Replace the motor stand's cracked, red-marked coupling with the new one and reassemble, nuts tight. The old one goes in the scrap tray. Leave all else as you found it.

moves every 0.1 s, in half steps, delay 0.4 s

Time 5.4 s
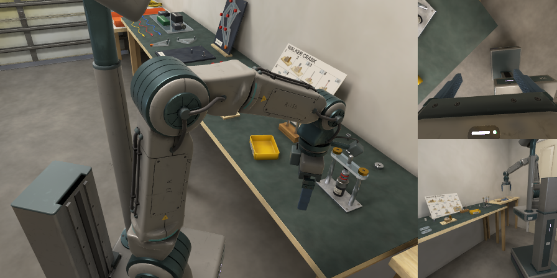C536 R561645396500600500476500403110e486558358

hold
R500500500504496500500
R501498503512488500500
R500496504521476501500
R497494508529466502500
R496492509538456503500
R496490509544452502500
R497490508546450503500
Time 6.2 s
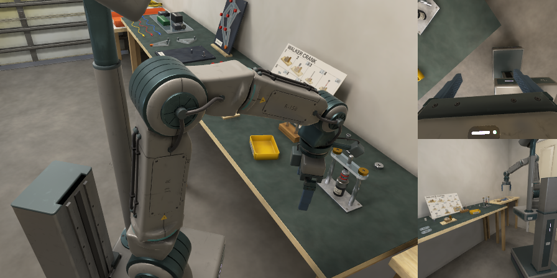C536 R561645397499600505482505402110e486558358

R497490508541454503500
R496492507534462503500
R495494504524472503500
R496496502513484501500
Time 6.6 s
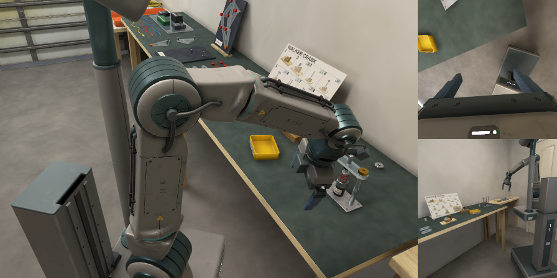C536 R560643399491595531513532406110e485558357

R500498500
hold
hold
hold
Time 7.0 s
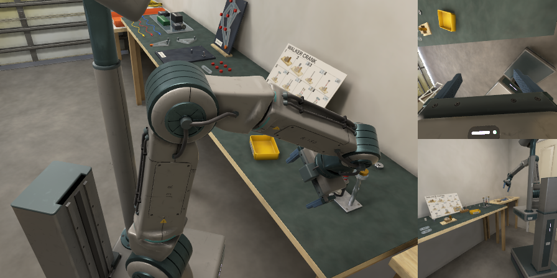C536 R559641400480586547532551420110e491558355

B500500501
B500500505
B501500512
B501500519
B502500524
R499500502500498500500 B502500529
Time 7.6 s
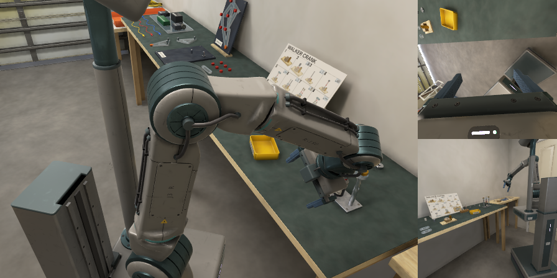C536 R559641400479585548534553422110e491559354

B502500534
B502500540
B503500545
B504500550
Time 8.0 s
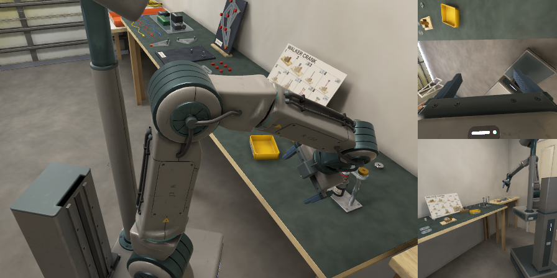C536 R558641403477585548537553423110e492558355

B504500554
R499500502 B504500558
B504500563
B505500567
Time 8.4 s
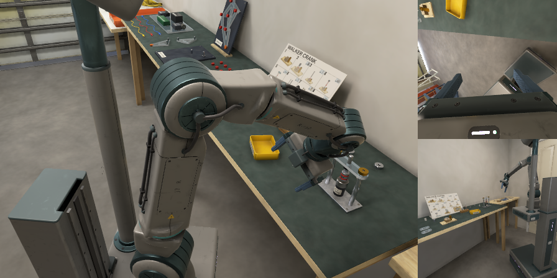C536 R552641415471585544546553429110e493559359

B505500571
B505500574
B505500578
B505500581
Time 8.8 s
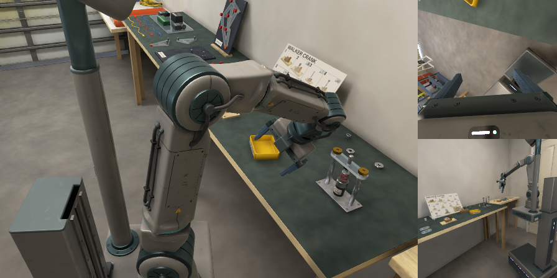C536 R543641429464585539558553438110e494559364

B506500583
B506500585
B506500587
B506501589
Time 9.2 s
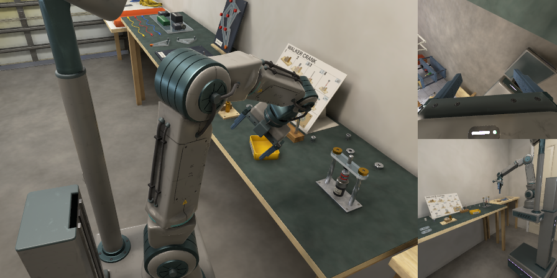C536 R528641444457585530570553451110e495559370

B506501590
B506501591
B506501590
B506501590
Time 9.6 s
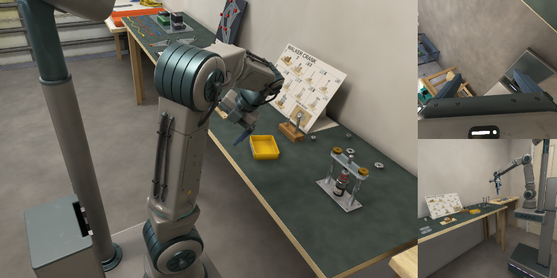C536 R511641456451585520578553467110e493559377

B506501589
B506501589
B506500587
B506500585
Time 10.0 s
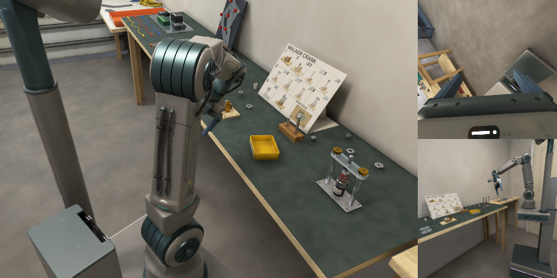C536 R486641465448585507584553488110e489559384

B506500583
B506500581
B505500579
B505500575
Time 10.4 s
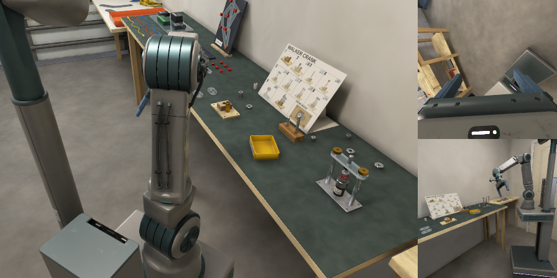C536 R457641467448585492584553513110e484559390

B505500572
B505500568
B504500564
B504500559
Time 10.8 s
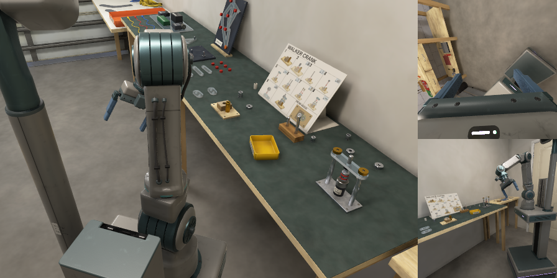C536 R434641463451585480578553532110e478559394

B504500555
B504500550
B503500545
B503500540
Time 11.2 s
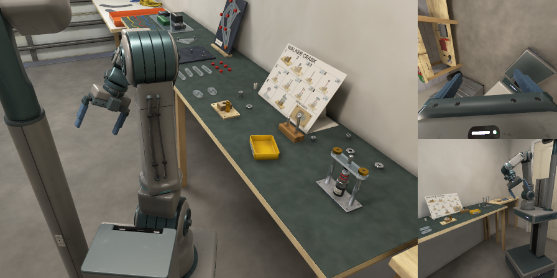C536 R416641454456585470570553547110e473559396

B502500535
R502500501 B502500529
B502500523
B502500518
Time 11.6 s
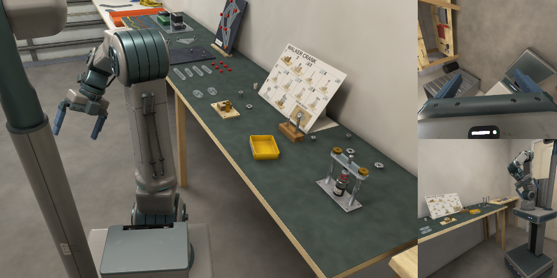C536 R403641446461585464562553557110e468559397

R501500503 B501500512
B500500507
B502500503
B510500503
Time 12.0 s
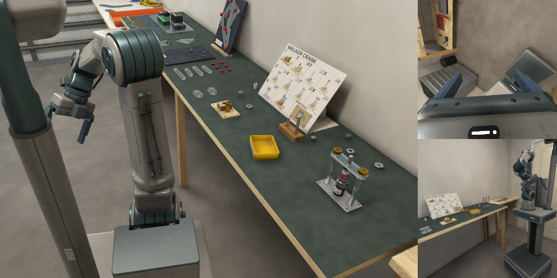C536 R396641440465585461557553563110e466559397

B522500507
R500500504 B534500512
B545501517
B553501520
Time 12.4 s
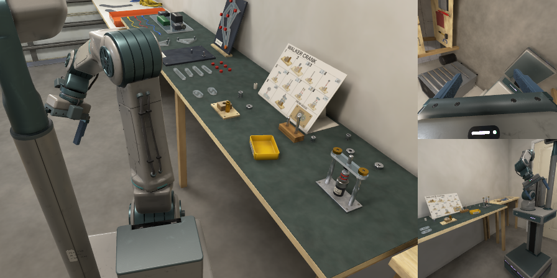C536 R395641439466585460555553564110e465559398

B560501522
B565501522
B568502524
B568502524
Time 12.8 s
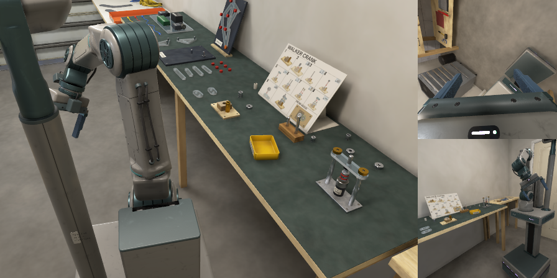C536 R390641449467585459554553566110e461559410

B567502522
B563501519
B557501518
B549501517
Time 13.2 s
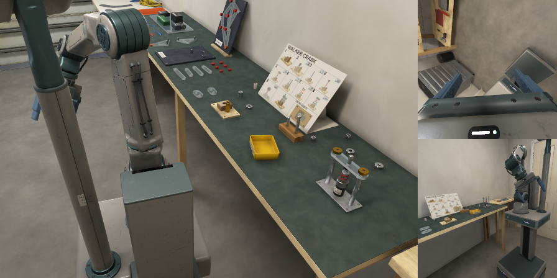C536 R379641470469585457549553569110e453559435

B541501515
B530501510
B519500505
hold
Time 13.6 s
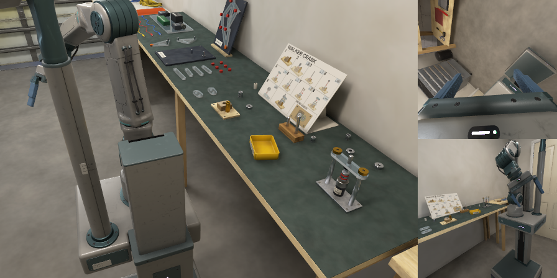C536 R366641490472585455545553572110e442559460

B501500496
B500500490
B502500482
B504500475
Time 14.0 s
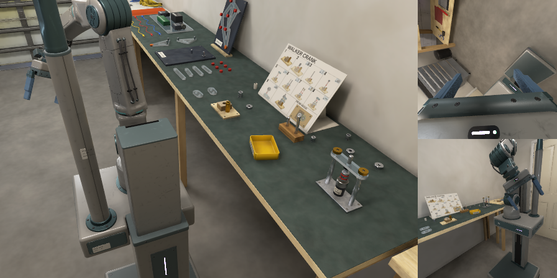C536 R359641500474585454542553574110e436559472

B505500468
R502500501 B505500463
R502500501500502500500 B506500457
R502500501 B507500452
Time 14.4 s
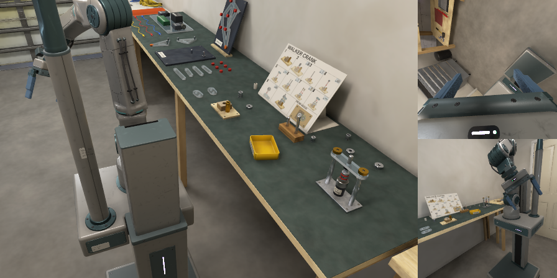C536 R361641502473585455544553573110e437559473

B508500446
B509500441
B509500436
B510500431
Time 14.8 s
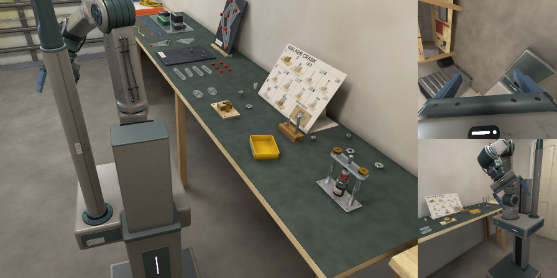C536 R365641511469585457550553568110e439559476

R502500501 B510500426
B511499422
B512499419
B512499417
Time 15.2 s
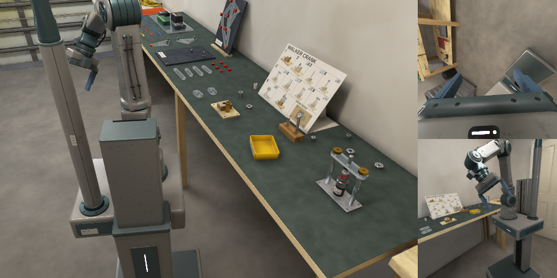C536 R378641530461585464562553558110e443559481

B512499415
B513499412
B513499411
B513499410
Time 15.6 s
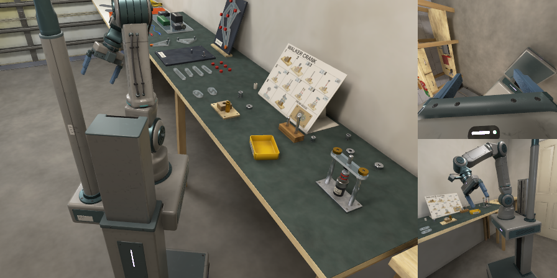C536 R397641548454585473573553543110e450559486

B513499410
B513499411
B513499412
B512499413
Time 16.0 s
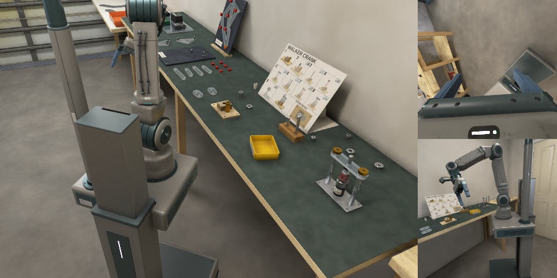C536 R422641564449585486582553523110e458559490

B512499414
B512499417
B512499420
B511499424
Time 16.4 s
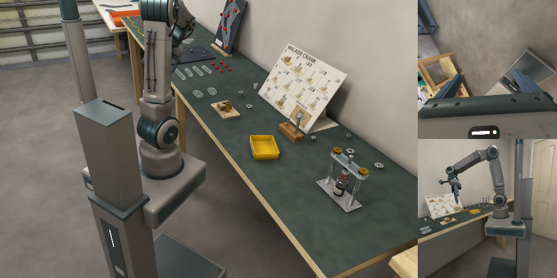C536 R452641572447585499585553501110e468559492

B510499428
B510499433
B509499437
B509499442
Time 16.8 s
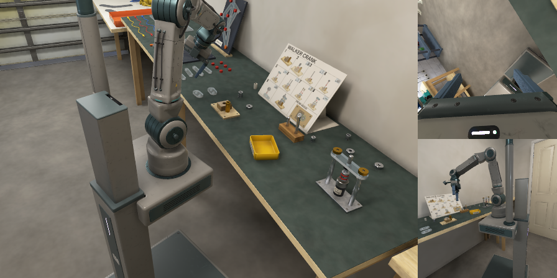C536 R481641573448585512583553481110e477559492

B508499448
B507499454
R499500502 B506500460
B505500466
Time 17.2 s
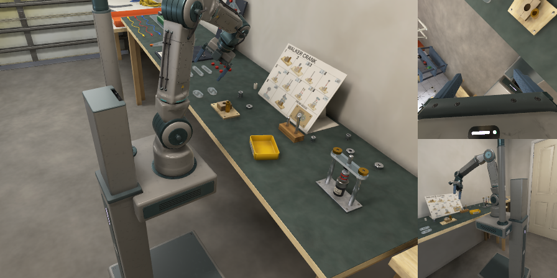C536 R504641569452585522577553465110e484559489

B504500472
B503500478
R498500499 B502500485
R497500501 B501500492
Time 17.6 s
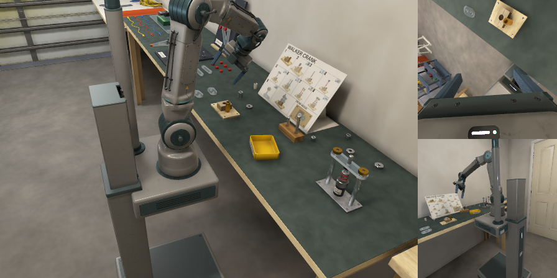C536 R520641563455585528571553454110e489559487

hold
hold
hold
R513502487498512496460
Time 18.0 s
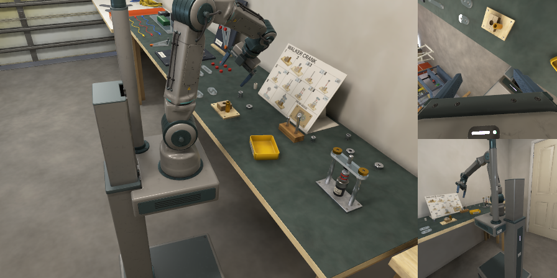C536 R527641559457585531568553449110e491559486

R528504471493528493460
R547508449486548489460
R565512432481564485473
R577514416475576484500
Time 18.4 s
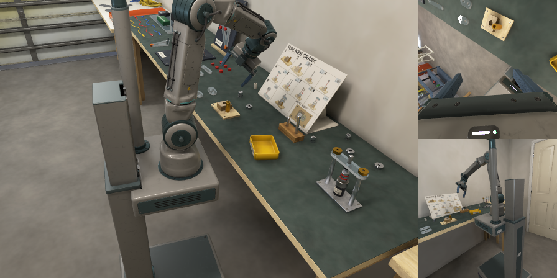C536 R527641559458585532568553449110e491559486

R584514406469584485500
R585514400463586491500
R584514399462586497500
R582514398464588501500
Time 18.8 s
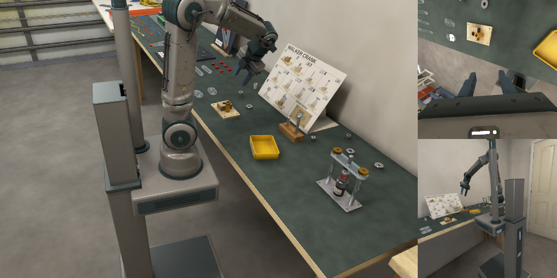C536 R537643550475591534552542425044e483558483

R579514399469588504500
R578514400479588508500
R577514402486588507500
R578514405492586505500
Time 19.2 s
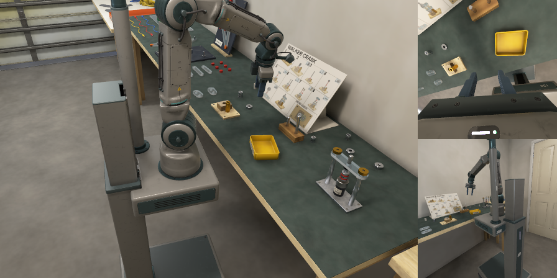C536 R554646529499598518499518402044e480557483

R574512407497586501500
R575512408498586499500
R575512408500588500500
R575512408500586500500
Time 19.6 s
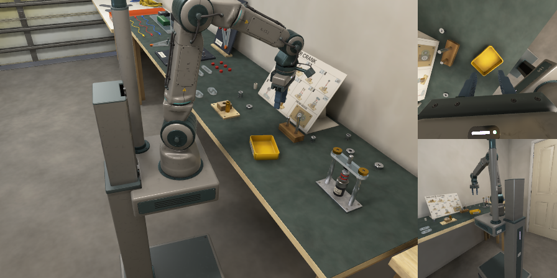C536 R570649509500600501439501420044e492558481

R575512408498586499500
R575512408498586499500
R575512408499586497500e565530473
R576512411499586497500
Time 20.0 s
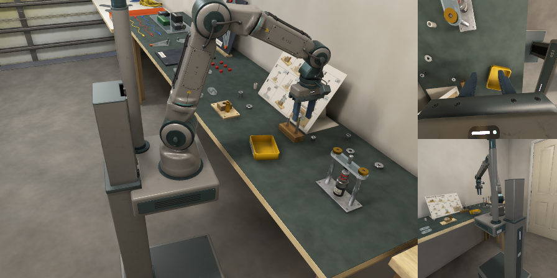C536 R586651489499600500404499472044e505561478

R574510410500586500500
R571510415500582500500
R565510421498576499500
R554508435498562499500
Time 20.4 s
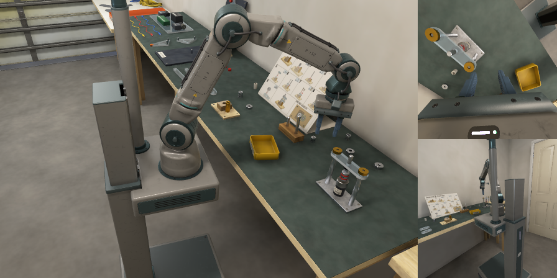C536 R602654470500600500406500534044e519567473

R542506449499550497500
R530506465499534497500
R518504479498522499500
R509502489500510500500
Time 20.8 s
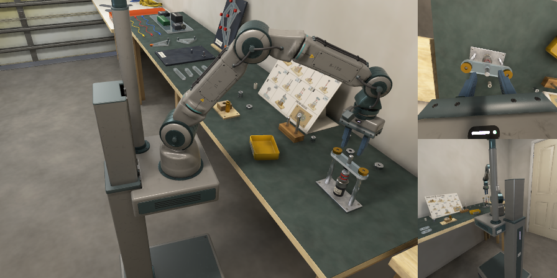C536 R617656452499600500442499581044e534576468

hold
hold
R499498502
hold
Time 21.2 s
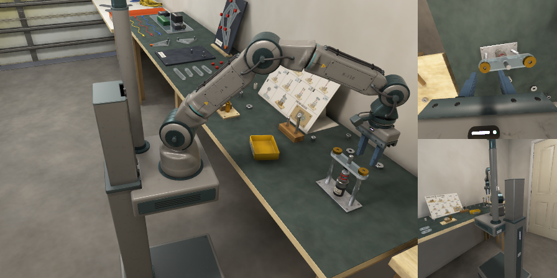C536 R624657444500600500465500594044e541582466

R500500500
R499506497500490500500
R498516496500472500500
R498532496500458500500
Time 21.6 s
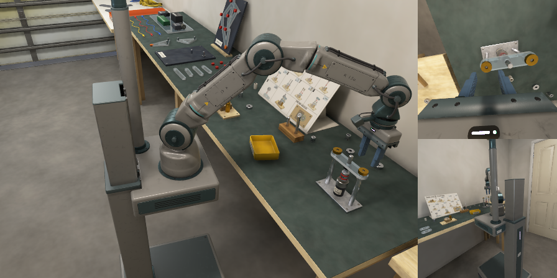C536 R625657443500600500468500595044e541582466

R498546496500454500500
R499548497500466500500
R498542499500484500500
R500528500500496500500
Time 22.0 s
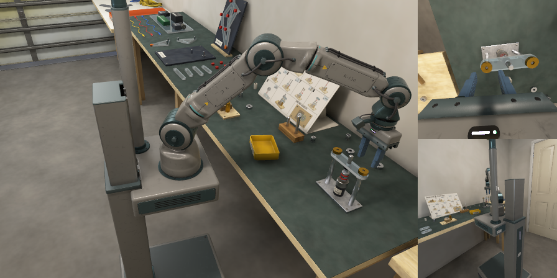C536 R625659443500600500460500591044e541582465

hold
R500502500500500500460
R500498500500500500460
R500498500500500500467
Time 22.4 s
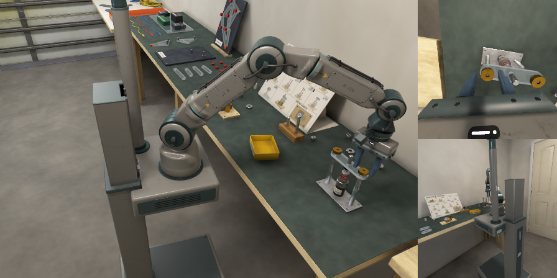C536 R624668442500600500439500579044e543584464

hold
hold
hold
hold
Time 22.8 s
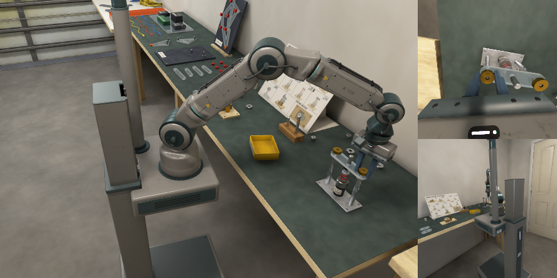C536 R624670442500600500439500579028e543584463

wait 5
R500496500500452500500e496500481
R500498500500404500500
R500498500500382500500
R500498500500380500500
R500498500500380500500
R500498500500380500500
R500498500500380500500e495506466
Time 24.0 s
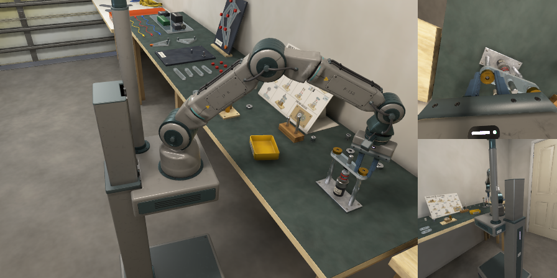C536 R624670442500600500416500554028e542584460

R500500500500380500500
R498500499502380501500
R498500499502380501500
R498500499500380500500
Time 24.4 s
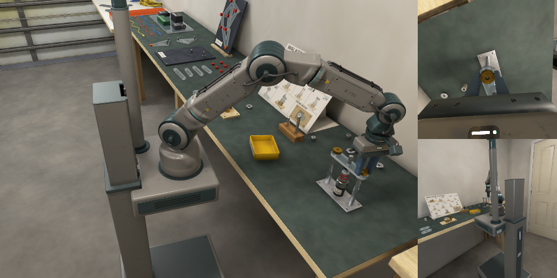C536 R624669442500600500404500471028e541585455

R498500499500380500500e494512468
R498500499500380500500
R498502499500380500500
R497502498500382500500
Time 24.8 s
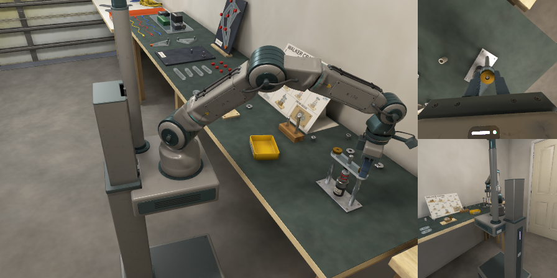C536 R625669442500600501461501408028e540586449

R497502498500382500500e497514467
R497502498502380501500
R497502498502380501500
R497504498500380500500
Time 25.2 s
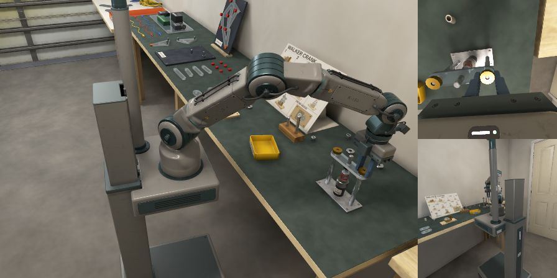C536 R625669442500600500546500411028e539589443

R497504498500380500500e499522468
R497504498499380502500
R497504498502380501500
R497504498502380501500
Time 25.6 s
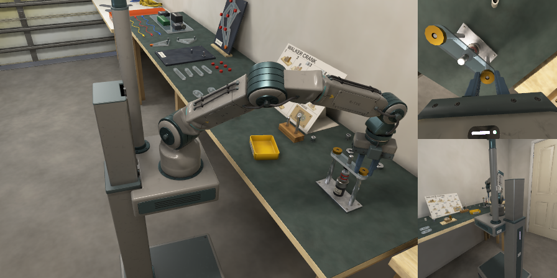C536 R625669442500600501594500467028e539592437

R497504498502388501500e501526472
R497506498500428500500
hold
R497506498499496502500
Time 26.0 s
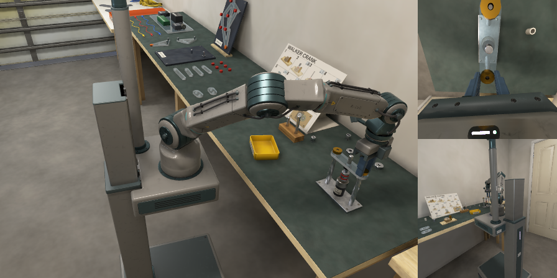C536 R625669442500600500586499551028e539596431

hold
hold
R500500500500500500500
hold
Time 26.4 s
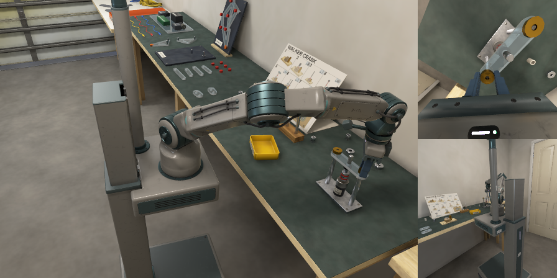C536 R625668442501600501538499593028e539599427

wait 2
R498502499499522502512
R497504498499546502500
R498504499499574502500
R500500500500598500500
R502498501500610500500e500482522
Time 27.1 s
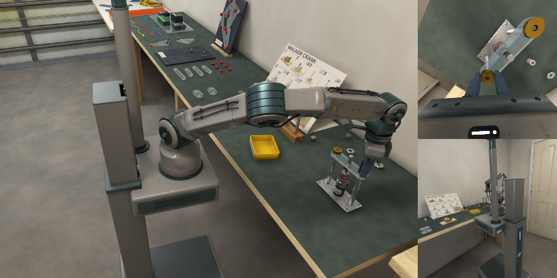C536 R625668442501600501537499593028e539599427

R500498500500614500500
R500500500498614499500
R499500502498614499500
R499498502500614500500e501486524
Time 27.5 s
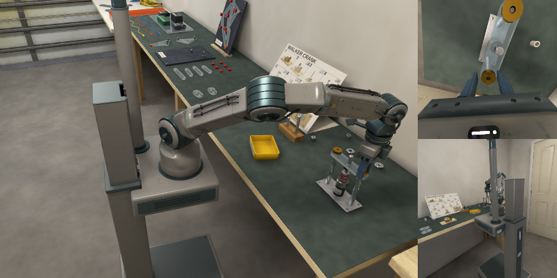C536 R624669442500600500577500564040e539596431

R500498500500614500500
R500500500500612500500
R500498500500612500500
R500498500499614502500
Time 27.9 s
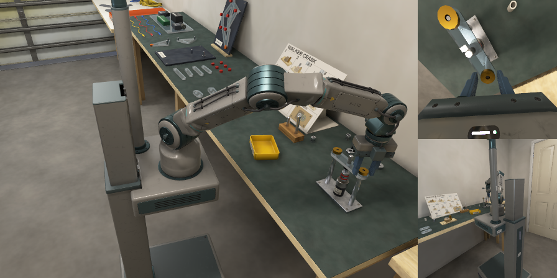C536 R624669442500600500600500497040e539592436

R502498501499614502500e505490525
R502500501500612500500
R498500499500612500500
R500498500500614500500
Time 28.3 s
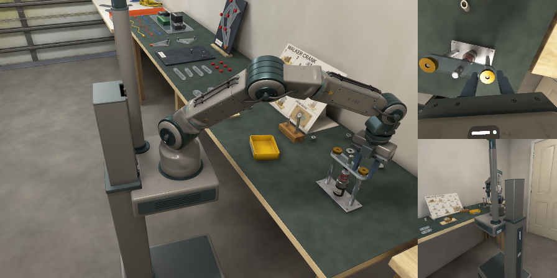C536 R624669442500600501565501424040e539589442

R501498503498614499500
R500500500498612499500
R500500500500612500500e503496521
R500498500500614500500
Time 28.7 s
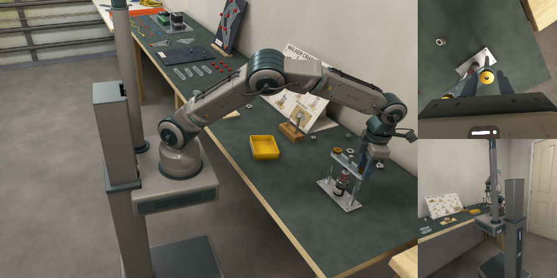C536 R624669442499600501478501402040e540587447

R500498500500614500500
R499498502500614500500
R500500500500612500500
R500500500500612500500
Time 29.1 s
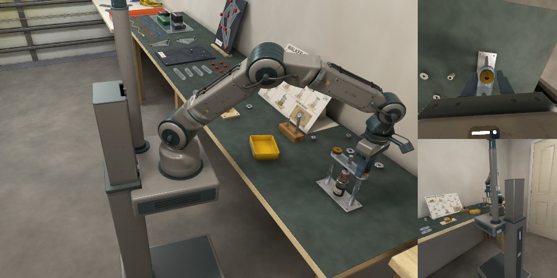C536 R624669442500600501414500450040e541585453

R502500501500608500500e504500519
R500500500500580500500
R499500497500546500460
R500500500500520500500
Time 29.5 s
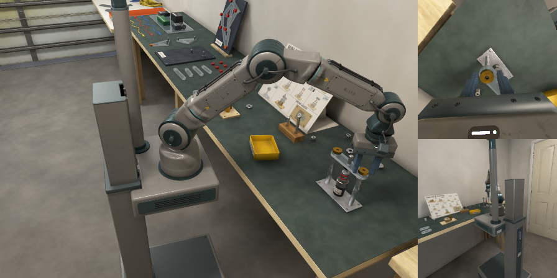C536 R624669442500600501402500520040e542584459

hold
hold
R502498501500490500500
R502500501500450500500
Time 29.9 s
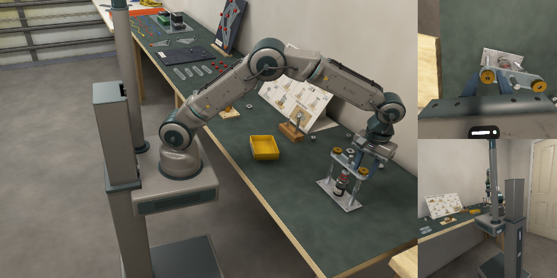C536 R624669442499600501437499578028e543584462

R502500501500408500500
R500500500500384500500
R500500500500380500500
R500500500500380500500e493502467
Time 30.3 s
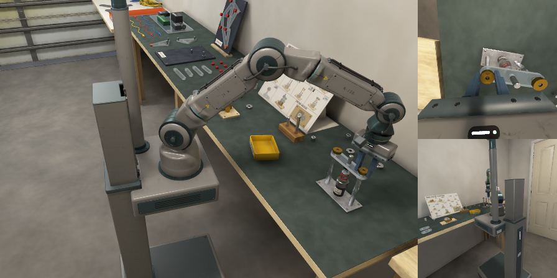C536 R624669442499600501438499578028e543584462

R499500502500380500500
R499500502502380501500
R499502502502380501500
R499502502502380501500
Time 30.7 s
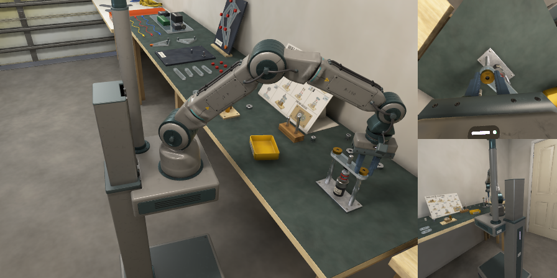C536 R624669442499600500401499515028e542585458

R497502501502380501500
R497502501502380501500e494512465
R497502501502380501500
R497502501502380501500
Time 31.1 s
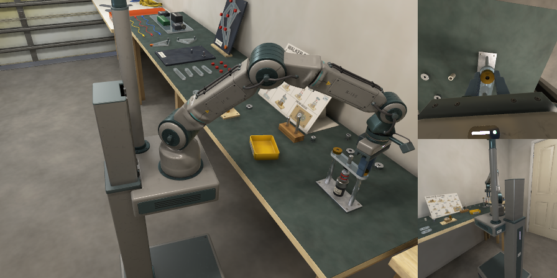C536 R625669442500600500418500442028e541585452

R498504499502380501500
R498504499502380501500
R498504499502380501500e498518466
R498504499502380501500
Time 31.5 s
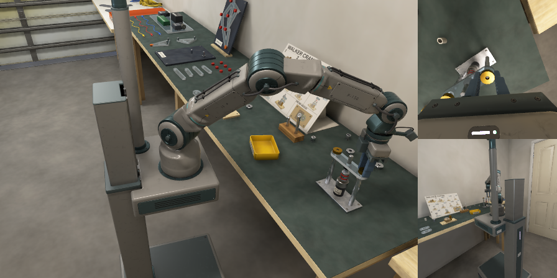C536 R625669442500600500492500400028e540587446

R498504499502382501500
R498504499499382502500e499522468
R499506497500380500500
R499506497502380501500
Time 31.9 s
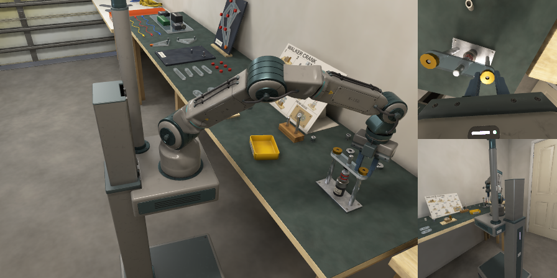C536 R625668443500600501572500430028e539590440

R499506497502380501500
R499506497502380501500
R501506498502388501500
R501506498500428500500e503520481
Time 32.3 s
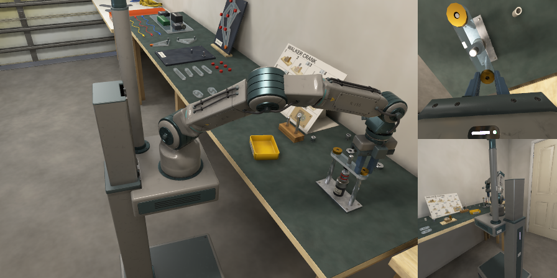C536 R625668443500600500600500509028e539594434

R501508498500472500500
hold
hold
R500500500500500500500
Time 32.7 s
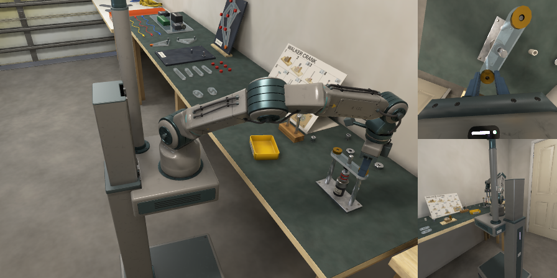C536 R624668442500600501549500587028e539598429

hold
hold
hold
R501504498500522500512
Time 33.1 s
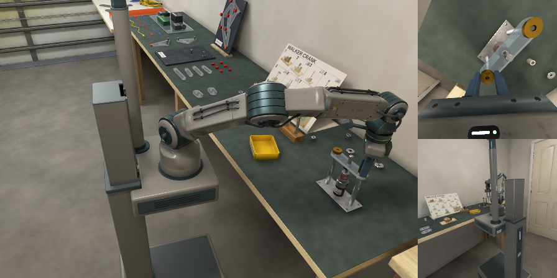C536 R624668442500600501538500593028e539599427

R501506498500546500500
R500504500500574500500
R499500502500596500500
R499498502498608499500e500482522
R500500500499612502500
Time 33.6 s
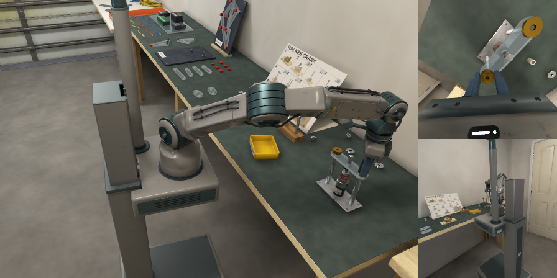C536 R624668442500600501542500591040e539599428

R500500500500612500500
R502498501498612499500
R500498500497612501500
R500498500500612500500
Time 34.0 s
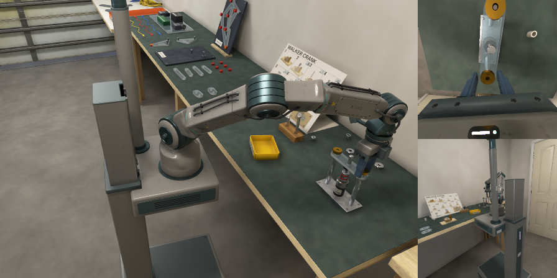C536 R624669442500600501588500547040e539595432

R500500500500610500500e501486520
R498498499500610500500
R500498500500612500500
R500500500500612500500
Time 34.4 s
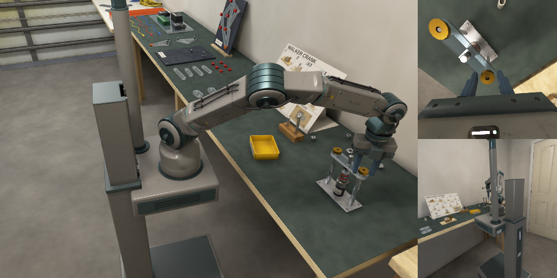C536 R625669442500600500595500468040e539592438

R500498500500610500500
R500500500499610502500
R502498501499612502500e504494524
R502498501500612500500
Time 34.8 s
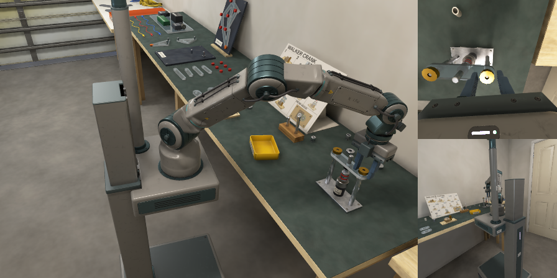C536 R624669442500600501551501414040e539588443

R498498499500610500500
R498500499500610500500
R501500503500612500500
R499500502500612500500
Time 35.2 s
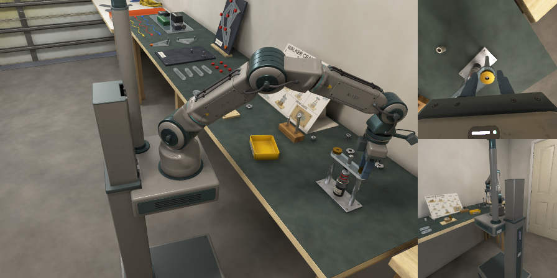C536 R625669442499600501463500407040e541586449

R500498500500612500500e503496521
R500500500500606500500
R500500500499578502500
R500500500499544502460
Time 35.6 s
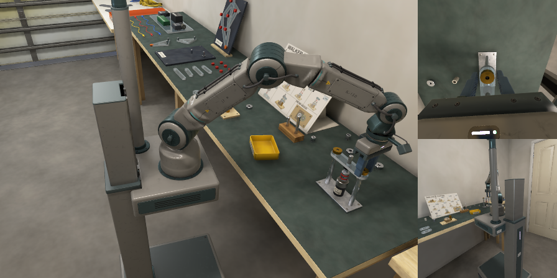C536 R624669442500600501407500463040e541585454

R500500500498518499500
R500500500500506500500
hold
R500500500500492500500
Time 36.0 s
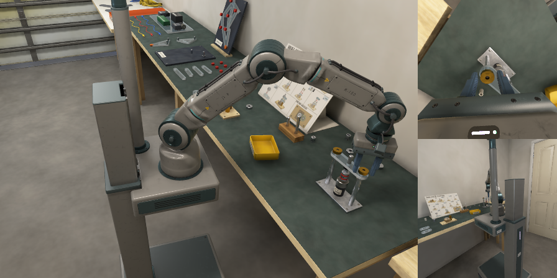C536 R624669442499600501406499534040e542584459

R500500500500452500500
R500500500500410500500
R500500500500386500500
R500500500500382500500e493504467
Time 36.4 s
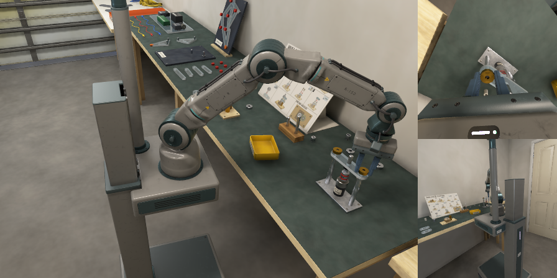C536 R624669442499600501409499542028e542584460

R500502500501382498500
R501502498503382499500
R501502498500384500500
R501502498500384500500
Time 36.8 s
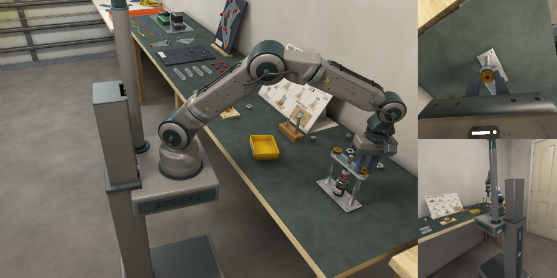C536 R624669442499600500400499499028e542585457

R501502498500382500500
R501502498500382500500e495514466
R500504500502382501500
R500504500502382501500
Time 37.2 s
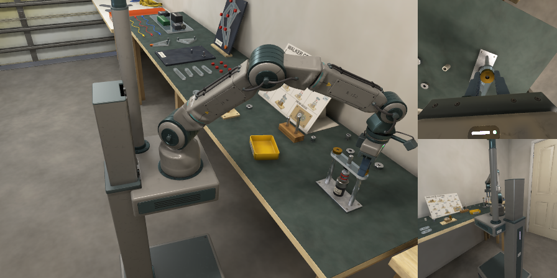C536 R624668442500600501444500417028e540586450

R500504500502382501500
R500504500502382501500
R500504500502382501500e500520467
R500504500502382501500
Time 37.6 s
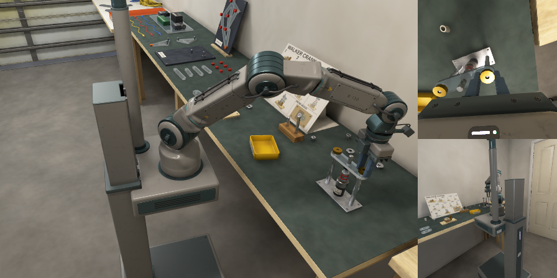C536 R624668442500600500526500403028e540588444

R500506500502384501500
R500506500502384501500
R500506500502382501500
R500506500502382501500e503528469
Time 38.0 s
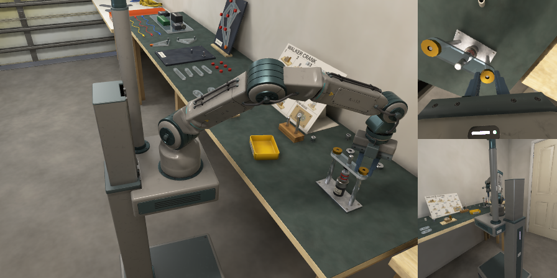C536 R625668442500600500590500456028e539591438

R500506500502382501500
R500508500502390501500
R500508500502430501500
R500508500501472503500
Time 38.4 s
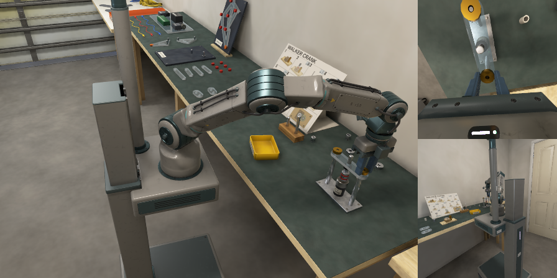C536 R625668442500600500592500539028e539594433

hold
hold
R500500500500500500500
hold
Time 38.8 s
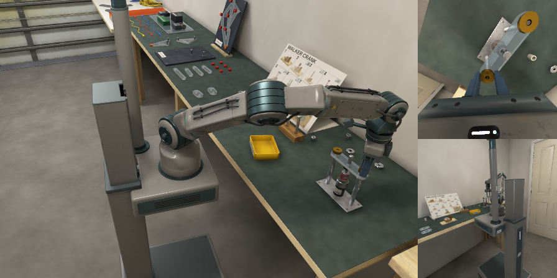C536 R625668442500600501546499589028e539599428

hold
hold
R500504500500522500512
R500506500500546500500
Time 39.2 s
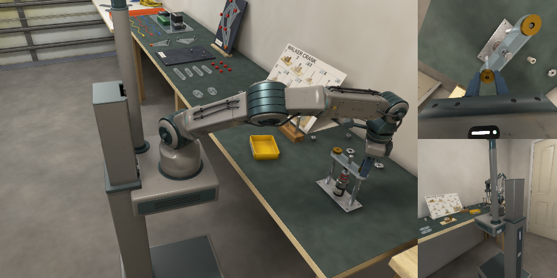C536 R625668442500600501540500591028e539599428

R500504500500574500500
R499500502500596500500
R499500502499608502500
R500500500497612501500e500484522
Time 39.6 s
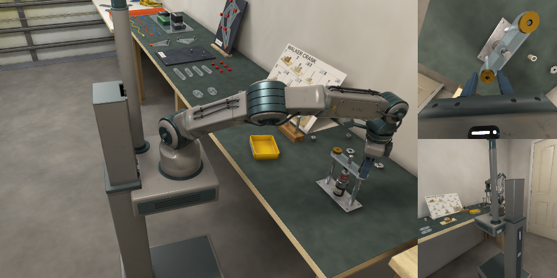C536 R625668442500600501550499587040e539599428

R500500500498612499500
R498498499500610500500
R500498500500610500500
R502498501499612502500
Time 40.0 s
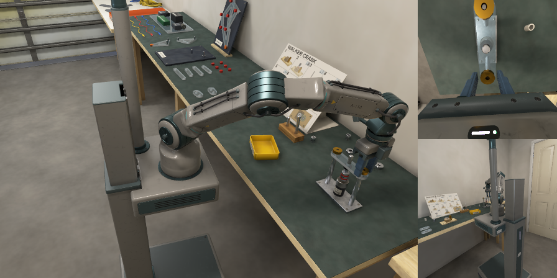C536 R625669442499600501594500535040e539595433

R500498500499612502500
R500498500498610499500
R500500500498610499500e500488522
R498500499500612500500
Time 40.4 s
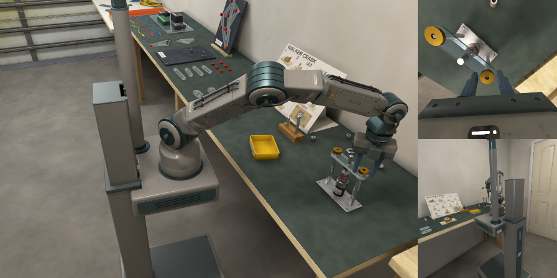C536 R625669442500600501590501456040e539591438

R500500500500612500500
R500498500500610500500
R499498502500610500500
R500498500500610500500
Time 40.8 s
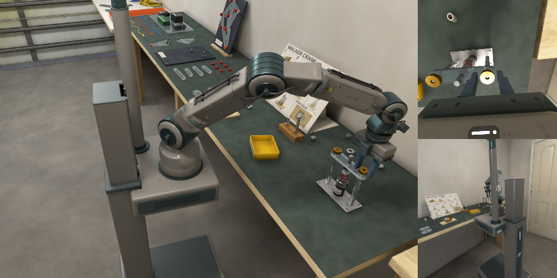C536 R625669442500600500539500408040e540588444

R500500500500612500500e505496522
R500500500500612500500
R498500499500610500500
R500498500500610500500
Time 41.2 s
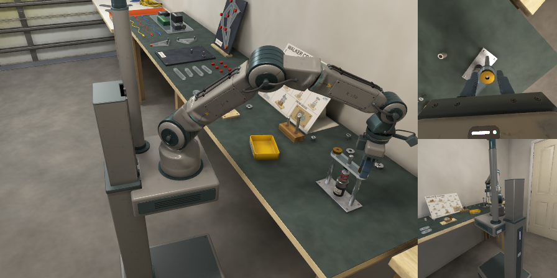C536 R624669442500600501451501413040e540586450

R499498502500610500500
R500500500500606500500
R500500500500578500500
R500500500500546500460
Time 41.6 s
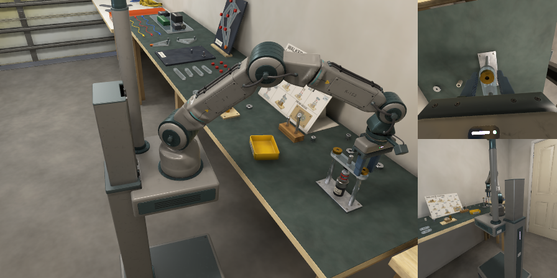C536 R624669442500600501403500475040e541585455

R500498500500520500500e499500497
hold
hold
R500500500500492500500
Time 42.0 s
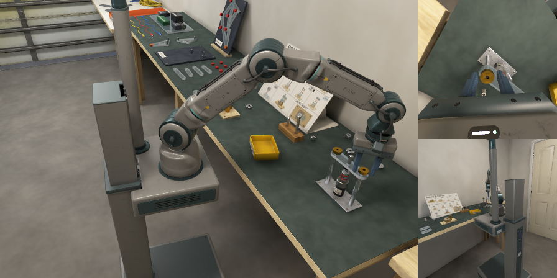C536 R624669442500600501408500539040e542584460

R500500500500452500500
R500500500500408500500
R500500500500386500500
R500500500500384500500
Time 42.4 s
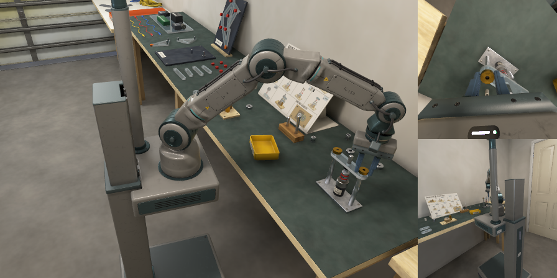C536 R624669442500600501410500544028e542584460

R500500500500382500500e496506469
R500500500500382500500
R500500500500382500500
R500502500500382500500
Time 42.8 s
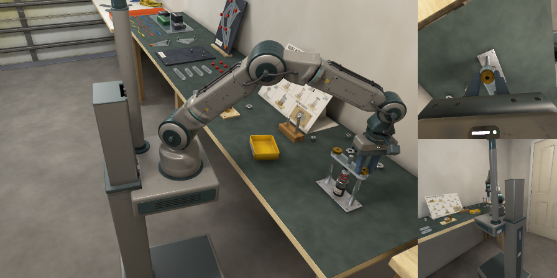C536 R624669442500600501402500480028e541585457

R500502500500382500500
R500502500500384500500e495512466
R500502500500384500500
R498502499502382501500
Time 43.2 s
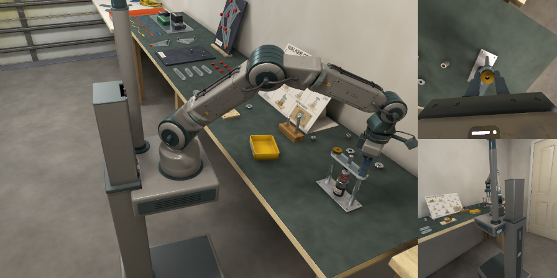C536 R625668442500600501451500413028e540586451

R498504499500382500500
R498504499500382500500
R498504499502382501500
R500504500502382501500e498520466
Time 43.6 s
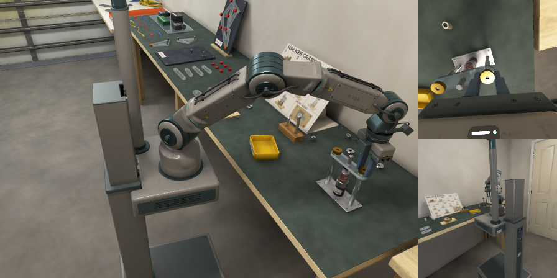C536 R625668442500600500533501406028e540588445

R500504500502382501500
R500502500502382501500
R500500500502384501500
R500500500502384501500e499524471
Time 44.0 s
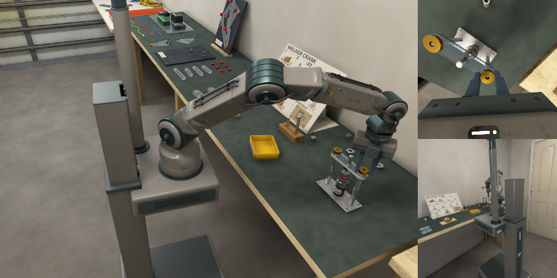C536 R625668442500600501589500454028e539590439

R500496500500382500500
R500494500501390498500
R500496500500430500500
R500500500502474501500
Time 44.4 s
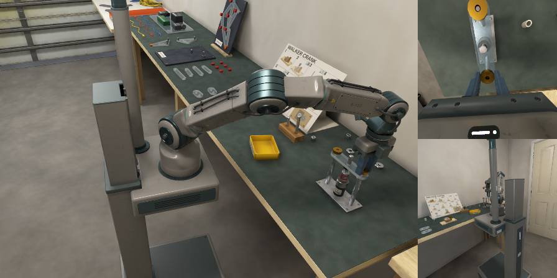C536 R625668442499600501589500546028e539594433

R500500500500496500500
hold
R500498500500500500500
hold
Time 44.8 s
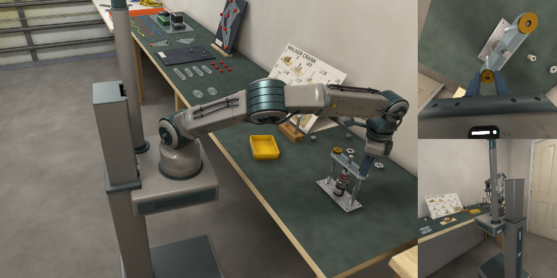C536 R625667442500600500544500590028e539598429

hold
hold
hold
hold
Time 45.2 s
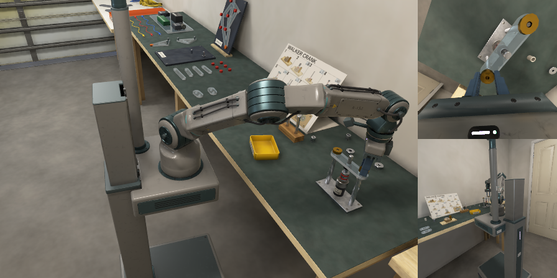C536 R625667442499600501544500590028e539598429

R499502502
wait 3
R500484500
R500468500500504500500
R499458497500518500500
R495460492500532500500
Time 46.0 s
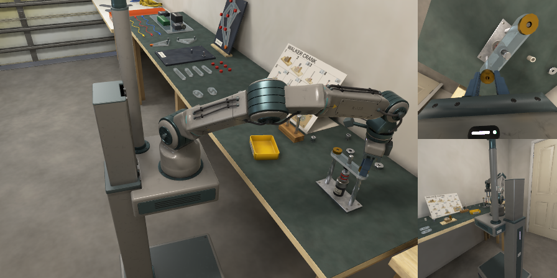C536 R625667442499600501544499590028e539598429

R490478475500544500500e487488499
R484502459500552500500e481492488
R477538443500560500500e479498477
R474566433497566501500
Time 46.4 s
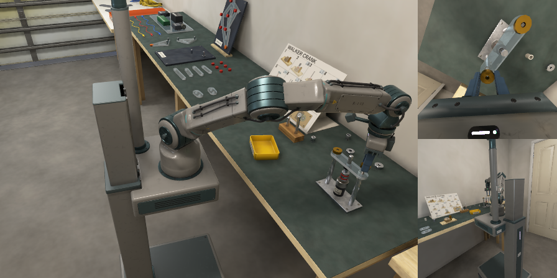C536 R625663442500600501546500589028e538596430

R474586433499570502500
R478594441500572500500
R483602453498574499500
R486606463498574499500
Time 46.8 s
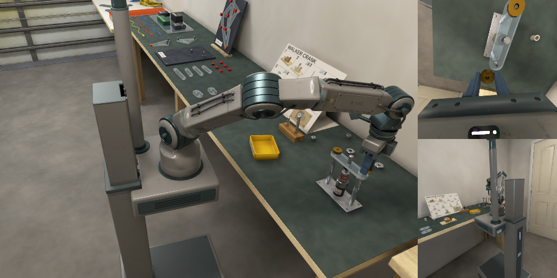C536 R622660436500600501573499568028e535594428

R491602477498568499500
R494592487499558502500e520532491
R498574496499546502500
R498558499500534500500
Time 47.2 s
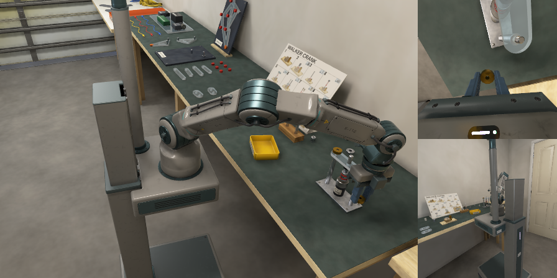C536 R617682422500600501599500516028e533597424

R500538500498520499500
R500524500498510499500
R500512500
hold
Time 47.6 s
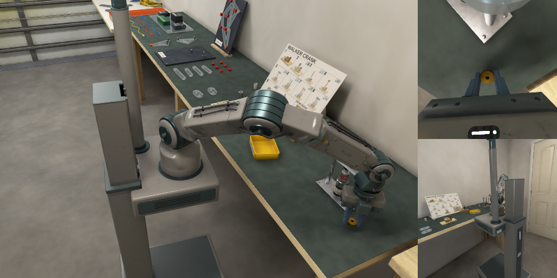C536 R615702419499600501596501473028e538604422

hold
R500508500502500501516
R500502500
hold
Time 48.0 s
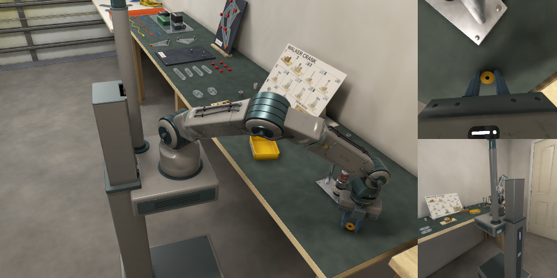C536 R615706419500600500593500464028e539605422

hold
R499498502
hold
hold
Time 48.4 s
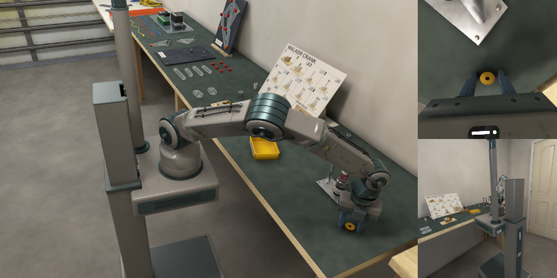C536 R615707419500600501593501463044e539605422

hold
R500486500500506500500
R500470500500514500500
R502452501500536500500
R502436501498560499500
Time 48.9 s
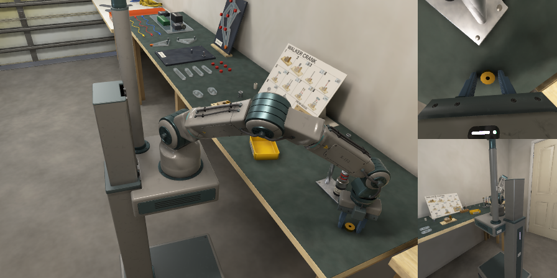C536 R615706419500600501593501464044e539605422

R502414501498586499500
R499398502500604500500e482448539
R499396509500612500500
R499402516500614500500
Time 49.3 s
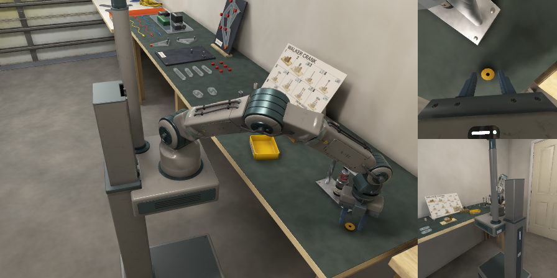C536 R615701419500600501588501452044e538602424

R498414532500614500500
R499424547500614500500
R498440563502614501500
R497452579500614500500e490466560
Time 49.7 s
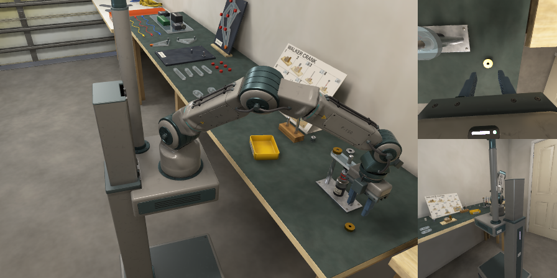C536 R615681419500600500535500407044e535591433

R495464594500616500500
R494470603500616500500
R496474607502616501500
R496478607502616501500
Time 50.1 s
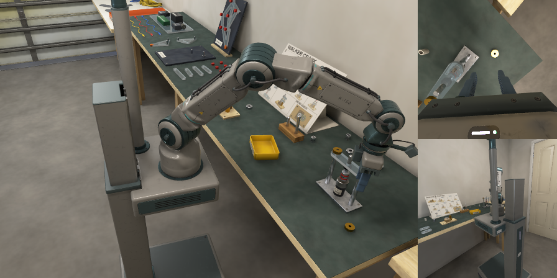C536 R615665428500600501455501411044e532581446

R495492597502614501500
R495504582500612500500
R497526557500602500500e505498534
R501538536500588500500e510504521
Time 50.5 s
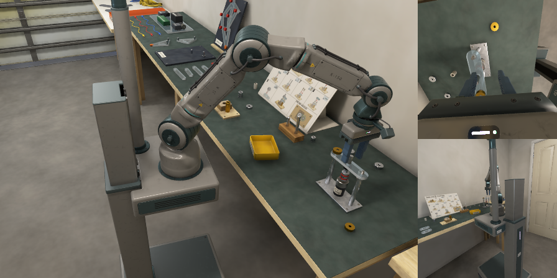C536 R614658449500600501403500474044e530575460

R500542514500566500500
R500538507500544500500
R499534502500524500500
R500528500
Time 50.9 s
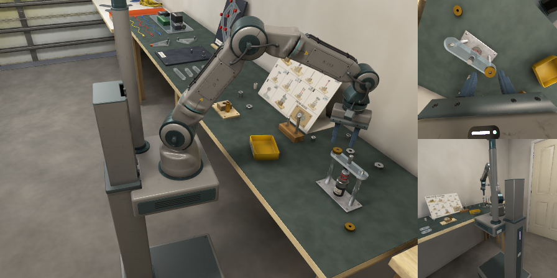C536 R613658466500600501410500544044e529573471

R501518498
R500506500500498500460
R500500500500498500460
R500498500500500500464
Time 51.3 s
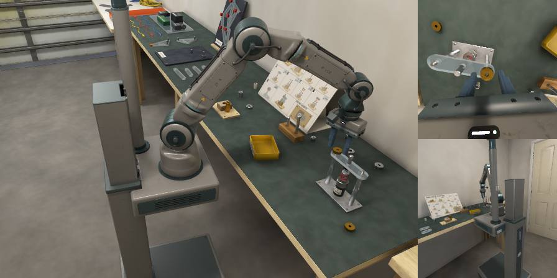C536 R613667469500600500438500578044e532574473

hold
hold
hold
hold
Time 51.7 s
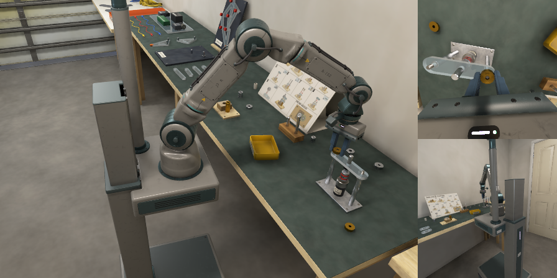C536 R613670469500600500438499578028e533575473

hold
R500500500500452500500
R499500502500404500500
R499500502501382498500
R499500502500380500500e497502467
R499500502500380500500
R499500502500380500500
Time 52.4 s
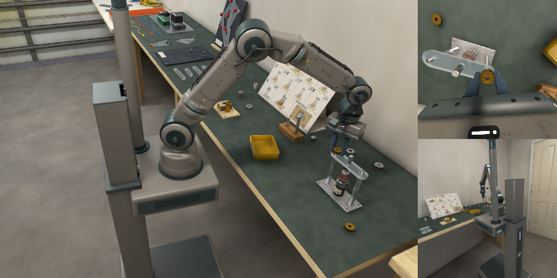C536 R613670469500600500429499570028e533575472

R498500499500380500500
R498500499500380500500
R498502499500380500500e500508467
R498502499500380500500
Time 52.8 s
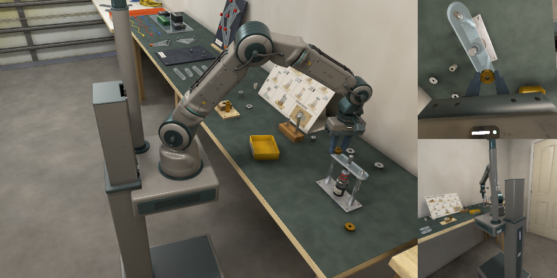C536 R613670469500600500400500491028e532575466

R498502499500380500500
R498502499500380500500
R498502499502380501500e503514462
R498502499502380501500
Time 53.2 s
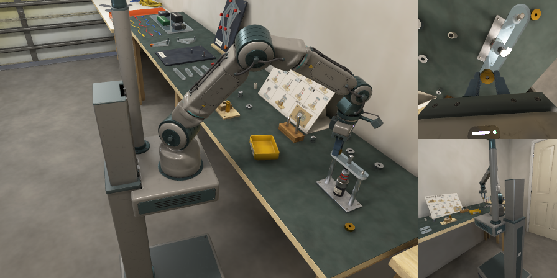C536 R613669469500600500452500412028e532576461

R498504499500380500500
R501504498500380500500
R501504498502380501500e505522458
R501504498502380501500
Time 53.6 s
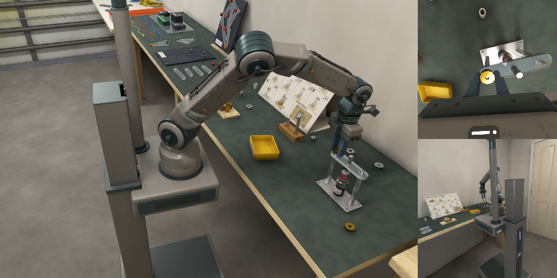C536 R613669469500600501537501407028e532578454

R501504498500380500500
R501506498500380500500e508528458
R500506500500382500500
R500506500502382501500
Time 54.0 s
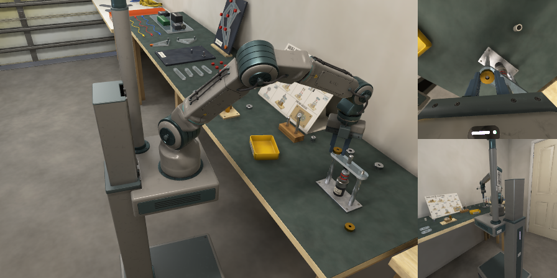C536 R613669469500600501595500469028e533581446

R500506500502380501500
R502506501502388501500e511538464
R500506500500428500500
R500508500500472500500
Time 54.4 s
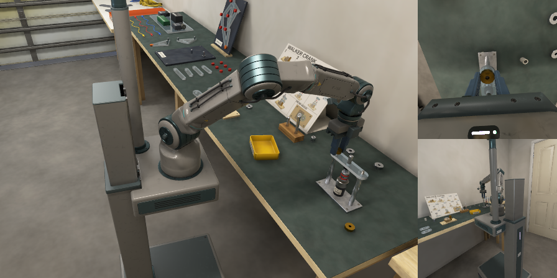C536 R613669469500600501585500552028e534586438

hold
hold
R500500500500500500500
hold
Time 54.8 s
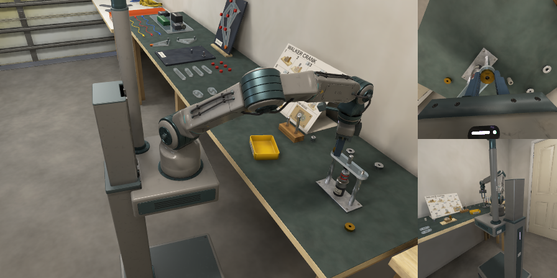C536 R613669469500600501537499593028e536592432

hold
hold
R500504500500520500512
R500506500500544500500
R500504500500574500500
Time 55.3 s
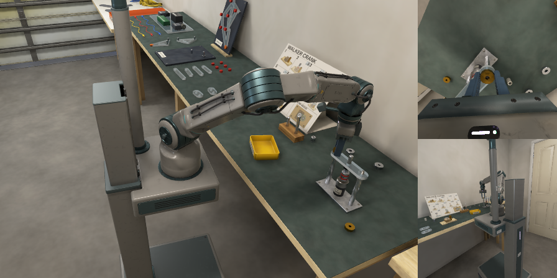C536 R613669469500600501536499593028e535592432

R500500500500600500500
R499500502500612500500e495476530
R499500502500614500500
R500500500500614500500
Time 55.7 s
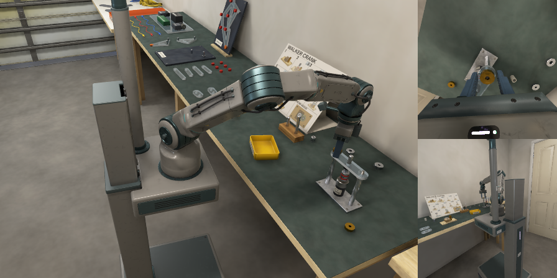C536 R613669469500600501555499583040e535591433

R500498500500612500500
R498498499499612502500
R497498498499614502500
R500500500500614500500e498486529
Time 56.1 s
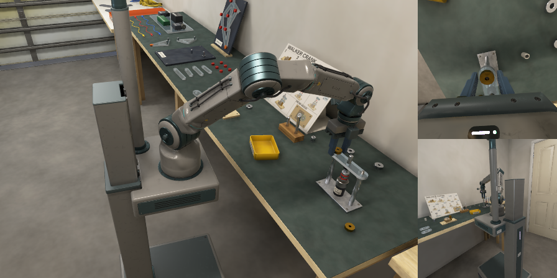C536 R613670469500600501598500518040e534586439

R501498503500614500500
R500498500500614500500
R500498500500612500500
R499500502500612500500
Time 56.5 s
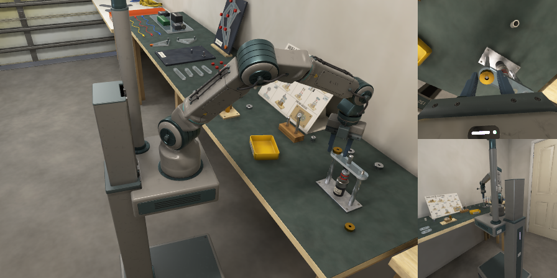C536 R613669469500600501580501440040e533581448

R500500500500614500500
R500500500500614500500e499492523
R500498500500612500500
R498500499500612500500
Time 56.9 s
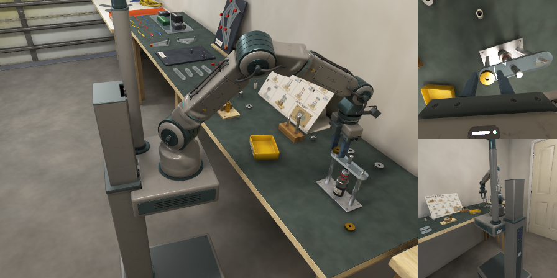C536 R613669469500600501510501401040e532578455

R499500502500614500500
R499498502500614500500
R500498500500612500500
R501498498500612500500
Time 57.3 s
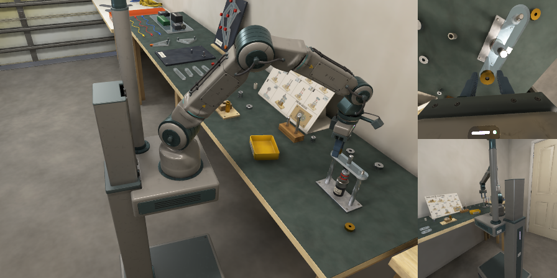C536 R613669469500600501434500425040e532576460

R500500500500614500500e501498520
R500500500500614500500
R498500499502608501500
R500498500500578500500
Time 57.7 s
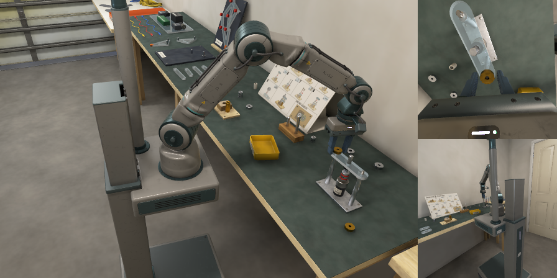C536 R613669469500600500400500498040e532575467

R500498500500546500460
R500500500500520500500
hold
hold
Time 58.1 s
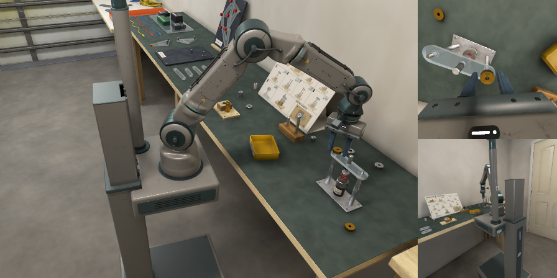C536 R613670469500600501423499564040e533575472

R499500502500492500500
R499500502500452500500
R500500500500406500500
R500502500500384500500e498502470
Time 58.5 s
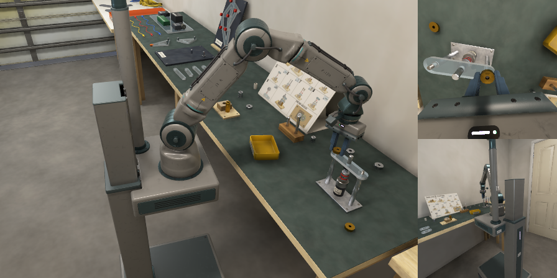C536 R613669469500600501438499579028e533575473

R500502500500380500500
R500502500500380500500
R500502500500380500500
R500502500501380498500e499506468
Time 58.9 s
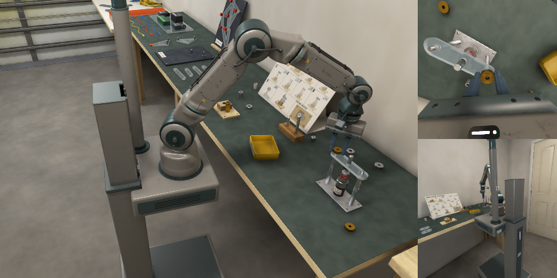C536 R613669469500600501410499544028e532575471

R500502500501380498500
R500502500501380498500
R500504500500380500500
R500504500500380500500e502510463
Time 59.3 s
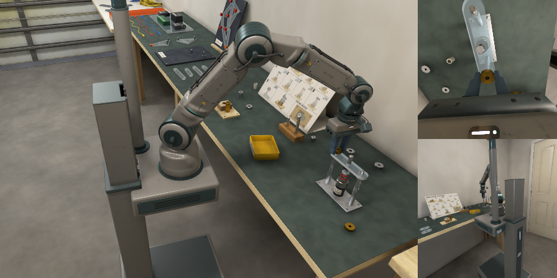C536 R613669469499600501405500470028e532575466

R500504500500380500500
R500504500500380500500
R500504500500380500500
R500504500502380501500e503518462
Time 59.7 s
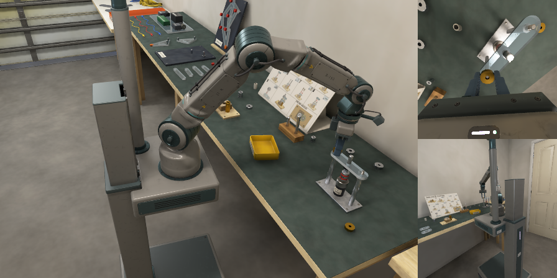C536 R613669469500600500472500404028e532577460

R500506500502380501500
R500506500502380501500
R500506500502380501500e507522459
R500506500502380501500
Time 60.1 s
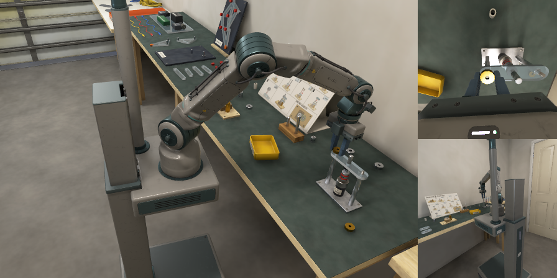C536 R613669469500600500546500411028e532579453

R500506500502380501500
R499508502502380501500e510532459
R499508502502380501500e511534457
R499508502502380501500e511536460
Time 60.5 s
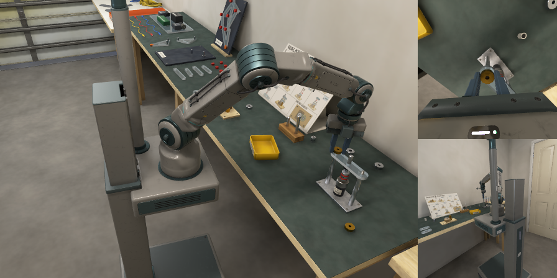C536 R613668469500600500599500489028e533582445

R499508502502388501500e510534466
R499508502502430501500e507524478
R499508502502472501500
hold
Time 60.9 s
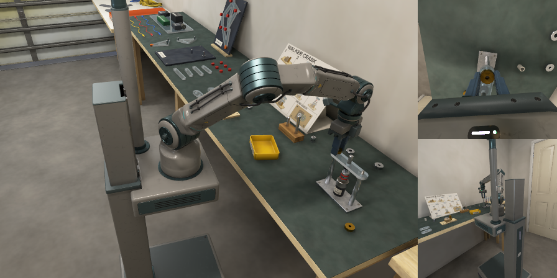C536 R613668469500600500572500569028e534588437

hold
R500500500500500500500
hold
hold
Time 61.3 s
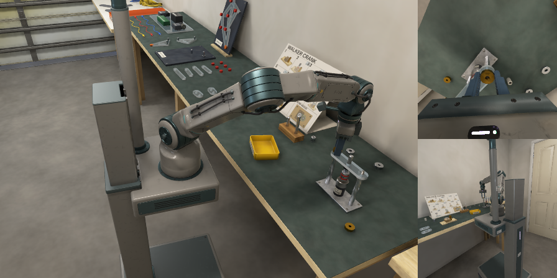C536 R613668469500600501537499593028e535592432

hold
R500504500500522500512
R499508502500546500500
R499508502500574500500
R500502500500596500500
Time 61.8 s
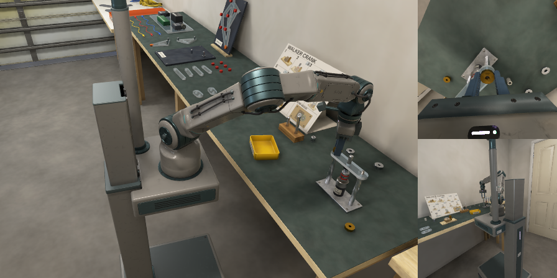C536 R613668469500600500536499593028e535592432

R500498500500608500500e495476530
R500498500500612500500
R500498500500612500500
R500498500500610500500
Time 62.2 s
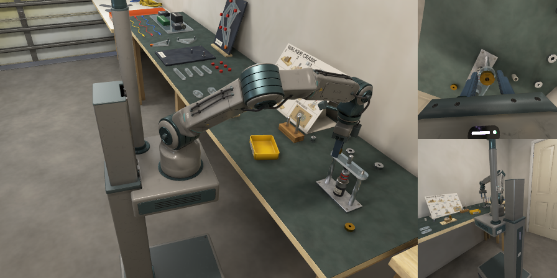C536 R613669469500600501556499583040e535590435

R500498500499610502500
R500500500499610502500e499484531
R500500500500612500500
R500500500500612500500
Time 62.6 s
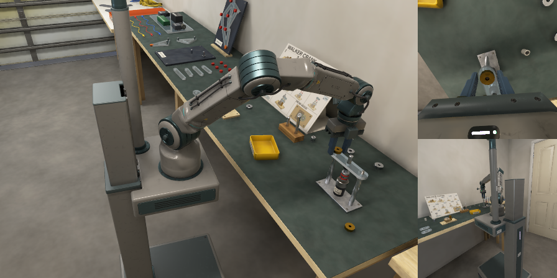C536 R613669469500600501600500510040e533584442

R500498500500610500500
R500498500500610500500
R500498500500610500500e497492527
R500498500500610500500
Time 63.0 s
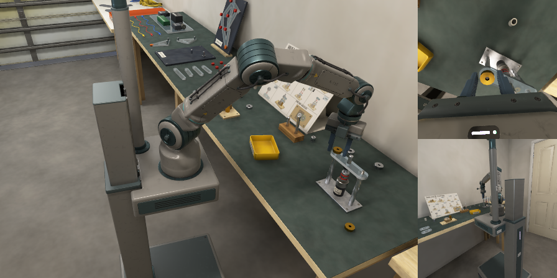C536 R613669469500600501576501435040e533580449

R500500500499612502500
R499500502499612502500
R499500502500610500500
R500500500500610500500e498492522
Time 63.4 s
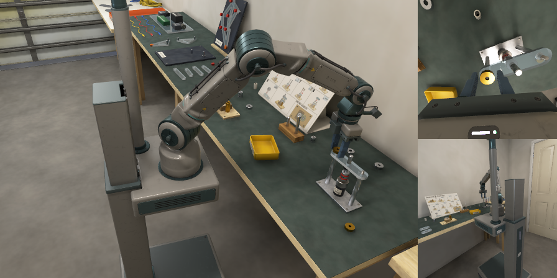C536 R613669469500600501505501400040e532578456

R500498500500610500500
R500498500500610500500
R500500500500610500500
R500500500500606500500
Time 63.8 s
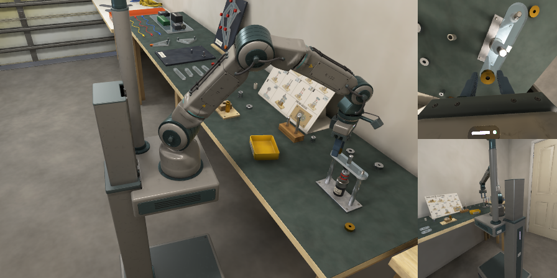C536 R613669469499600501431500427040e532576462

R500500500500578500500
R500500500500546500460
R498500499500520500500
hold
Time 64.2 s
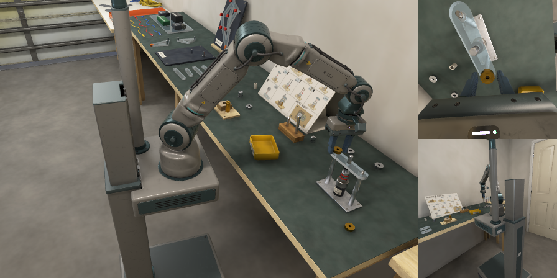C536 R613669469500600501401500489040e532575468

hold
R500500500500492500500
R500500500500452500500e499502483
R500500500500408500500
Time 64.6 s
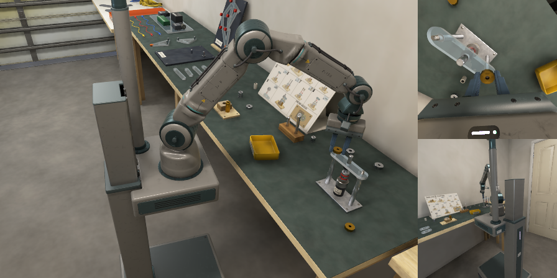C536 R613669469500600501408499538029e532575471

R500500500500386500500
R500500500500382500500
R500500500500382500500e499506468
R500500500500382500500
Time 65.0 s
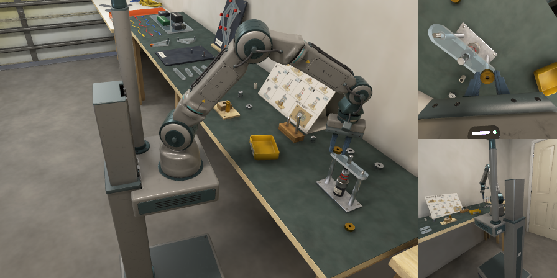C536 R613669469500600501406500534028e532575469

R501500498500384500500
R501502498500384500500
R503502499501382498500e500510467
R502502501501382498500
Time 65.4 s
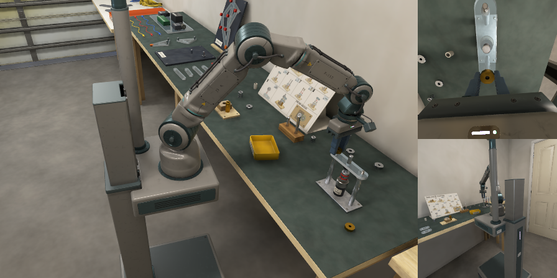C536 R613669469499600501416500445028e532576463

R502502501500382500500
R502502501500382500500e504514464
R502502501500382500500
R502504501502382501500
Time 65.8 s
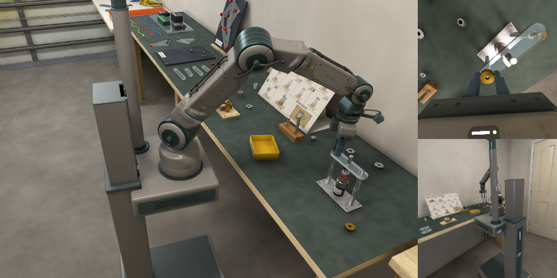C536 R613669469499600500475500403028e532577457

R502504501502382501500
R502504501502382501500e504522460
R501504503502382501500
R501504503502382501500
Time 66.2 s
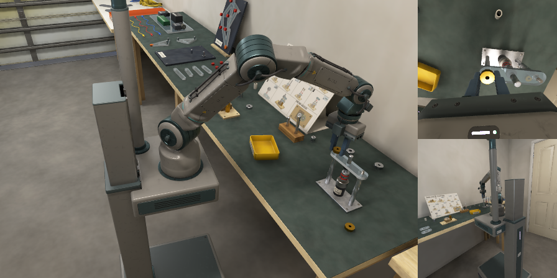C536 R613669469500600500566500425028e533580450

R501506503502382501500e507528459
R501506503502382501500
R499506502502382501500
R499506502502390501500
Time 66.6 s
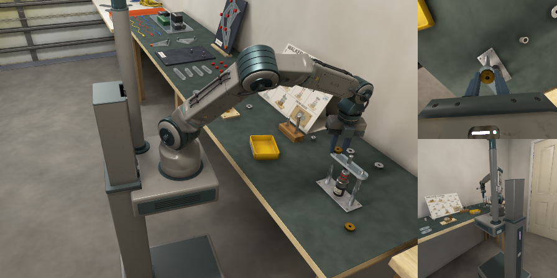C536 R613669469500600500599500490028e533584443

R499506502502430501500e506524475
hold
hold
hold
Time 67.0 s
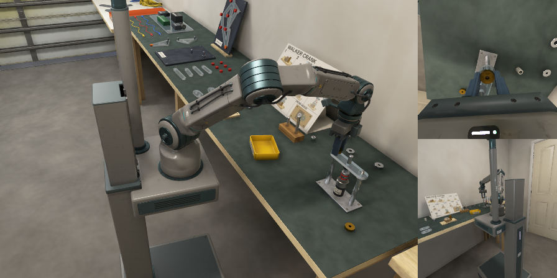C536 R613668469500600500565500576028e535589435

R500500500500500500500
hold
hold
hold
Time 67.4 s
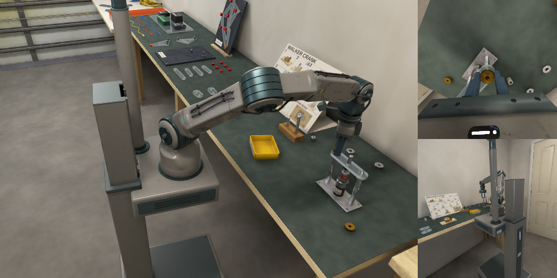C536 R613668469500600500538500592028e535592432

R499504502500520500512
R499506502500544500500
R499504502500574500500
R500500500500598500500
R500498500500610500500e495476530
R500498500500612500500
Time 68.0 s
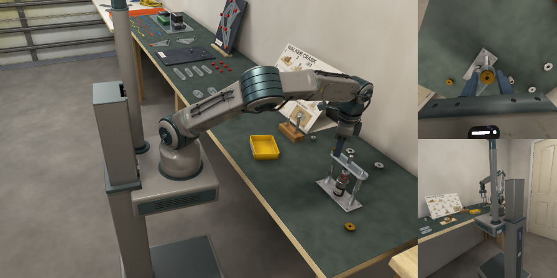C536 R613669469500600500547500588040e535591433

R500498500500612500500
R500498500500612500500
R500500500499612502500
R500500500499612502500e497484531
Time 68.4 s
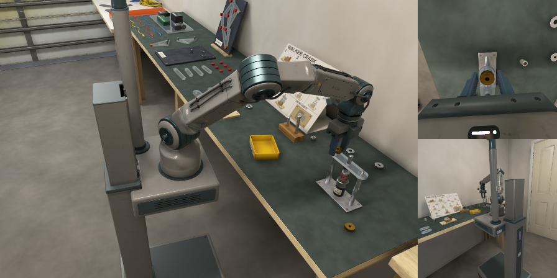C536 R613669469500600501589500546040e534587438

R500498500500610500500
R500498500500610500500
R500498500500612500500
R499500502500612500500
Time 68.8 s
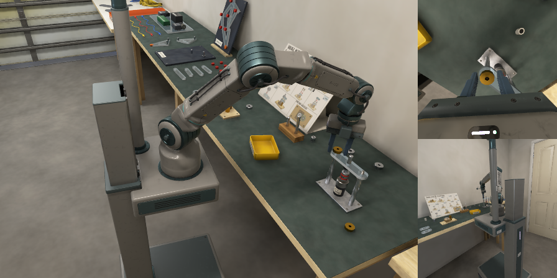C536 R613669469500600501590501457040e533582446

R498500499500612500500e497490527
R498500499499612502500
R500498500499612502500
R501498503500612500500
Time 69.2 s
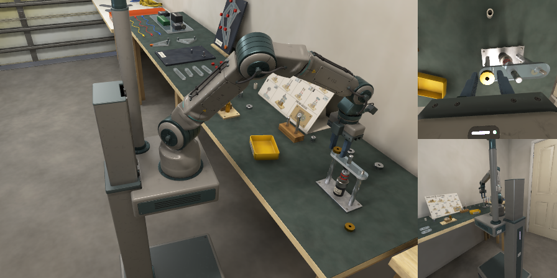C536 R613669469500600501531501405040e532579453

R500498500500612500500
R501500498500612500500e500496522
R500500500500612500500
R498500499500612500500
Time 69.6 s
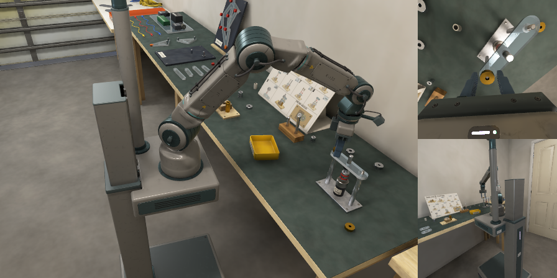C536 R613669469499600501452500412040e532577460

R499498502500610500500
R500500500500606500500
R500500500500578500500
R500500500500546500460
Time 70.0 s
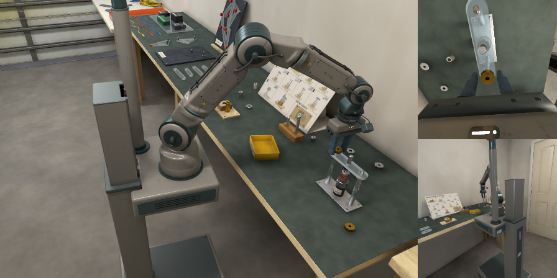C536 R613669469500600501403500475040e532576465

R500498500500520500500
hold
hold
R500500500500492500500
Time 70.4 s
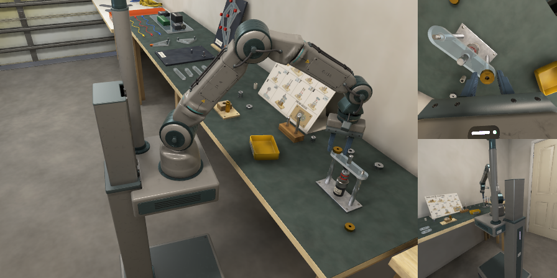C536 R613669469500600501407500536040e532575470

R500500500500452500500e499502483
R500500500500408500500
R500500500500386500500
R500500500500384500500
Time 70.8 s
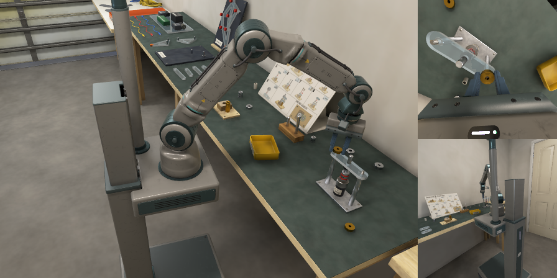C536 R613669469500600501410500544028e532575471

R500500500500384500500
R500500500500382500500e500506467
R500500500500382500500
R500502500500382500500
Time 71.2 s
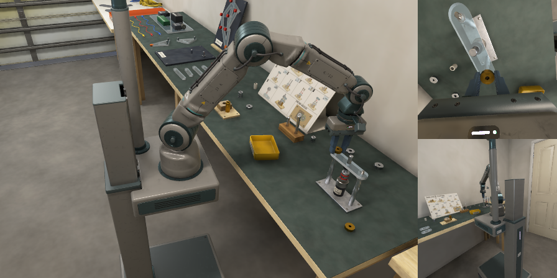C536 R613669469500600501402500480028e532575467

R500502500500382500500
R500502500500382500500
R500502500500382500500e502512463
R500502500500382500500
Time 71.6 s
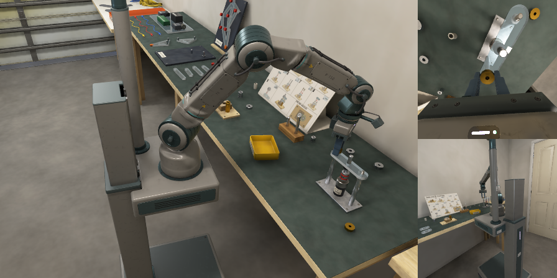C536 R613669469500600501441500419028e532576461

R500502500500382500500
R500504500502382501500
R500504500502382501500e504520460
R500504500502384501500
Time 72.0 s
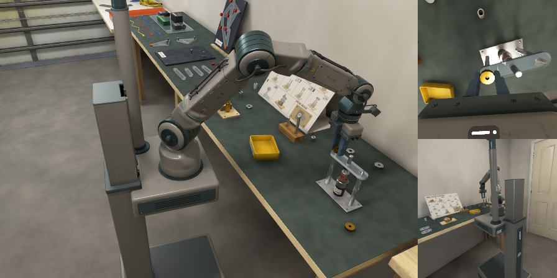C536 R613669469500600500533500406028e532578455

R500504500502384501500
R500502500502382501500
R499500502502382501500e507528459
R499500502502382501500
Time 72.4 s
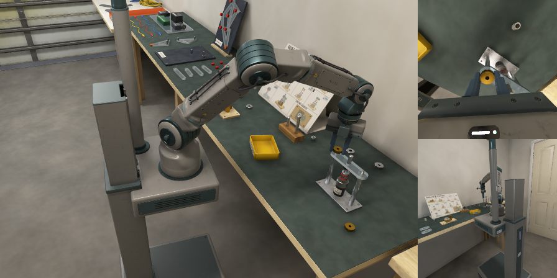C536 R613668469500600500593500464028e533581447

R500496500502382501500
R500494500500390500500
R502496501501430498500
hold
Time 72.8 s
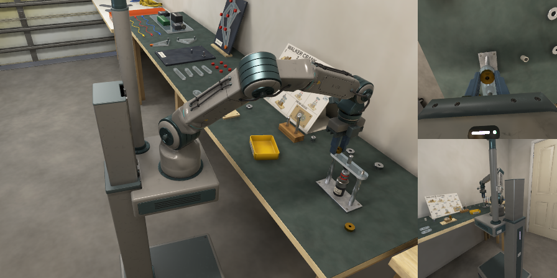C536 R613668469500600500589500546028e534586440

R499500502500496500500
hold
R500498500
R500484500
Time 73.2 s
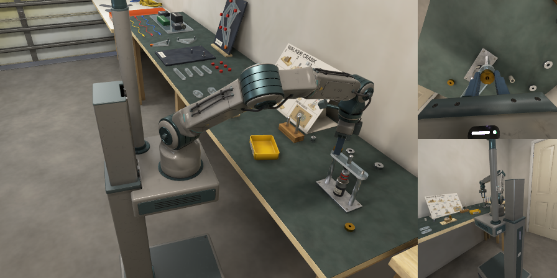C536 R613667469500600501544499590028e535591434

R499468502500506500500
R494456501500526500500e487482509
R486454503500548500500
R465458506500574500500
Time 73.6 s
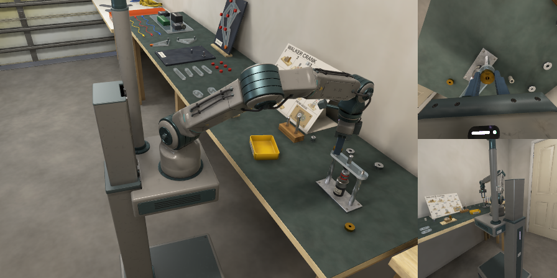C536 R613667469500600500544500590028e535591434

R441468514500592500500
R420488520500606500500
R413514520499612502500
R424542518499616502500e444454550
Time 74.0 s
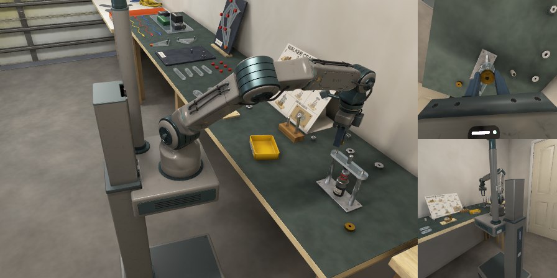C536 R611658470500600501564499577028e532587436

R444564514500616500500
R470588507502616501500
R487606501502616501500
R497616501499616502500
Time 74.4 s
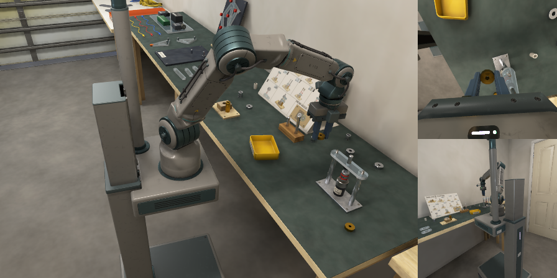C536 R595658473500600500600500510028e517573446

R500616500497614501500
R500608500498606499500
R500594500498594499500
R500574500500574500500
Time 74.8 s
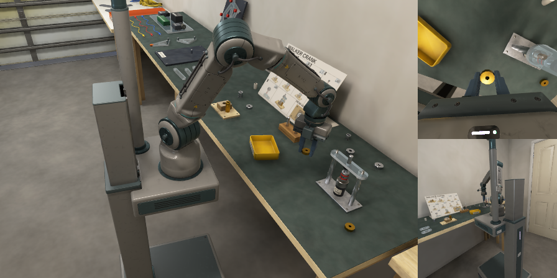C536 R588678475499600501573501432028e517570453

R500556500500556500500e535522508
R498540499500534500500
R499526497500516500500
R500512500
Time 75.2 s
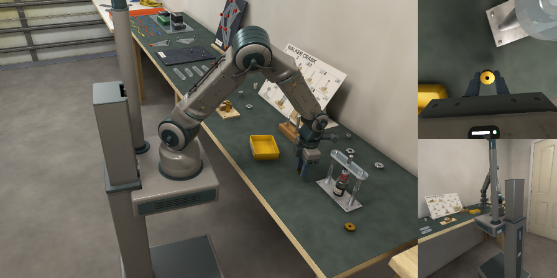C536 R588700475499600500509501400028e530576457

R500508500500502500500
hold
R500508500500500500500
R500508500500500500516
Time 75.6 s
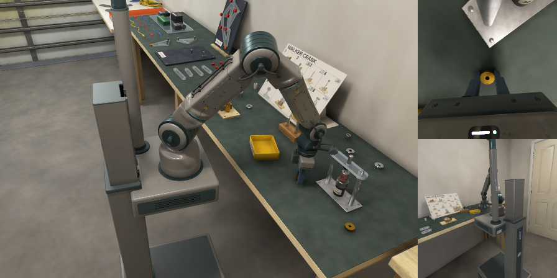C536 R588707475499600501487501401028e536580459

R500506500
R500500500
hold
hold
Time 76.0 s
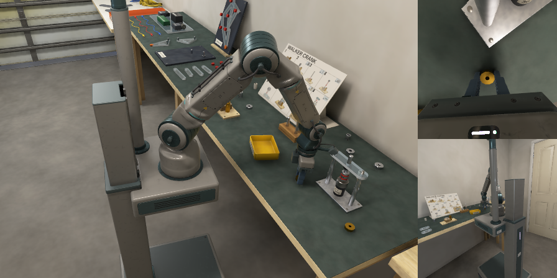C536 R588707475500600501486501401031e536580459

R500486500500496500500
R500470500500488500500
R500446500500472500500
R500428500500456500500
R502406501500440500500
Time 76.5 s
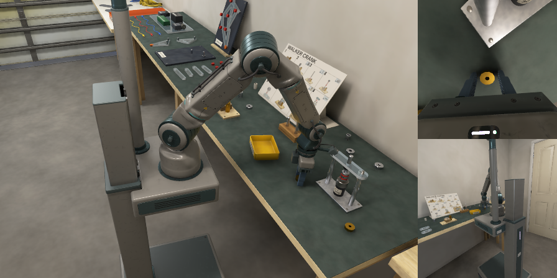C536 R588707475500600501486501401044e536580459

R504392498500428500508
R515386491502418501500e448476481
R529390481502414501500e465490473
R551402469502412501500e489506465
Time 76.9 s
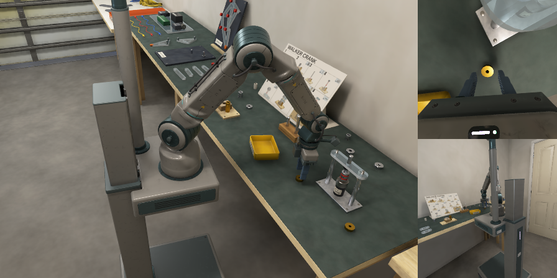C536 R588697475500600500505501400044e529575458

R566416459500412500500e514520459
R579434451500414500500
R585452445500416500500
R580480449500416500500
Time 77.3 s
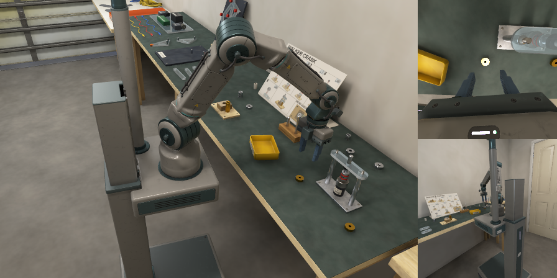C536 R592674473500600501558501419052e518570454

R567506458500416500500
R547534471500422500500
R531552482500430500500e535550463
R515554491501446498500
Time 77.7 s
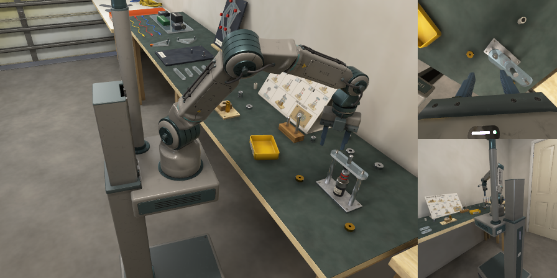C536 R607658463500600501595501468052e524576445

R508548495501464498500
R501538498498482499500
R500530500
R500516500500500500500
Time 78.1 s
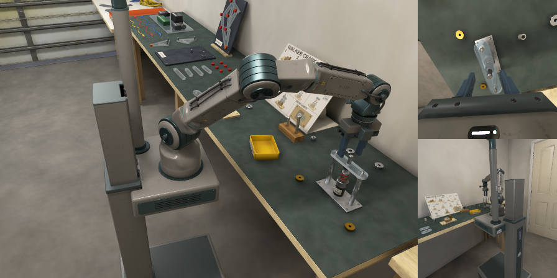C536 R618663456499600501597501525052e534588437

R500504500500500500460
R500500500500500500460
R499500502500500500460
R500500500500500500490
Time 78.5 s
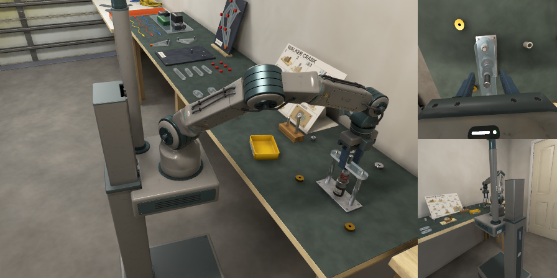C536 R619672456500600500591500541052e537592434

R500500500500500500490
R500500500500500500490
hold
hold
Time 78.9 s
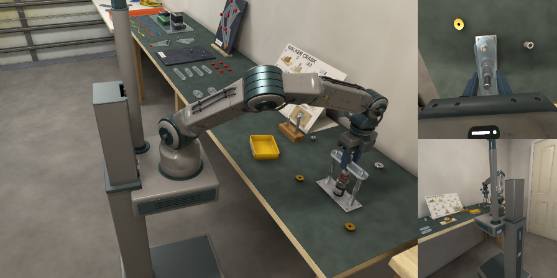C536 R619673456500600500591500541035e537592434

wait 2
R500480500
R500458500
R499444502
R499442502
R498436499
R492438497
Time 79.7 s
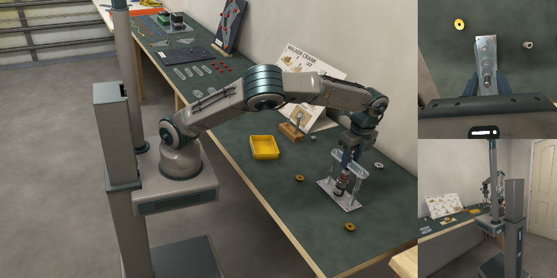C536 R619671456500600500591500541035e537591435

R479458492
R465486485e464482486
R448530474
R437566469
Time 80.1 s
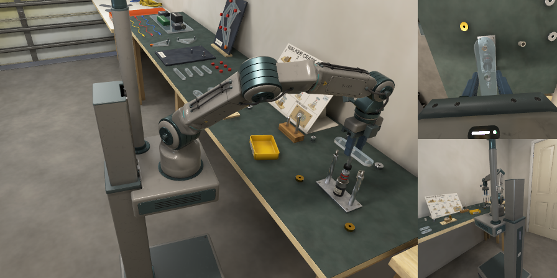C536 R618657456500600500591500541035e534588437

R434590470
R439600473
R447610475
R456614479e500524467
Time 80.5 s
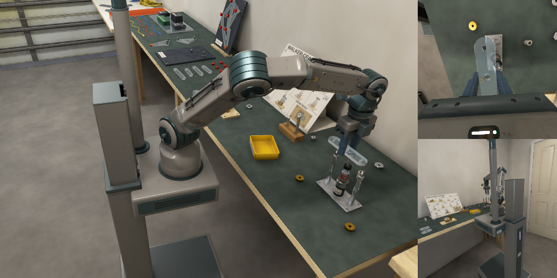C536 R612656453500600500591500541035e527584435

R469614485
R479612489
R487598494
R492578497
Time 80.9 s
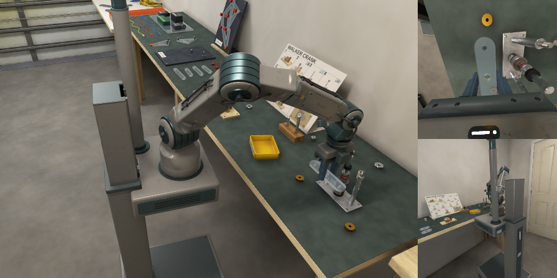C536 R599677447500600500591500541035e521583430

R497552498
R500532500
R500514500
hold
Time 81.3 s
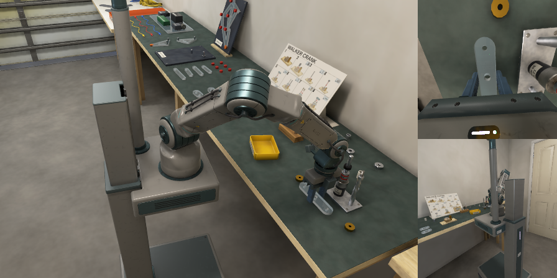C536 R594702445499600501591500541035e525591424

hold
R500508500499502502517
R500502500
hold
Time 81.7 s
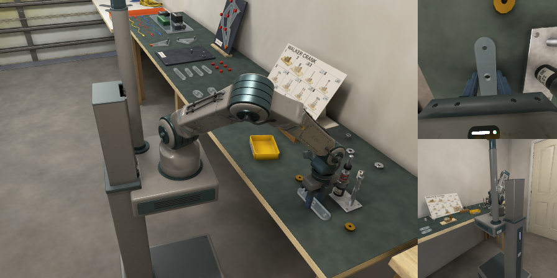C536 R593707444501600501591499541035e528593423

hold
hold
hold
hold
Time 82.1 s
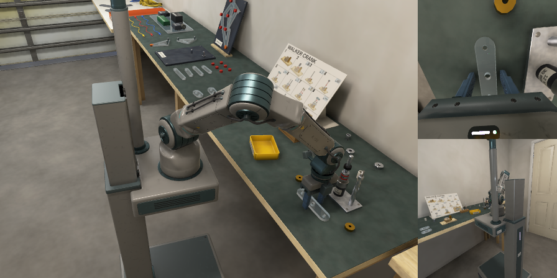C536 R593707444500600501591500540052e528593423

R502476501
R502446501
R500410500500500500500e460464507
R500386500
R500374500
R502372504502500501482
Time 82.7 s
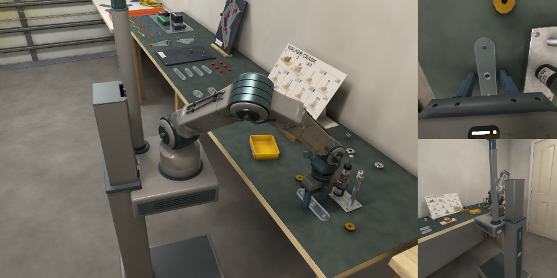C536 R593706444500600501591500540052e527592424

R513376509
R529384514
R558404528
R582428538e562524514
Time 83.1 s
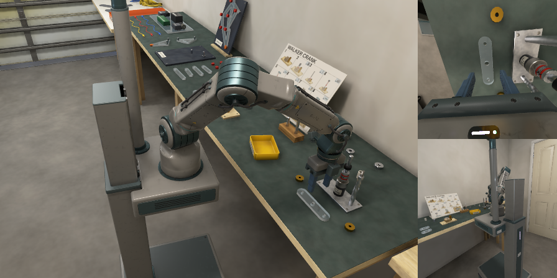C536 R593683444500600500591500540052e518583427

R592460542
R585488538
R564528529
R540560519
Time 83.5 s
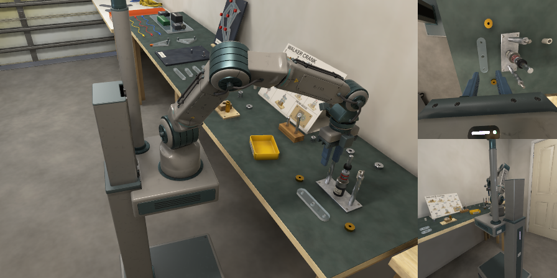C536 R599659447500600501591500540034e516578433

R519574507
R506570502
R500556500
R498538499
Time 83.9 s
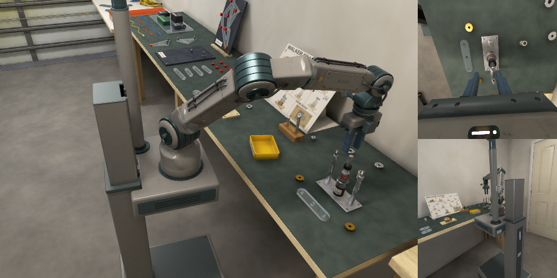C536 R616656455499600501592500540034e532586436

R500520500
R500506500500500500466
hold
hold
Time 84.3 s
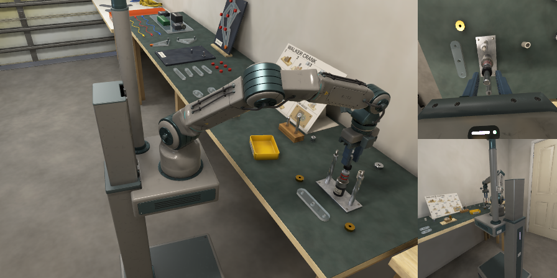C536 R619670456499600501592500540034e536591435

hold
hold
hold
R500500500500500500510
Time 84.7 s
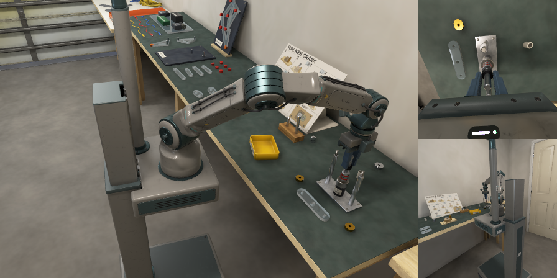C536 R619673456499600501591500540023e537592435

R500500500500500500509
hold
hold
R500496500
R500492500
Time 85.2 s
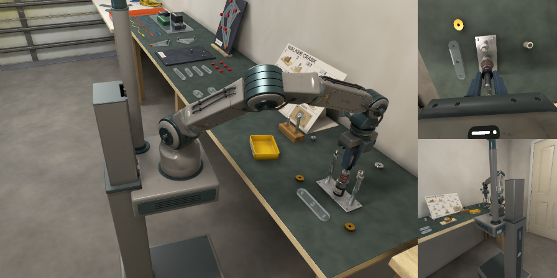C536 R619672456500600501592500540023e537592435

R500490500
hold
hold
R500500500500498500468
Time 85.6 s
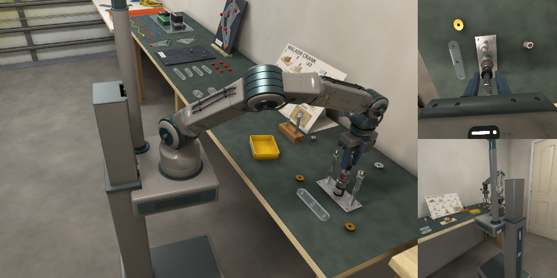C536 R619672456499600501592500540032e537592435

hold
hold
hold
hold
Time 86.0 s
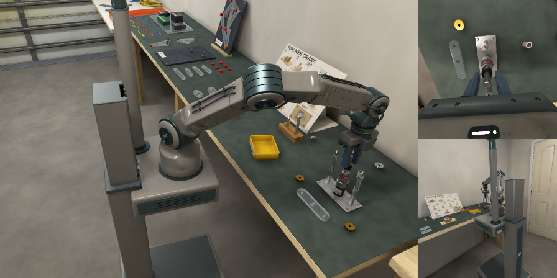C536 R619671456500600501592500540032e537591435

hold
R499480502
R499458502500502500500e491490503
R499440502500504500500e487486506
R499434502500508500500e488482511
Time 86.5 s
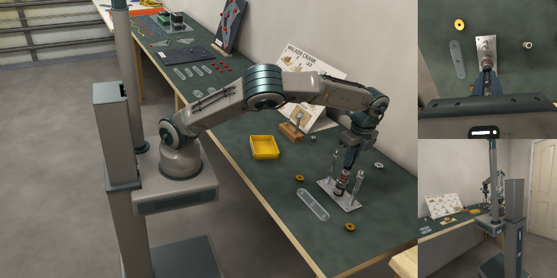C536 R619671456500600501591500541012e537591435

R496422509500514500500e485474519
R491420525500518500500
R478442553500520500500
R469474578500522500500
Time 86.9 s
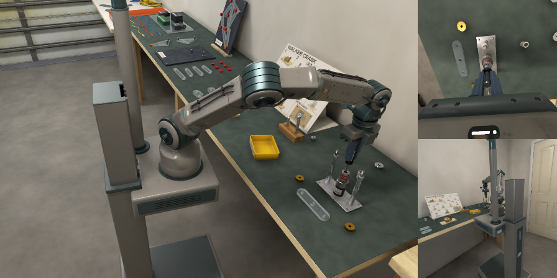C536 R619664456500600501592500540012e535590436

R462500597500522500500
R457514608500522500500
R454520613500522500500e487476542
R454520616500522500500
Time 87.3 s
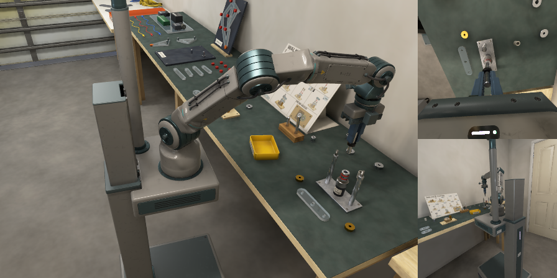C536 R618650459500600501595500530012e532583441

R455520614500522500500
R455520614502522501500
R455522614502522501500
R455520611500522500500
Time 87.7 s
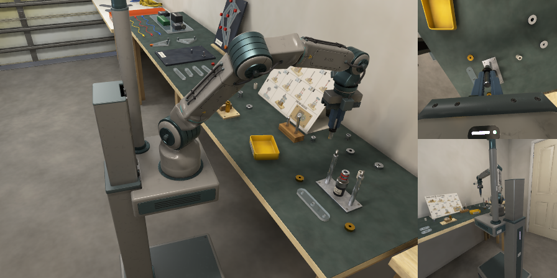C536 R608651483500600500599500512012e528577450

R454520613500520500500e509498549
R455520614500520500500e515502547
R455522614500522500500
R455520614500522500500
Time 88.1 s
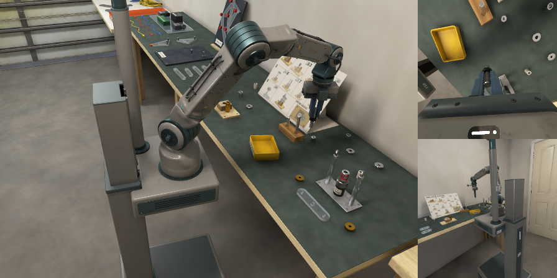C536 R598656507500600501600500496012e527573461

R453520615502522501500
R455520611503522499500
R457522612501522498500
R455520614500522500500
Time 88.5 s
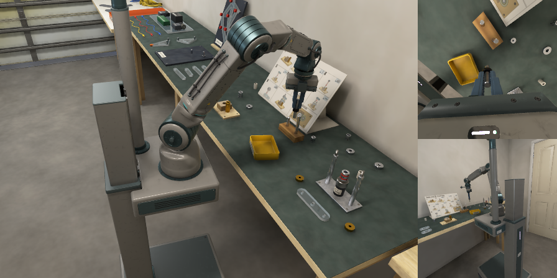C536 R589660531500600500598500481012e530573472

R453522615500522500500e520526572
R454520613500522500500
R454520613501522498500
R455520614503522499500
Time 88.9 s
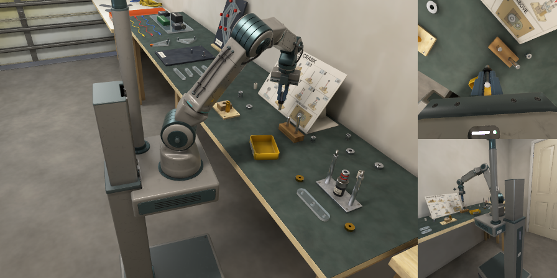C536 R580664552500600501594500467012e533576486

R454520613502520501500
R455520611500520500500
R454522613501522498500
R453522615501522498500e489556591
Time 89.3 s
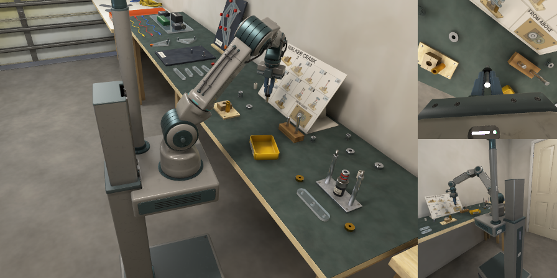C536 R569669579500600500587500450012e537582503

R454520613501522498500
R456520610500520500500
R459518597502518501500
R464516582503516499500
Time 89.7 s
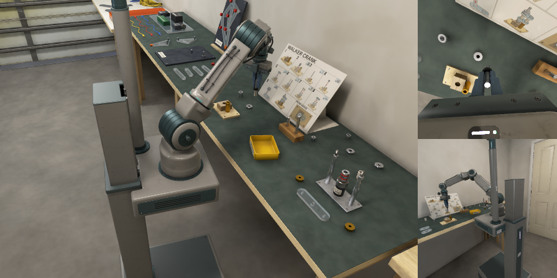C536 R560674603500600500578500437012e536590522

R477508559501512498500
R485504538501506498500
R494502517
hold
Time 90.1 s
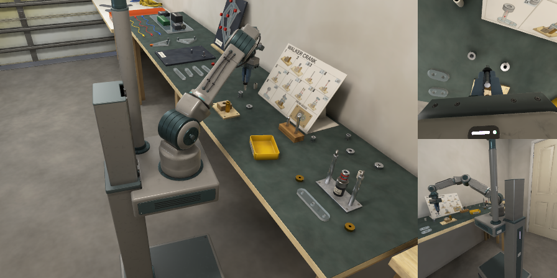C536 R551678624500600500569500428012e531604542

hold
hold
R500500500
R502504501
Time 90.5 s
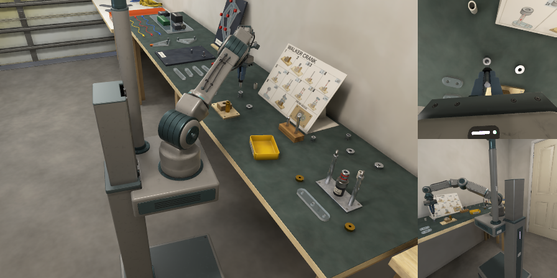C536 R546680635500600501563500423012e526611550

R502508501
R502510501500502500500
R502510501
R503510502
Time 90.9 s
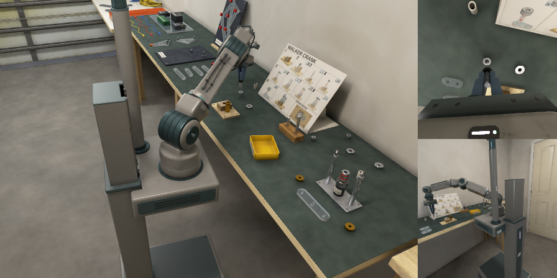C536 R547680635500600501563501423012e526611550

R503510502
R502510501
R502510501
R502510501
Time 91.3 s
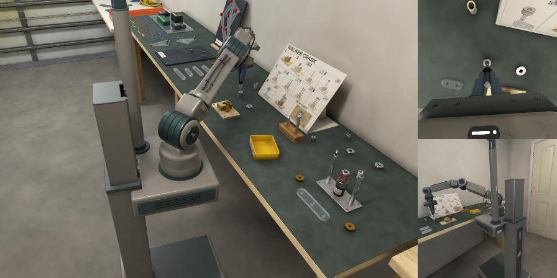C536 R547682635500600501563501422012e526612550

R500510500
R500510500
R501510498
R500510500
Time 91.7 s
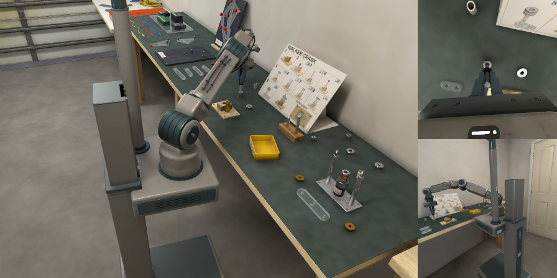C536 R547684636500600501563501422012e527614551

R500508500
R500508500
R501510498
R501510498
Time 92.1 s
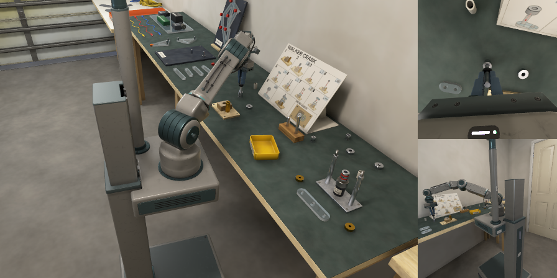C536 R548687636500600501563500422012e527615551

R500510500
R498510499
R498510499
hold
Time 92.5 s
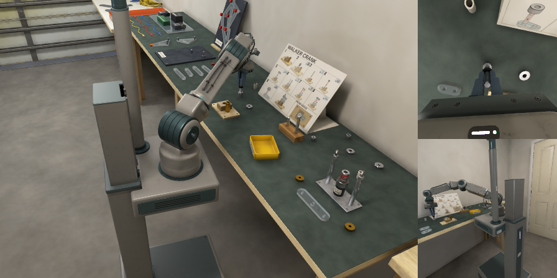C536 R548689636500600501563501422012e527615551

hold
R500500500
hold
R500500500500500500522
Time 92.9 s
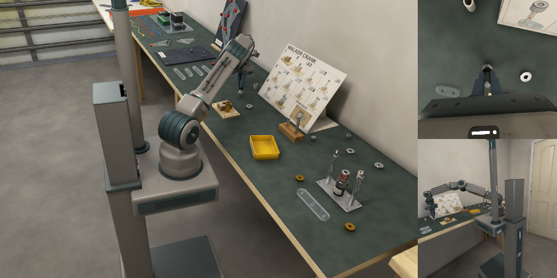C536 R547691636500600501563500422012e527616551

hold
hold
hold
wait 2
R500476500
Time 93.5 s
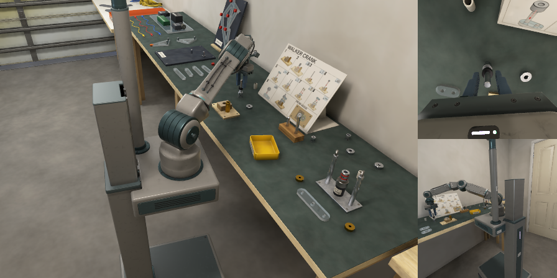C536 R548691636500600501563500422034e527616552

R500448500
R498414499
R498392499
R498378499
R499376494499498502508
R507392478
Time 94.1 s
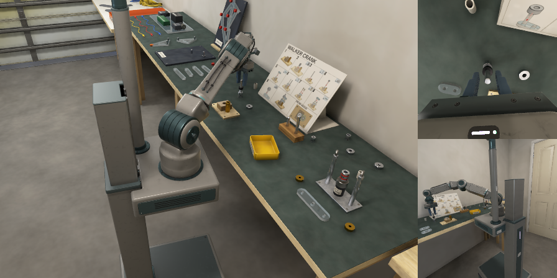C536 R548688636500600501563501422034e527615551

R517418459500496500500e513458465
R530450427500494500500
R542478401500492500500
R547496385500492500500
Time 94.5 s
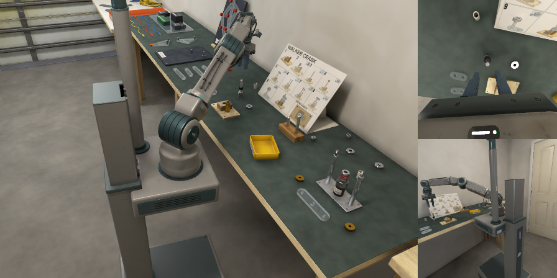C536 R548662636500600501563501422034e522610551

R548502381499490502500
R548506381499490502500
R548506381499490502500
R546506380500490500500e507456404
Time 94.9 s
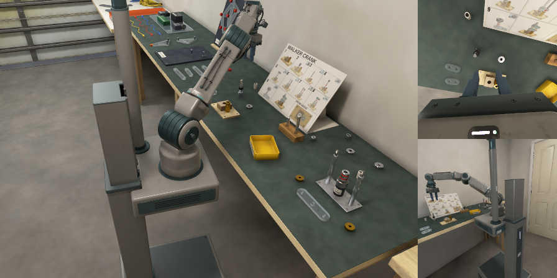C536 R553650622500600501566501425042e527596538

R546506380500490500500
R548506381500492500500
R547504383499492502500
R547504383499490502500
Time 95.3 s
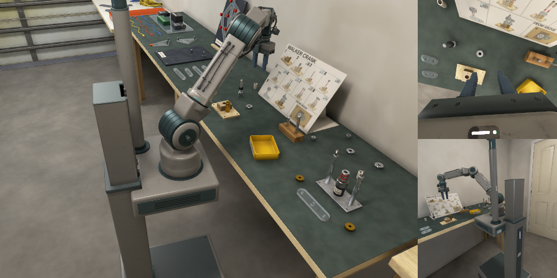C536 R563651597500600501571501430042e531582515

R548506381498490499500
R546506380498490499500e487482435
R546504380500490500500
R548506381500490500500
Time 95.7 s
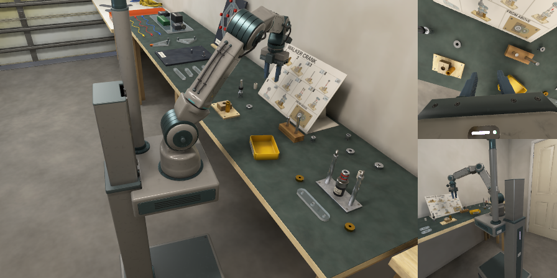C536 R573652572500600501576501435042e529575497

R548506381500490500500
R547506383499490502500
R548506381498490499500
R548506381498490499500
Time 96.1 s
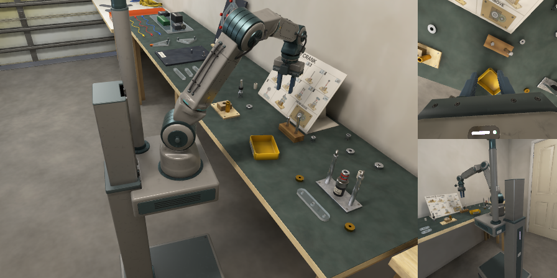C536 R581653550500600501580501440042e526571483

R545504382500490500500e504508450
R545506382500492500500e509514449
R548506381500492500500e512514451
R547506383498490499500e515516455
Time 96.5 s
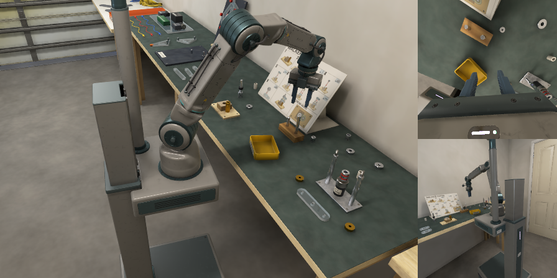C536 R593655522500600501585501447042e524570473

R547506383498490499500e516520453
R546508380499490502500
R545508382500490500500
R542518389498492499500
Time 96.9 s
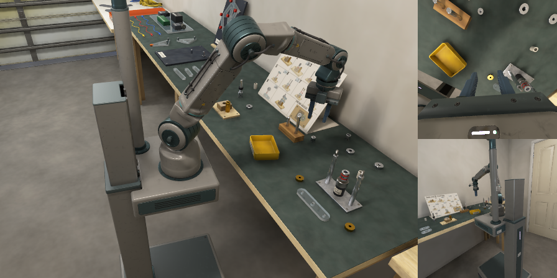C536 R601656500500600501588501452042e526572463

R538532403498492499500
R527560432
R517584459500496500500
R506590483
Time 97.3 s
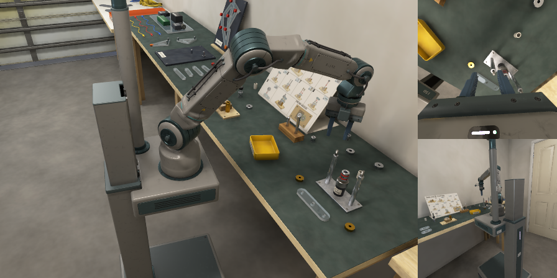C536 R613657472499600501592501460042e530577453

R500580496e521528482
R500558500
R500538500
R500520500
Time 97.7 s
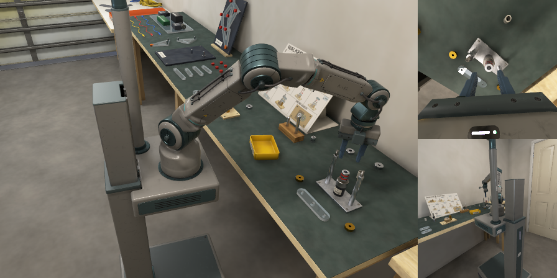C536 R618666457500600501593501464042e536584445

R499506502498500499460
R500500500500500500460
R500498500500500500464
hold
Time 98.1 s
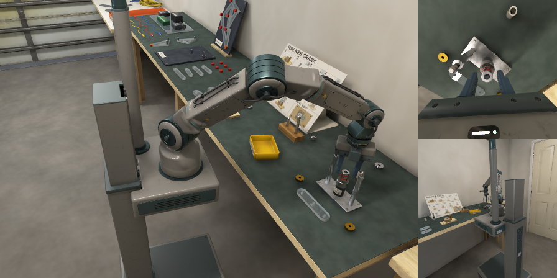C536 R619681456500600501593501464042e539589443

hold
hold
hold
hold
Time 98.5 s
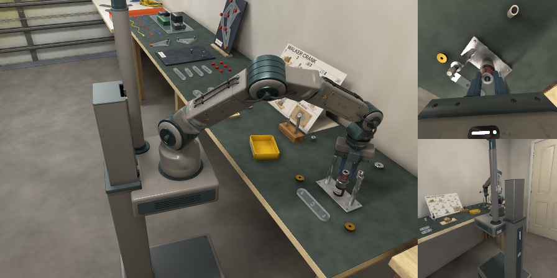C536 R619683456500600501593501464023e539589443

R500480500
R500458500
R499436502
R497424505500502500500
R485412516500506500500
R473410530500510500500
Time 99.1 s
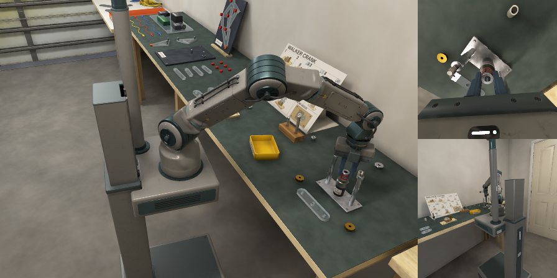C536 R619682456500600501593501464023e539589443

R456434550500518500500
R442468565502522501500e453456532
R432506577502526501500e455460533
R427532581500530500500e459464538
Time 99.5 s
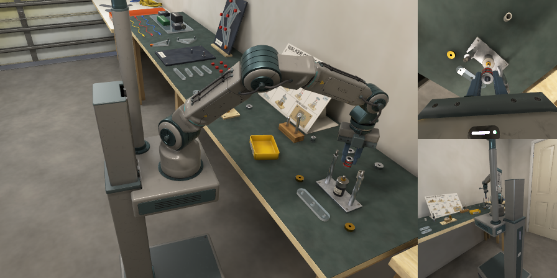C536 R618667457500600501593500463023e534583446

R424548585500530500500
R424552585500530500500
R426552583502530501500
R427552581502530501500
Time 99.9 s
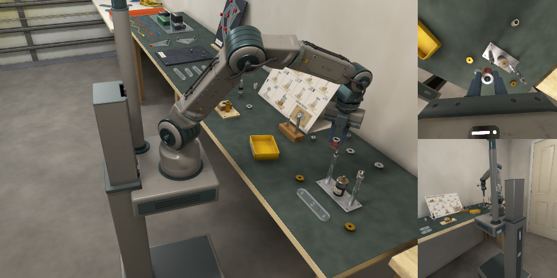C536 R606659470500600501586500449023e524573453

R427552584502528501500
R427554584500528500500
R426552583500530500500
R428552580500530500500
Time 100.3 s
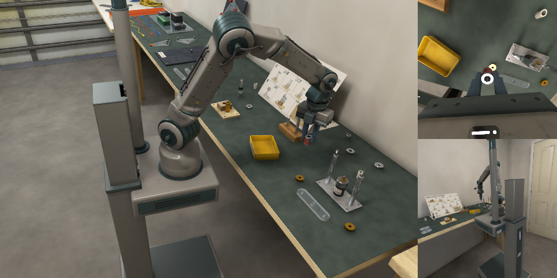C536 R590669487500600501573500431023e517568462

R435546572502526501500
R447538561502520501500
R463526543500514500500
R476516527500510500500
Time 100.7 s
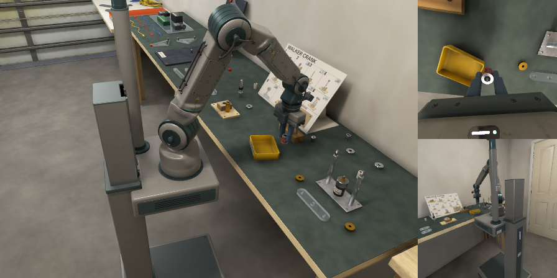C536 R576679503500600500559500419023e515566471

R489508514
hold
hold
hold
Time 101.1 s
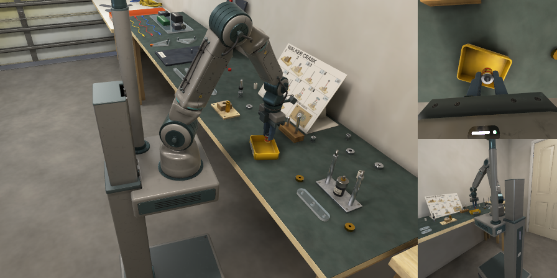C536 R563689518500600501543500410023e517566478

R498518499
R497536498
R498548496
R498548499e542522505
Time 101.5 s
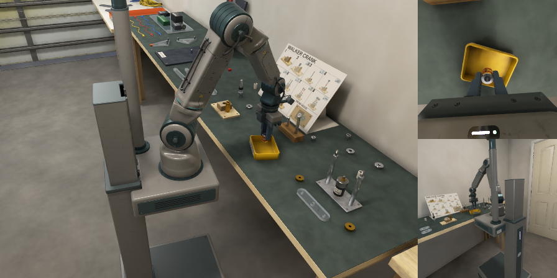C536 R561690519500600501541501409023e517566479

R500538500
R500524500
R498512499
hold
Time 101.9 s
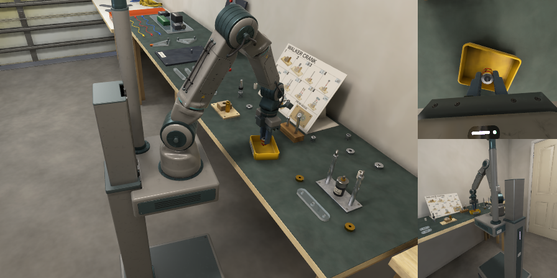C536 R561696519500600501541501409023e522568480

hold
R500502500499502502519
R500500500
R500500500500500500500
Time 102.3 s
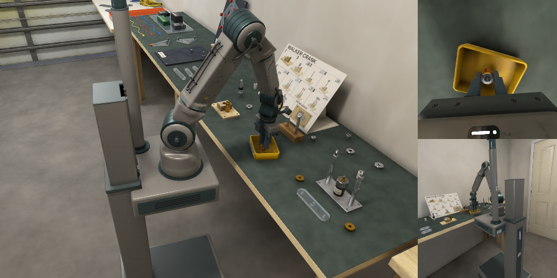C536 R561702519500600501541501409023e527571481

hold
hold
hold
hold
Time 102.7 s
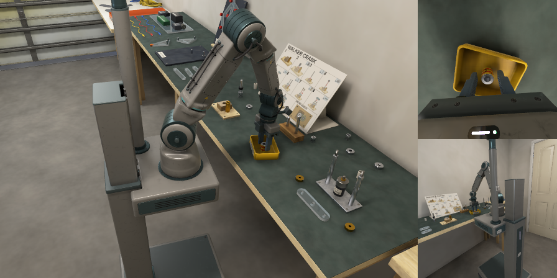C536 R561702519500600500540501408042e527571481

hold
R500478500
R499454502
R498428506
R498414515
R494422539
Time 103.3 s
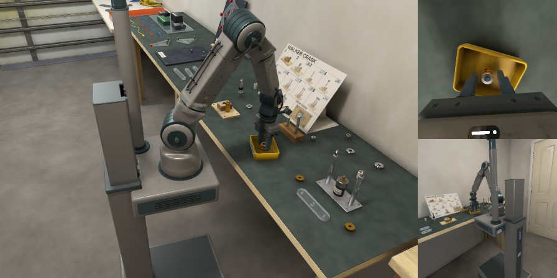C536 R561702519500600501541501409042e527571481

R491440566502500501506
R490466593
R489484609
R487494617
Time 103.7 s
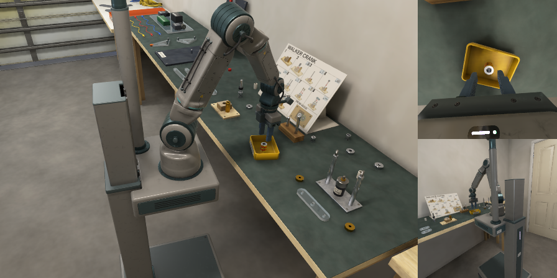C536 R561688521500600500541500409042e516566479

R487496617e545528548
R487496617500500500500e545530552
R487496617e539532561
R486494619e533534567
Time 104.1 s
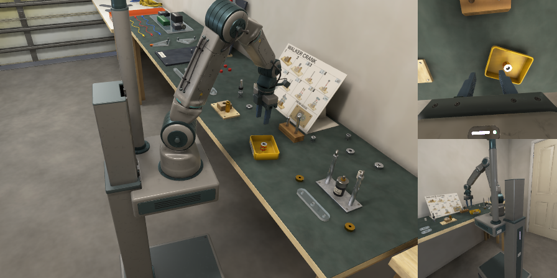C536 R559679538500600501541501409048e515565485

R487494617
R488496616
R487496617
R486494619
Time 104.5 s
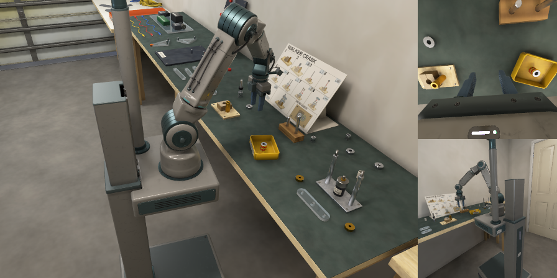C536 R556678563500600500541500409048e524572497

R487494617
R486494615
R486494615
R485494616e495574589
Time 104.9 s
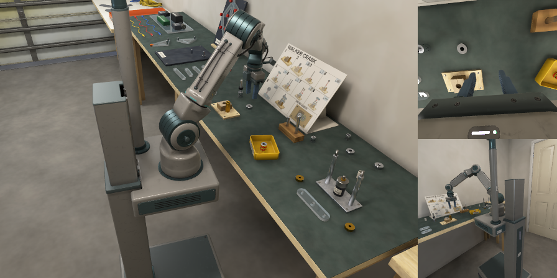C536 R553677585500600500540501409048e530580512

R485496612
R489498595
R490500575
R496508547
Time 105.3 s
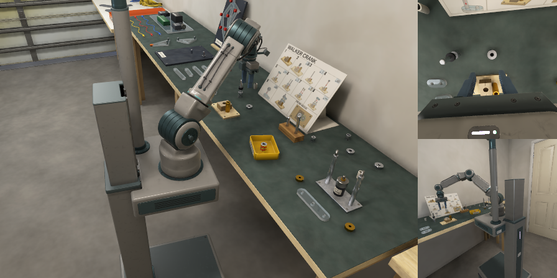C536 R550676613499600500540501409048e530592531

R499516523
R501512506
R500502500501498498500
hold
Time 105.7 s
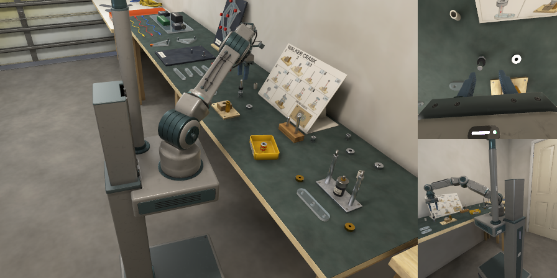C536 R548676631499600500540501408048e526608548

hold
R502520501
R502542501
R500564500
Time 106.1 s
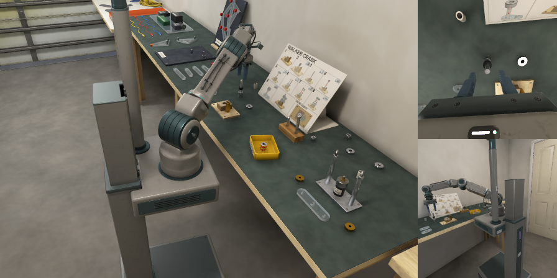C536 R547678636500600501541501409048e525612551

R500574500
R501574498
R503566499
R500550500
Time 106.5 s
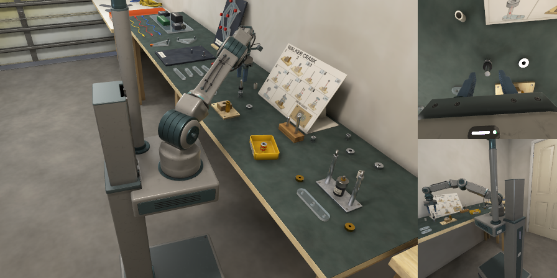C536 R548681636500600501541501409048e526613551

R500530500
R498514499
hold
hold
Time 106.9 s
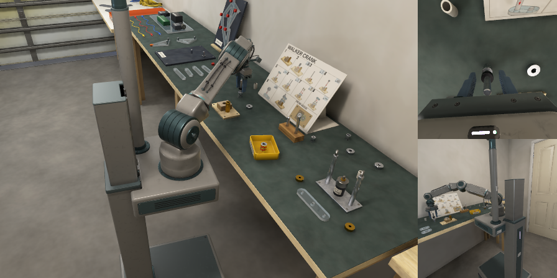C536 R548697636500600501541501409048e527618553

hold
R500500500500500500460
R500500500500500500460
R500500500500500500470
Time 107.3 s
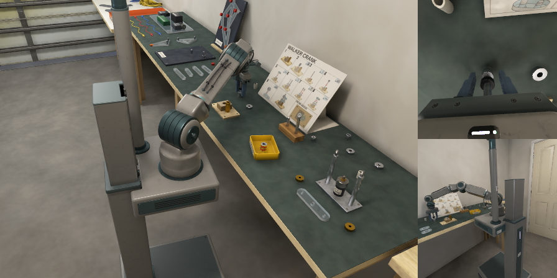C536 R547702636500600501541501409048e528620553

hold
hold
hold
hold
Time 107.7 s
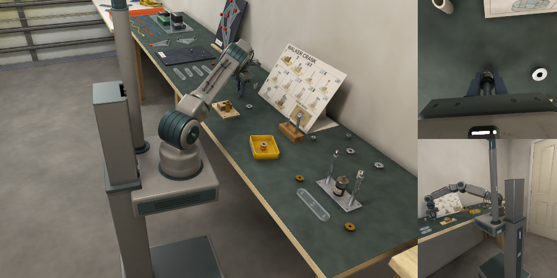C536 R547701636500600501541501409024e528620553

hold
R501476498500504500500
R503450492500506500500
R509420475500512500500e507452471
R517408454500516500500
R532416428499518502500
R539438406499518502500
R543460392499516502500
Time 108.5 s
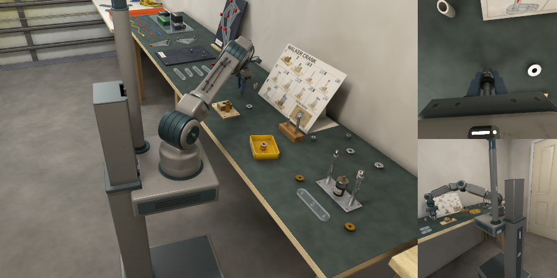C536 R548695635500600501538501408024e527617552

R545472386500516500500
R545476386500516500500e513436409
R545476386499516502500
R545476386499514502500
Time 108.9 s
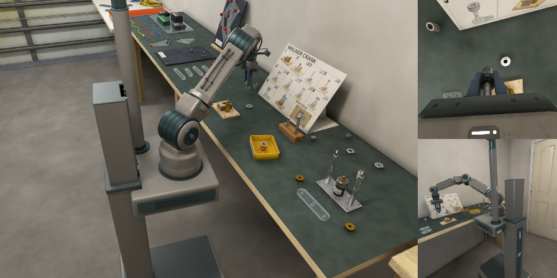C536 R554679619500600501526501403024e531601539

R545476386500514500500
R545474386500516500500
R545476386499516502500
R543476388499514502500
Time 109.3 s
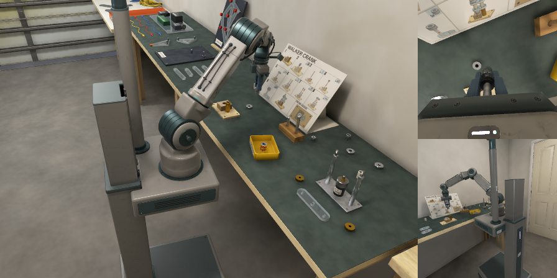C536 R564674595500600501515501401024e533587520

R543476388500514500500e484472433
R545476386498516499500
R545476386499516502500
R545476386499516502500
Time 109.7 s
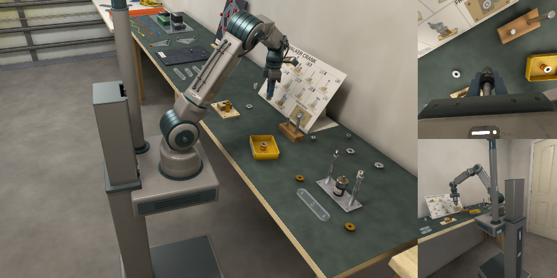C536 R573670571500600501504501400024e530577504

R545476386500514500500
R545476386498514499500
R545476386500516500500
R545476389500516500500
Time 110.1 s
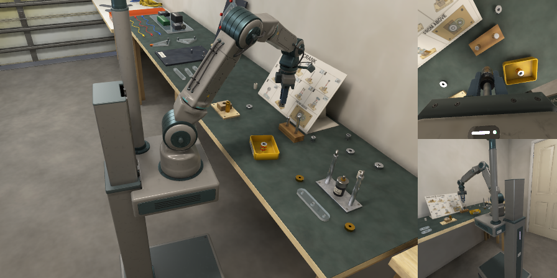C536 R583665547499600501493501400024e526572491

R545476386500516500500e497498460
R545476386498514499500
R545476386498514499500
R543476388500516500500
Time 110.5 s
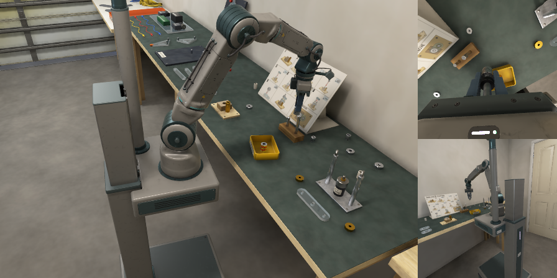C536 R591660526500600501483501401024e522569482

R543478388500516500500
R543480385499516502500
R545484386499516502500
R545500389498518499500
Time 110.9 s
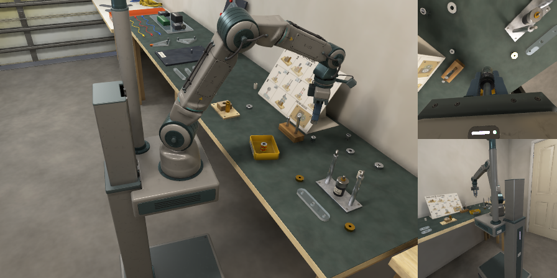C536 R600655502500600501472501404024e522568474

R543522392498520499500e534526458
R535554408498520499500e539532458
R528580427500520500500
R516590456500518500500
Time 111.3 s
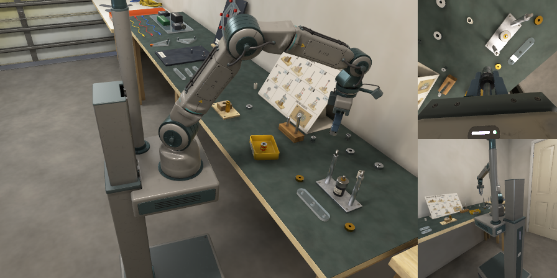C536 R611651475499600501459501409024e525571467

R510584478498514499500
R503564492498510499500
R501540498
R500518500
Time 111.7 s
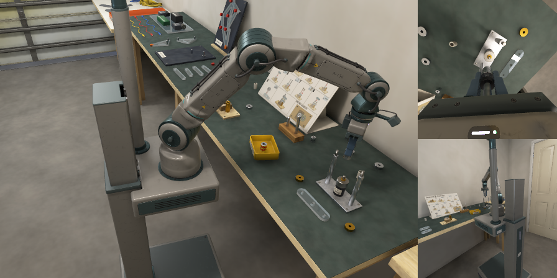C536 R618664457499600501446500416024e533578459

hold
hold
hold
hold
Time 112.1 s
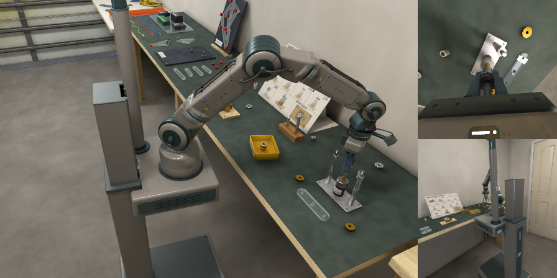C536 R619676456500600501441500419024e538582458

R500500500
R500504500
R500508500
R500508500
R500508500
R500510500
R500512500
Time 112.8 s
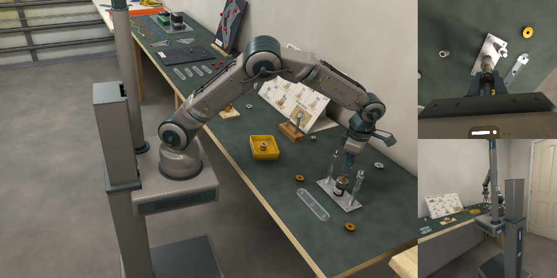C536 R619676456500600501442500419024e538582458

R500510500
R500510500
R500510500
R500510500
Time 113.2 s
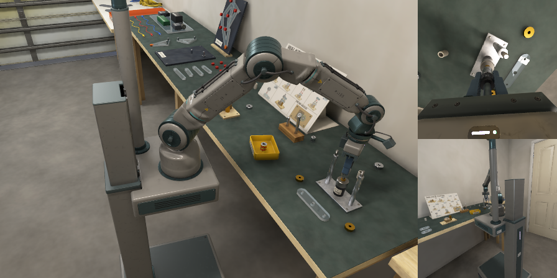C536 R619679456500600501442500419024e539583457

R500508500
hold
hold
hold
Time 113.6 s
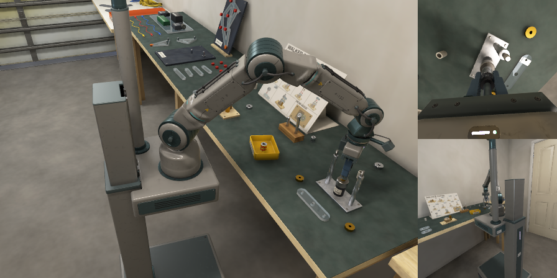C536 R619681456500600501442500419024e540583457

R500498500500502500524
hold
R500500500
hold
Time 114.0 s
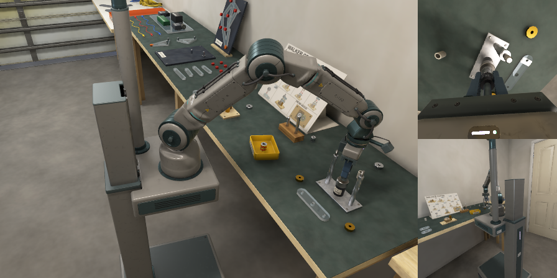C536 R619682456500600501442500419024e540584457

hold
hold
hold
hold
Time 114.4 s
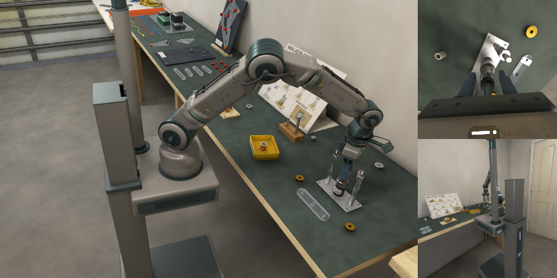C536 R619682456500600501441500419048e540584457

hold
R500480500
R500456500
R497426501
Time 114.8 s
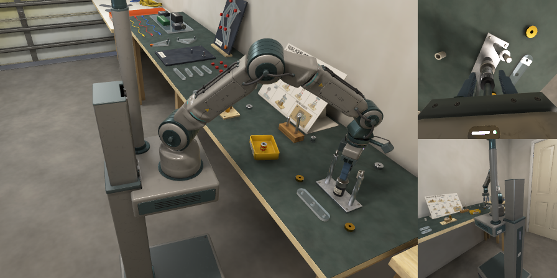C536 R619682456500600501441500419048e540584457

R497408501500498500500
R496402500500488500500
R492410497500474500504
R484438492500450500500e471482486
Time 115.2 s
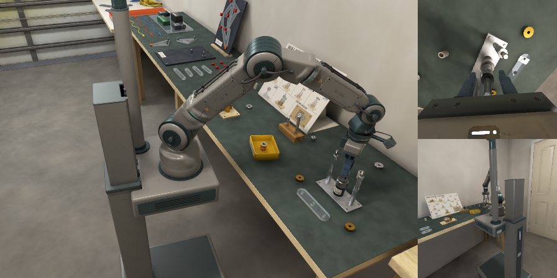C536 R619676456500600501441500419048e539582458

R474470488500426500500
R466496483500406500500
R463508483500392500500
R461512482500386500500
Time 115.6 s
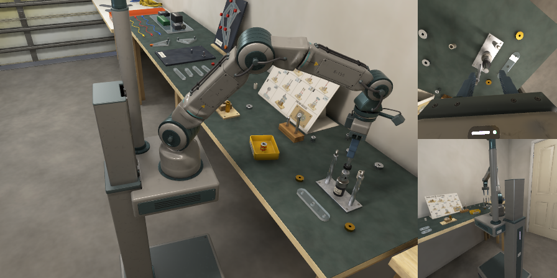C536 R617657455500600500452500412052e533577459

R461514482502386501500
R461514482500386500500e471496467
R463514483500386500500
R461512482500386500500
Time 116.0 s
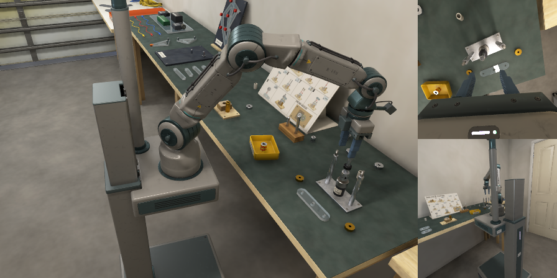C536 R610656452500600500521500402052e526574455

R463514483500386500500
R463518483500390500500
R466526486500398500500e475504465
R474548488500422500500
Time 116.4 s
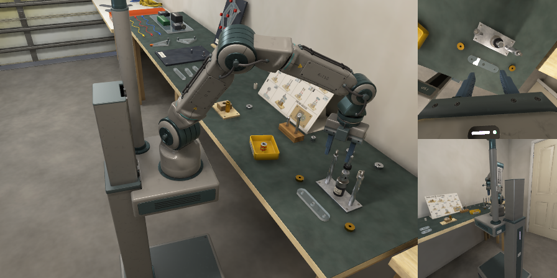C536 R602658448500600501586500450052e520573448

R482576491500446500500
R492602495500472500500
R497614498500490500500
R500610500
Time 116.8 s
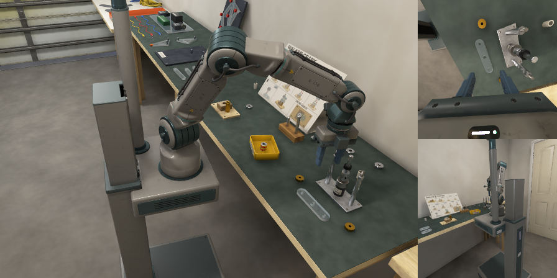C536 R595663445500600501597500524052e514572443

R500594500
R500566500
R500542500
R500520500
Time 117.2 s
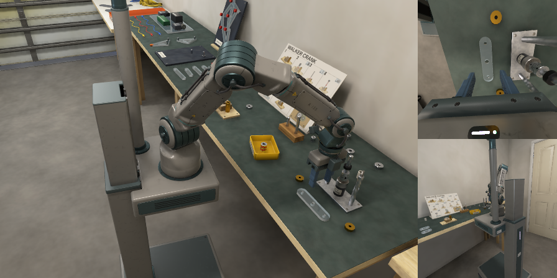C536 R593684444500600501591500541052e518578435

hold
hold
hold
R498520499499500502500
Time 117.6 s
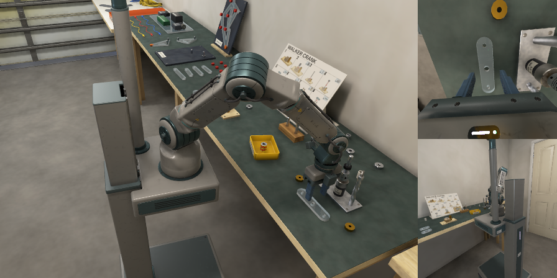C536 R593697444500600501591500541052e525584432

R498538499
R498542499
R498534499
R499518502
hold
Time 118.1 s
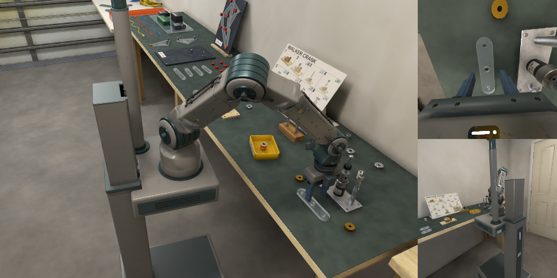C536 R593699444500600501591500541052e526585432

R500500500
R498500499500502500460
R498500499500502500460
R500500500500500500460
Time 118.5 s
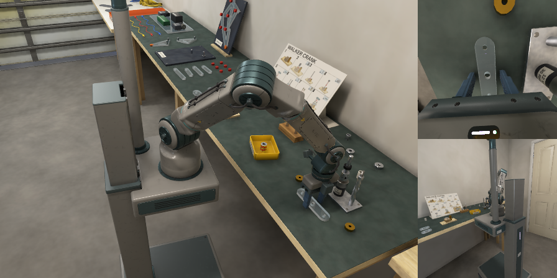C536 R593706444499600501591500541052e530588431

R500500500500500500490
R500500500500500500490
R500500500500500500490
hold
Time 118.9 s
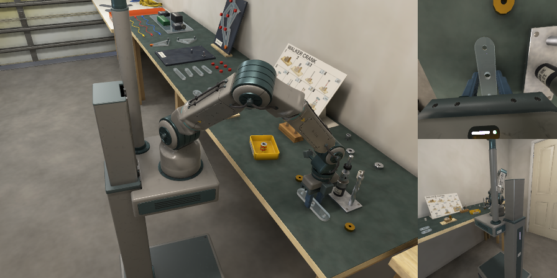C536 R593706444499600501592500540035e530588431

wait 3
R500474500
R500444500e470476502
R500410500
R502386501
R507374504
R512374510
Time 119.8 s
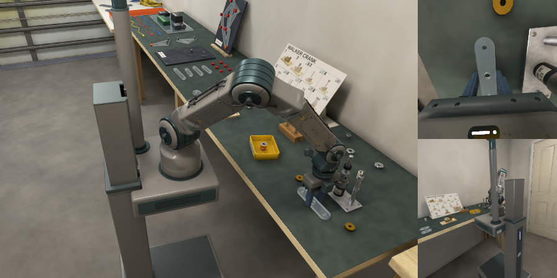C536 R593703444500600501592500540035e529587432

R534384517
R559398526502498501500
R581420537
R590442541
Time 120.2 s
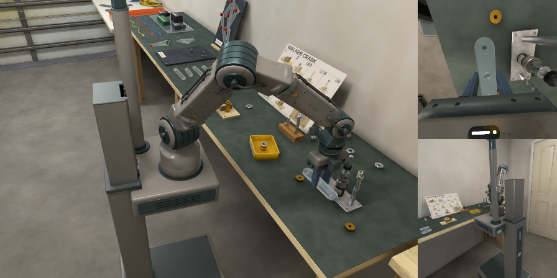C536 R594679445500600500592500540035e519578436

R581468537e566536509
R563488528e553534506
R538508515499500497500
R517522506
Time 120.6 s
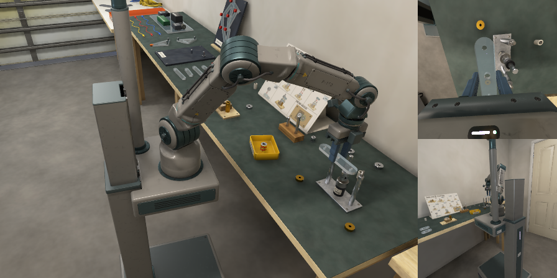C536 R607659451499600501591501541035e521577440

R505520503
hold
hold
hold
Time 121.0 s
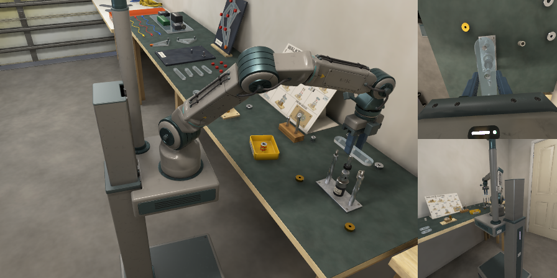C536 R618657455499600501591500540035e533584442

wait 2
R500502500
R500506500
R500508500
R500508500
R500508500
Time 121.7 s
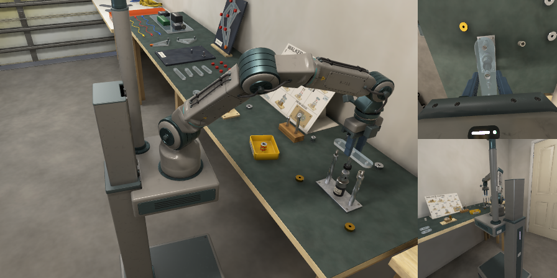C536 R619659456500600501591500541035e534584442

R498510499
R498510499
R500508500
R500506500
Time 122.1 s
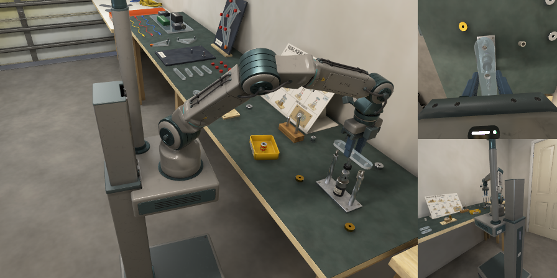C536 R619661456500600501591500541035e534585442

R500508500
R500508500
R500508500
R500508500
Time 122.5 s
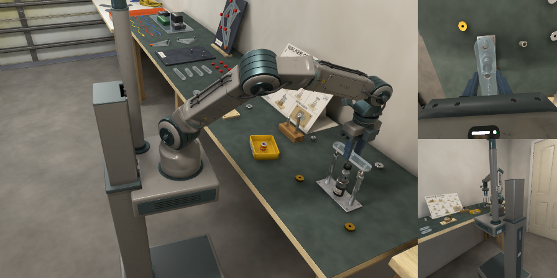C536 R619663456500600501591500541035e534585442

R500508500
R500508500
R500510500
R500510500
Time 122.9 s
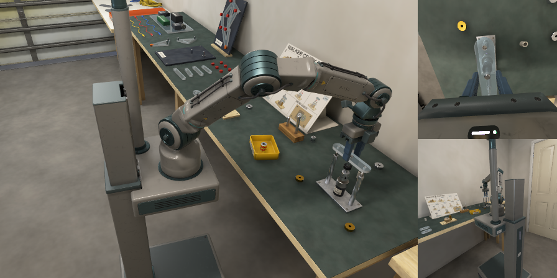C536 R619665456500600501591500541035e535586441

R500510500
R500510500
R499510502
R499510502
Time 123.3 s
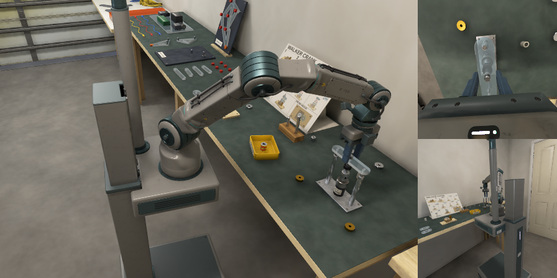C536 R619667456500600501591500541035e535586441

R500510500
R500510500
R500510500
R500508500
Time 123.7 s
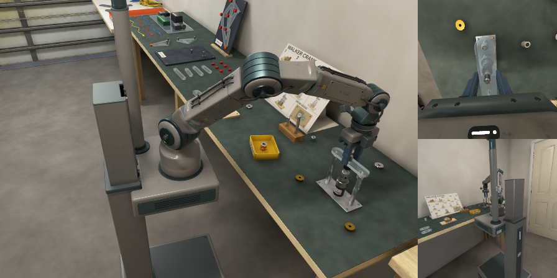C536 R619669456500600501591500541035e535587441

hold
hold
R500500500500500500517
hold
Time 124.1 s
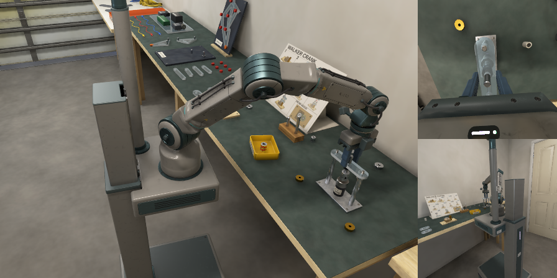C536 R619671456500600501591500541035e536587440

hold
hold
hold
hold
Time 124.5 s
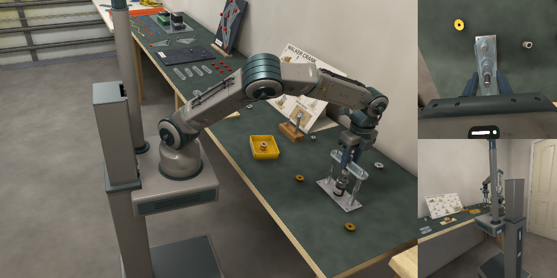C536 R619671456500600501591500541037e536587440

R498480499500504500500
R498460496500508500500
R498444485500518500500
R496442469500528500500
R496462443500534500500
R493492422500534500492
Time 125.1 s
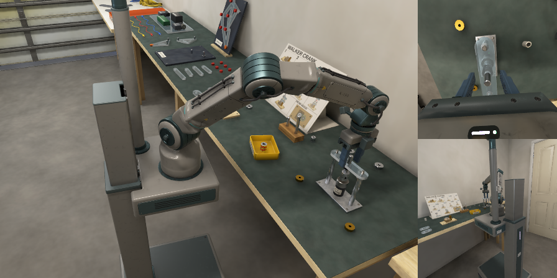C536 R619670456500600501592500540052e536587441

R491524406500534500500e492514464
R490546401499534502500
R491566406499536502500
R494580420500538500500
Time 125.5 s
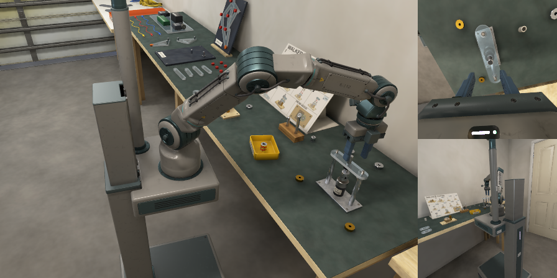C536 R618659447500600501598500519050e532584441

R495592437500538500500
R494598454498536499500
R498592473498530499500
R499576487500522500500
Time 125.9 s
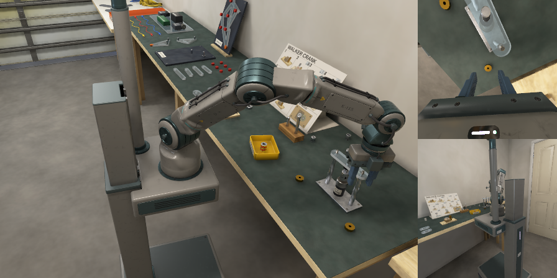C536 R616670427499600501600501493044e532588434

R500554496500516500500
R498536499498510499500
R500516500498504499500
hold
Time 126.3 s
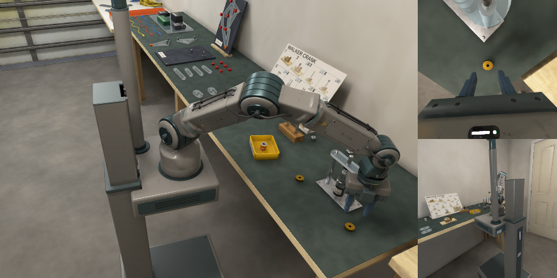C536 R615690419500600501595501470044e535595429

hold
hold
R500522500500502500500
R500542500
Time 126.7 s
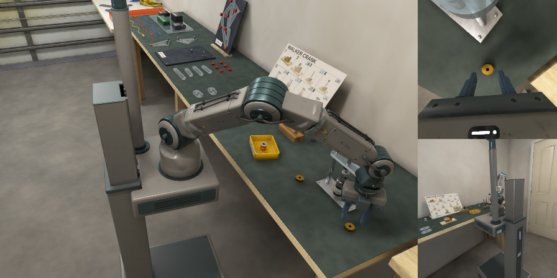C536 R615696418500600501593500464044e538598428

R500548500500502500500
R502534501
R499520502
hold
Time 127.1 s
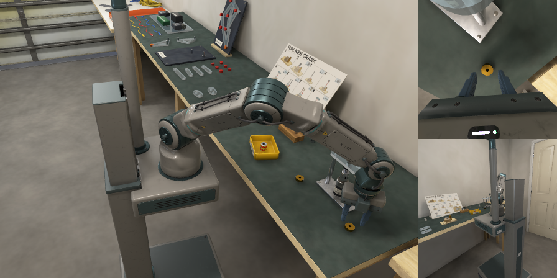C536 R615698418500600500593500463044e538598428

hold
R500498500500500500460
R500498500500500500460
R500500500500500500460
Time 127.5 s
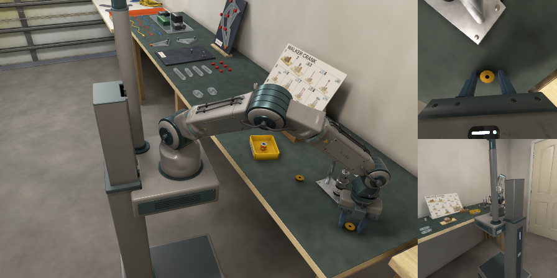C536 R615706418500600501593500463044e540602427

R500500500500500500490
R500500500500500500490
R500500500500500500490
hold
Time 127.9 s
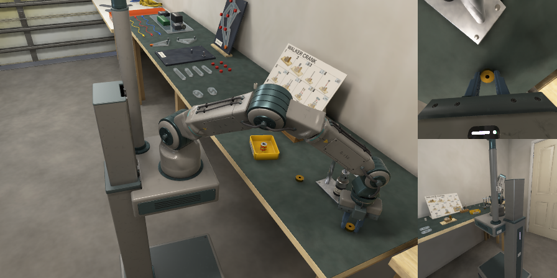C536 R615706418500600501593500463028e540602427

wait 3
R500480500500490500500
R500458500500478500500e484488492
R500426500500458500500
R499404502502438501500
R502386508502422501500
R507380519500414500500
R516386541500410500500
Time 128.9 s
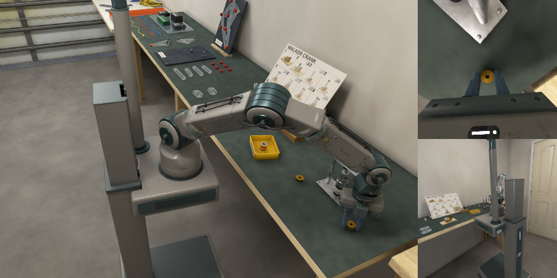C536 R615703418500600501594500467028e539600427

R526402567502410501500
R533424583502416501500
R531444584500424500500
R527470569500434500500
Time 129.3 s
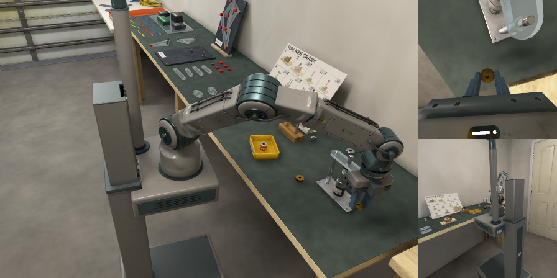C536 R616682419500600501599500514028e533594427

R520494551500446500500e521516504
R512514526503460499500e513518494
R505520510503474499500e505512492
R501514503500488500500
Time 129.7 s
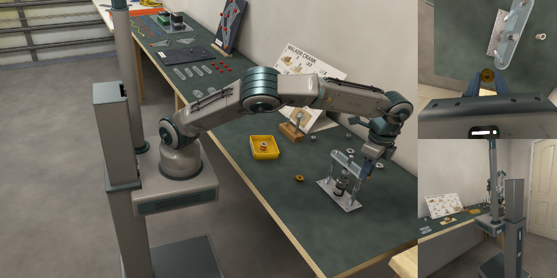C536 R622662435500600500567500574028e535592432

hold
R500502500500500500500
hold
hold
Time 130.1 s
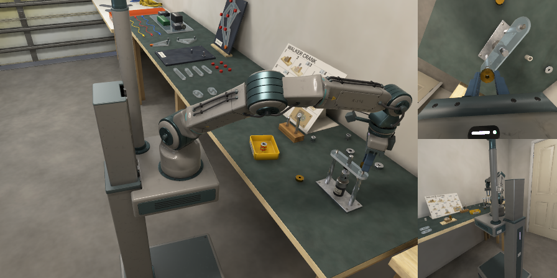C536 R625662442500600501542499591028e538595432

R499500502
R499502502
R500504500
R498508499
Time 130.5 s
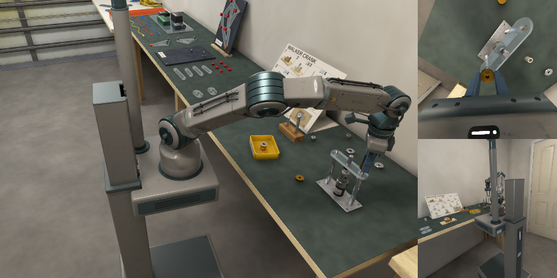C536 R625664442500600501539500592028e538595432

R500510500
R500510500
R500508500
R499510502
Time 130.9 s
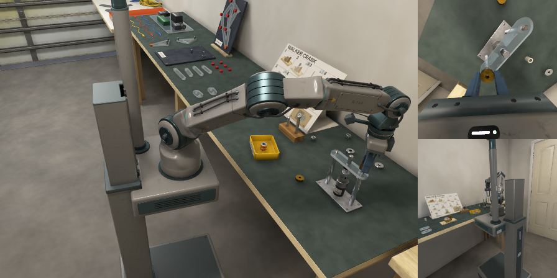C536 R625664442500600501539499592028e538595432

R499510502
R499510502
hold
hold
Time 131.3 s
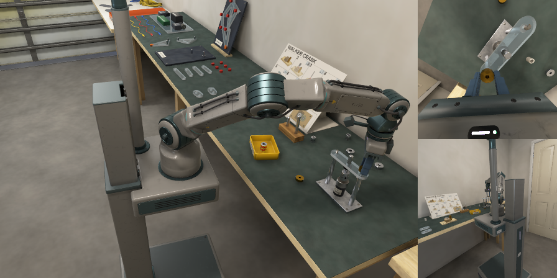C536 R625666442500600501540500592028e539596432

R499506502500546500500
R499506502500592500500
R499504502500614500500
R499504502500616500500
R501504503500616500500e502488523
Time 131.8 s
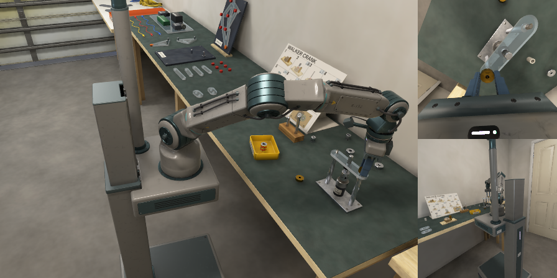C536 R625667442500600500540500592028e539596432

R501504503499616502500
R501504503500616500500
R501502503500616500500
R502502501500616500500
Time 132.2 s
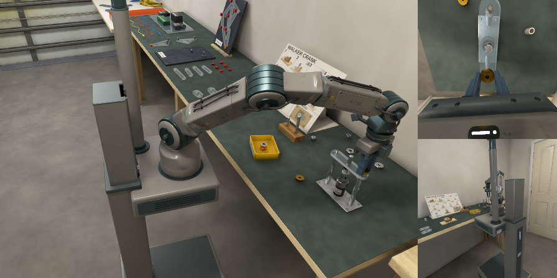C536 R625667442500600501591500542028e539592437

R502502501500616500500
R502502501500616500500
R502502501500616500500e507492523
R502502501500616500500
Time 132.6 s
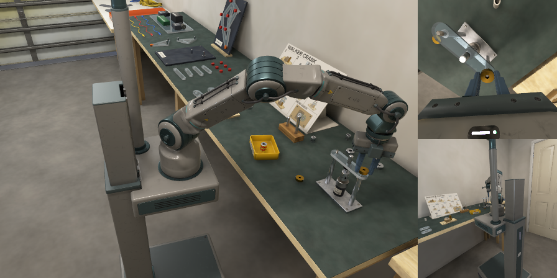C536 R624668442500600501592500461028e539589442

R502502501500616500500
R502500501500616500500
R503500499500616500500
R503500499500616500500
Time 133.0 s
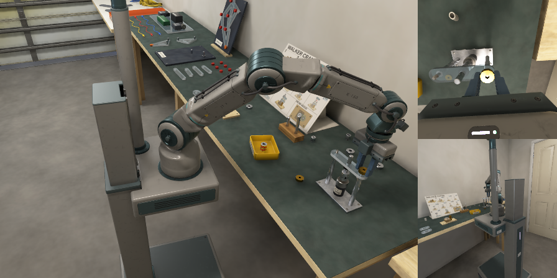C536 R624668442500600501542501409028e540587448

R503500499500614500500
R503500499500614500500e504498519
R500500500500616500500
R500498500500616500500
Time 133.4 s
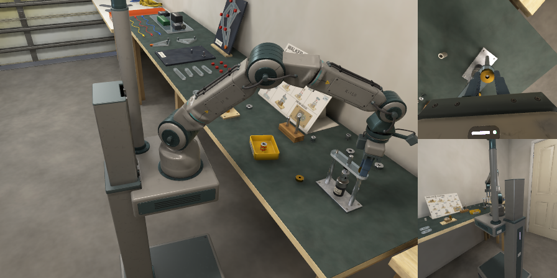C536 R624668442500600501451500413028e541585454

R500498500500614500500
R500498500500614500500
R500498500500614500500
R500498500500614500500
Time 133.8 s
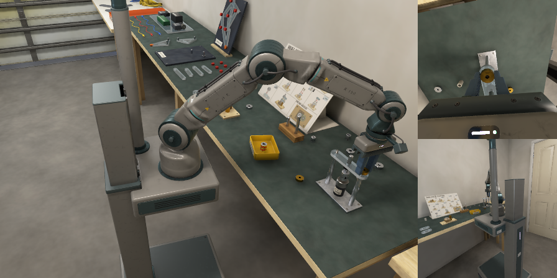C536 R624668442500600501402500478028e542584459

R499498502500608500500
R499498502500570500500
hold
hold
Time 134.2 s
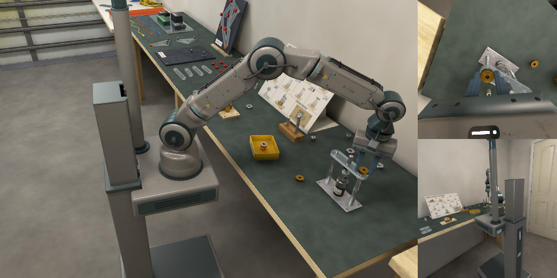C536 R624668442500600500413499549028e543584465

hold
R497498501500480500512
R497498501500456500500
R497498501500426500500e493498477
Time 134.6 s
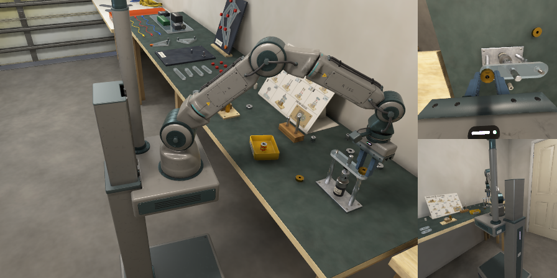C536 R624668442500600500457499590028e544585468

R500500500500402500500
R501502498500390500500
R501500498500388500500
R500500500500388500500
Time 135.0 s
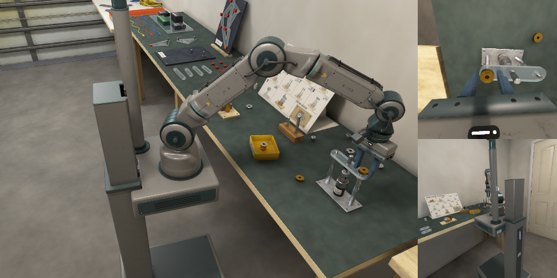C536 R624668442500600500444500583040e544584468

R500500500500388500500
R500502500500386500500
R500502500500386500500e494504468
R500500500500388500500
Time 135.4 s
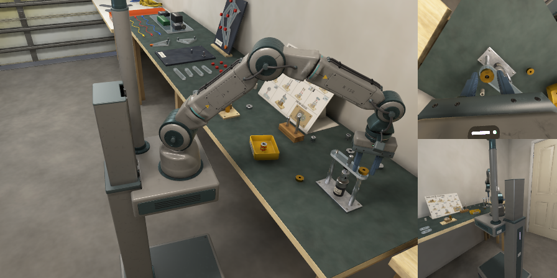C536 R624668442500600500403500522040e542584462

R500500500500388500500
R500500500500386500500
R500502500500386500500
R499502497500388500500
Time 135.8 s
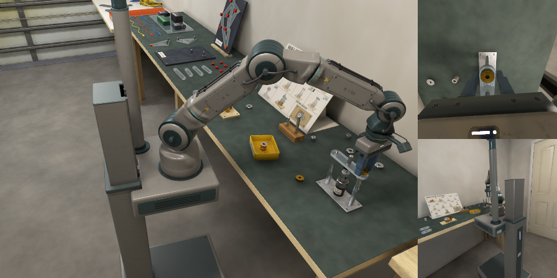C536 R624668442500600500418500443040e541585457

R500500500499388502500e498510470
R500500500500388500500
R500500500500386500500
R500502500500386500500
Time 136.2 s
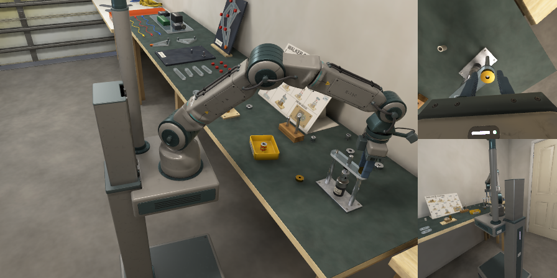C536 R624668442500600501486501401040e540586451

R501500503500388500500
R500502500500388500500
R500500500500386500500e499518468
R500500500500386500500
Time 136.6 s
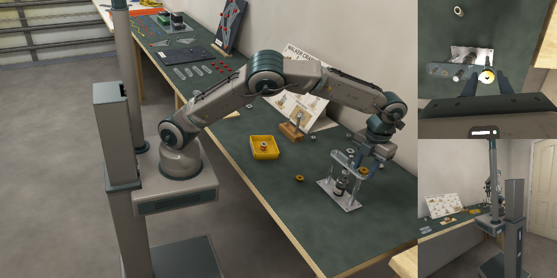C536 R624668442500600501563500422040e539588445

R500502500502388501500
R500502500502388501500
R500502500500392500500
R500500500500422500500
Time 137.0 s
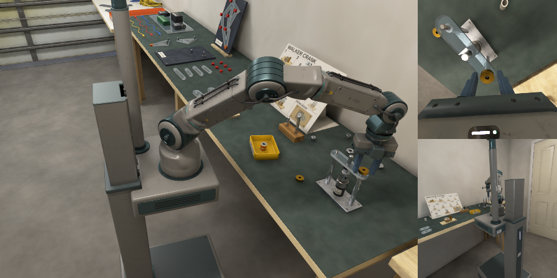C536 R625668442500600500600500494040e539590440

R499500502500454500460
R500500500500480500500
hold
hold
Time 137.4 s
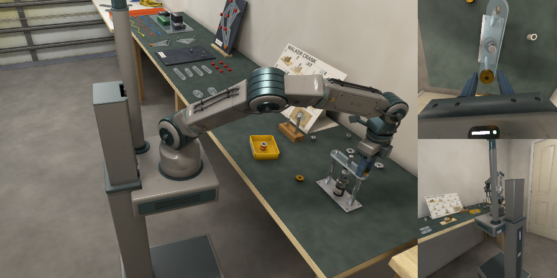C536 R625668442500600501580500561040e539594434

R502498501501508498500
R502498501500546500500e500496504
R502498501500588500500
R502498501500610500500
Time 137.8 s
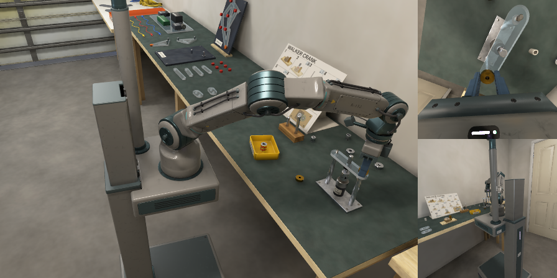C536 R625668442499600500557500582028e539595433

R502498501498616499500
R500498500498616499500
R500498500500614500500
R500496500500614500500
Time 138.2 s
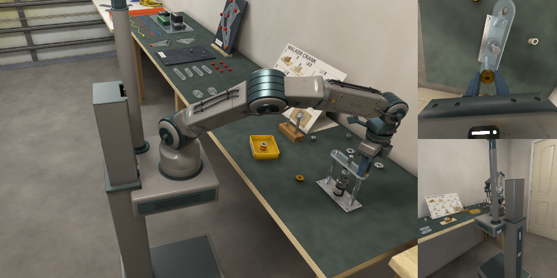C536 R625668442500600501580500560028e539594435

R500496500499614502500e503490525
R502496501499614502500
R502496501500614500500
R502496501498614499500
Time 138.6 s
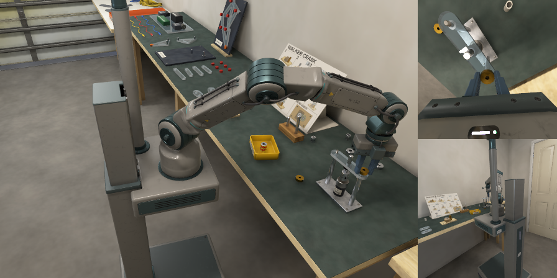C536 R625669442500600501600500491028e539590441

R502496501500614500500
R500494500500614500500
R500494500500614500500e502492523
R500494500500614500500
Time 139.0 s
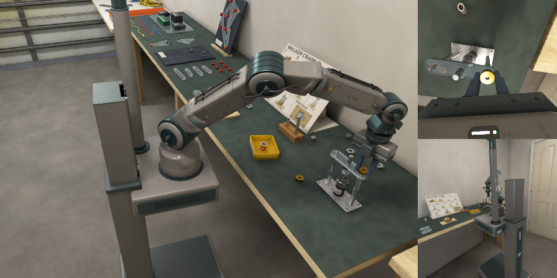C536 R624669442500600501552501414028e540588446

R502494501500614500500
R502494501500616500500
R502494501500614500500
R502494501500614500500
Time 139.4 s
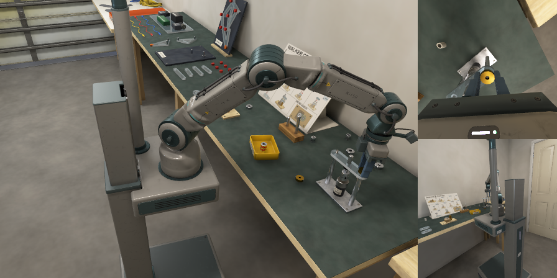C536 R624669442500600501482501402028e541586452

R502492501500614500500e503498521
R502492501500614500500e503498521
R502492501500614500500e505498525
R502492501500614500500e504498527
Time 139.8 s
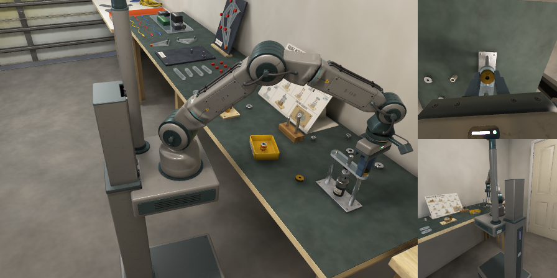C536 R624669442500600501410500457028e542585458

R501492503500614500500e505500525
R501492503500614500500
R501492503500608500500
R502492501500568500500
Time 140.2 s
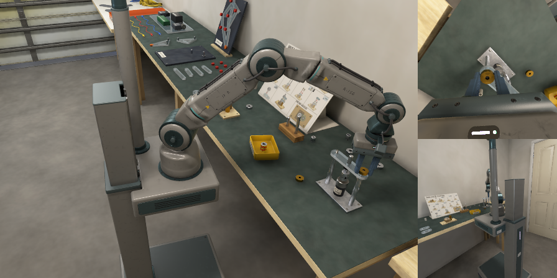C536 R624669442500600501404499528028e543585463

R502492501500526500500
hold
hold
R500500500500500500500
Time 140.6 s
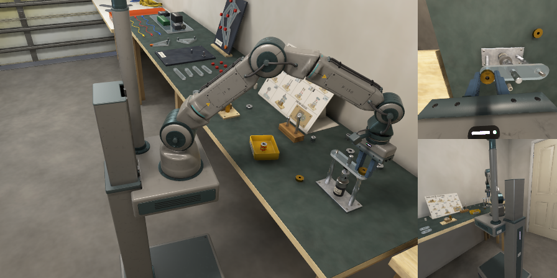C536 R624669442500600501464499593028e544585468

hold
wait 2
R500500500500500500500
hold
hold
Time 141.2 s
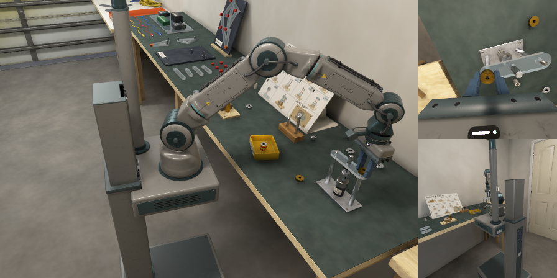C536 R624669442500600501476499597028e545585469

hold
R500500500500496500512
R502496501500478500500
R502492501500456500500
R499494502500426500500
R497498501500402500500
R500500500500390500500
R500500500500386500500
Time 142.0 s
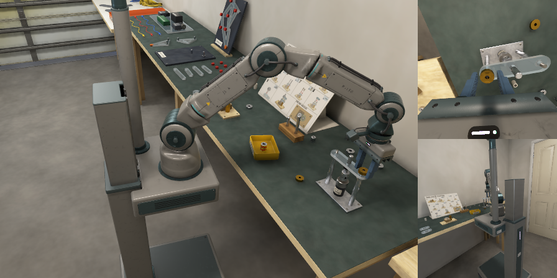C536 R625669442500600501466499594040e544585469

R500500500500386500500
R500500500500386500500
R500500500500386500500e492502469
R500502500500386500500
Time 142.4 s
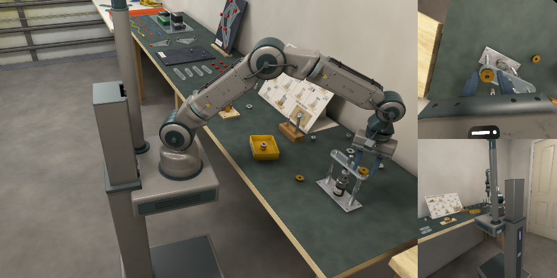C536 R625668442500600501413499549040e543585465

R498502499500386500500
R500500500500386500500
R500500500500386500500
R500500500500386500500
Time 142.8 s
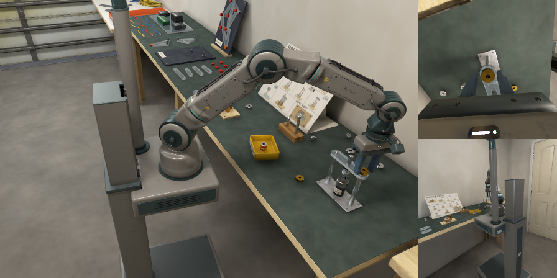C536 R625668442500600501405500468040e542585460

R500502500500386500500
R500500500500386500500e495508466
R500500500500386500500
R499500497500386500500
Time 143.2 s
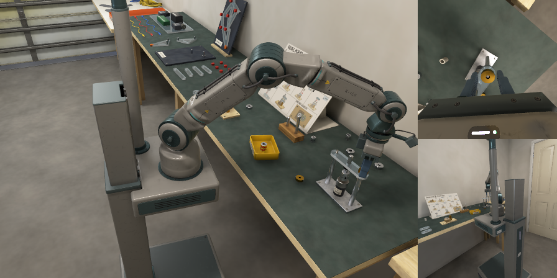C536 R625668442500600500460500408040e541585454

R500502500500386500500
R501500503500386500500
R500500500500386500500
R500502500500386500500
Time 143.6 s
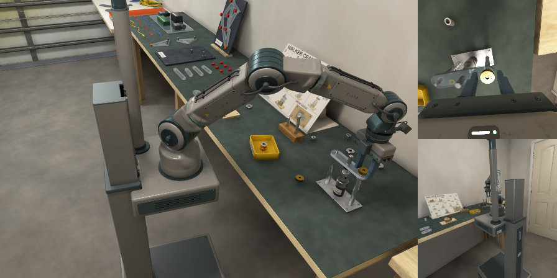C536 R625668442500600500531500405040e540587448

R500502500502386501500e497518467
R500500500502386501500
R500500500500388500500
R499500502500392500500
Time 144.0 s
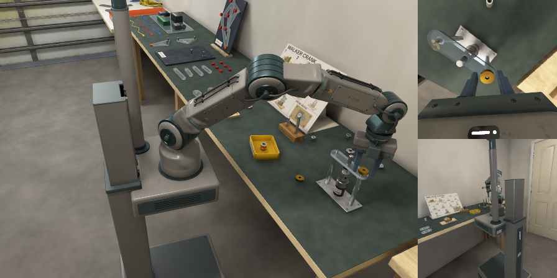C536 R625668442500600501595500469040e539589443

R499502502500420500500
R501500498500454500460
R500500500500480500500
hold
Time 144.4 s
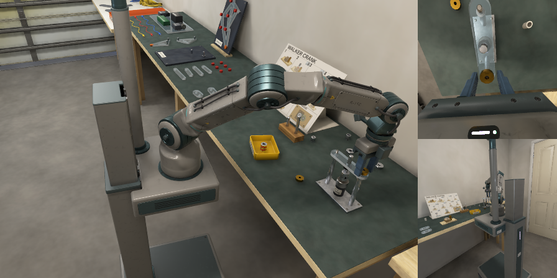C536 R625668442500600501592500540040e539592437

hold
R499500502501508498500
R499500502500550500500e500496504
R499500502500594500500
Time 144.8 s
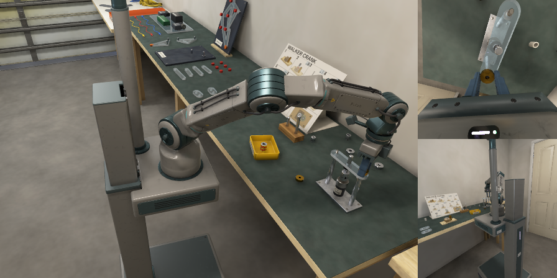C536 R625668442500600500568500573028e539594435

R499500502500616500500
R501500503500620500500
R501498503500622500500
R501498503500622500500
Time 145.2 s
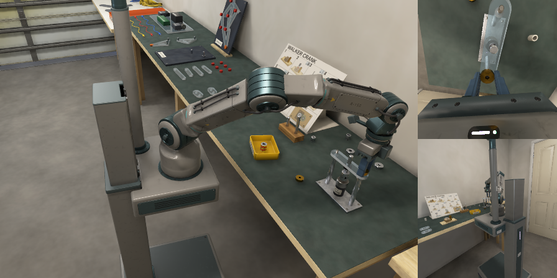C536 R625668442500600500583500555028e539594435

R502498501500620500500
R502498501500620500500e503490525
R502498501500620500500
R502496501500620500500
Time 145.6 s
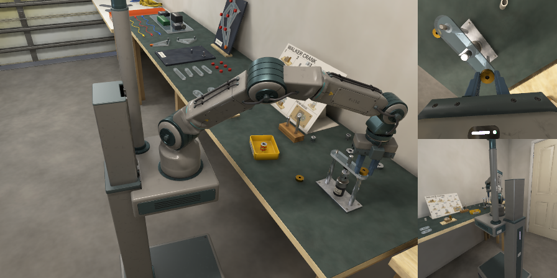C536 R625669442500600501598500482028e539590441

R502496501499620502500
R502496501500622500500
R502496501500622500500
R502496501500620500500e504494524
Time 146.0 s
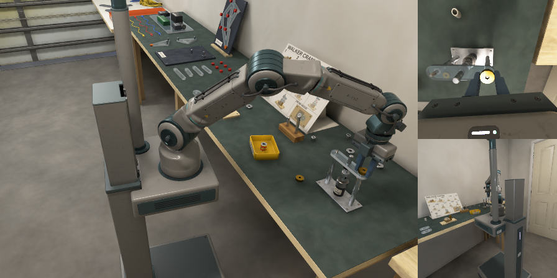C536 R624669442500600501539501408028e540587447

R502496501498620499500
R502496501500620500500
R502494501500620500500
R502494501500620500500
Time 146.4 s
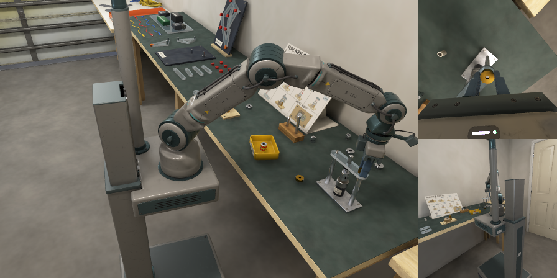C536 R624669442500600501454501411028e541586453

R500494500500622500500
R500494500499622502500e507500523
R500494500499620502500
R500494500500620500500
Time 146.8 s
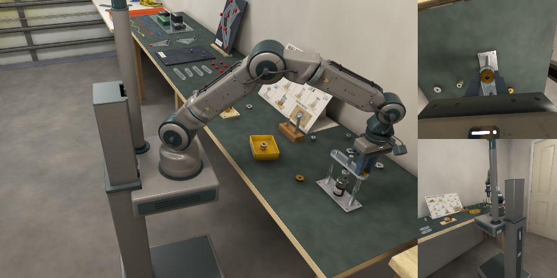C536 R624669442500600501402500478028e542585459

R499494502500620500500
R499494502500612500500
R499492502500572500500
R499492502500528500500
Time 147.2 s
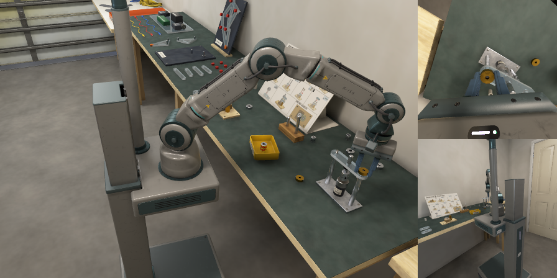C536 R624669442500600501421499561028e543585464

hold
hold
R499498502500500500500
hold
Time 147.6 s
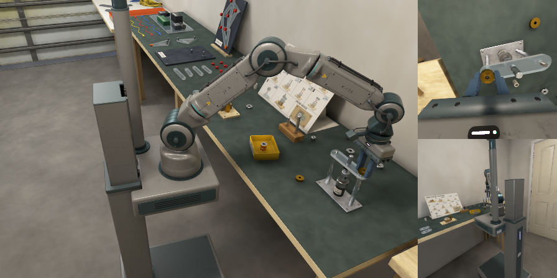C536 R624670442500600501474499597028e545585469

hold
hold
R500500500
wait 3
R499498502500496500512
R499496502500480500500
R499494502500458500500
R500496500500426500500
R499500497500400500500
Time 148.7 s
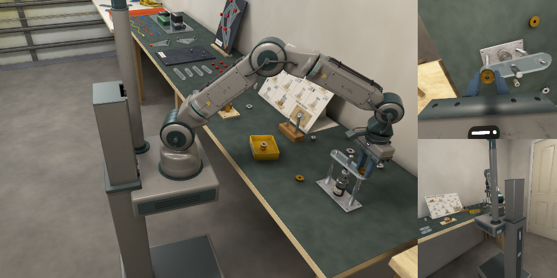C536 R624670442500600501475499597028e545585470

R498500499500388500500
R498500499500384500500
R500500500500384500500
R500500500500384500500
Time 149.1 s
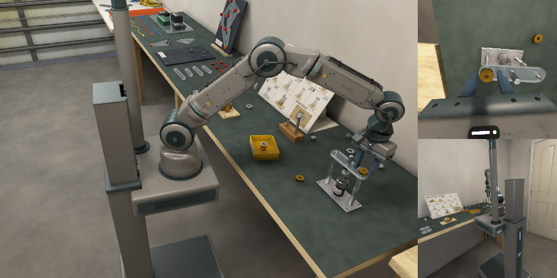C536 R625669443500600501439499579040e544585468

R500500500500384500500e492502469
R500500500500384500500
R501500498500384500500
R500502500500384500500
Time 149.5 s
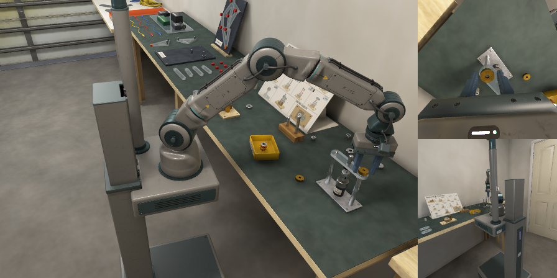C536 R624669442500600501400500507040e543584463

R499502502500384500500
R498500499500384500500
R500500500500384500500e494506468
R500500500500384500500
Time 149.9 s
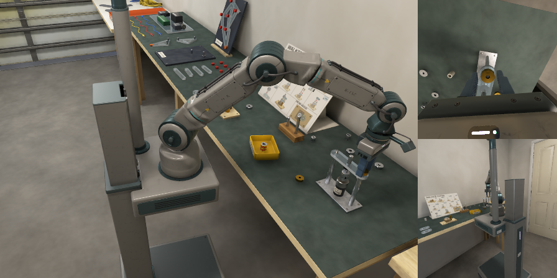C536 R625669442500600501429500430040e542585457

R500500500500384500500
R500502500500390500500
R500502500500420500500
R500500500500454500460
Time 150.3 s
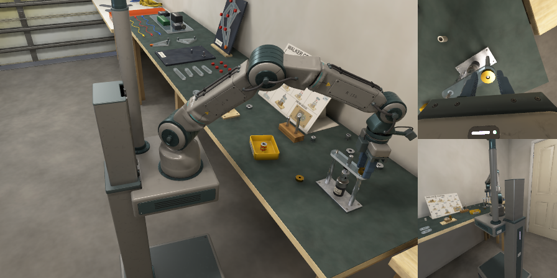C536 R625669443500600501495501400040e540586451

R500498500500480500500
hold
R500500500
R499500502500500500500
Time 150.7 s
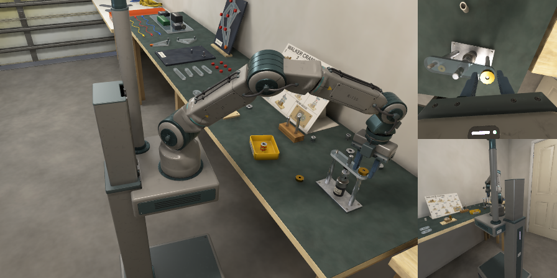C536 R625669442500600501567501426040e540587446

hold
hold
hold
R500500500500508500500
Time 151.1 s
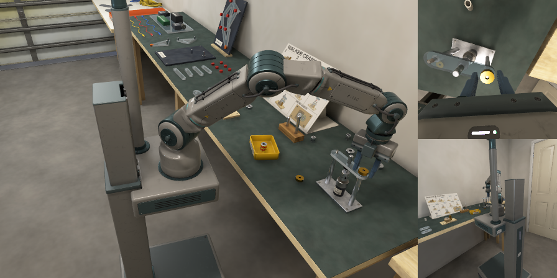C536 R625669442500600501571501429035e540588446

R500500500500548500500
R500500500500590500500
R499500502500610500500e503492521
R499498502500614500500
R499498502500616500500
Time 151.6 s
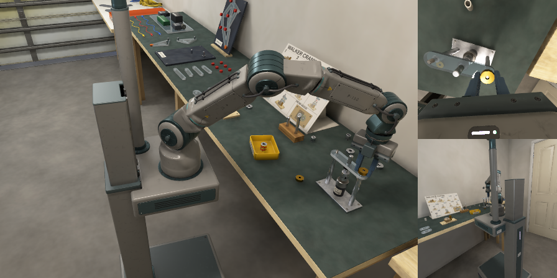C536 R625669442500600501569501428028e540588446

R499498502500618500500
R499498502500616500500
R499498502500616500500
R499498502500616500500
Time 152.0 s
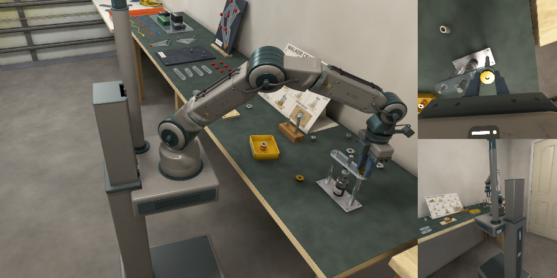C536 R625669442500600501504501400028e540586450

R499498502500616500500
R501496503500616500500e503498521
R501496503500610500500
R501496503500584500500
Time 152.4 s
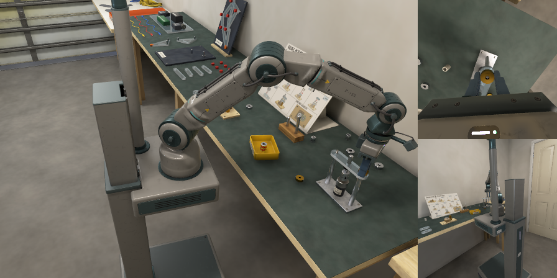C536 R625669442500600501428500431028e542585457

R501496503500556500500
R501496503500542500500
R501496503500538500500
R501496503500538500500
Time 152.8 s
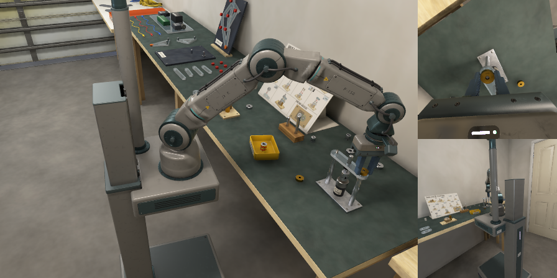C536 R624669442500600500400500498028e543584462

R501496503501538498500
R501496503501530498500
R499500502500494500500
hold
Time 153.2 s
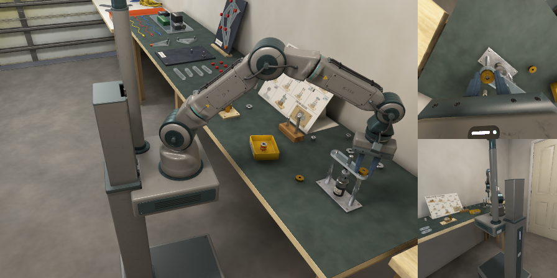C536 R624669442500600500409500542028e543584464

hold
hold
hold
R499500502500512500500
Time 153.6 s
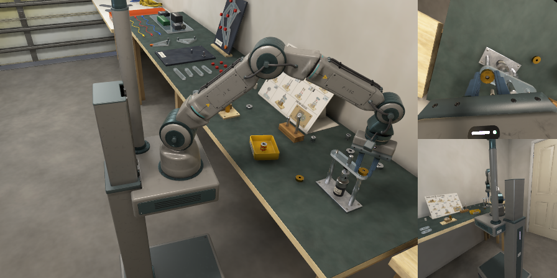C536 R624669442500600500416500554028e543584465

R499500502500526500500
R500500500502524501500
hold
R498500499
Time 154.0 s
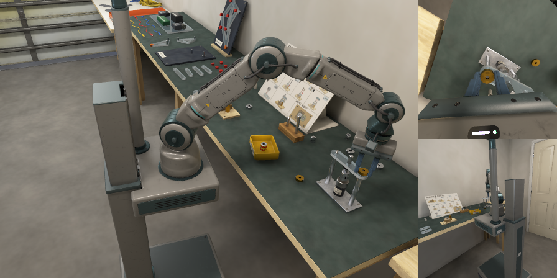C536 R624669442500600500415500552028e543584465

hold
hold
hold
R498500499500504500516
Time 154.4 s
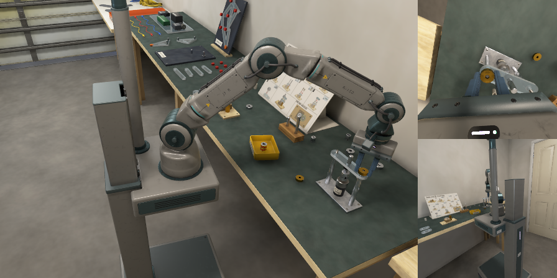C536 R625669442500600501421499561028e544585466

hold
hold
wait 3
R500486500500496500500
R499470502500488500500
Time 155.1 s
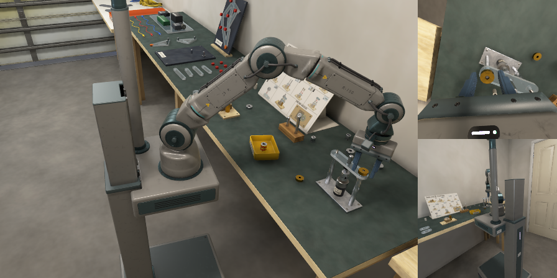C536 R624669442500600501422499562044e544585466

R494450506500472500500
R488438511500456500500
R474440522500440500500
R460452536500428500500
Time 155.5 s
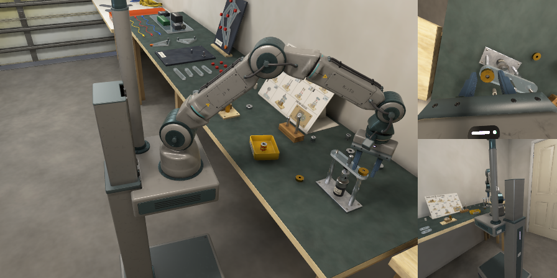C536 R624668442500600501421499561044e544584466

R440476552500422500500
R427502565500422500500
R419522571500426500500
R420534572500428500500
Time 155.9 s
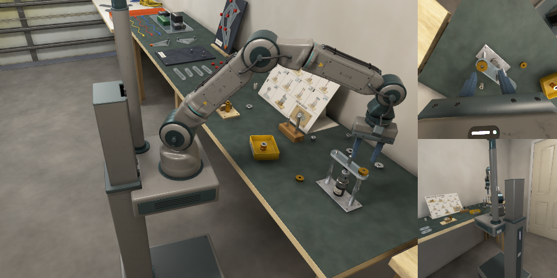C536 R622657444500600501407499536044e538580466

R422548569500424500500
R431564563502420501500
R443580552501418503500
R456594539499418502500e509504489
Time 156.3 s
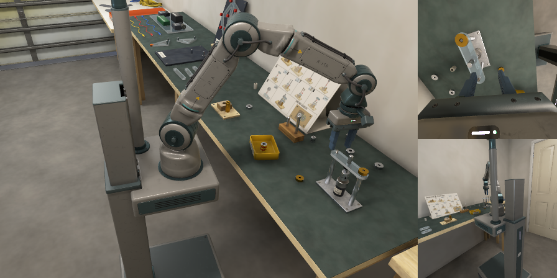C536 R605657459500600500403500474044e524570469

R471600527500422500500
R484598514500430500500
R494586506500444500500
R499570502500458500500
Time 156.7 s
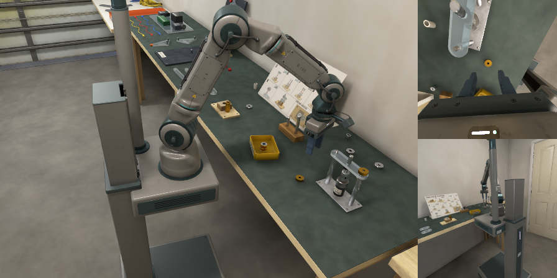C536 R591671472499600500434500425044e517566472

R498548499500472500500
R500528500500482500500
R500514500
R500504500500498500500
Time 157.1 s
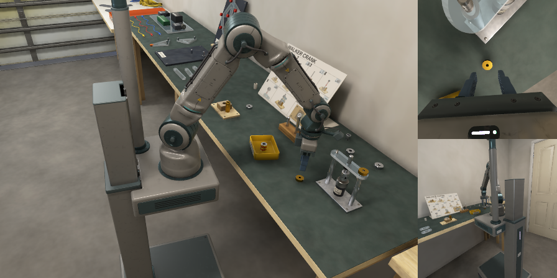C536 R588689475499600500472500404044e524570468

hold
hold
R500520500500504500500
R499542502501508498500
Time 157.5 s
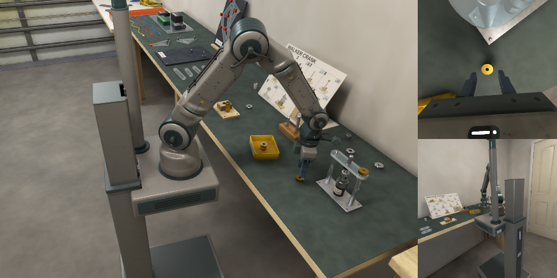C536 R588696475499600500487500401044e529573467

R499548502
R498536499500502500500
R498520499
hold
hold
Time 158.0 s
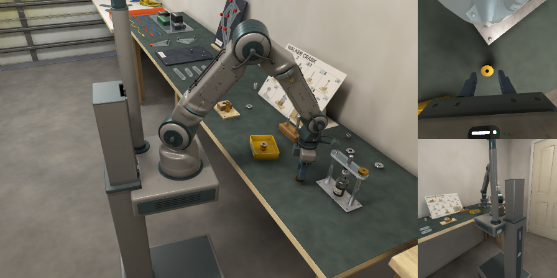C536 R588701475500600501484501401044e532575467

R500498500500500500460
R500500500500500500460
R500500500500500500461
R500500500
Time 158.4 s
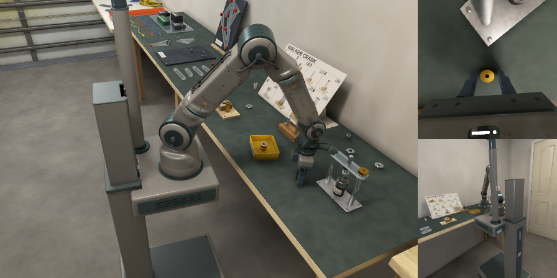C536 R588706475500600501483501401044e535577467

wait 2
R500486500500490500500
R500472500500476500500
R500450500500452500500
R500432500500432500500
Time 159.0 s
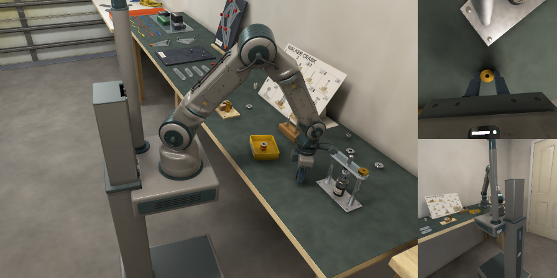C536 R588705475500600501483501401028e535577467

R500414500500412500500
R498404499500398500500
R500400500500392500500e442474479
R503402499502392501500
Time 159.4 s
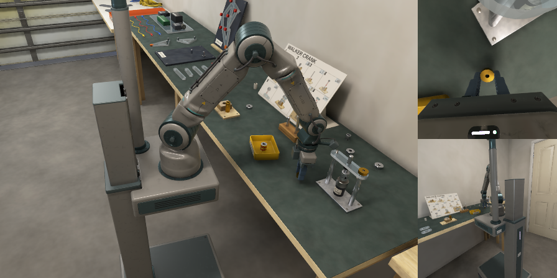C536 R588702475500600501496501400028e531575465

R514408497502392501500
R525416495500390500500
R541428491500390500500
R558440487500392500500
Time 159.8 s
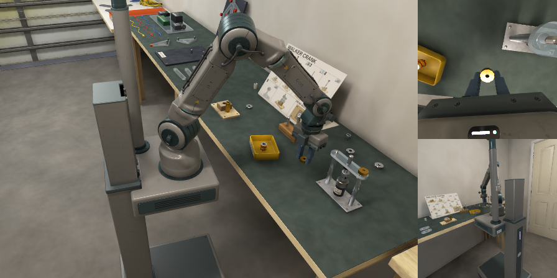C536 R588681475500600500566500425028e519568461

R572456484500392500500e546536451
R576468482501392498500
R567490484501394498500
R552514488500398500500
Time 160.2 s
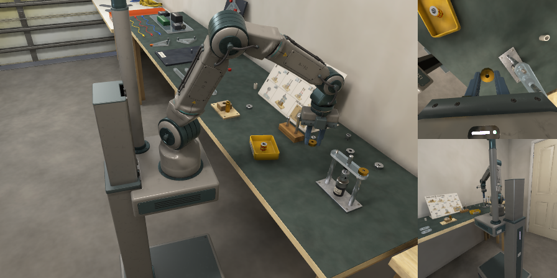C536 R593662474500600500600500494028e515567458

R532532494500414500500
R518536497501432498500
R507530497501454498500
R503522499500472500500
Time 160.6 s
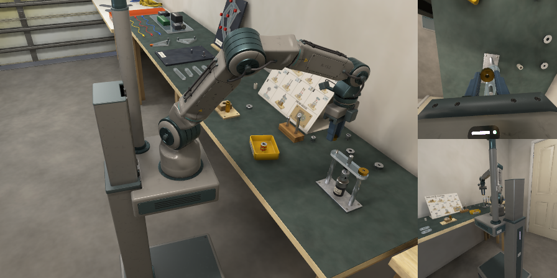C536 R608655470500600501575500566028e526576448

R500512500500486500500
hold
hold
hold
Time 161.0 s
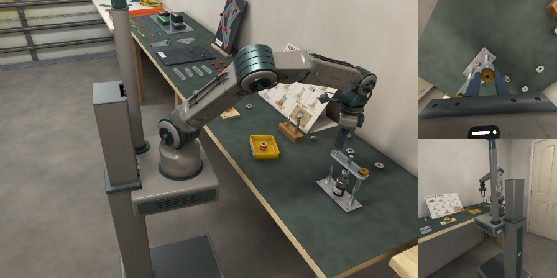C536 R613661469500600501535499594028e532583442

hold
R500500500
R500502500
R500506500
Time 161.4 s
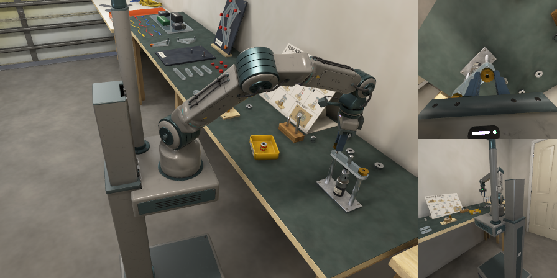C536 R613663469500600501526499596028e532584441

R500508500
R500510500
R500510500
R500510500
R499512502
R499514502499500502500
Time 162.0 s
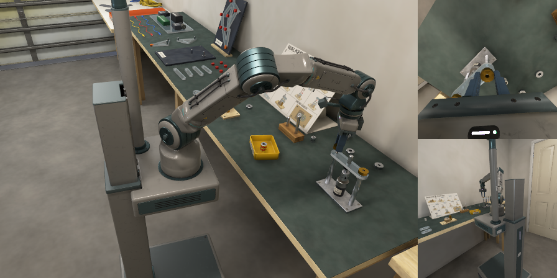C536 R613664469500600501526499596028e533584441

R499510502
hold
hold
R497506501500546500500
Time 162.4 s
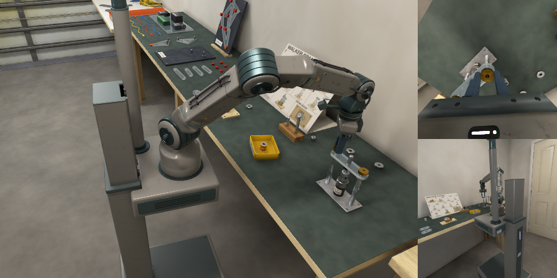C536 R613666469500600501526499596028e533584441

R497506501500592500500
R497506501500612500500e496484528
R498506503500614500500
R498504503500614500500
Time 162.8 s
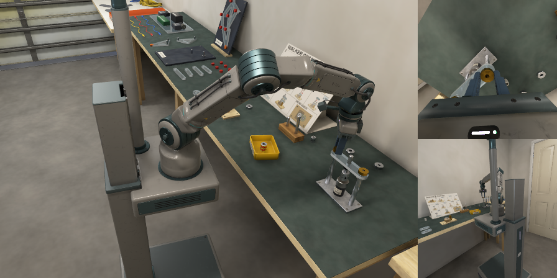C536 R613667469500600500526500596028e534585441

R498504503500614500500
R500504504500616500500
R500504504500616500500
R501504503500614500500
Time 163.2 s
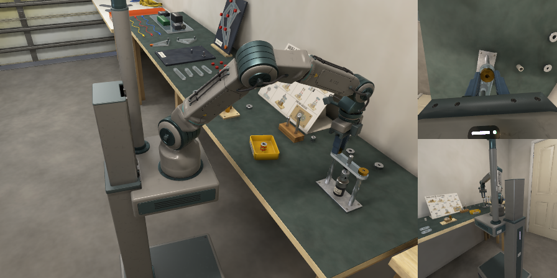C536 R613667469500600501584499555028e532581447

R501504503502614501500
R501502503502614501500
R501502503500616500500e501494524
R502502504500616500500
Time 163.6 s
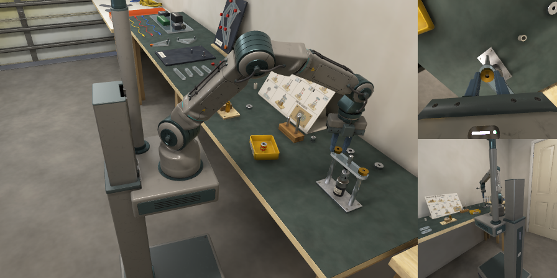C536 R613667469500600500597500475028e532578455

R502502504500614500500
R503502502500614500500
R502502501501616498500
R502502501501616498500
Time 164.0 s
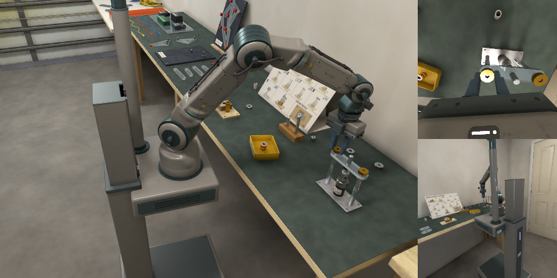C536 R612668469500600500557500418028e532576461

R502502501500614500500
R502500501500614500500
R502500501500614500500
R500500500500614500500e501498517
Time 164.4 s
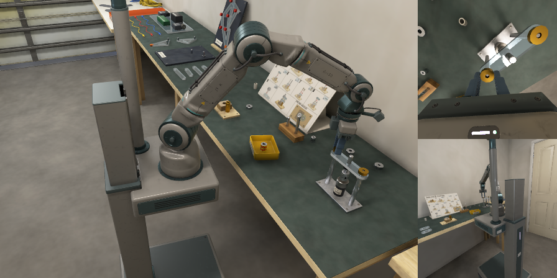C536 R612668469500600500468500405028e532575467

R500500500500614500500
R500500500500614500500
R498500499500612500500
R498500499500612500500
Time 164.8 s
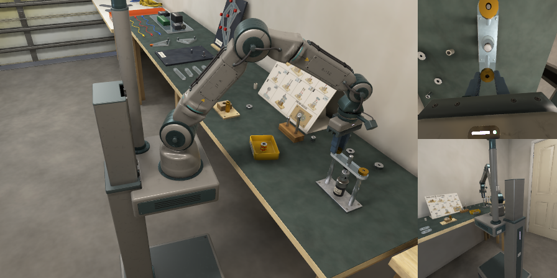C536 R613668469499600500408500460028e532574472

R498500499500606500500
R498500499500568500500
R497500501500526500500
hold
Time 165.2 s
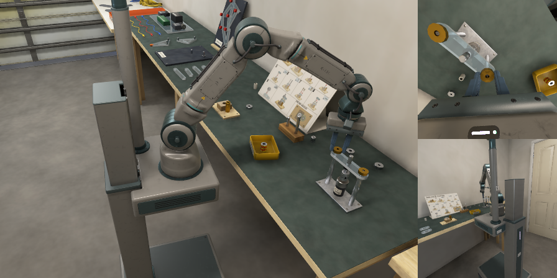C536 R613668469500600500408500540028e532574477

hold
R497500501500480500512
R497500501500456500500
R497500501500424500500
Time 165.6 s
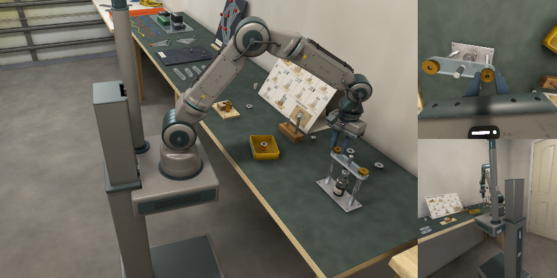C536 R613668469500600500439500580028e533574480

R498500499500400500500
R499500497500390500500
R501500498500388500500e499500468
R500500500500386500500
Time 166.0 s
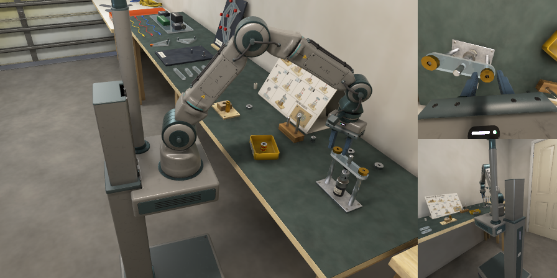C536 R613668469500600500429500571040e533574479

R500500500500386500500
R500500500500388500500
R500500500500388500500
R500502500500386500500
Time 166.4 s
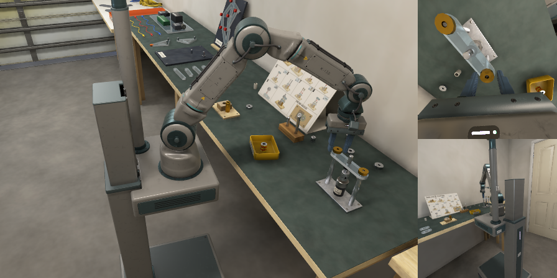C536 R612668469500600500401500513040e532574474

R500502500500386500500
R500500500500388500500
R500500500500388500500e499506468
R500500500500386500500
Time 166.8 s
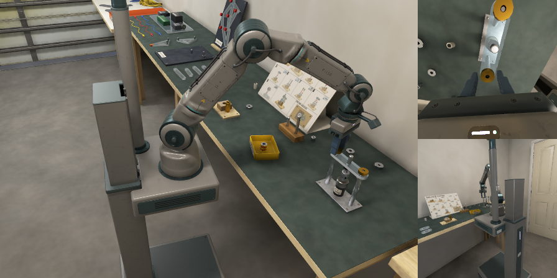C536 R613668469500600500431500428040e532574469

R501502498500386500500
R500500500500388500500
R499500502500388500500
R500500500500386500500
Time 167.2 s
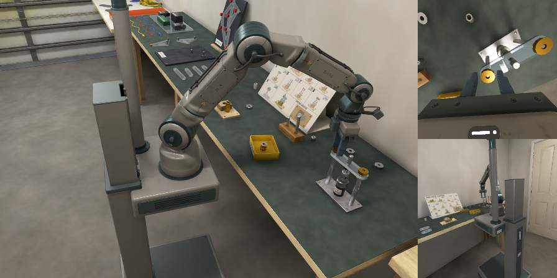C536 R613668469500600501506501400040e532575464

R500502500500386500500e504514464
R500502500500388500500
R500502500500388500500
R500500500500388500500
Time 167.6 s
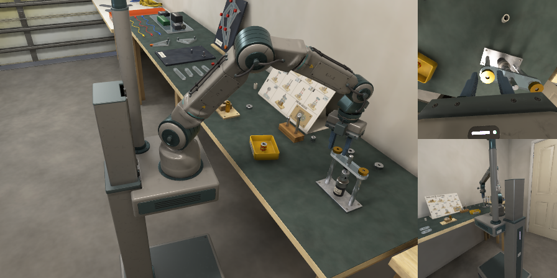C536 R613668469500600501577500437040e532577458

R500500500500386500500
R500500500500386500500
R500502500500392500500e505520463
R500502500502422501500
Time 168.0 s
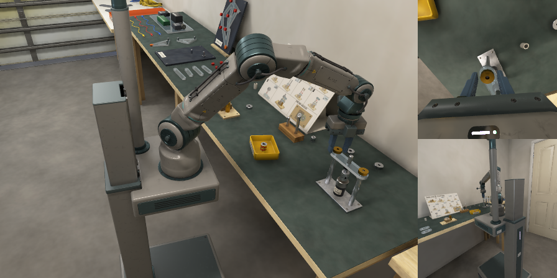C536 R613668469500600501600500504040e532579451

R500500500502454501460
R500498500500480500500
hold
hold
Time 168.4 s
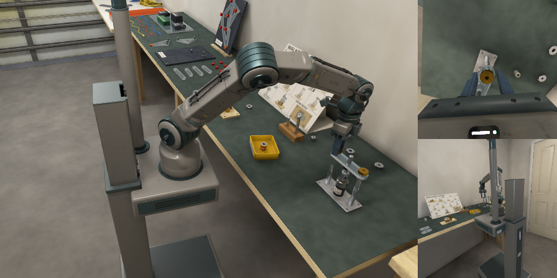C536 R613668469500600500558500582040e533583444

R499500502500508500500
R499500502500546500500
R499500502500590500500
R499498502500612500500
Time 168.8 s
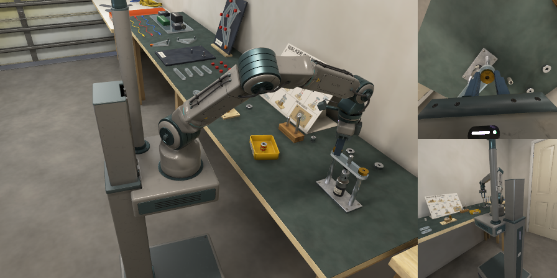C536 R613668469500600500539500592028e534584442

R499498502500614500500
R499498502500614500500
R499498502498614499500
R499498502500616500500e498488529
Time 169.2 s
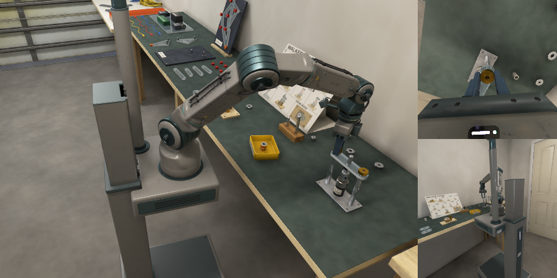C536 R613668469500600501559500581028e533582445

R501498503500616500500
R501496503500614500500
R502496501500614500500
R502496501500614500500
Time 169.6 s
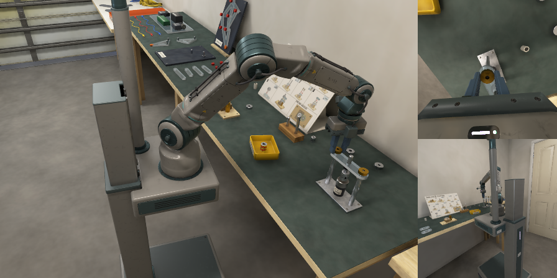C536 R613668469500600501599500511028e532579453

R502496501500614500500
R502496501500616500500
R502496501500616500500e498494522
R502496501500614500500
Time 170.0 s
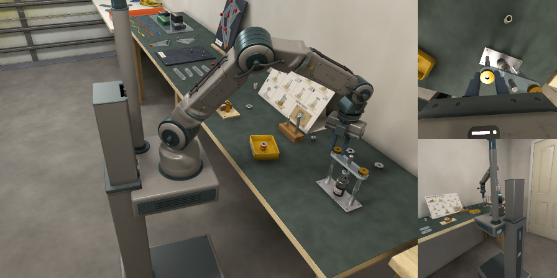C536 R613669469500600501567501426028e532577459

R502496501500614500500
R502494501500616500500
R502494501500616500500
R502494501500614500500
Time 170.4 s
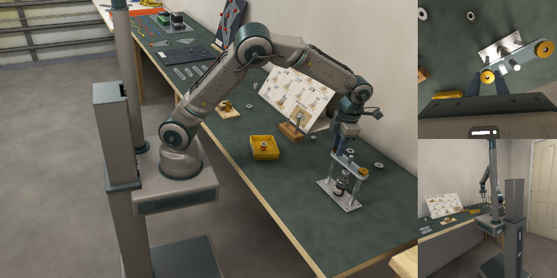C536 R613669469499600500490500401028e532575465

R500494500498614499500
R500494500498614499500
R500494500500616500500e500498519
R499494502500616500500
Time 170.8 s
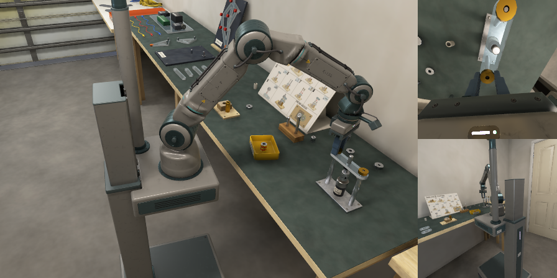C536 R613669469499600501426500433028e532575470

R499494502500614500500
R499494502500614500500
R499494502500608500500
R499492502500568500500
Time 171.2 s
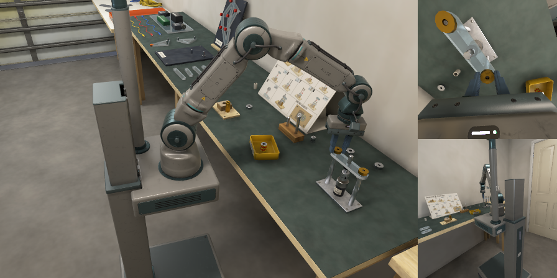C536 R613669469499600500402499520028e533574476

R499492502500526500500
hold
hold
R499498502500500500500
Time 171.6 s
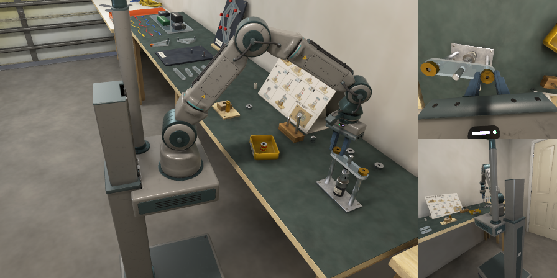C536 R613669469499600500448499585028e533575481

hold
hold
hold
R500500500
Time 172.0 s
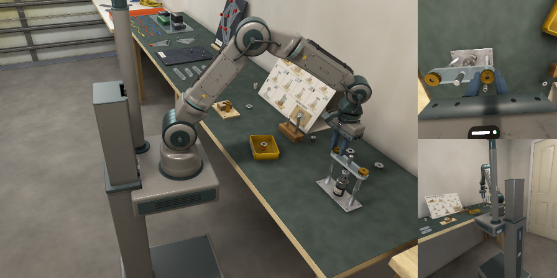C536 R613669469499600500458500591028e533575482

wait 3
R499498502500496500512
R499496502501480498500
R499494502501458498500
R499494502500426500500
R499494502500400500500
R498496499500388500500
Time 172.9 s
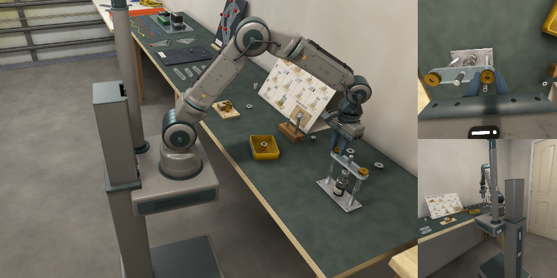C536 R613669469499600500458500591028e533575482

R499500497500386500500
R500500500500384500500
R500500500500384500500
R500500500500386500500
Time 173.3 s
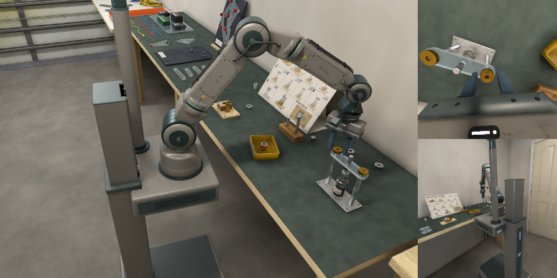C536 R613668469500600501420500560040e533574479

R500502500500386500500e499502468
R500502500500386500500
R499500497500386500500
R500500500500386500500
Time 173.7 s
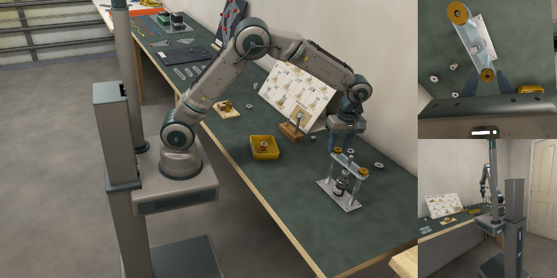C536 R613668469500600501402500480040e532574474

R500500500500384500500
R500502500500384500500
R500502500500386500500
R500500500500386500500e499506468
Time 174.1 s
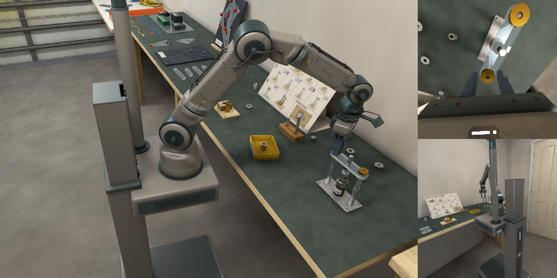C536 R613668469500600501449500414040e532575468

R500500500500386500500
R500500500500386500500
R500502500500386500500
R500500500500384500500
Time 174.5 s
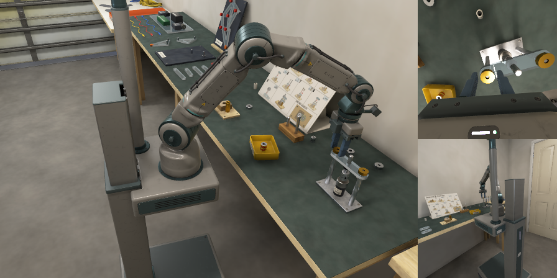C536 R613668469500600501520501402040e532576463

R498500499500384500500
R500500500500386500500e501514461
R500502500500386500500
R501502498502386501500
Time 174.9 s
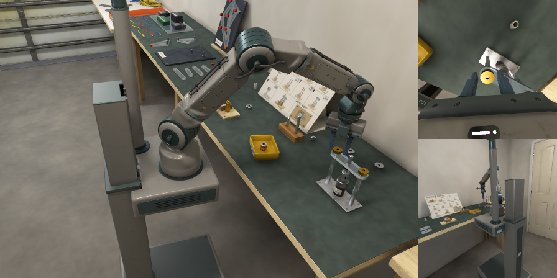C536 R613668469500600500591501458040e532577457

R500502500502392501500
R499500502500420500500
R500500500501454498460
R500500500500480500500
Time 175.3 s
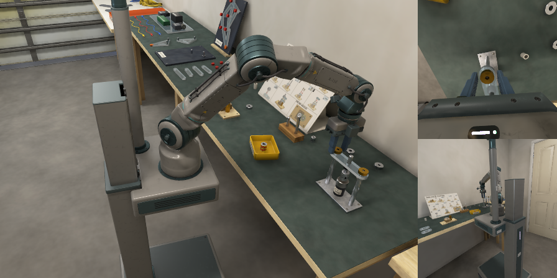C536 R613668469500600500592500539040e533580449

R500500500500494500500
hold
R502500501500508500500
R502500501500546500500
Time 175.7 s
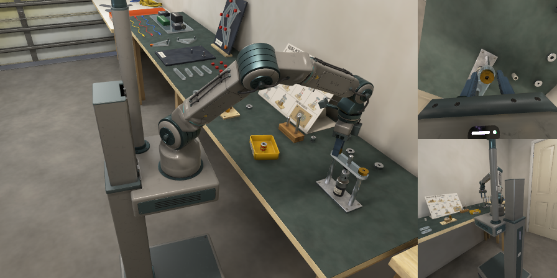C536 R613668469500600500556500583040e533582444

R502500501500588500500
R500500500500608500500
R500500500500612500500
R500498500500612500500
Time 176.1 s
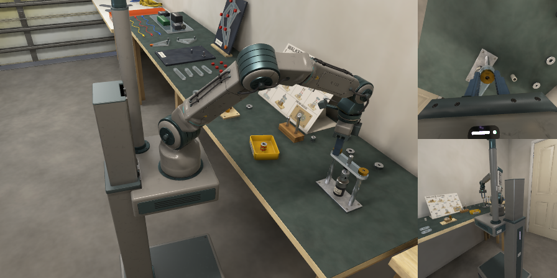C536 R613668469500600500553500585029e533583444

R500498500500612500500e496490528
R500498500498612499500
R500498500498612499500
R500498500500612500500
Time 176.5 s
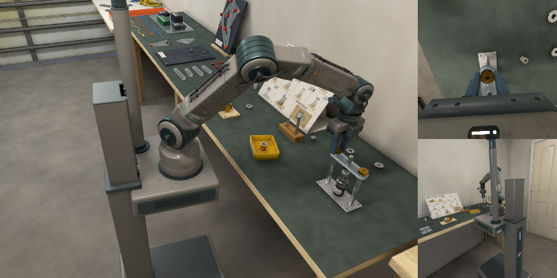C536 R613668469500600501592500539029e533579451

R500498500500612500500
R500496500500612500500
R499496502500612500500
R499496502500612500500
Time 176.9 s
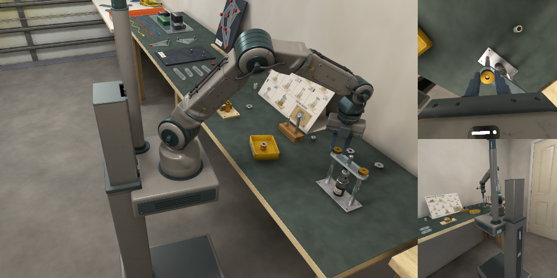C536 R613669469500600501587500451029e532577457

R499496502500612500500e501496520
R499496502500612500500
R499496502502612501500
R499496502502612501500
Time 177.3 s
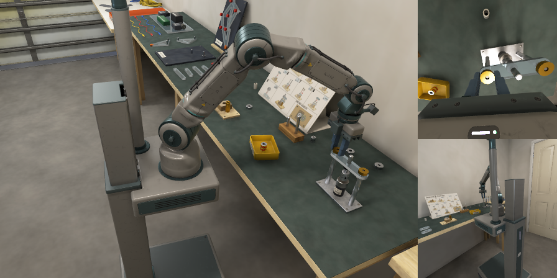C536 R613669469500600501523501403029e532575464

R499496502502612501500
R499494502500612500500
R499494502500612500500
R499494502500612500500
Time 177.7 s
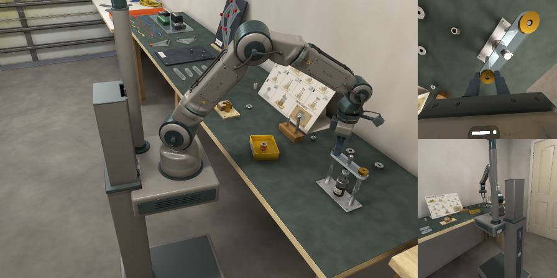C536 R613669469500600500445500416029e532575468

R499494502500612500500
R499494502500612500500
R499494502502612501500
R499494502502612501500e501500517
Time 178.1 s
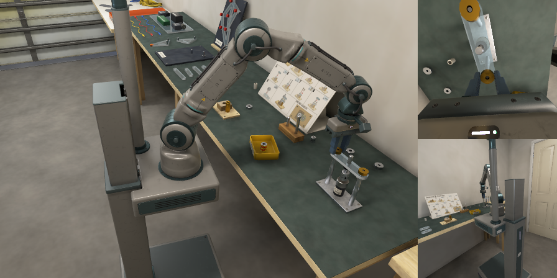C536 R613669469500600500401500483029e532574474

R499494502500604500500
R501494503500566500500
R501494503500526500500
hold
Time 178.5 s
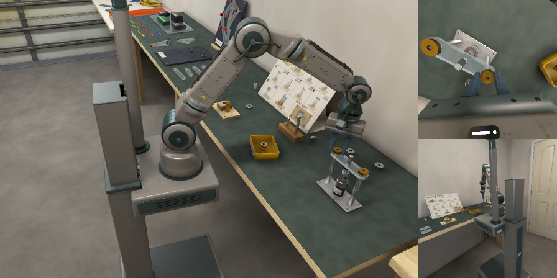C536 R613669469500600500420500560029e533575479

hold
R499500502500500500500
hold
hold
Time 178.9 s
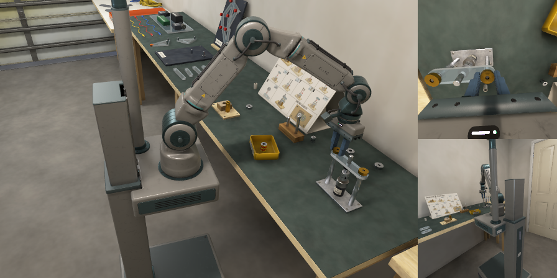C536 R613669469500600500459500591029e533575482

hold
R500500500500500500500
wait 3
R500500500500500500500
hold
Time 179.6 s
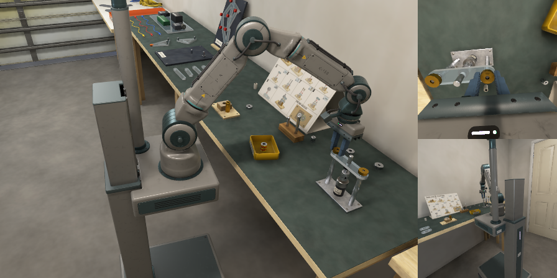C536 R613669469500600500460500592029e533575482

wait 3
R499496502500478500511
R499494502500454500500
R501494503501426498500
R501494503501406498500
R499494502500396500500
R500498500500394500500
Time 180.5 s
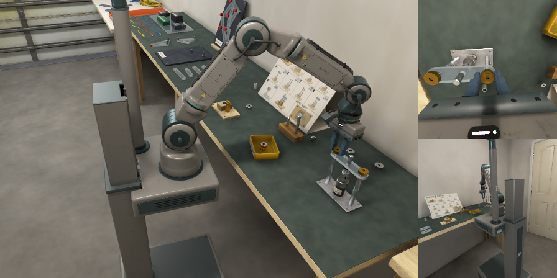C536 R613669469500600500451500587029e533575482

R501502498500394500500
R499502497500394500500
R498500499500392500500
R500500500500392500500e498500470
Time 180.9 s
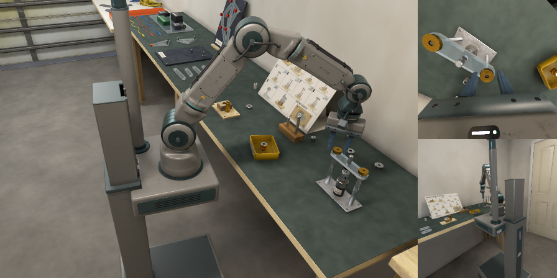C536 R612668469500600500407500537040e532574478

R500500500500394500500
R500500500500394500500
R499500502500394500500
R500500500500394500500
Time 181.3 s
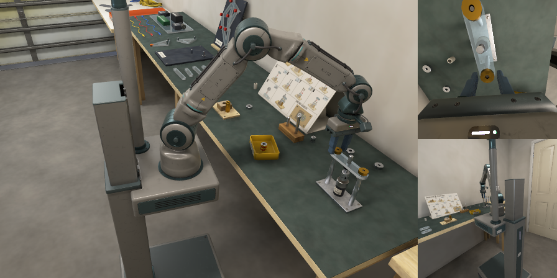C536 R613669469500600501405500470040e532574473

R500502500500394500500
R500502500500394500500
R500502500500394500500
R498500499500398500500e498506470
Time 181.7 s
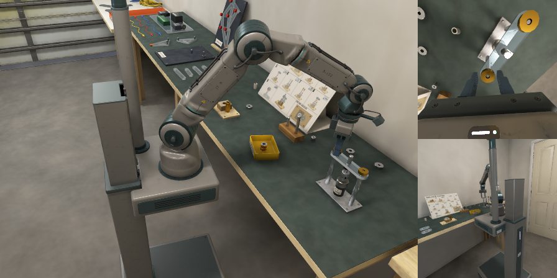C536 R613668469500600501461501408040e532575468

R500500500500424500500
R500500500500456500460
R502500501500480500500
R500500500
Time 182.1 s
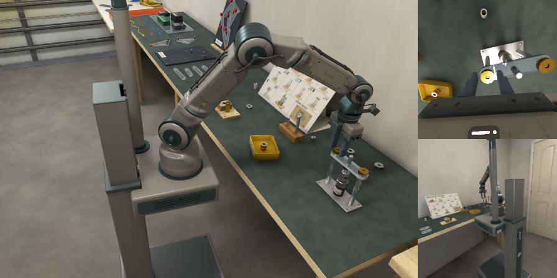C536 R613669469500600501537501407040e532575463

hold
R500500500500508500500
R500500500500548500500
R500500500500590500500
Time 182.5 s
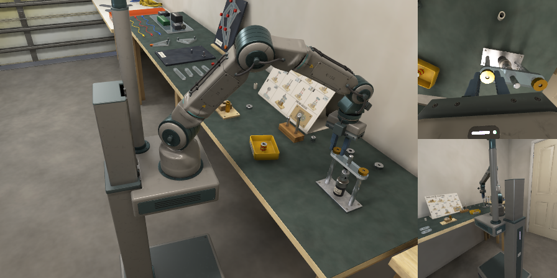C536 R613669469500600501563501422029e532576460

R500500500500612500500
R500498500500616500500
R499498502500616500500
R499498502500616500500
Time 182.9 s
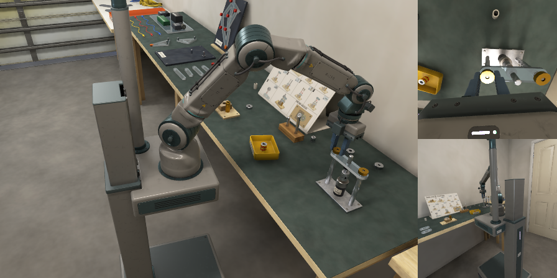C536 R613669469500600501543501410029e532576461

R499498502500616500500
R499498502500616500500
R499498502500614500500e500498519
R499498502500614500500
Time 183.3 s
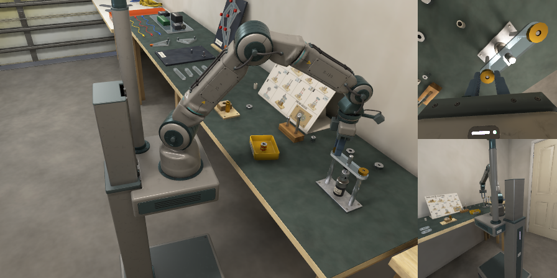C536 R613669469500600501462501408029e532575467

R499498502500616500500
R499496502502612501500
R499496502502584501500
R499496502500556500500
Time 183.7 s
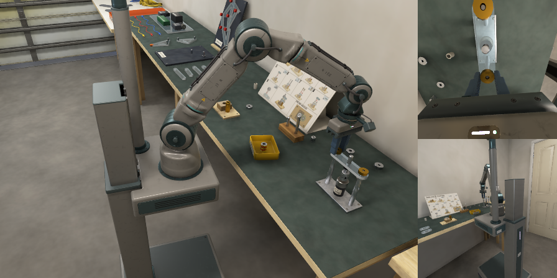C536 R613669469500600500410500457029e532574472

R499496502500542500500
R499496502500538500500
R499496502500538500500
R499496502500538500500
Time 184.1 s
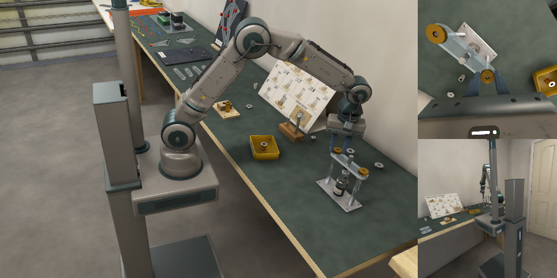C536 R613669469500600501406500535029e533574477

R499496502500536500500
R499496502500536500500
R501496503500538500500
R501496503500538500500
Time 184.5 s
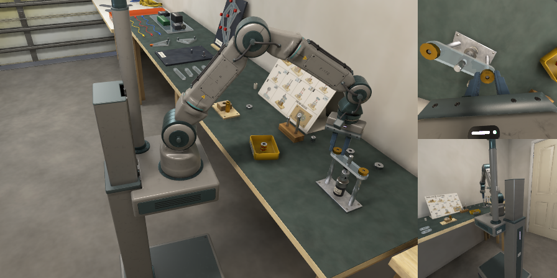C536 R613669469500600500420500560029e533574479

R501496503500538500500
R501496503501534498500
R501496503501522498500
hold
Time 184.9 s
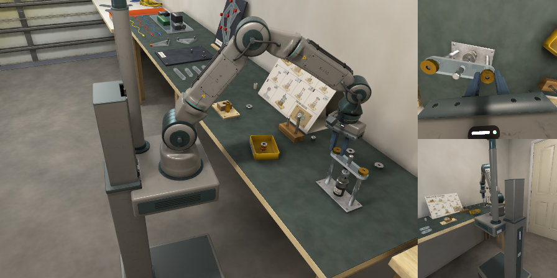C536 R613669469500600500440500580029e533575481

hold
R499496502500480500511
R499496502500456500500
R500496500500428500500
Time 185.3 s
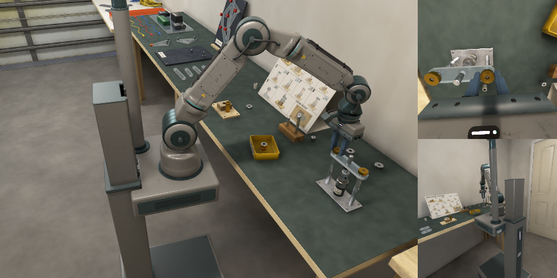C536 R613669469500600500457500590029e533575483

R501500498500408500500e499498471
R501502498500396500500
R498500499500394500500
R500500500500396500500
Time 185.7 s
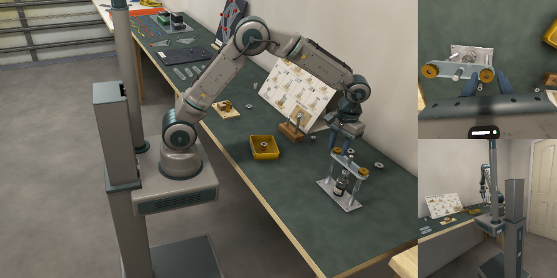C536 R612669469500600500445500583040e533574482

R500500500500400500500
R500502500500426500500
R500500500500456500460
R500500500500480500500
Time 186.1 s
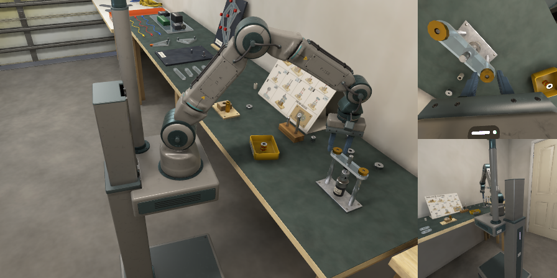C536 R613669469500600501404500526040e532574477

hold
hold
R500500500500504500500
R500500500500516500500
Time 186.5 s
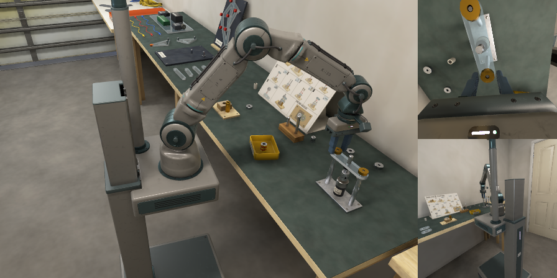C536 R613669469500600501404500471028e532574473

R500500500500530500500
R500500500500538500500
R500500500500538500500
R500500500500538500500
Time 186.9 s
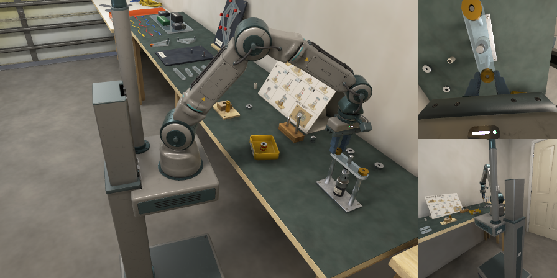C536 R613669469500600501404500470028e532574473

R500500500500540500500
R500500500500540500500
R500500500500540500500
R500500500500492500500
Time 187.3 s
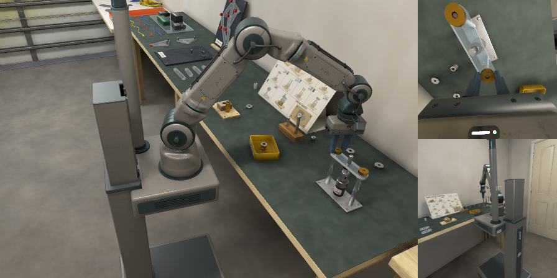C536 R613669469500600501400500497028e532574475

hold
hold
hold
hold
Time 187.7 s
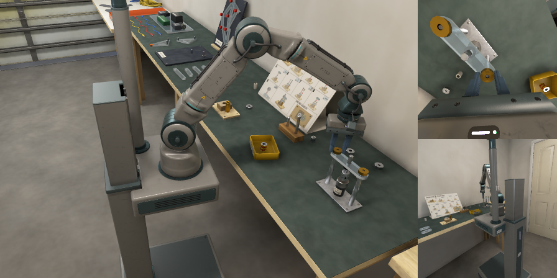C536 R613669469500600501402500521029e533574477

R500500500500514500500
R500500500500526500500
R500500500500524500500
hold
hold
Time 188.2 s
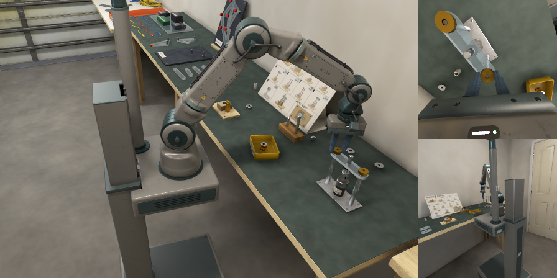C536 R613669469500600501401500511028e533574476

R500500500500504500540
R500500500500504500540
R500500500500502500536
hold
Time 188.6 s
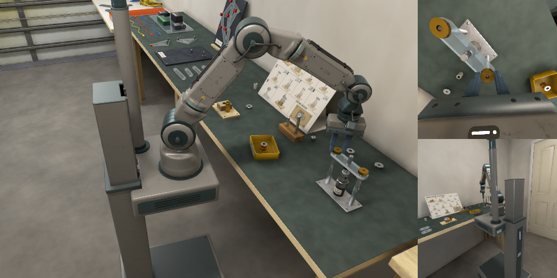C536 R613669469500600501402500522029e533574477

R500496500
R500476500
R496450500
R483418501
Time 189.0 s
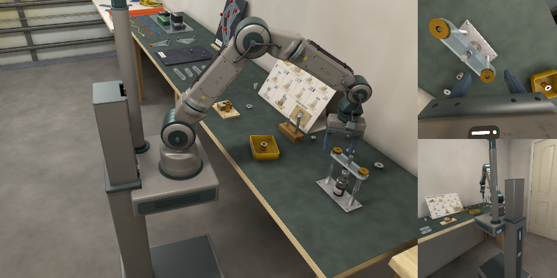C536 R613669469500600501403500523070e533574477

R470400502
R455406504
R446428503
R454452501
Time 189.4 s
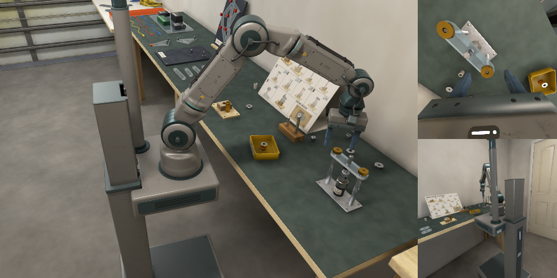C536 R613664469500600501403500523070e531573477

R471470501
R487488501
R497496501
hold
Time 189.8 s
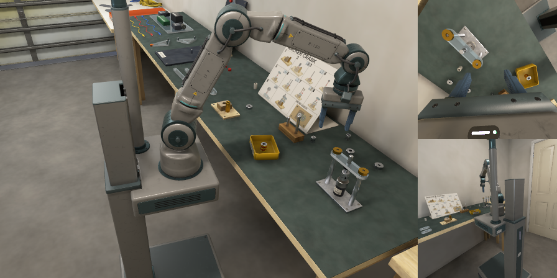C536 R603644470500600500403500523070e519566478

hold
hold
hold
hold
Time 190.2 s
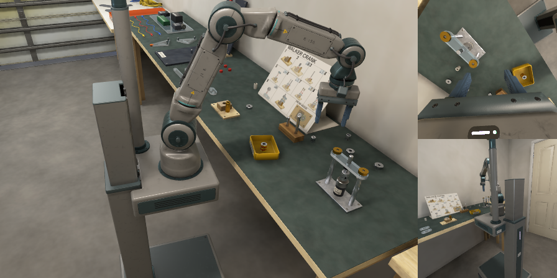C536 R600641470500600500403500523070e514564478

hold
hold
hold
hold
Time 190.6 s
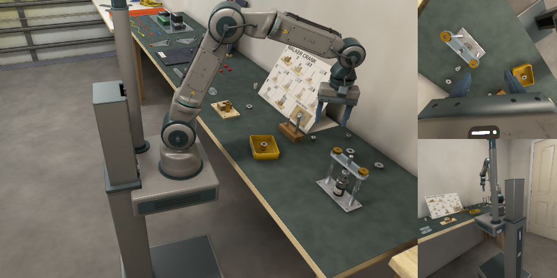C536 R600641470500600500403500523070e514564478

hold
hold
hold
hold
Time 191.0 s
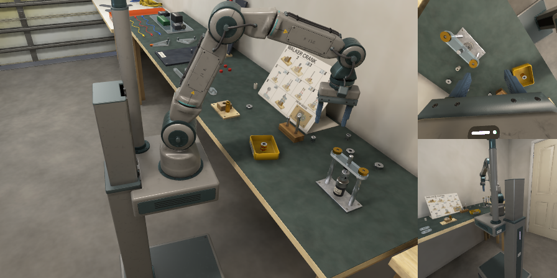C536 R600641470500600500403500523070e514564478

done
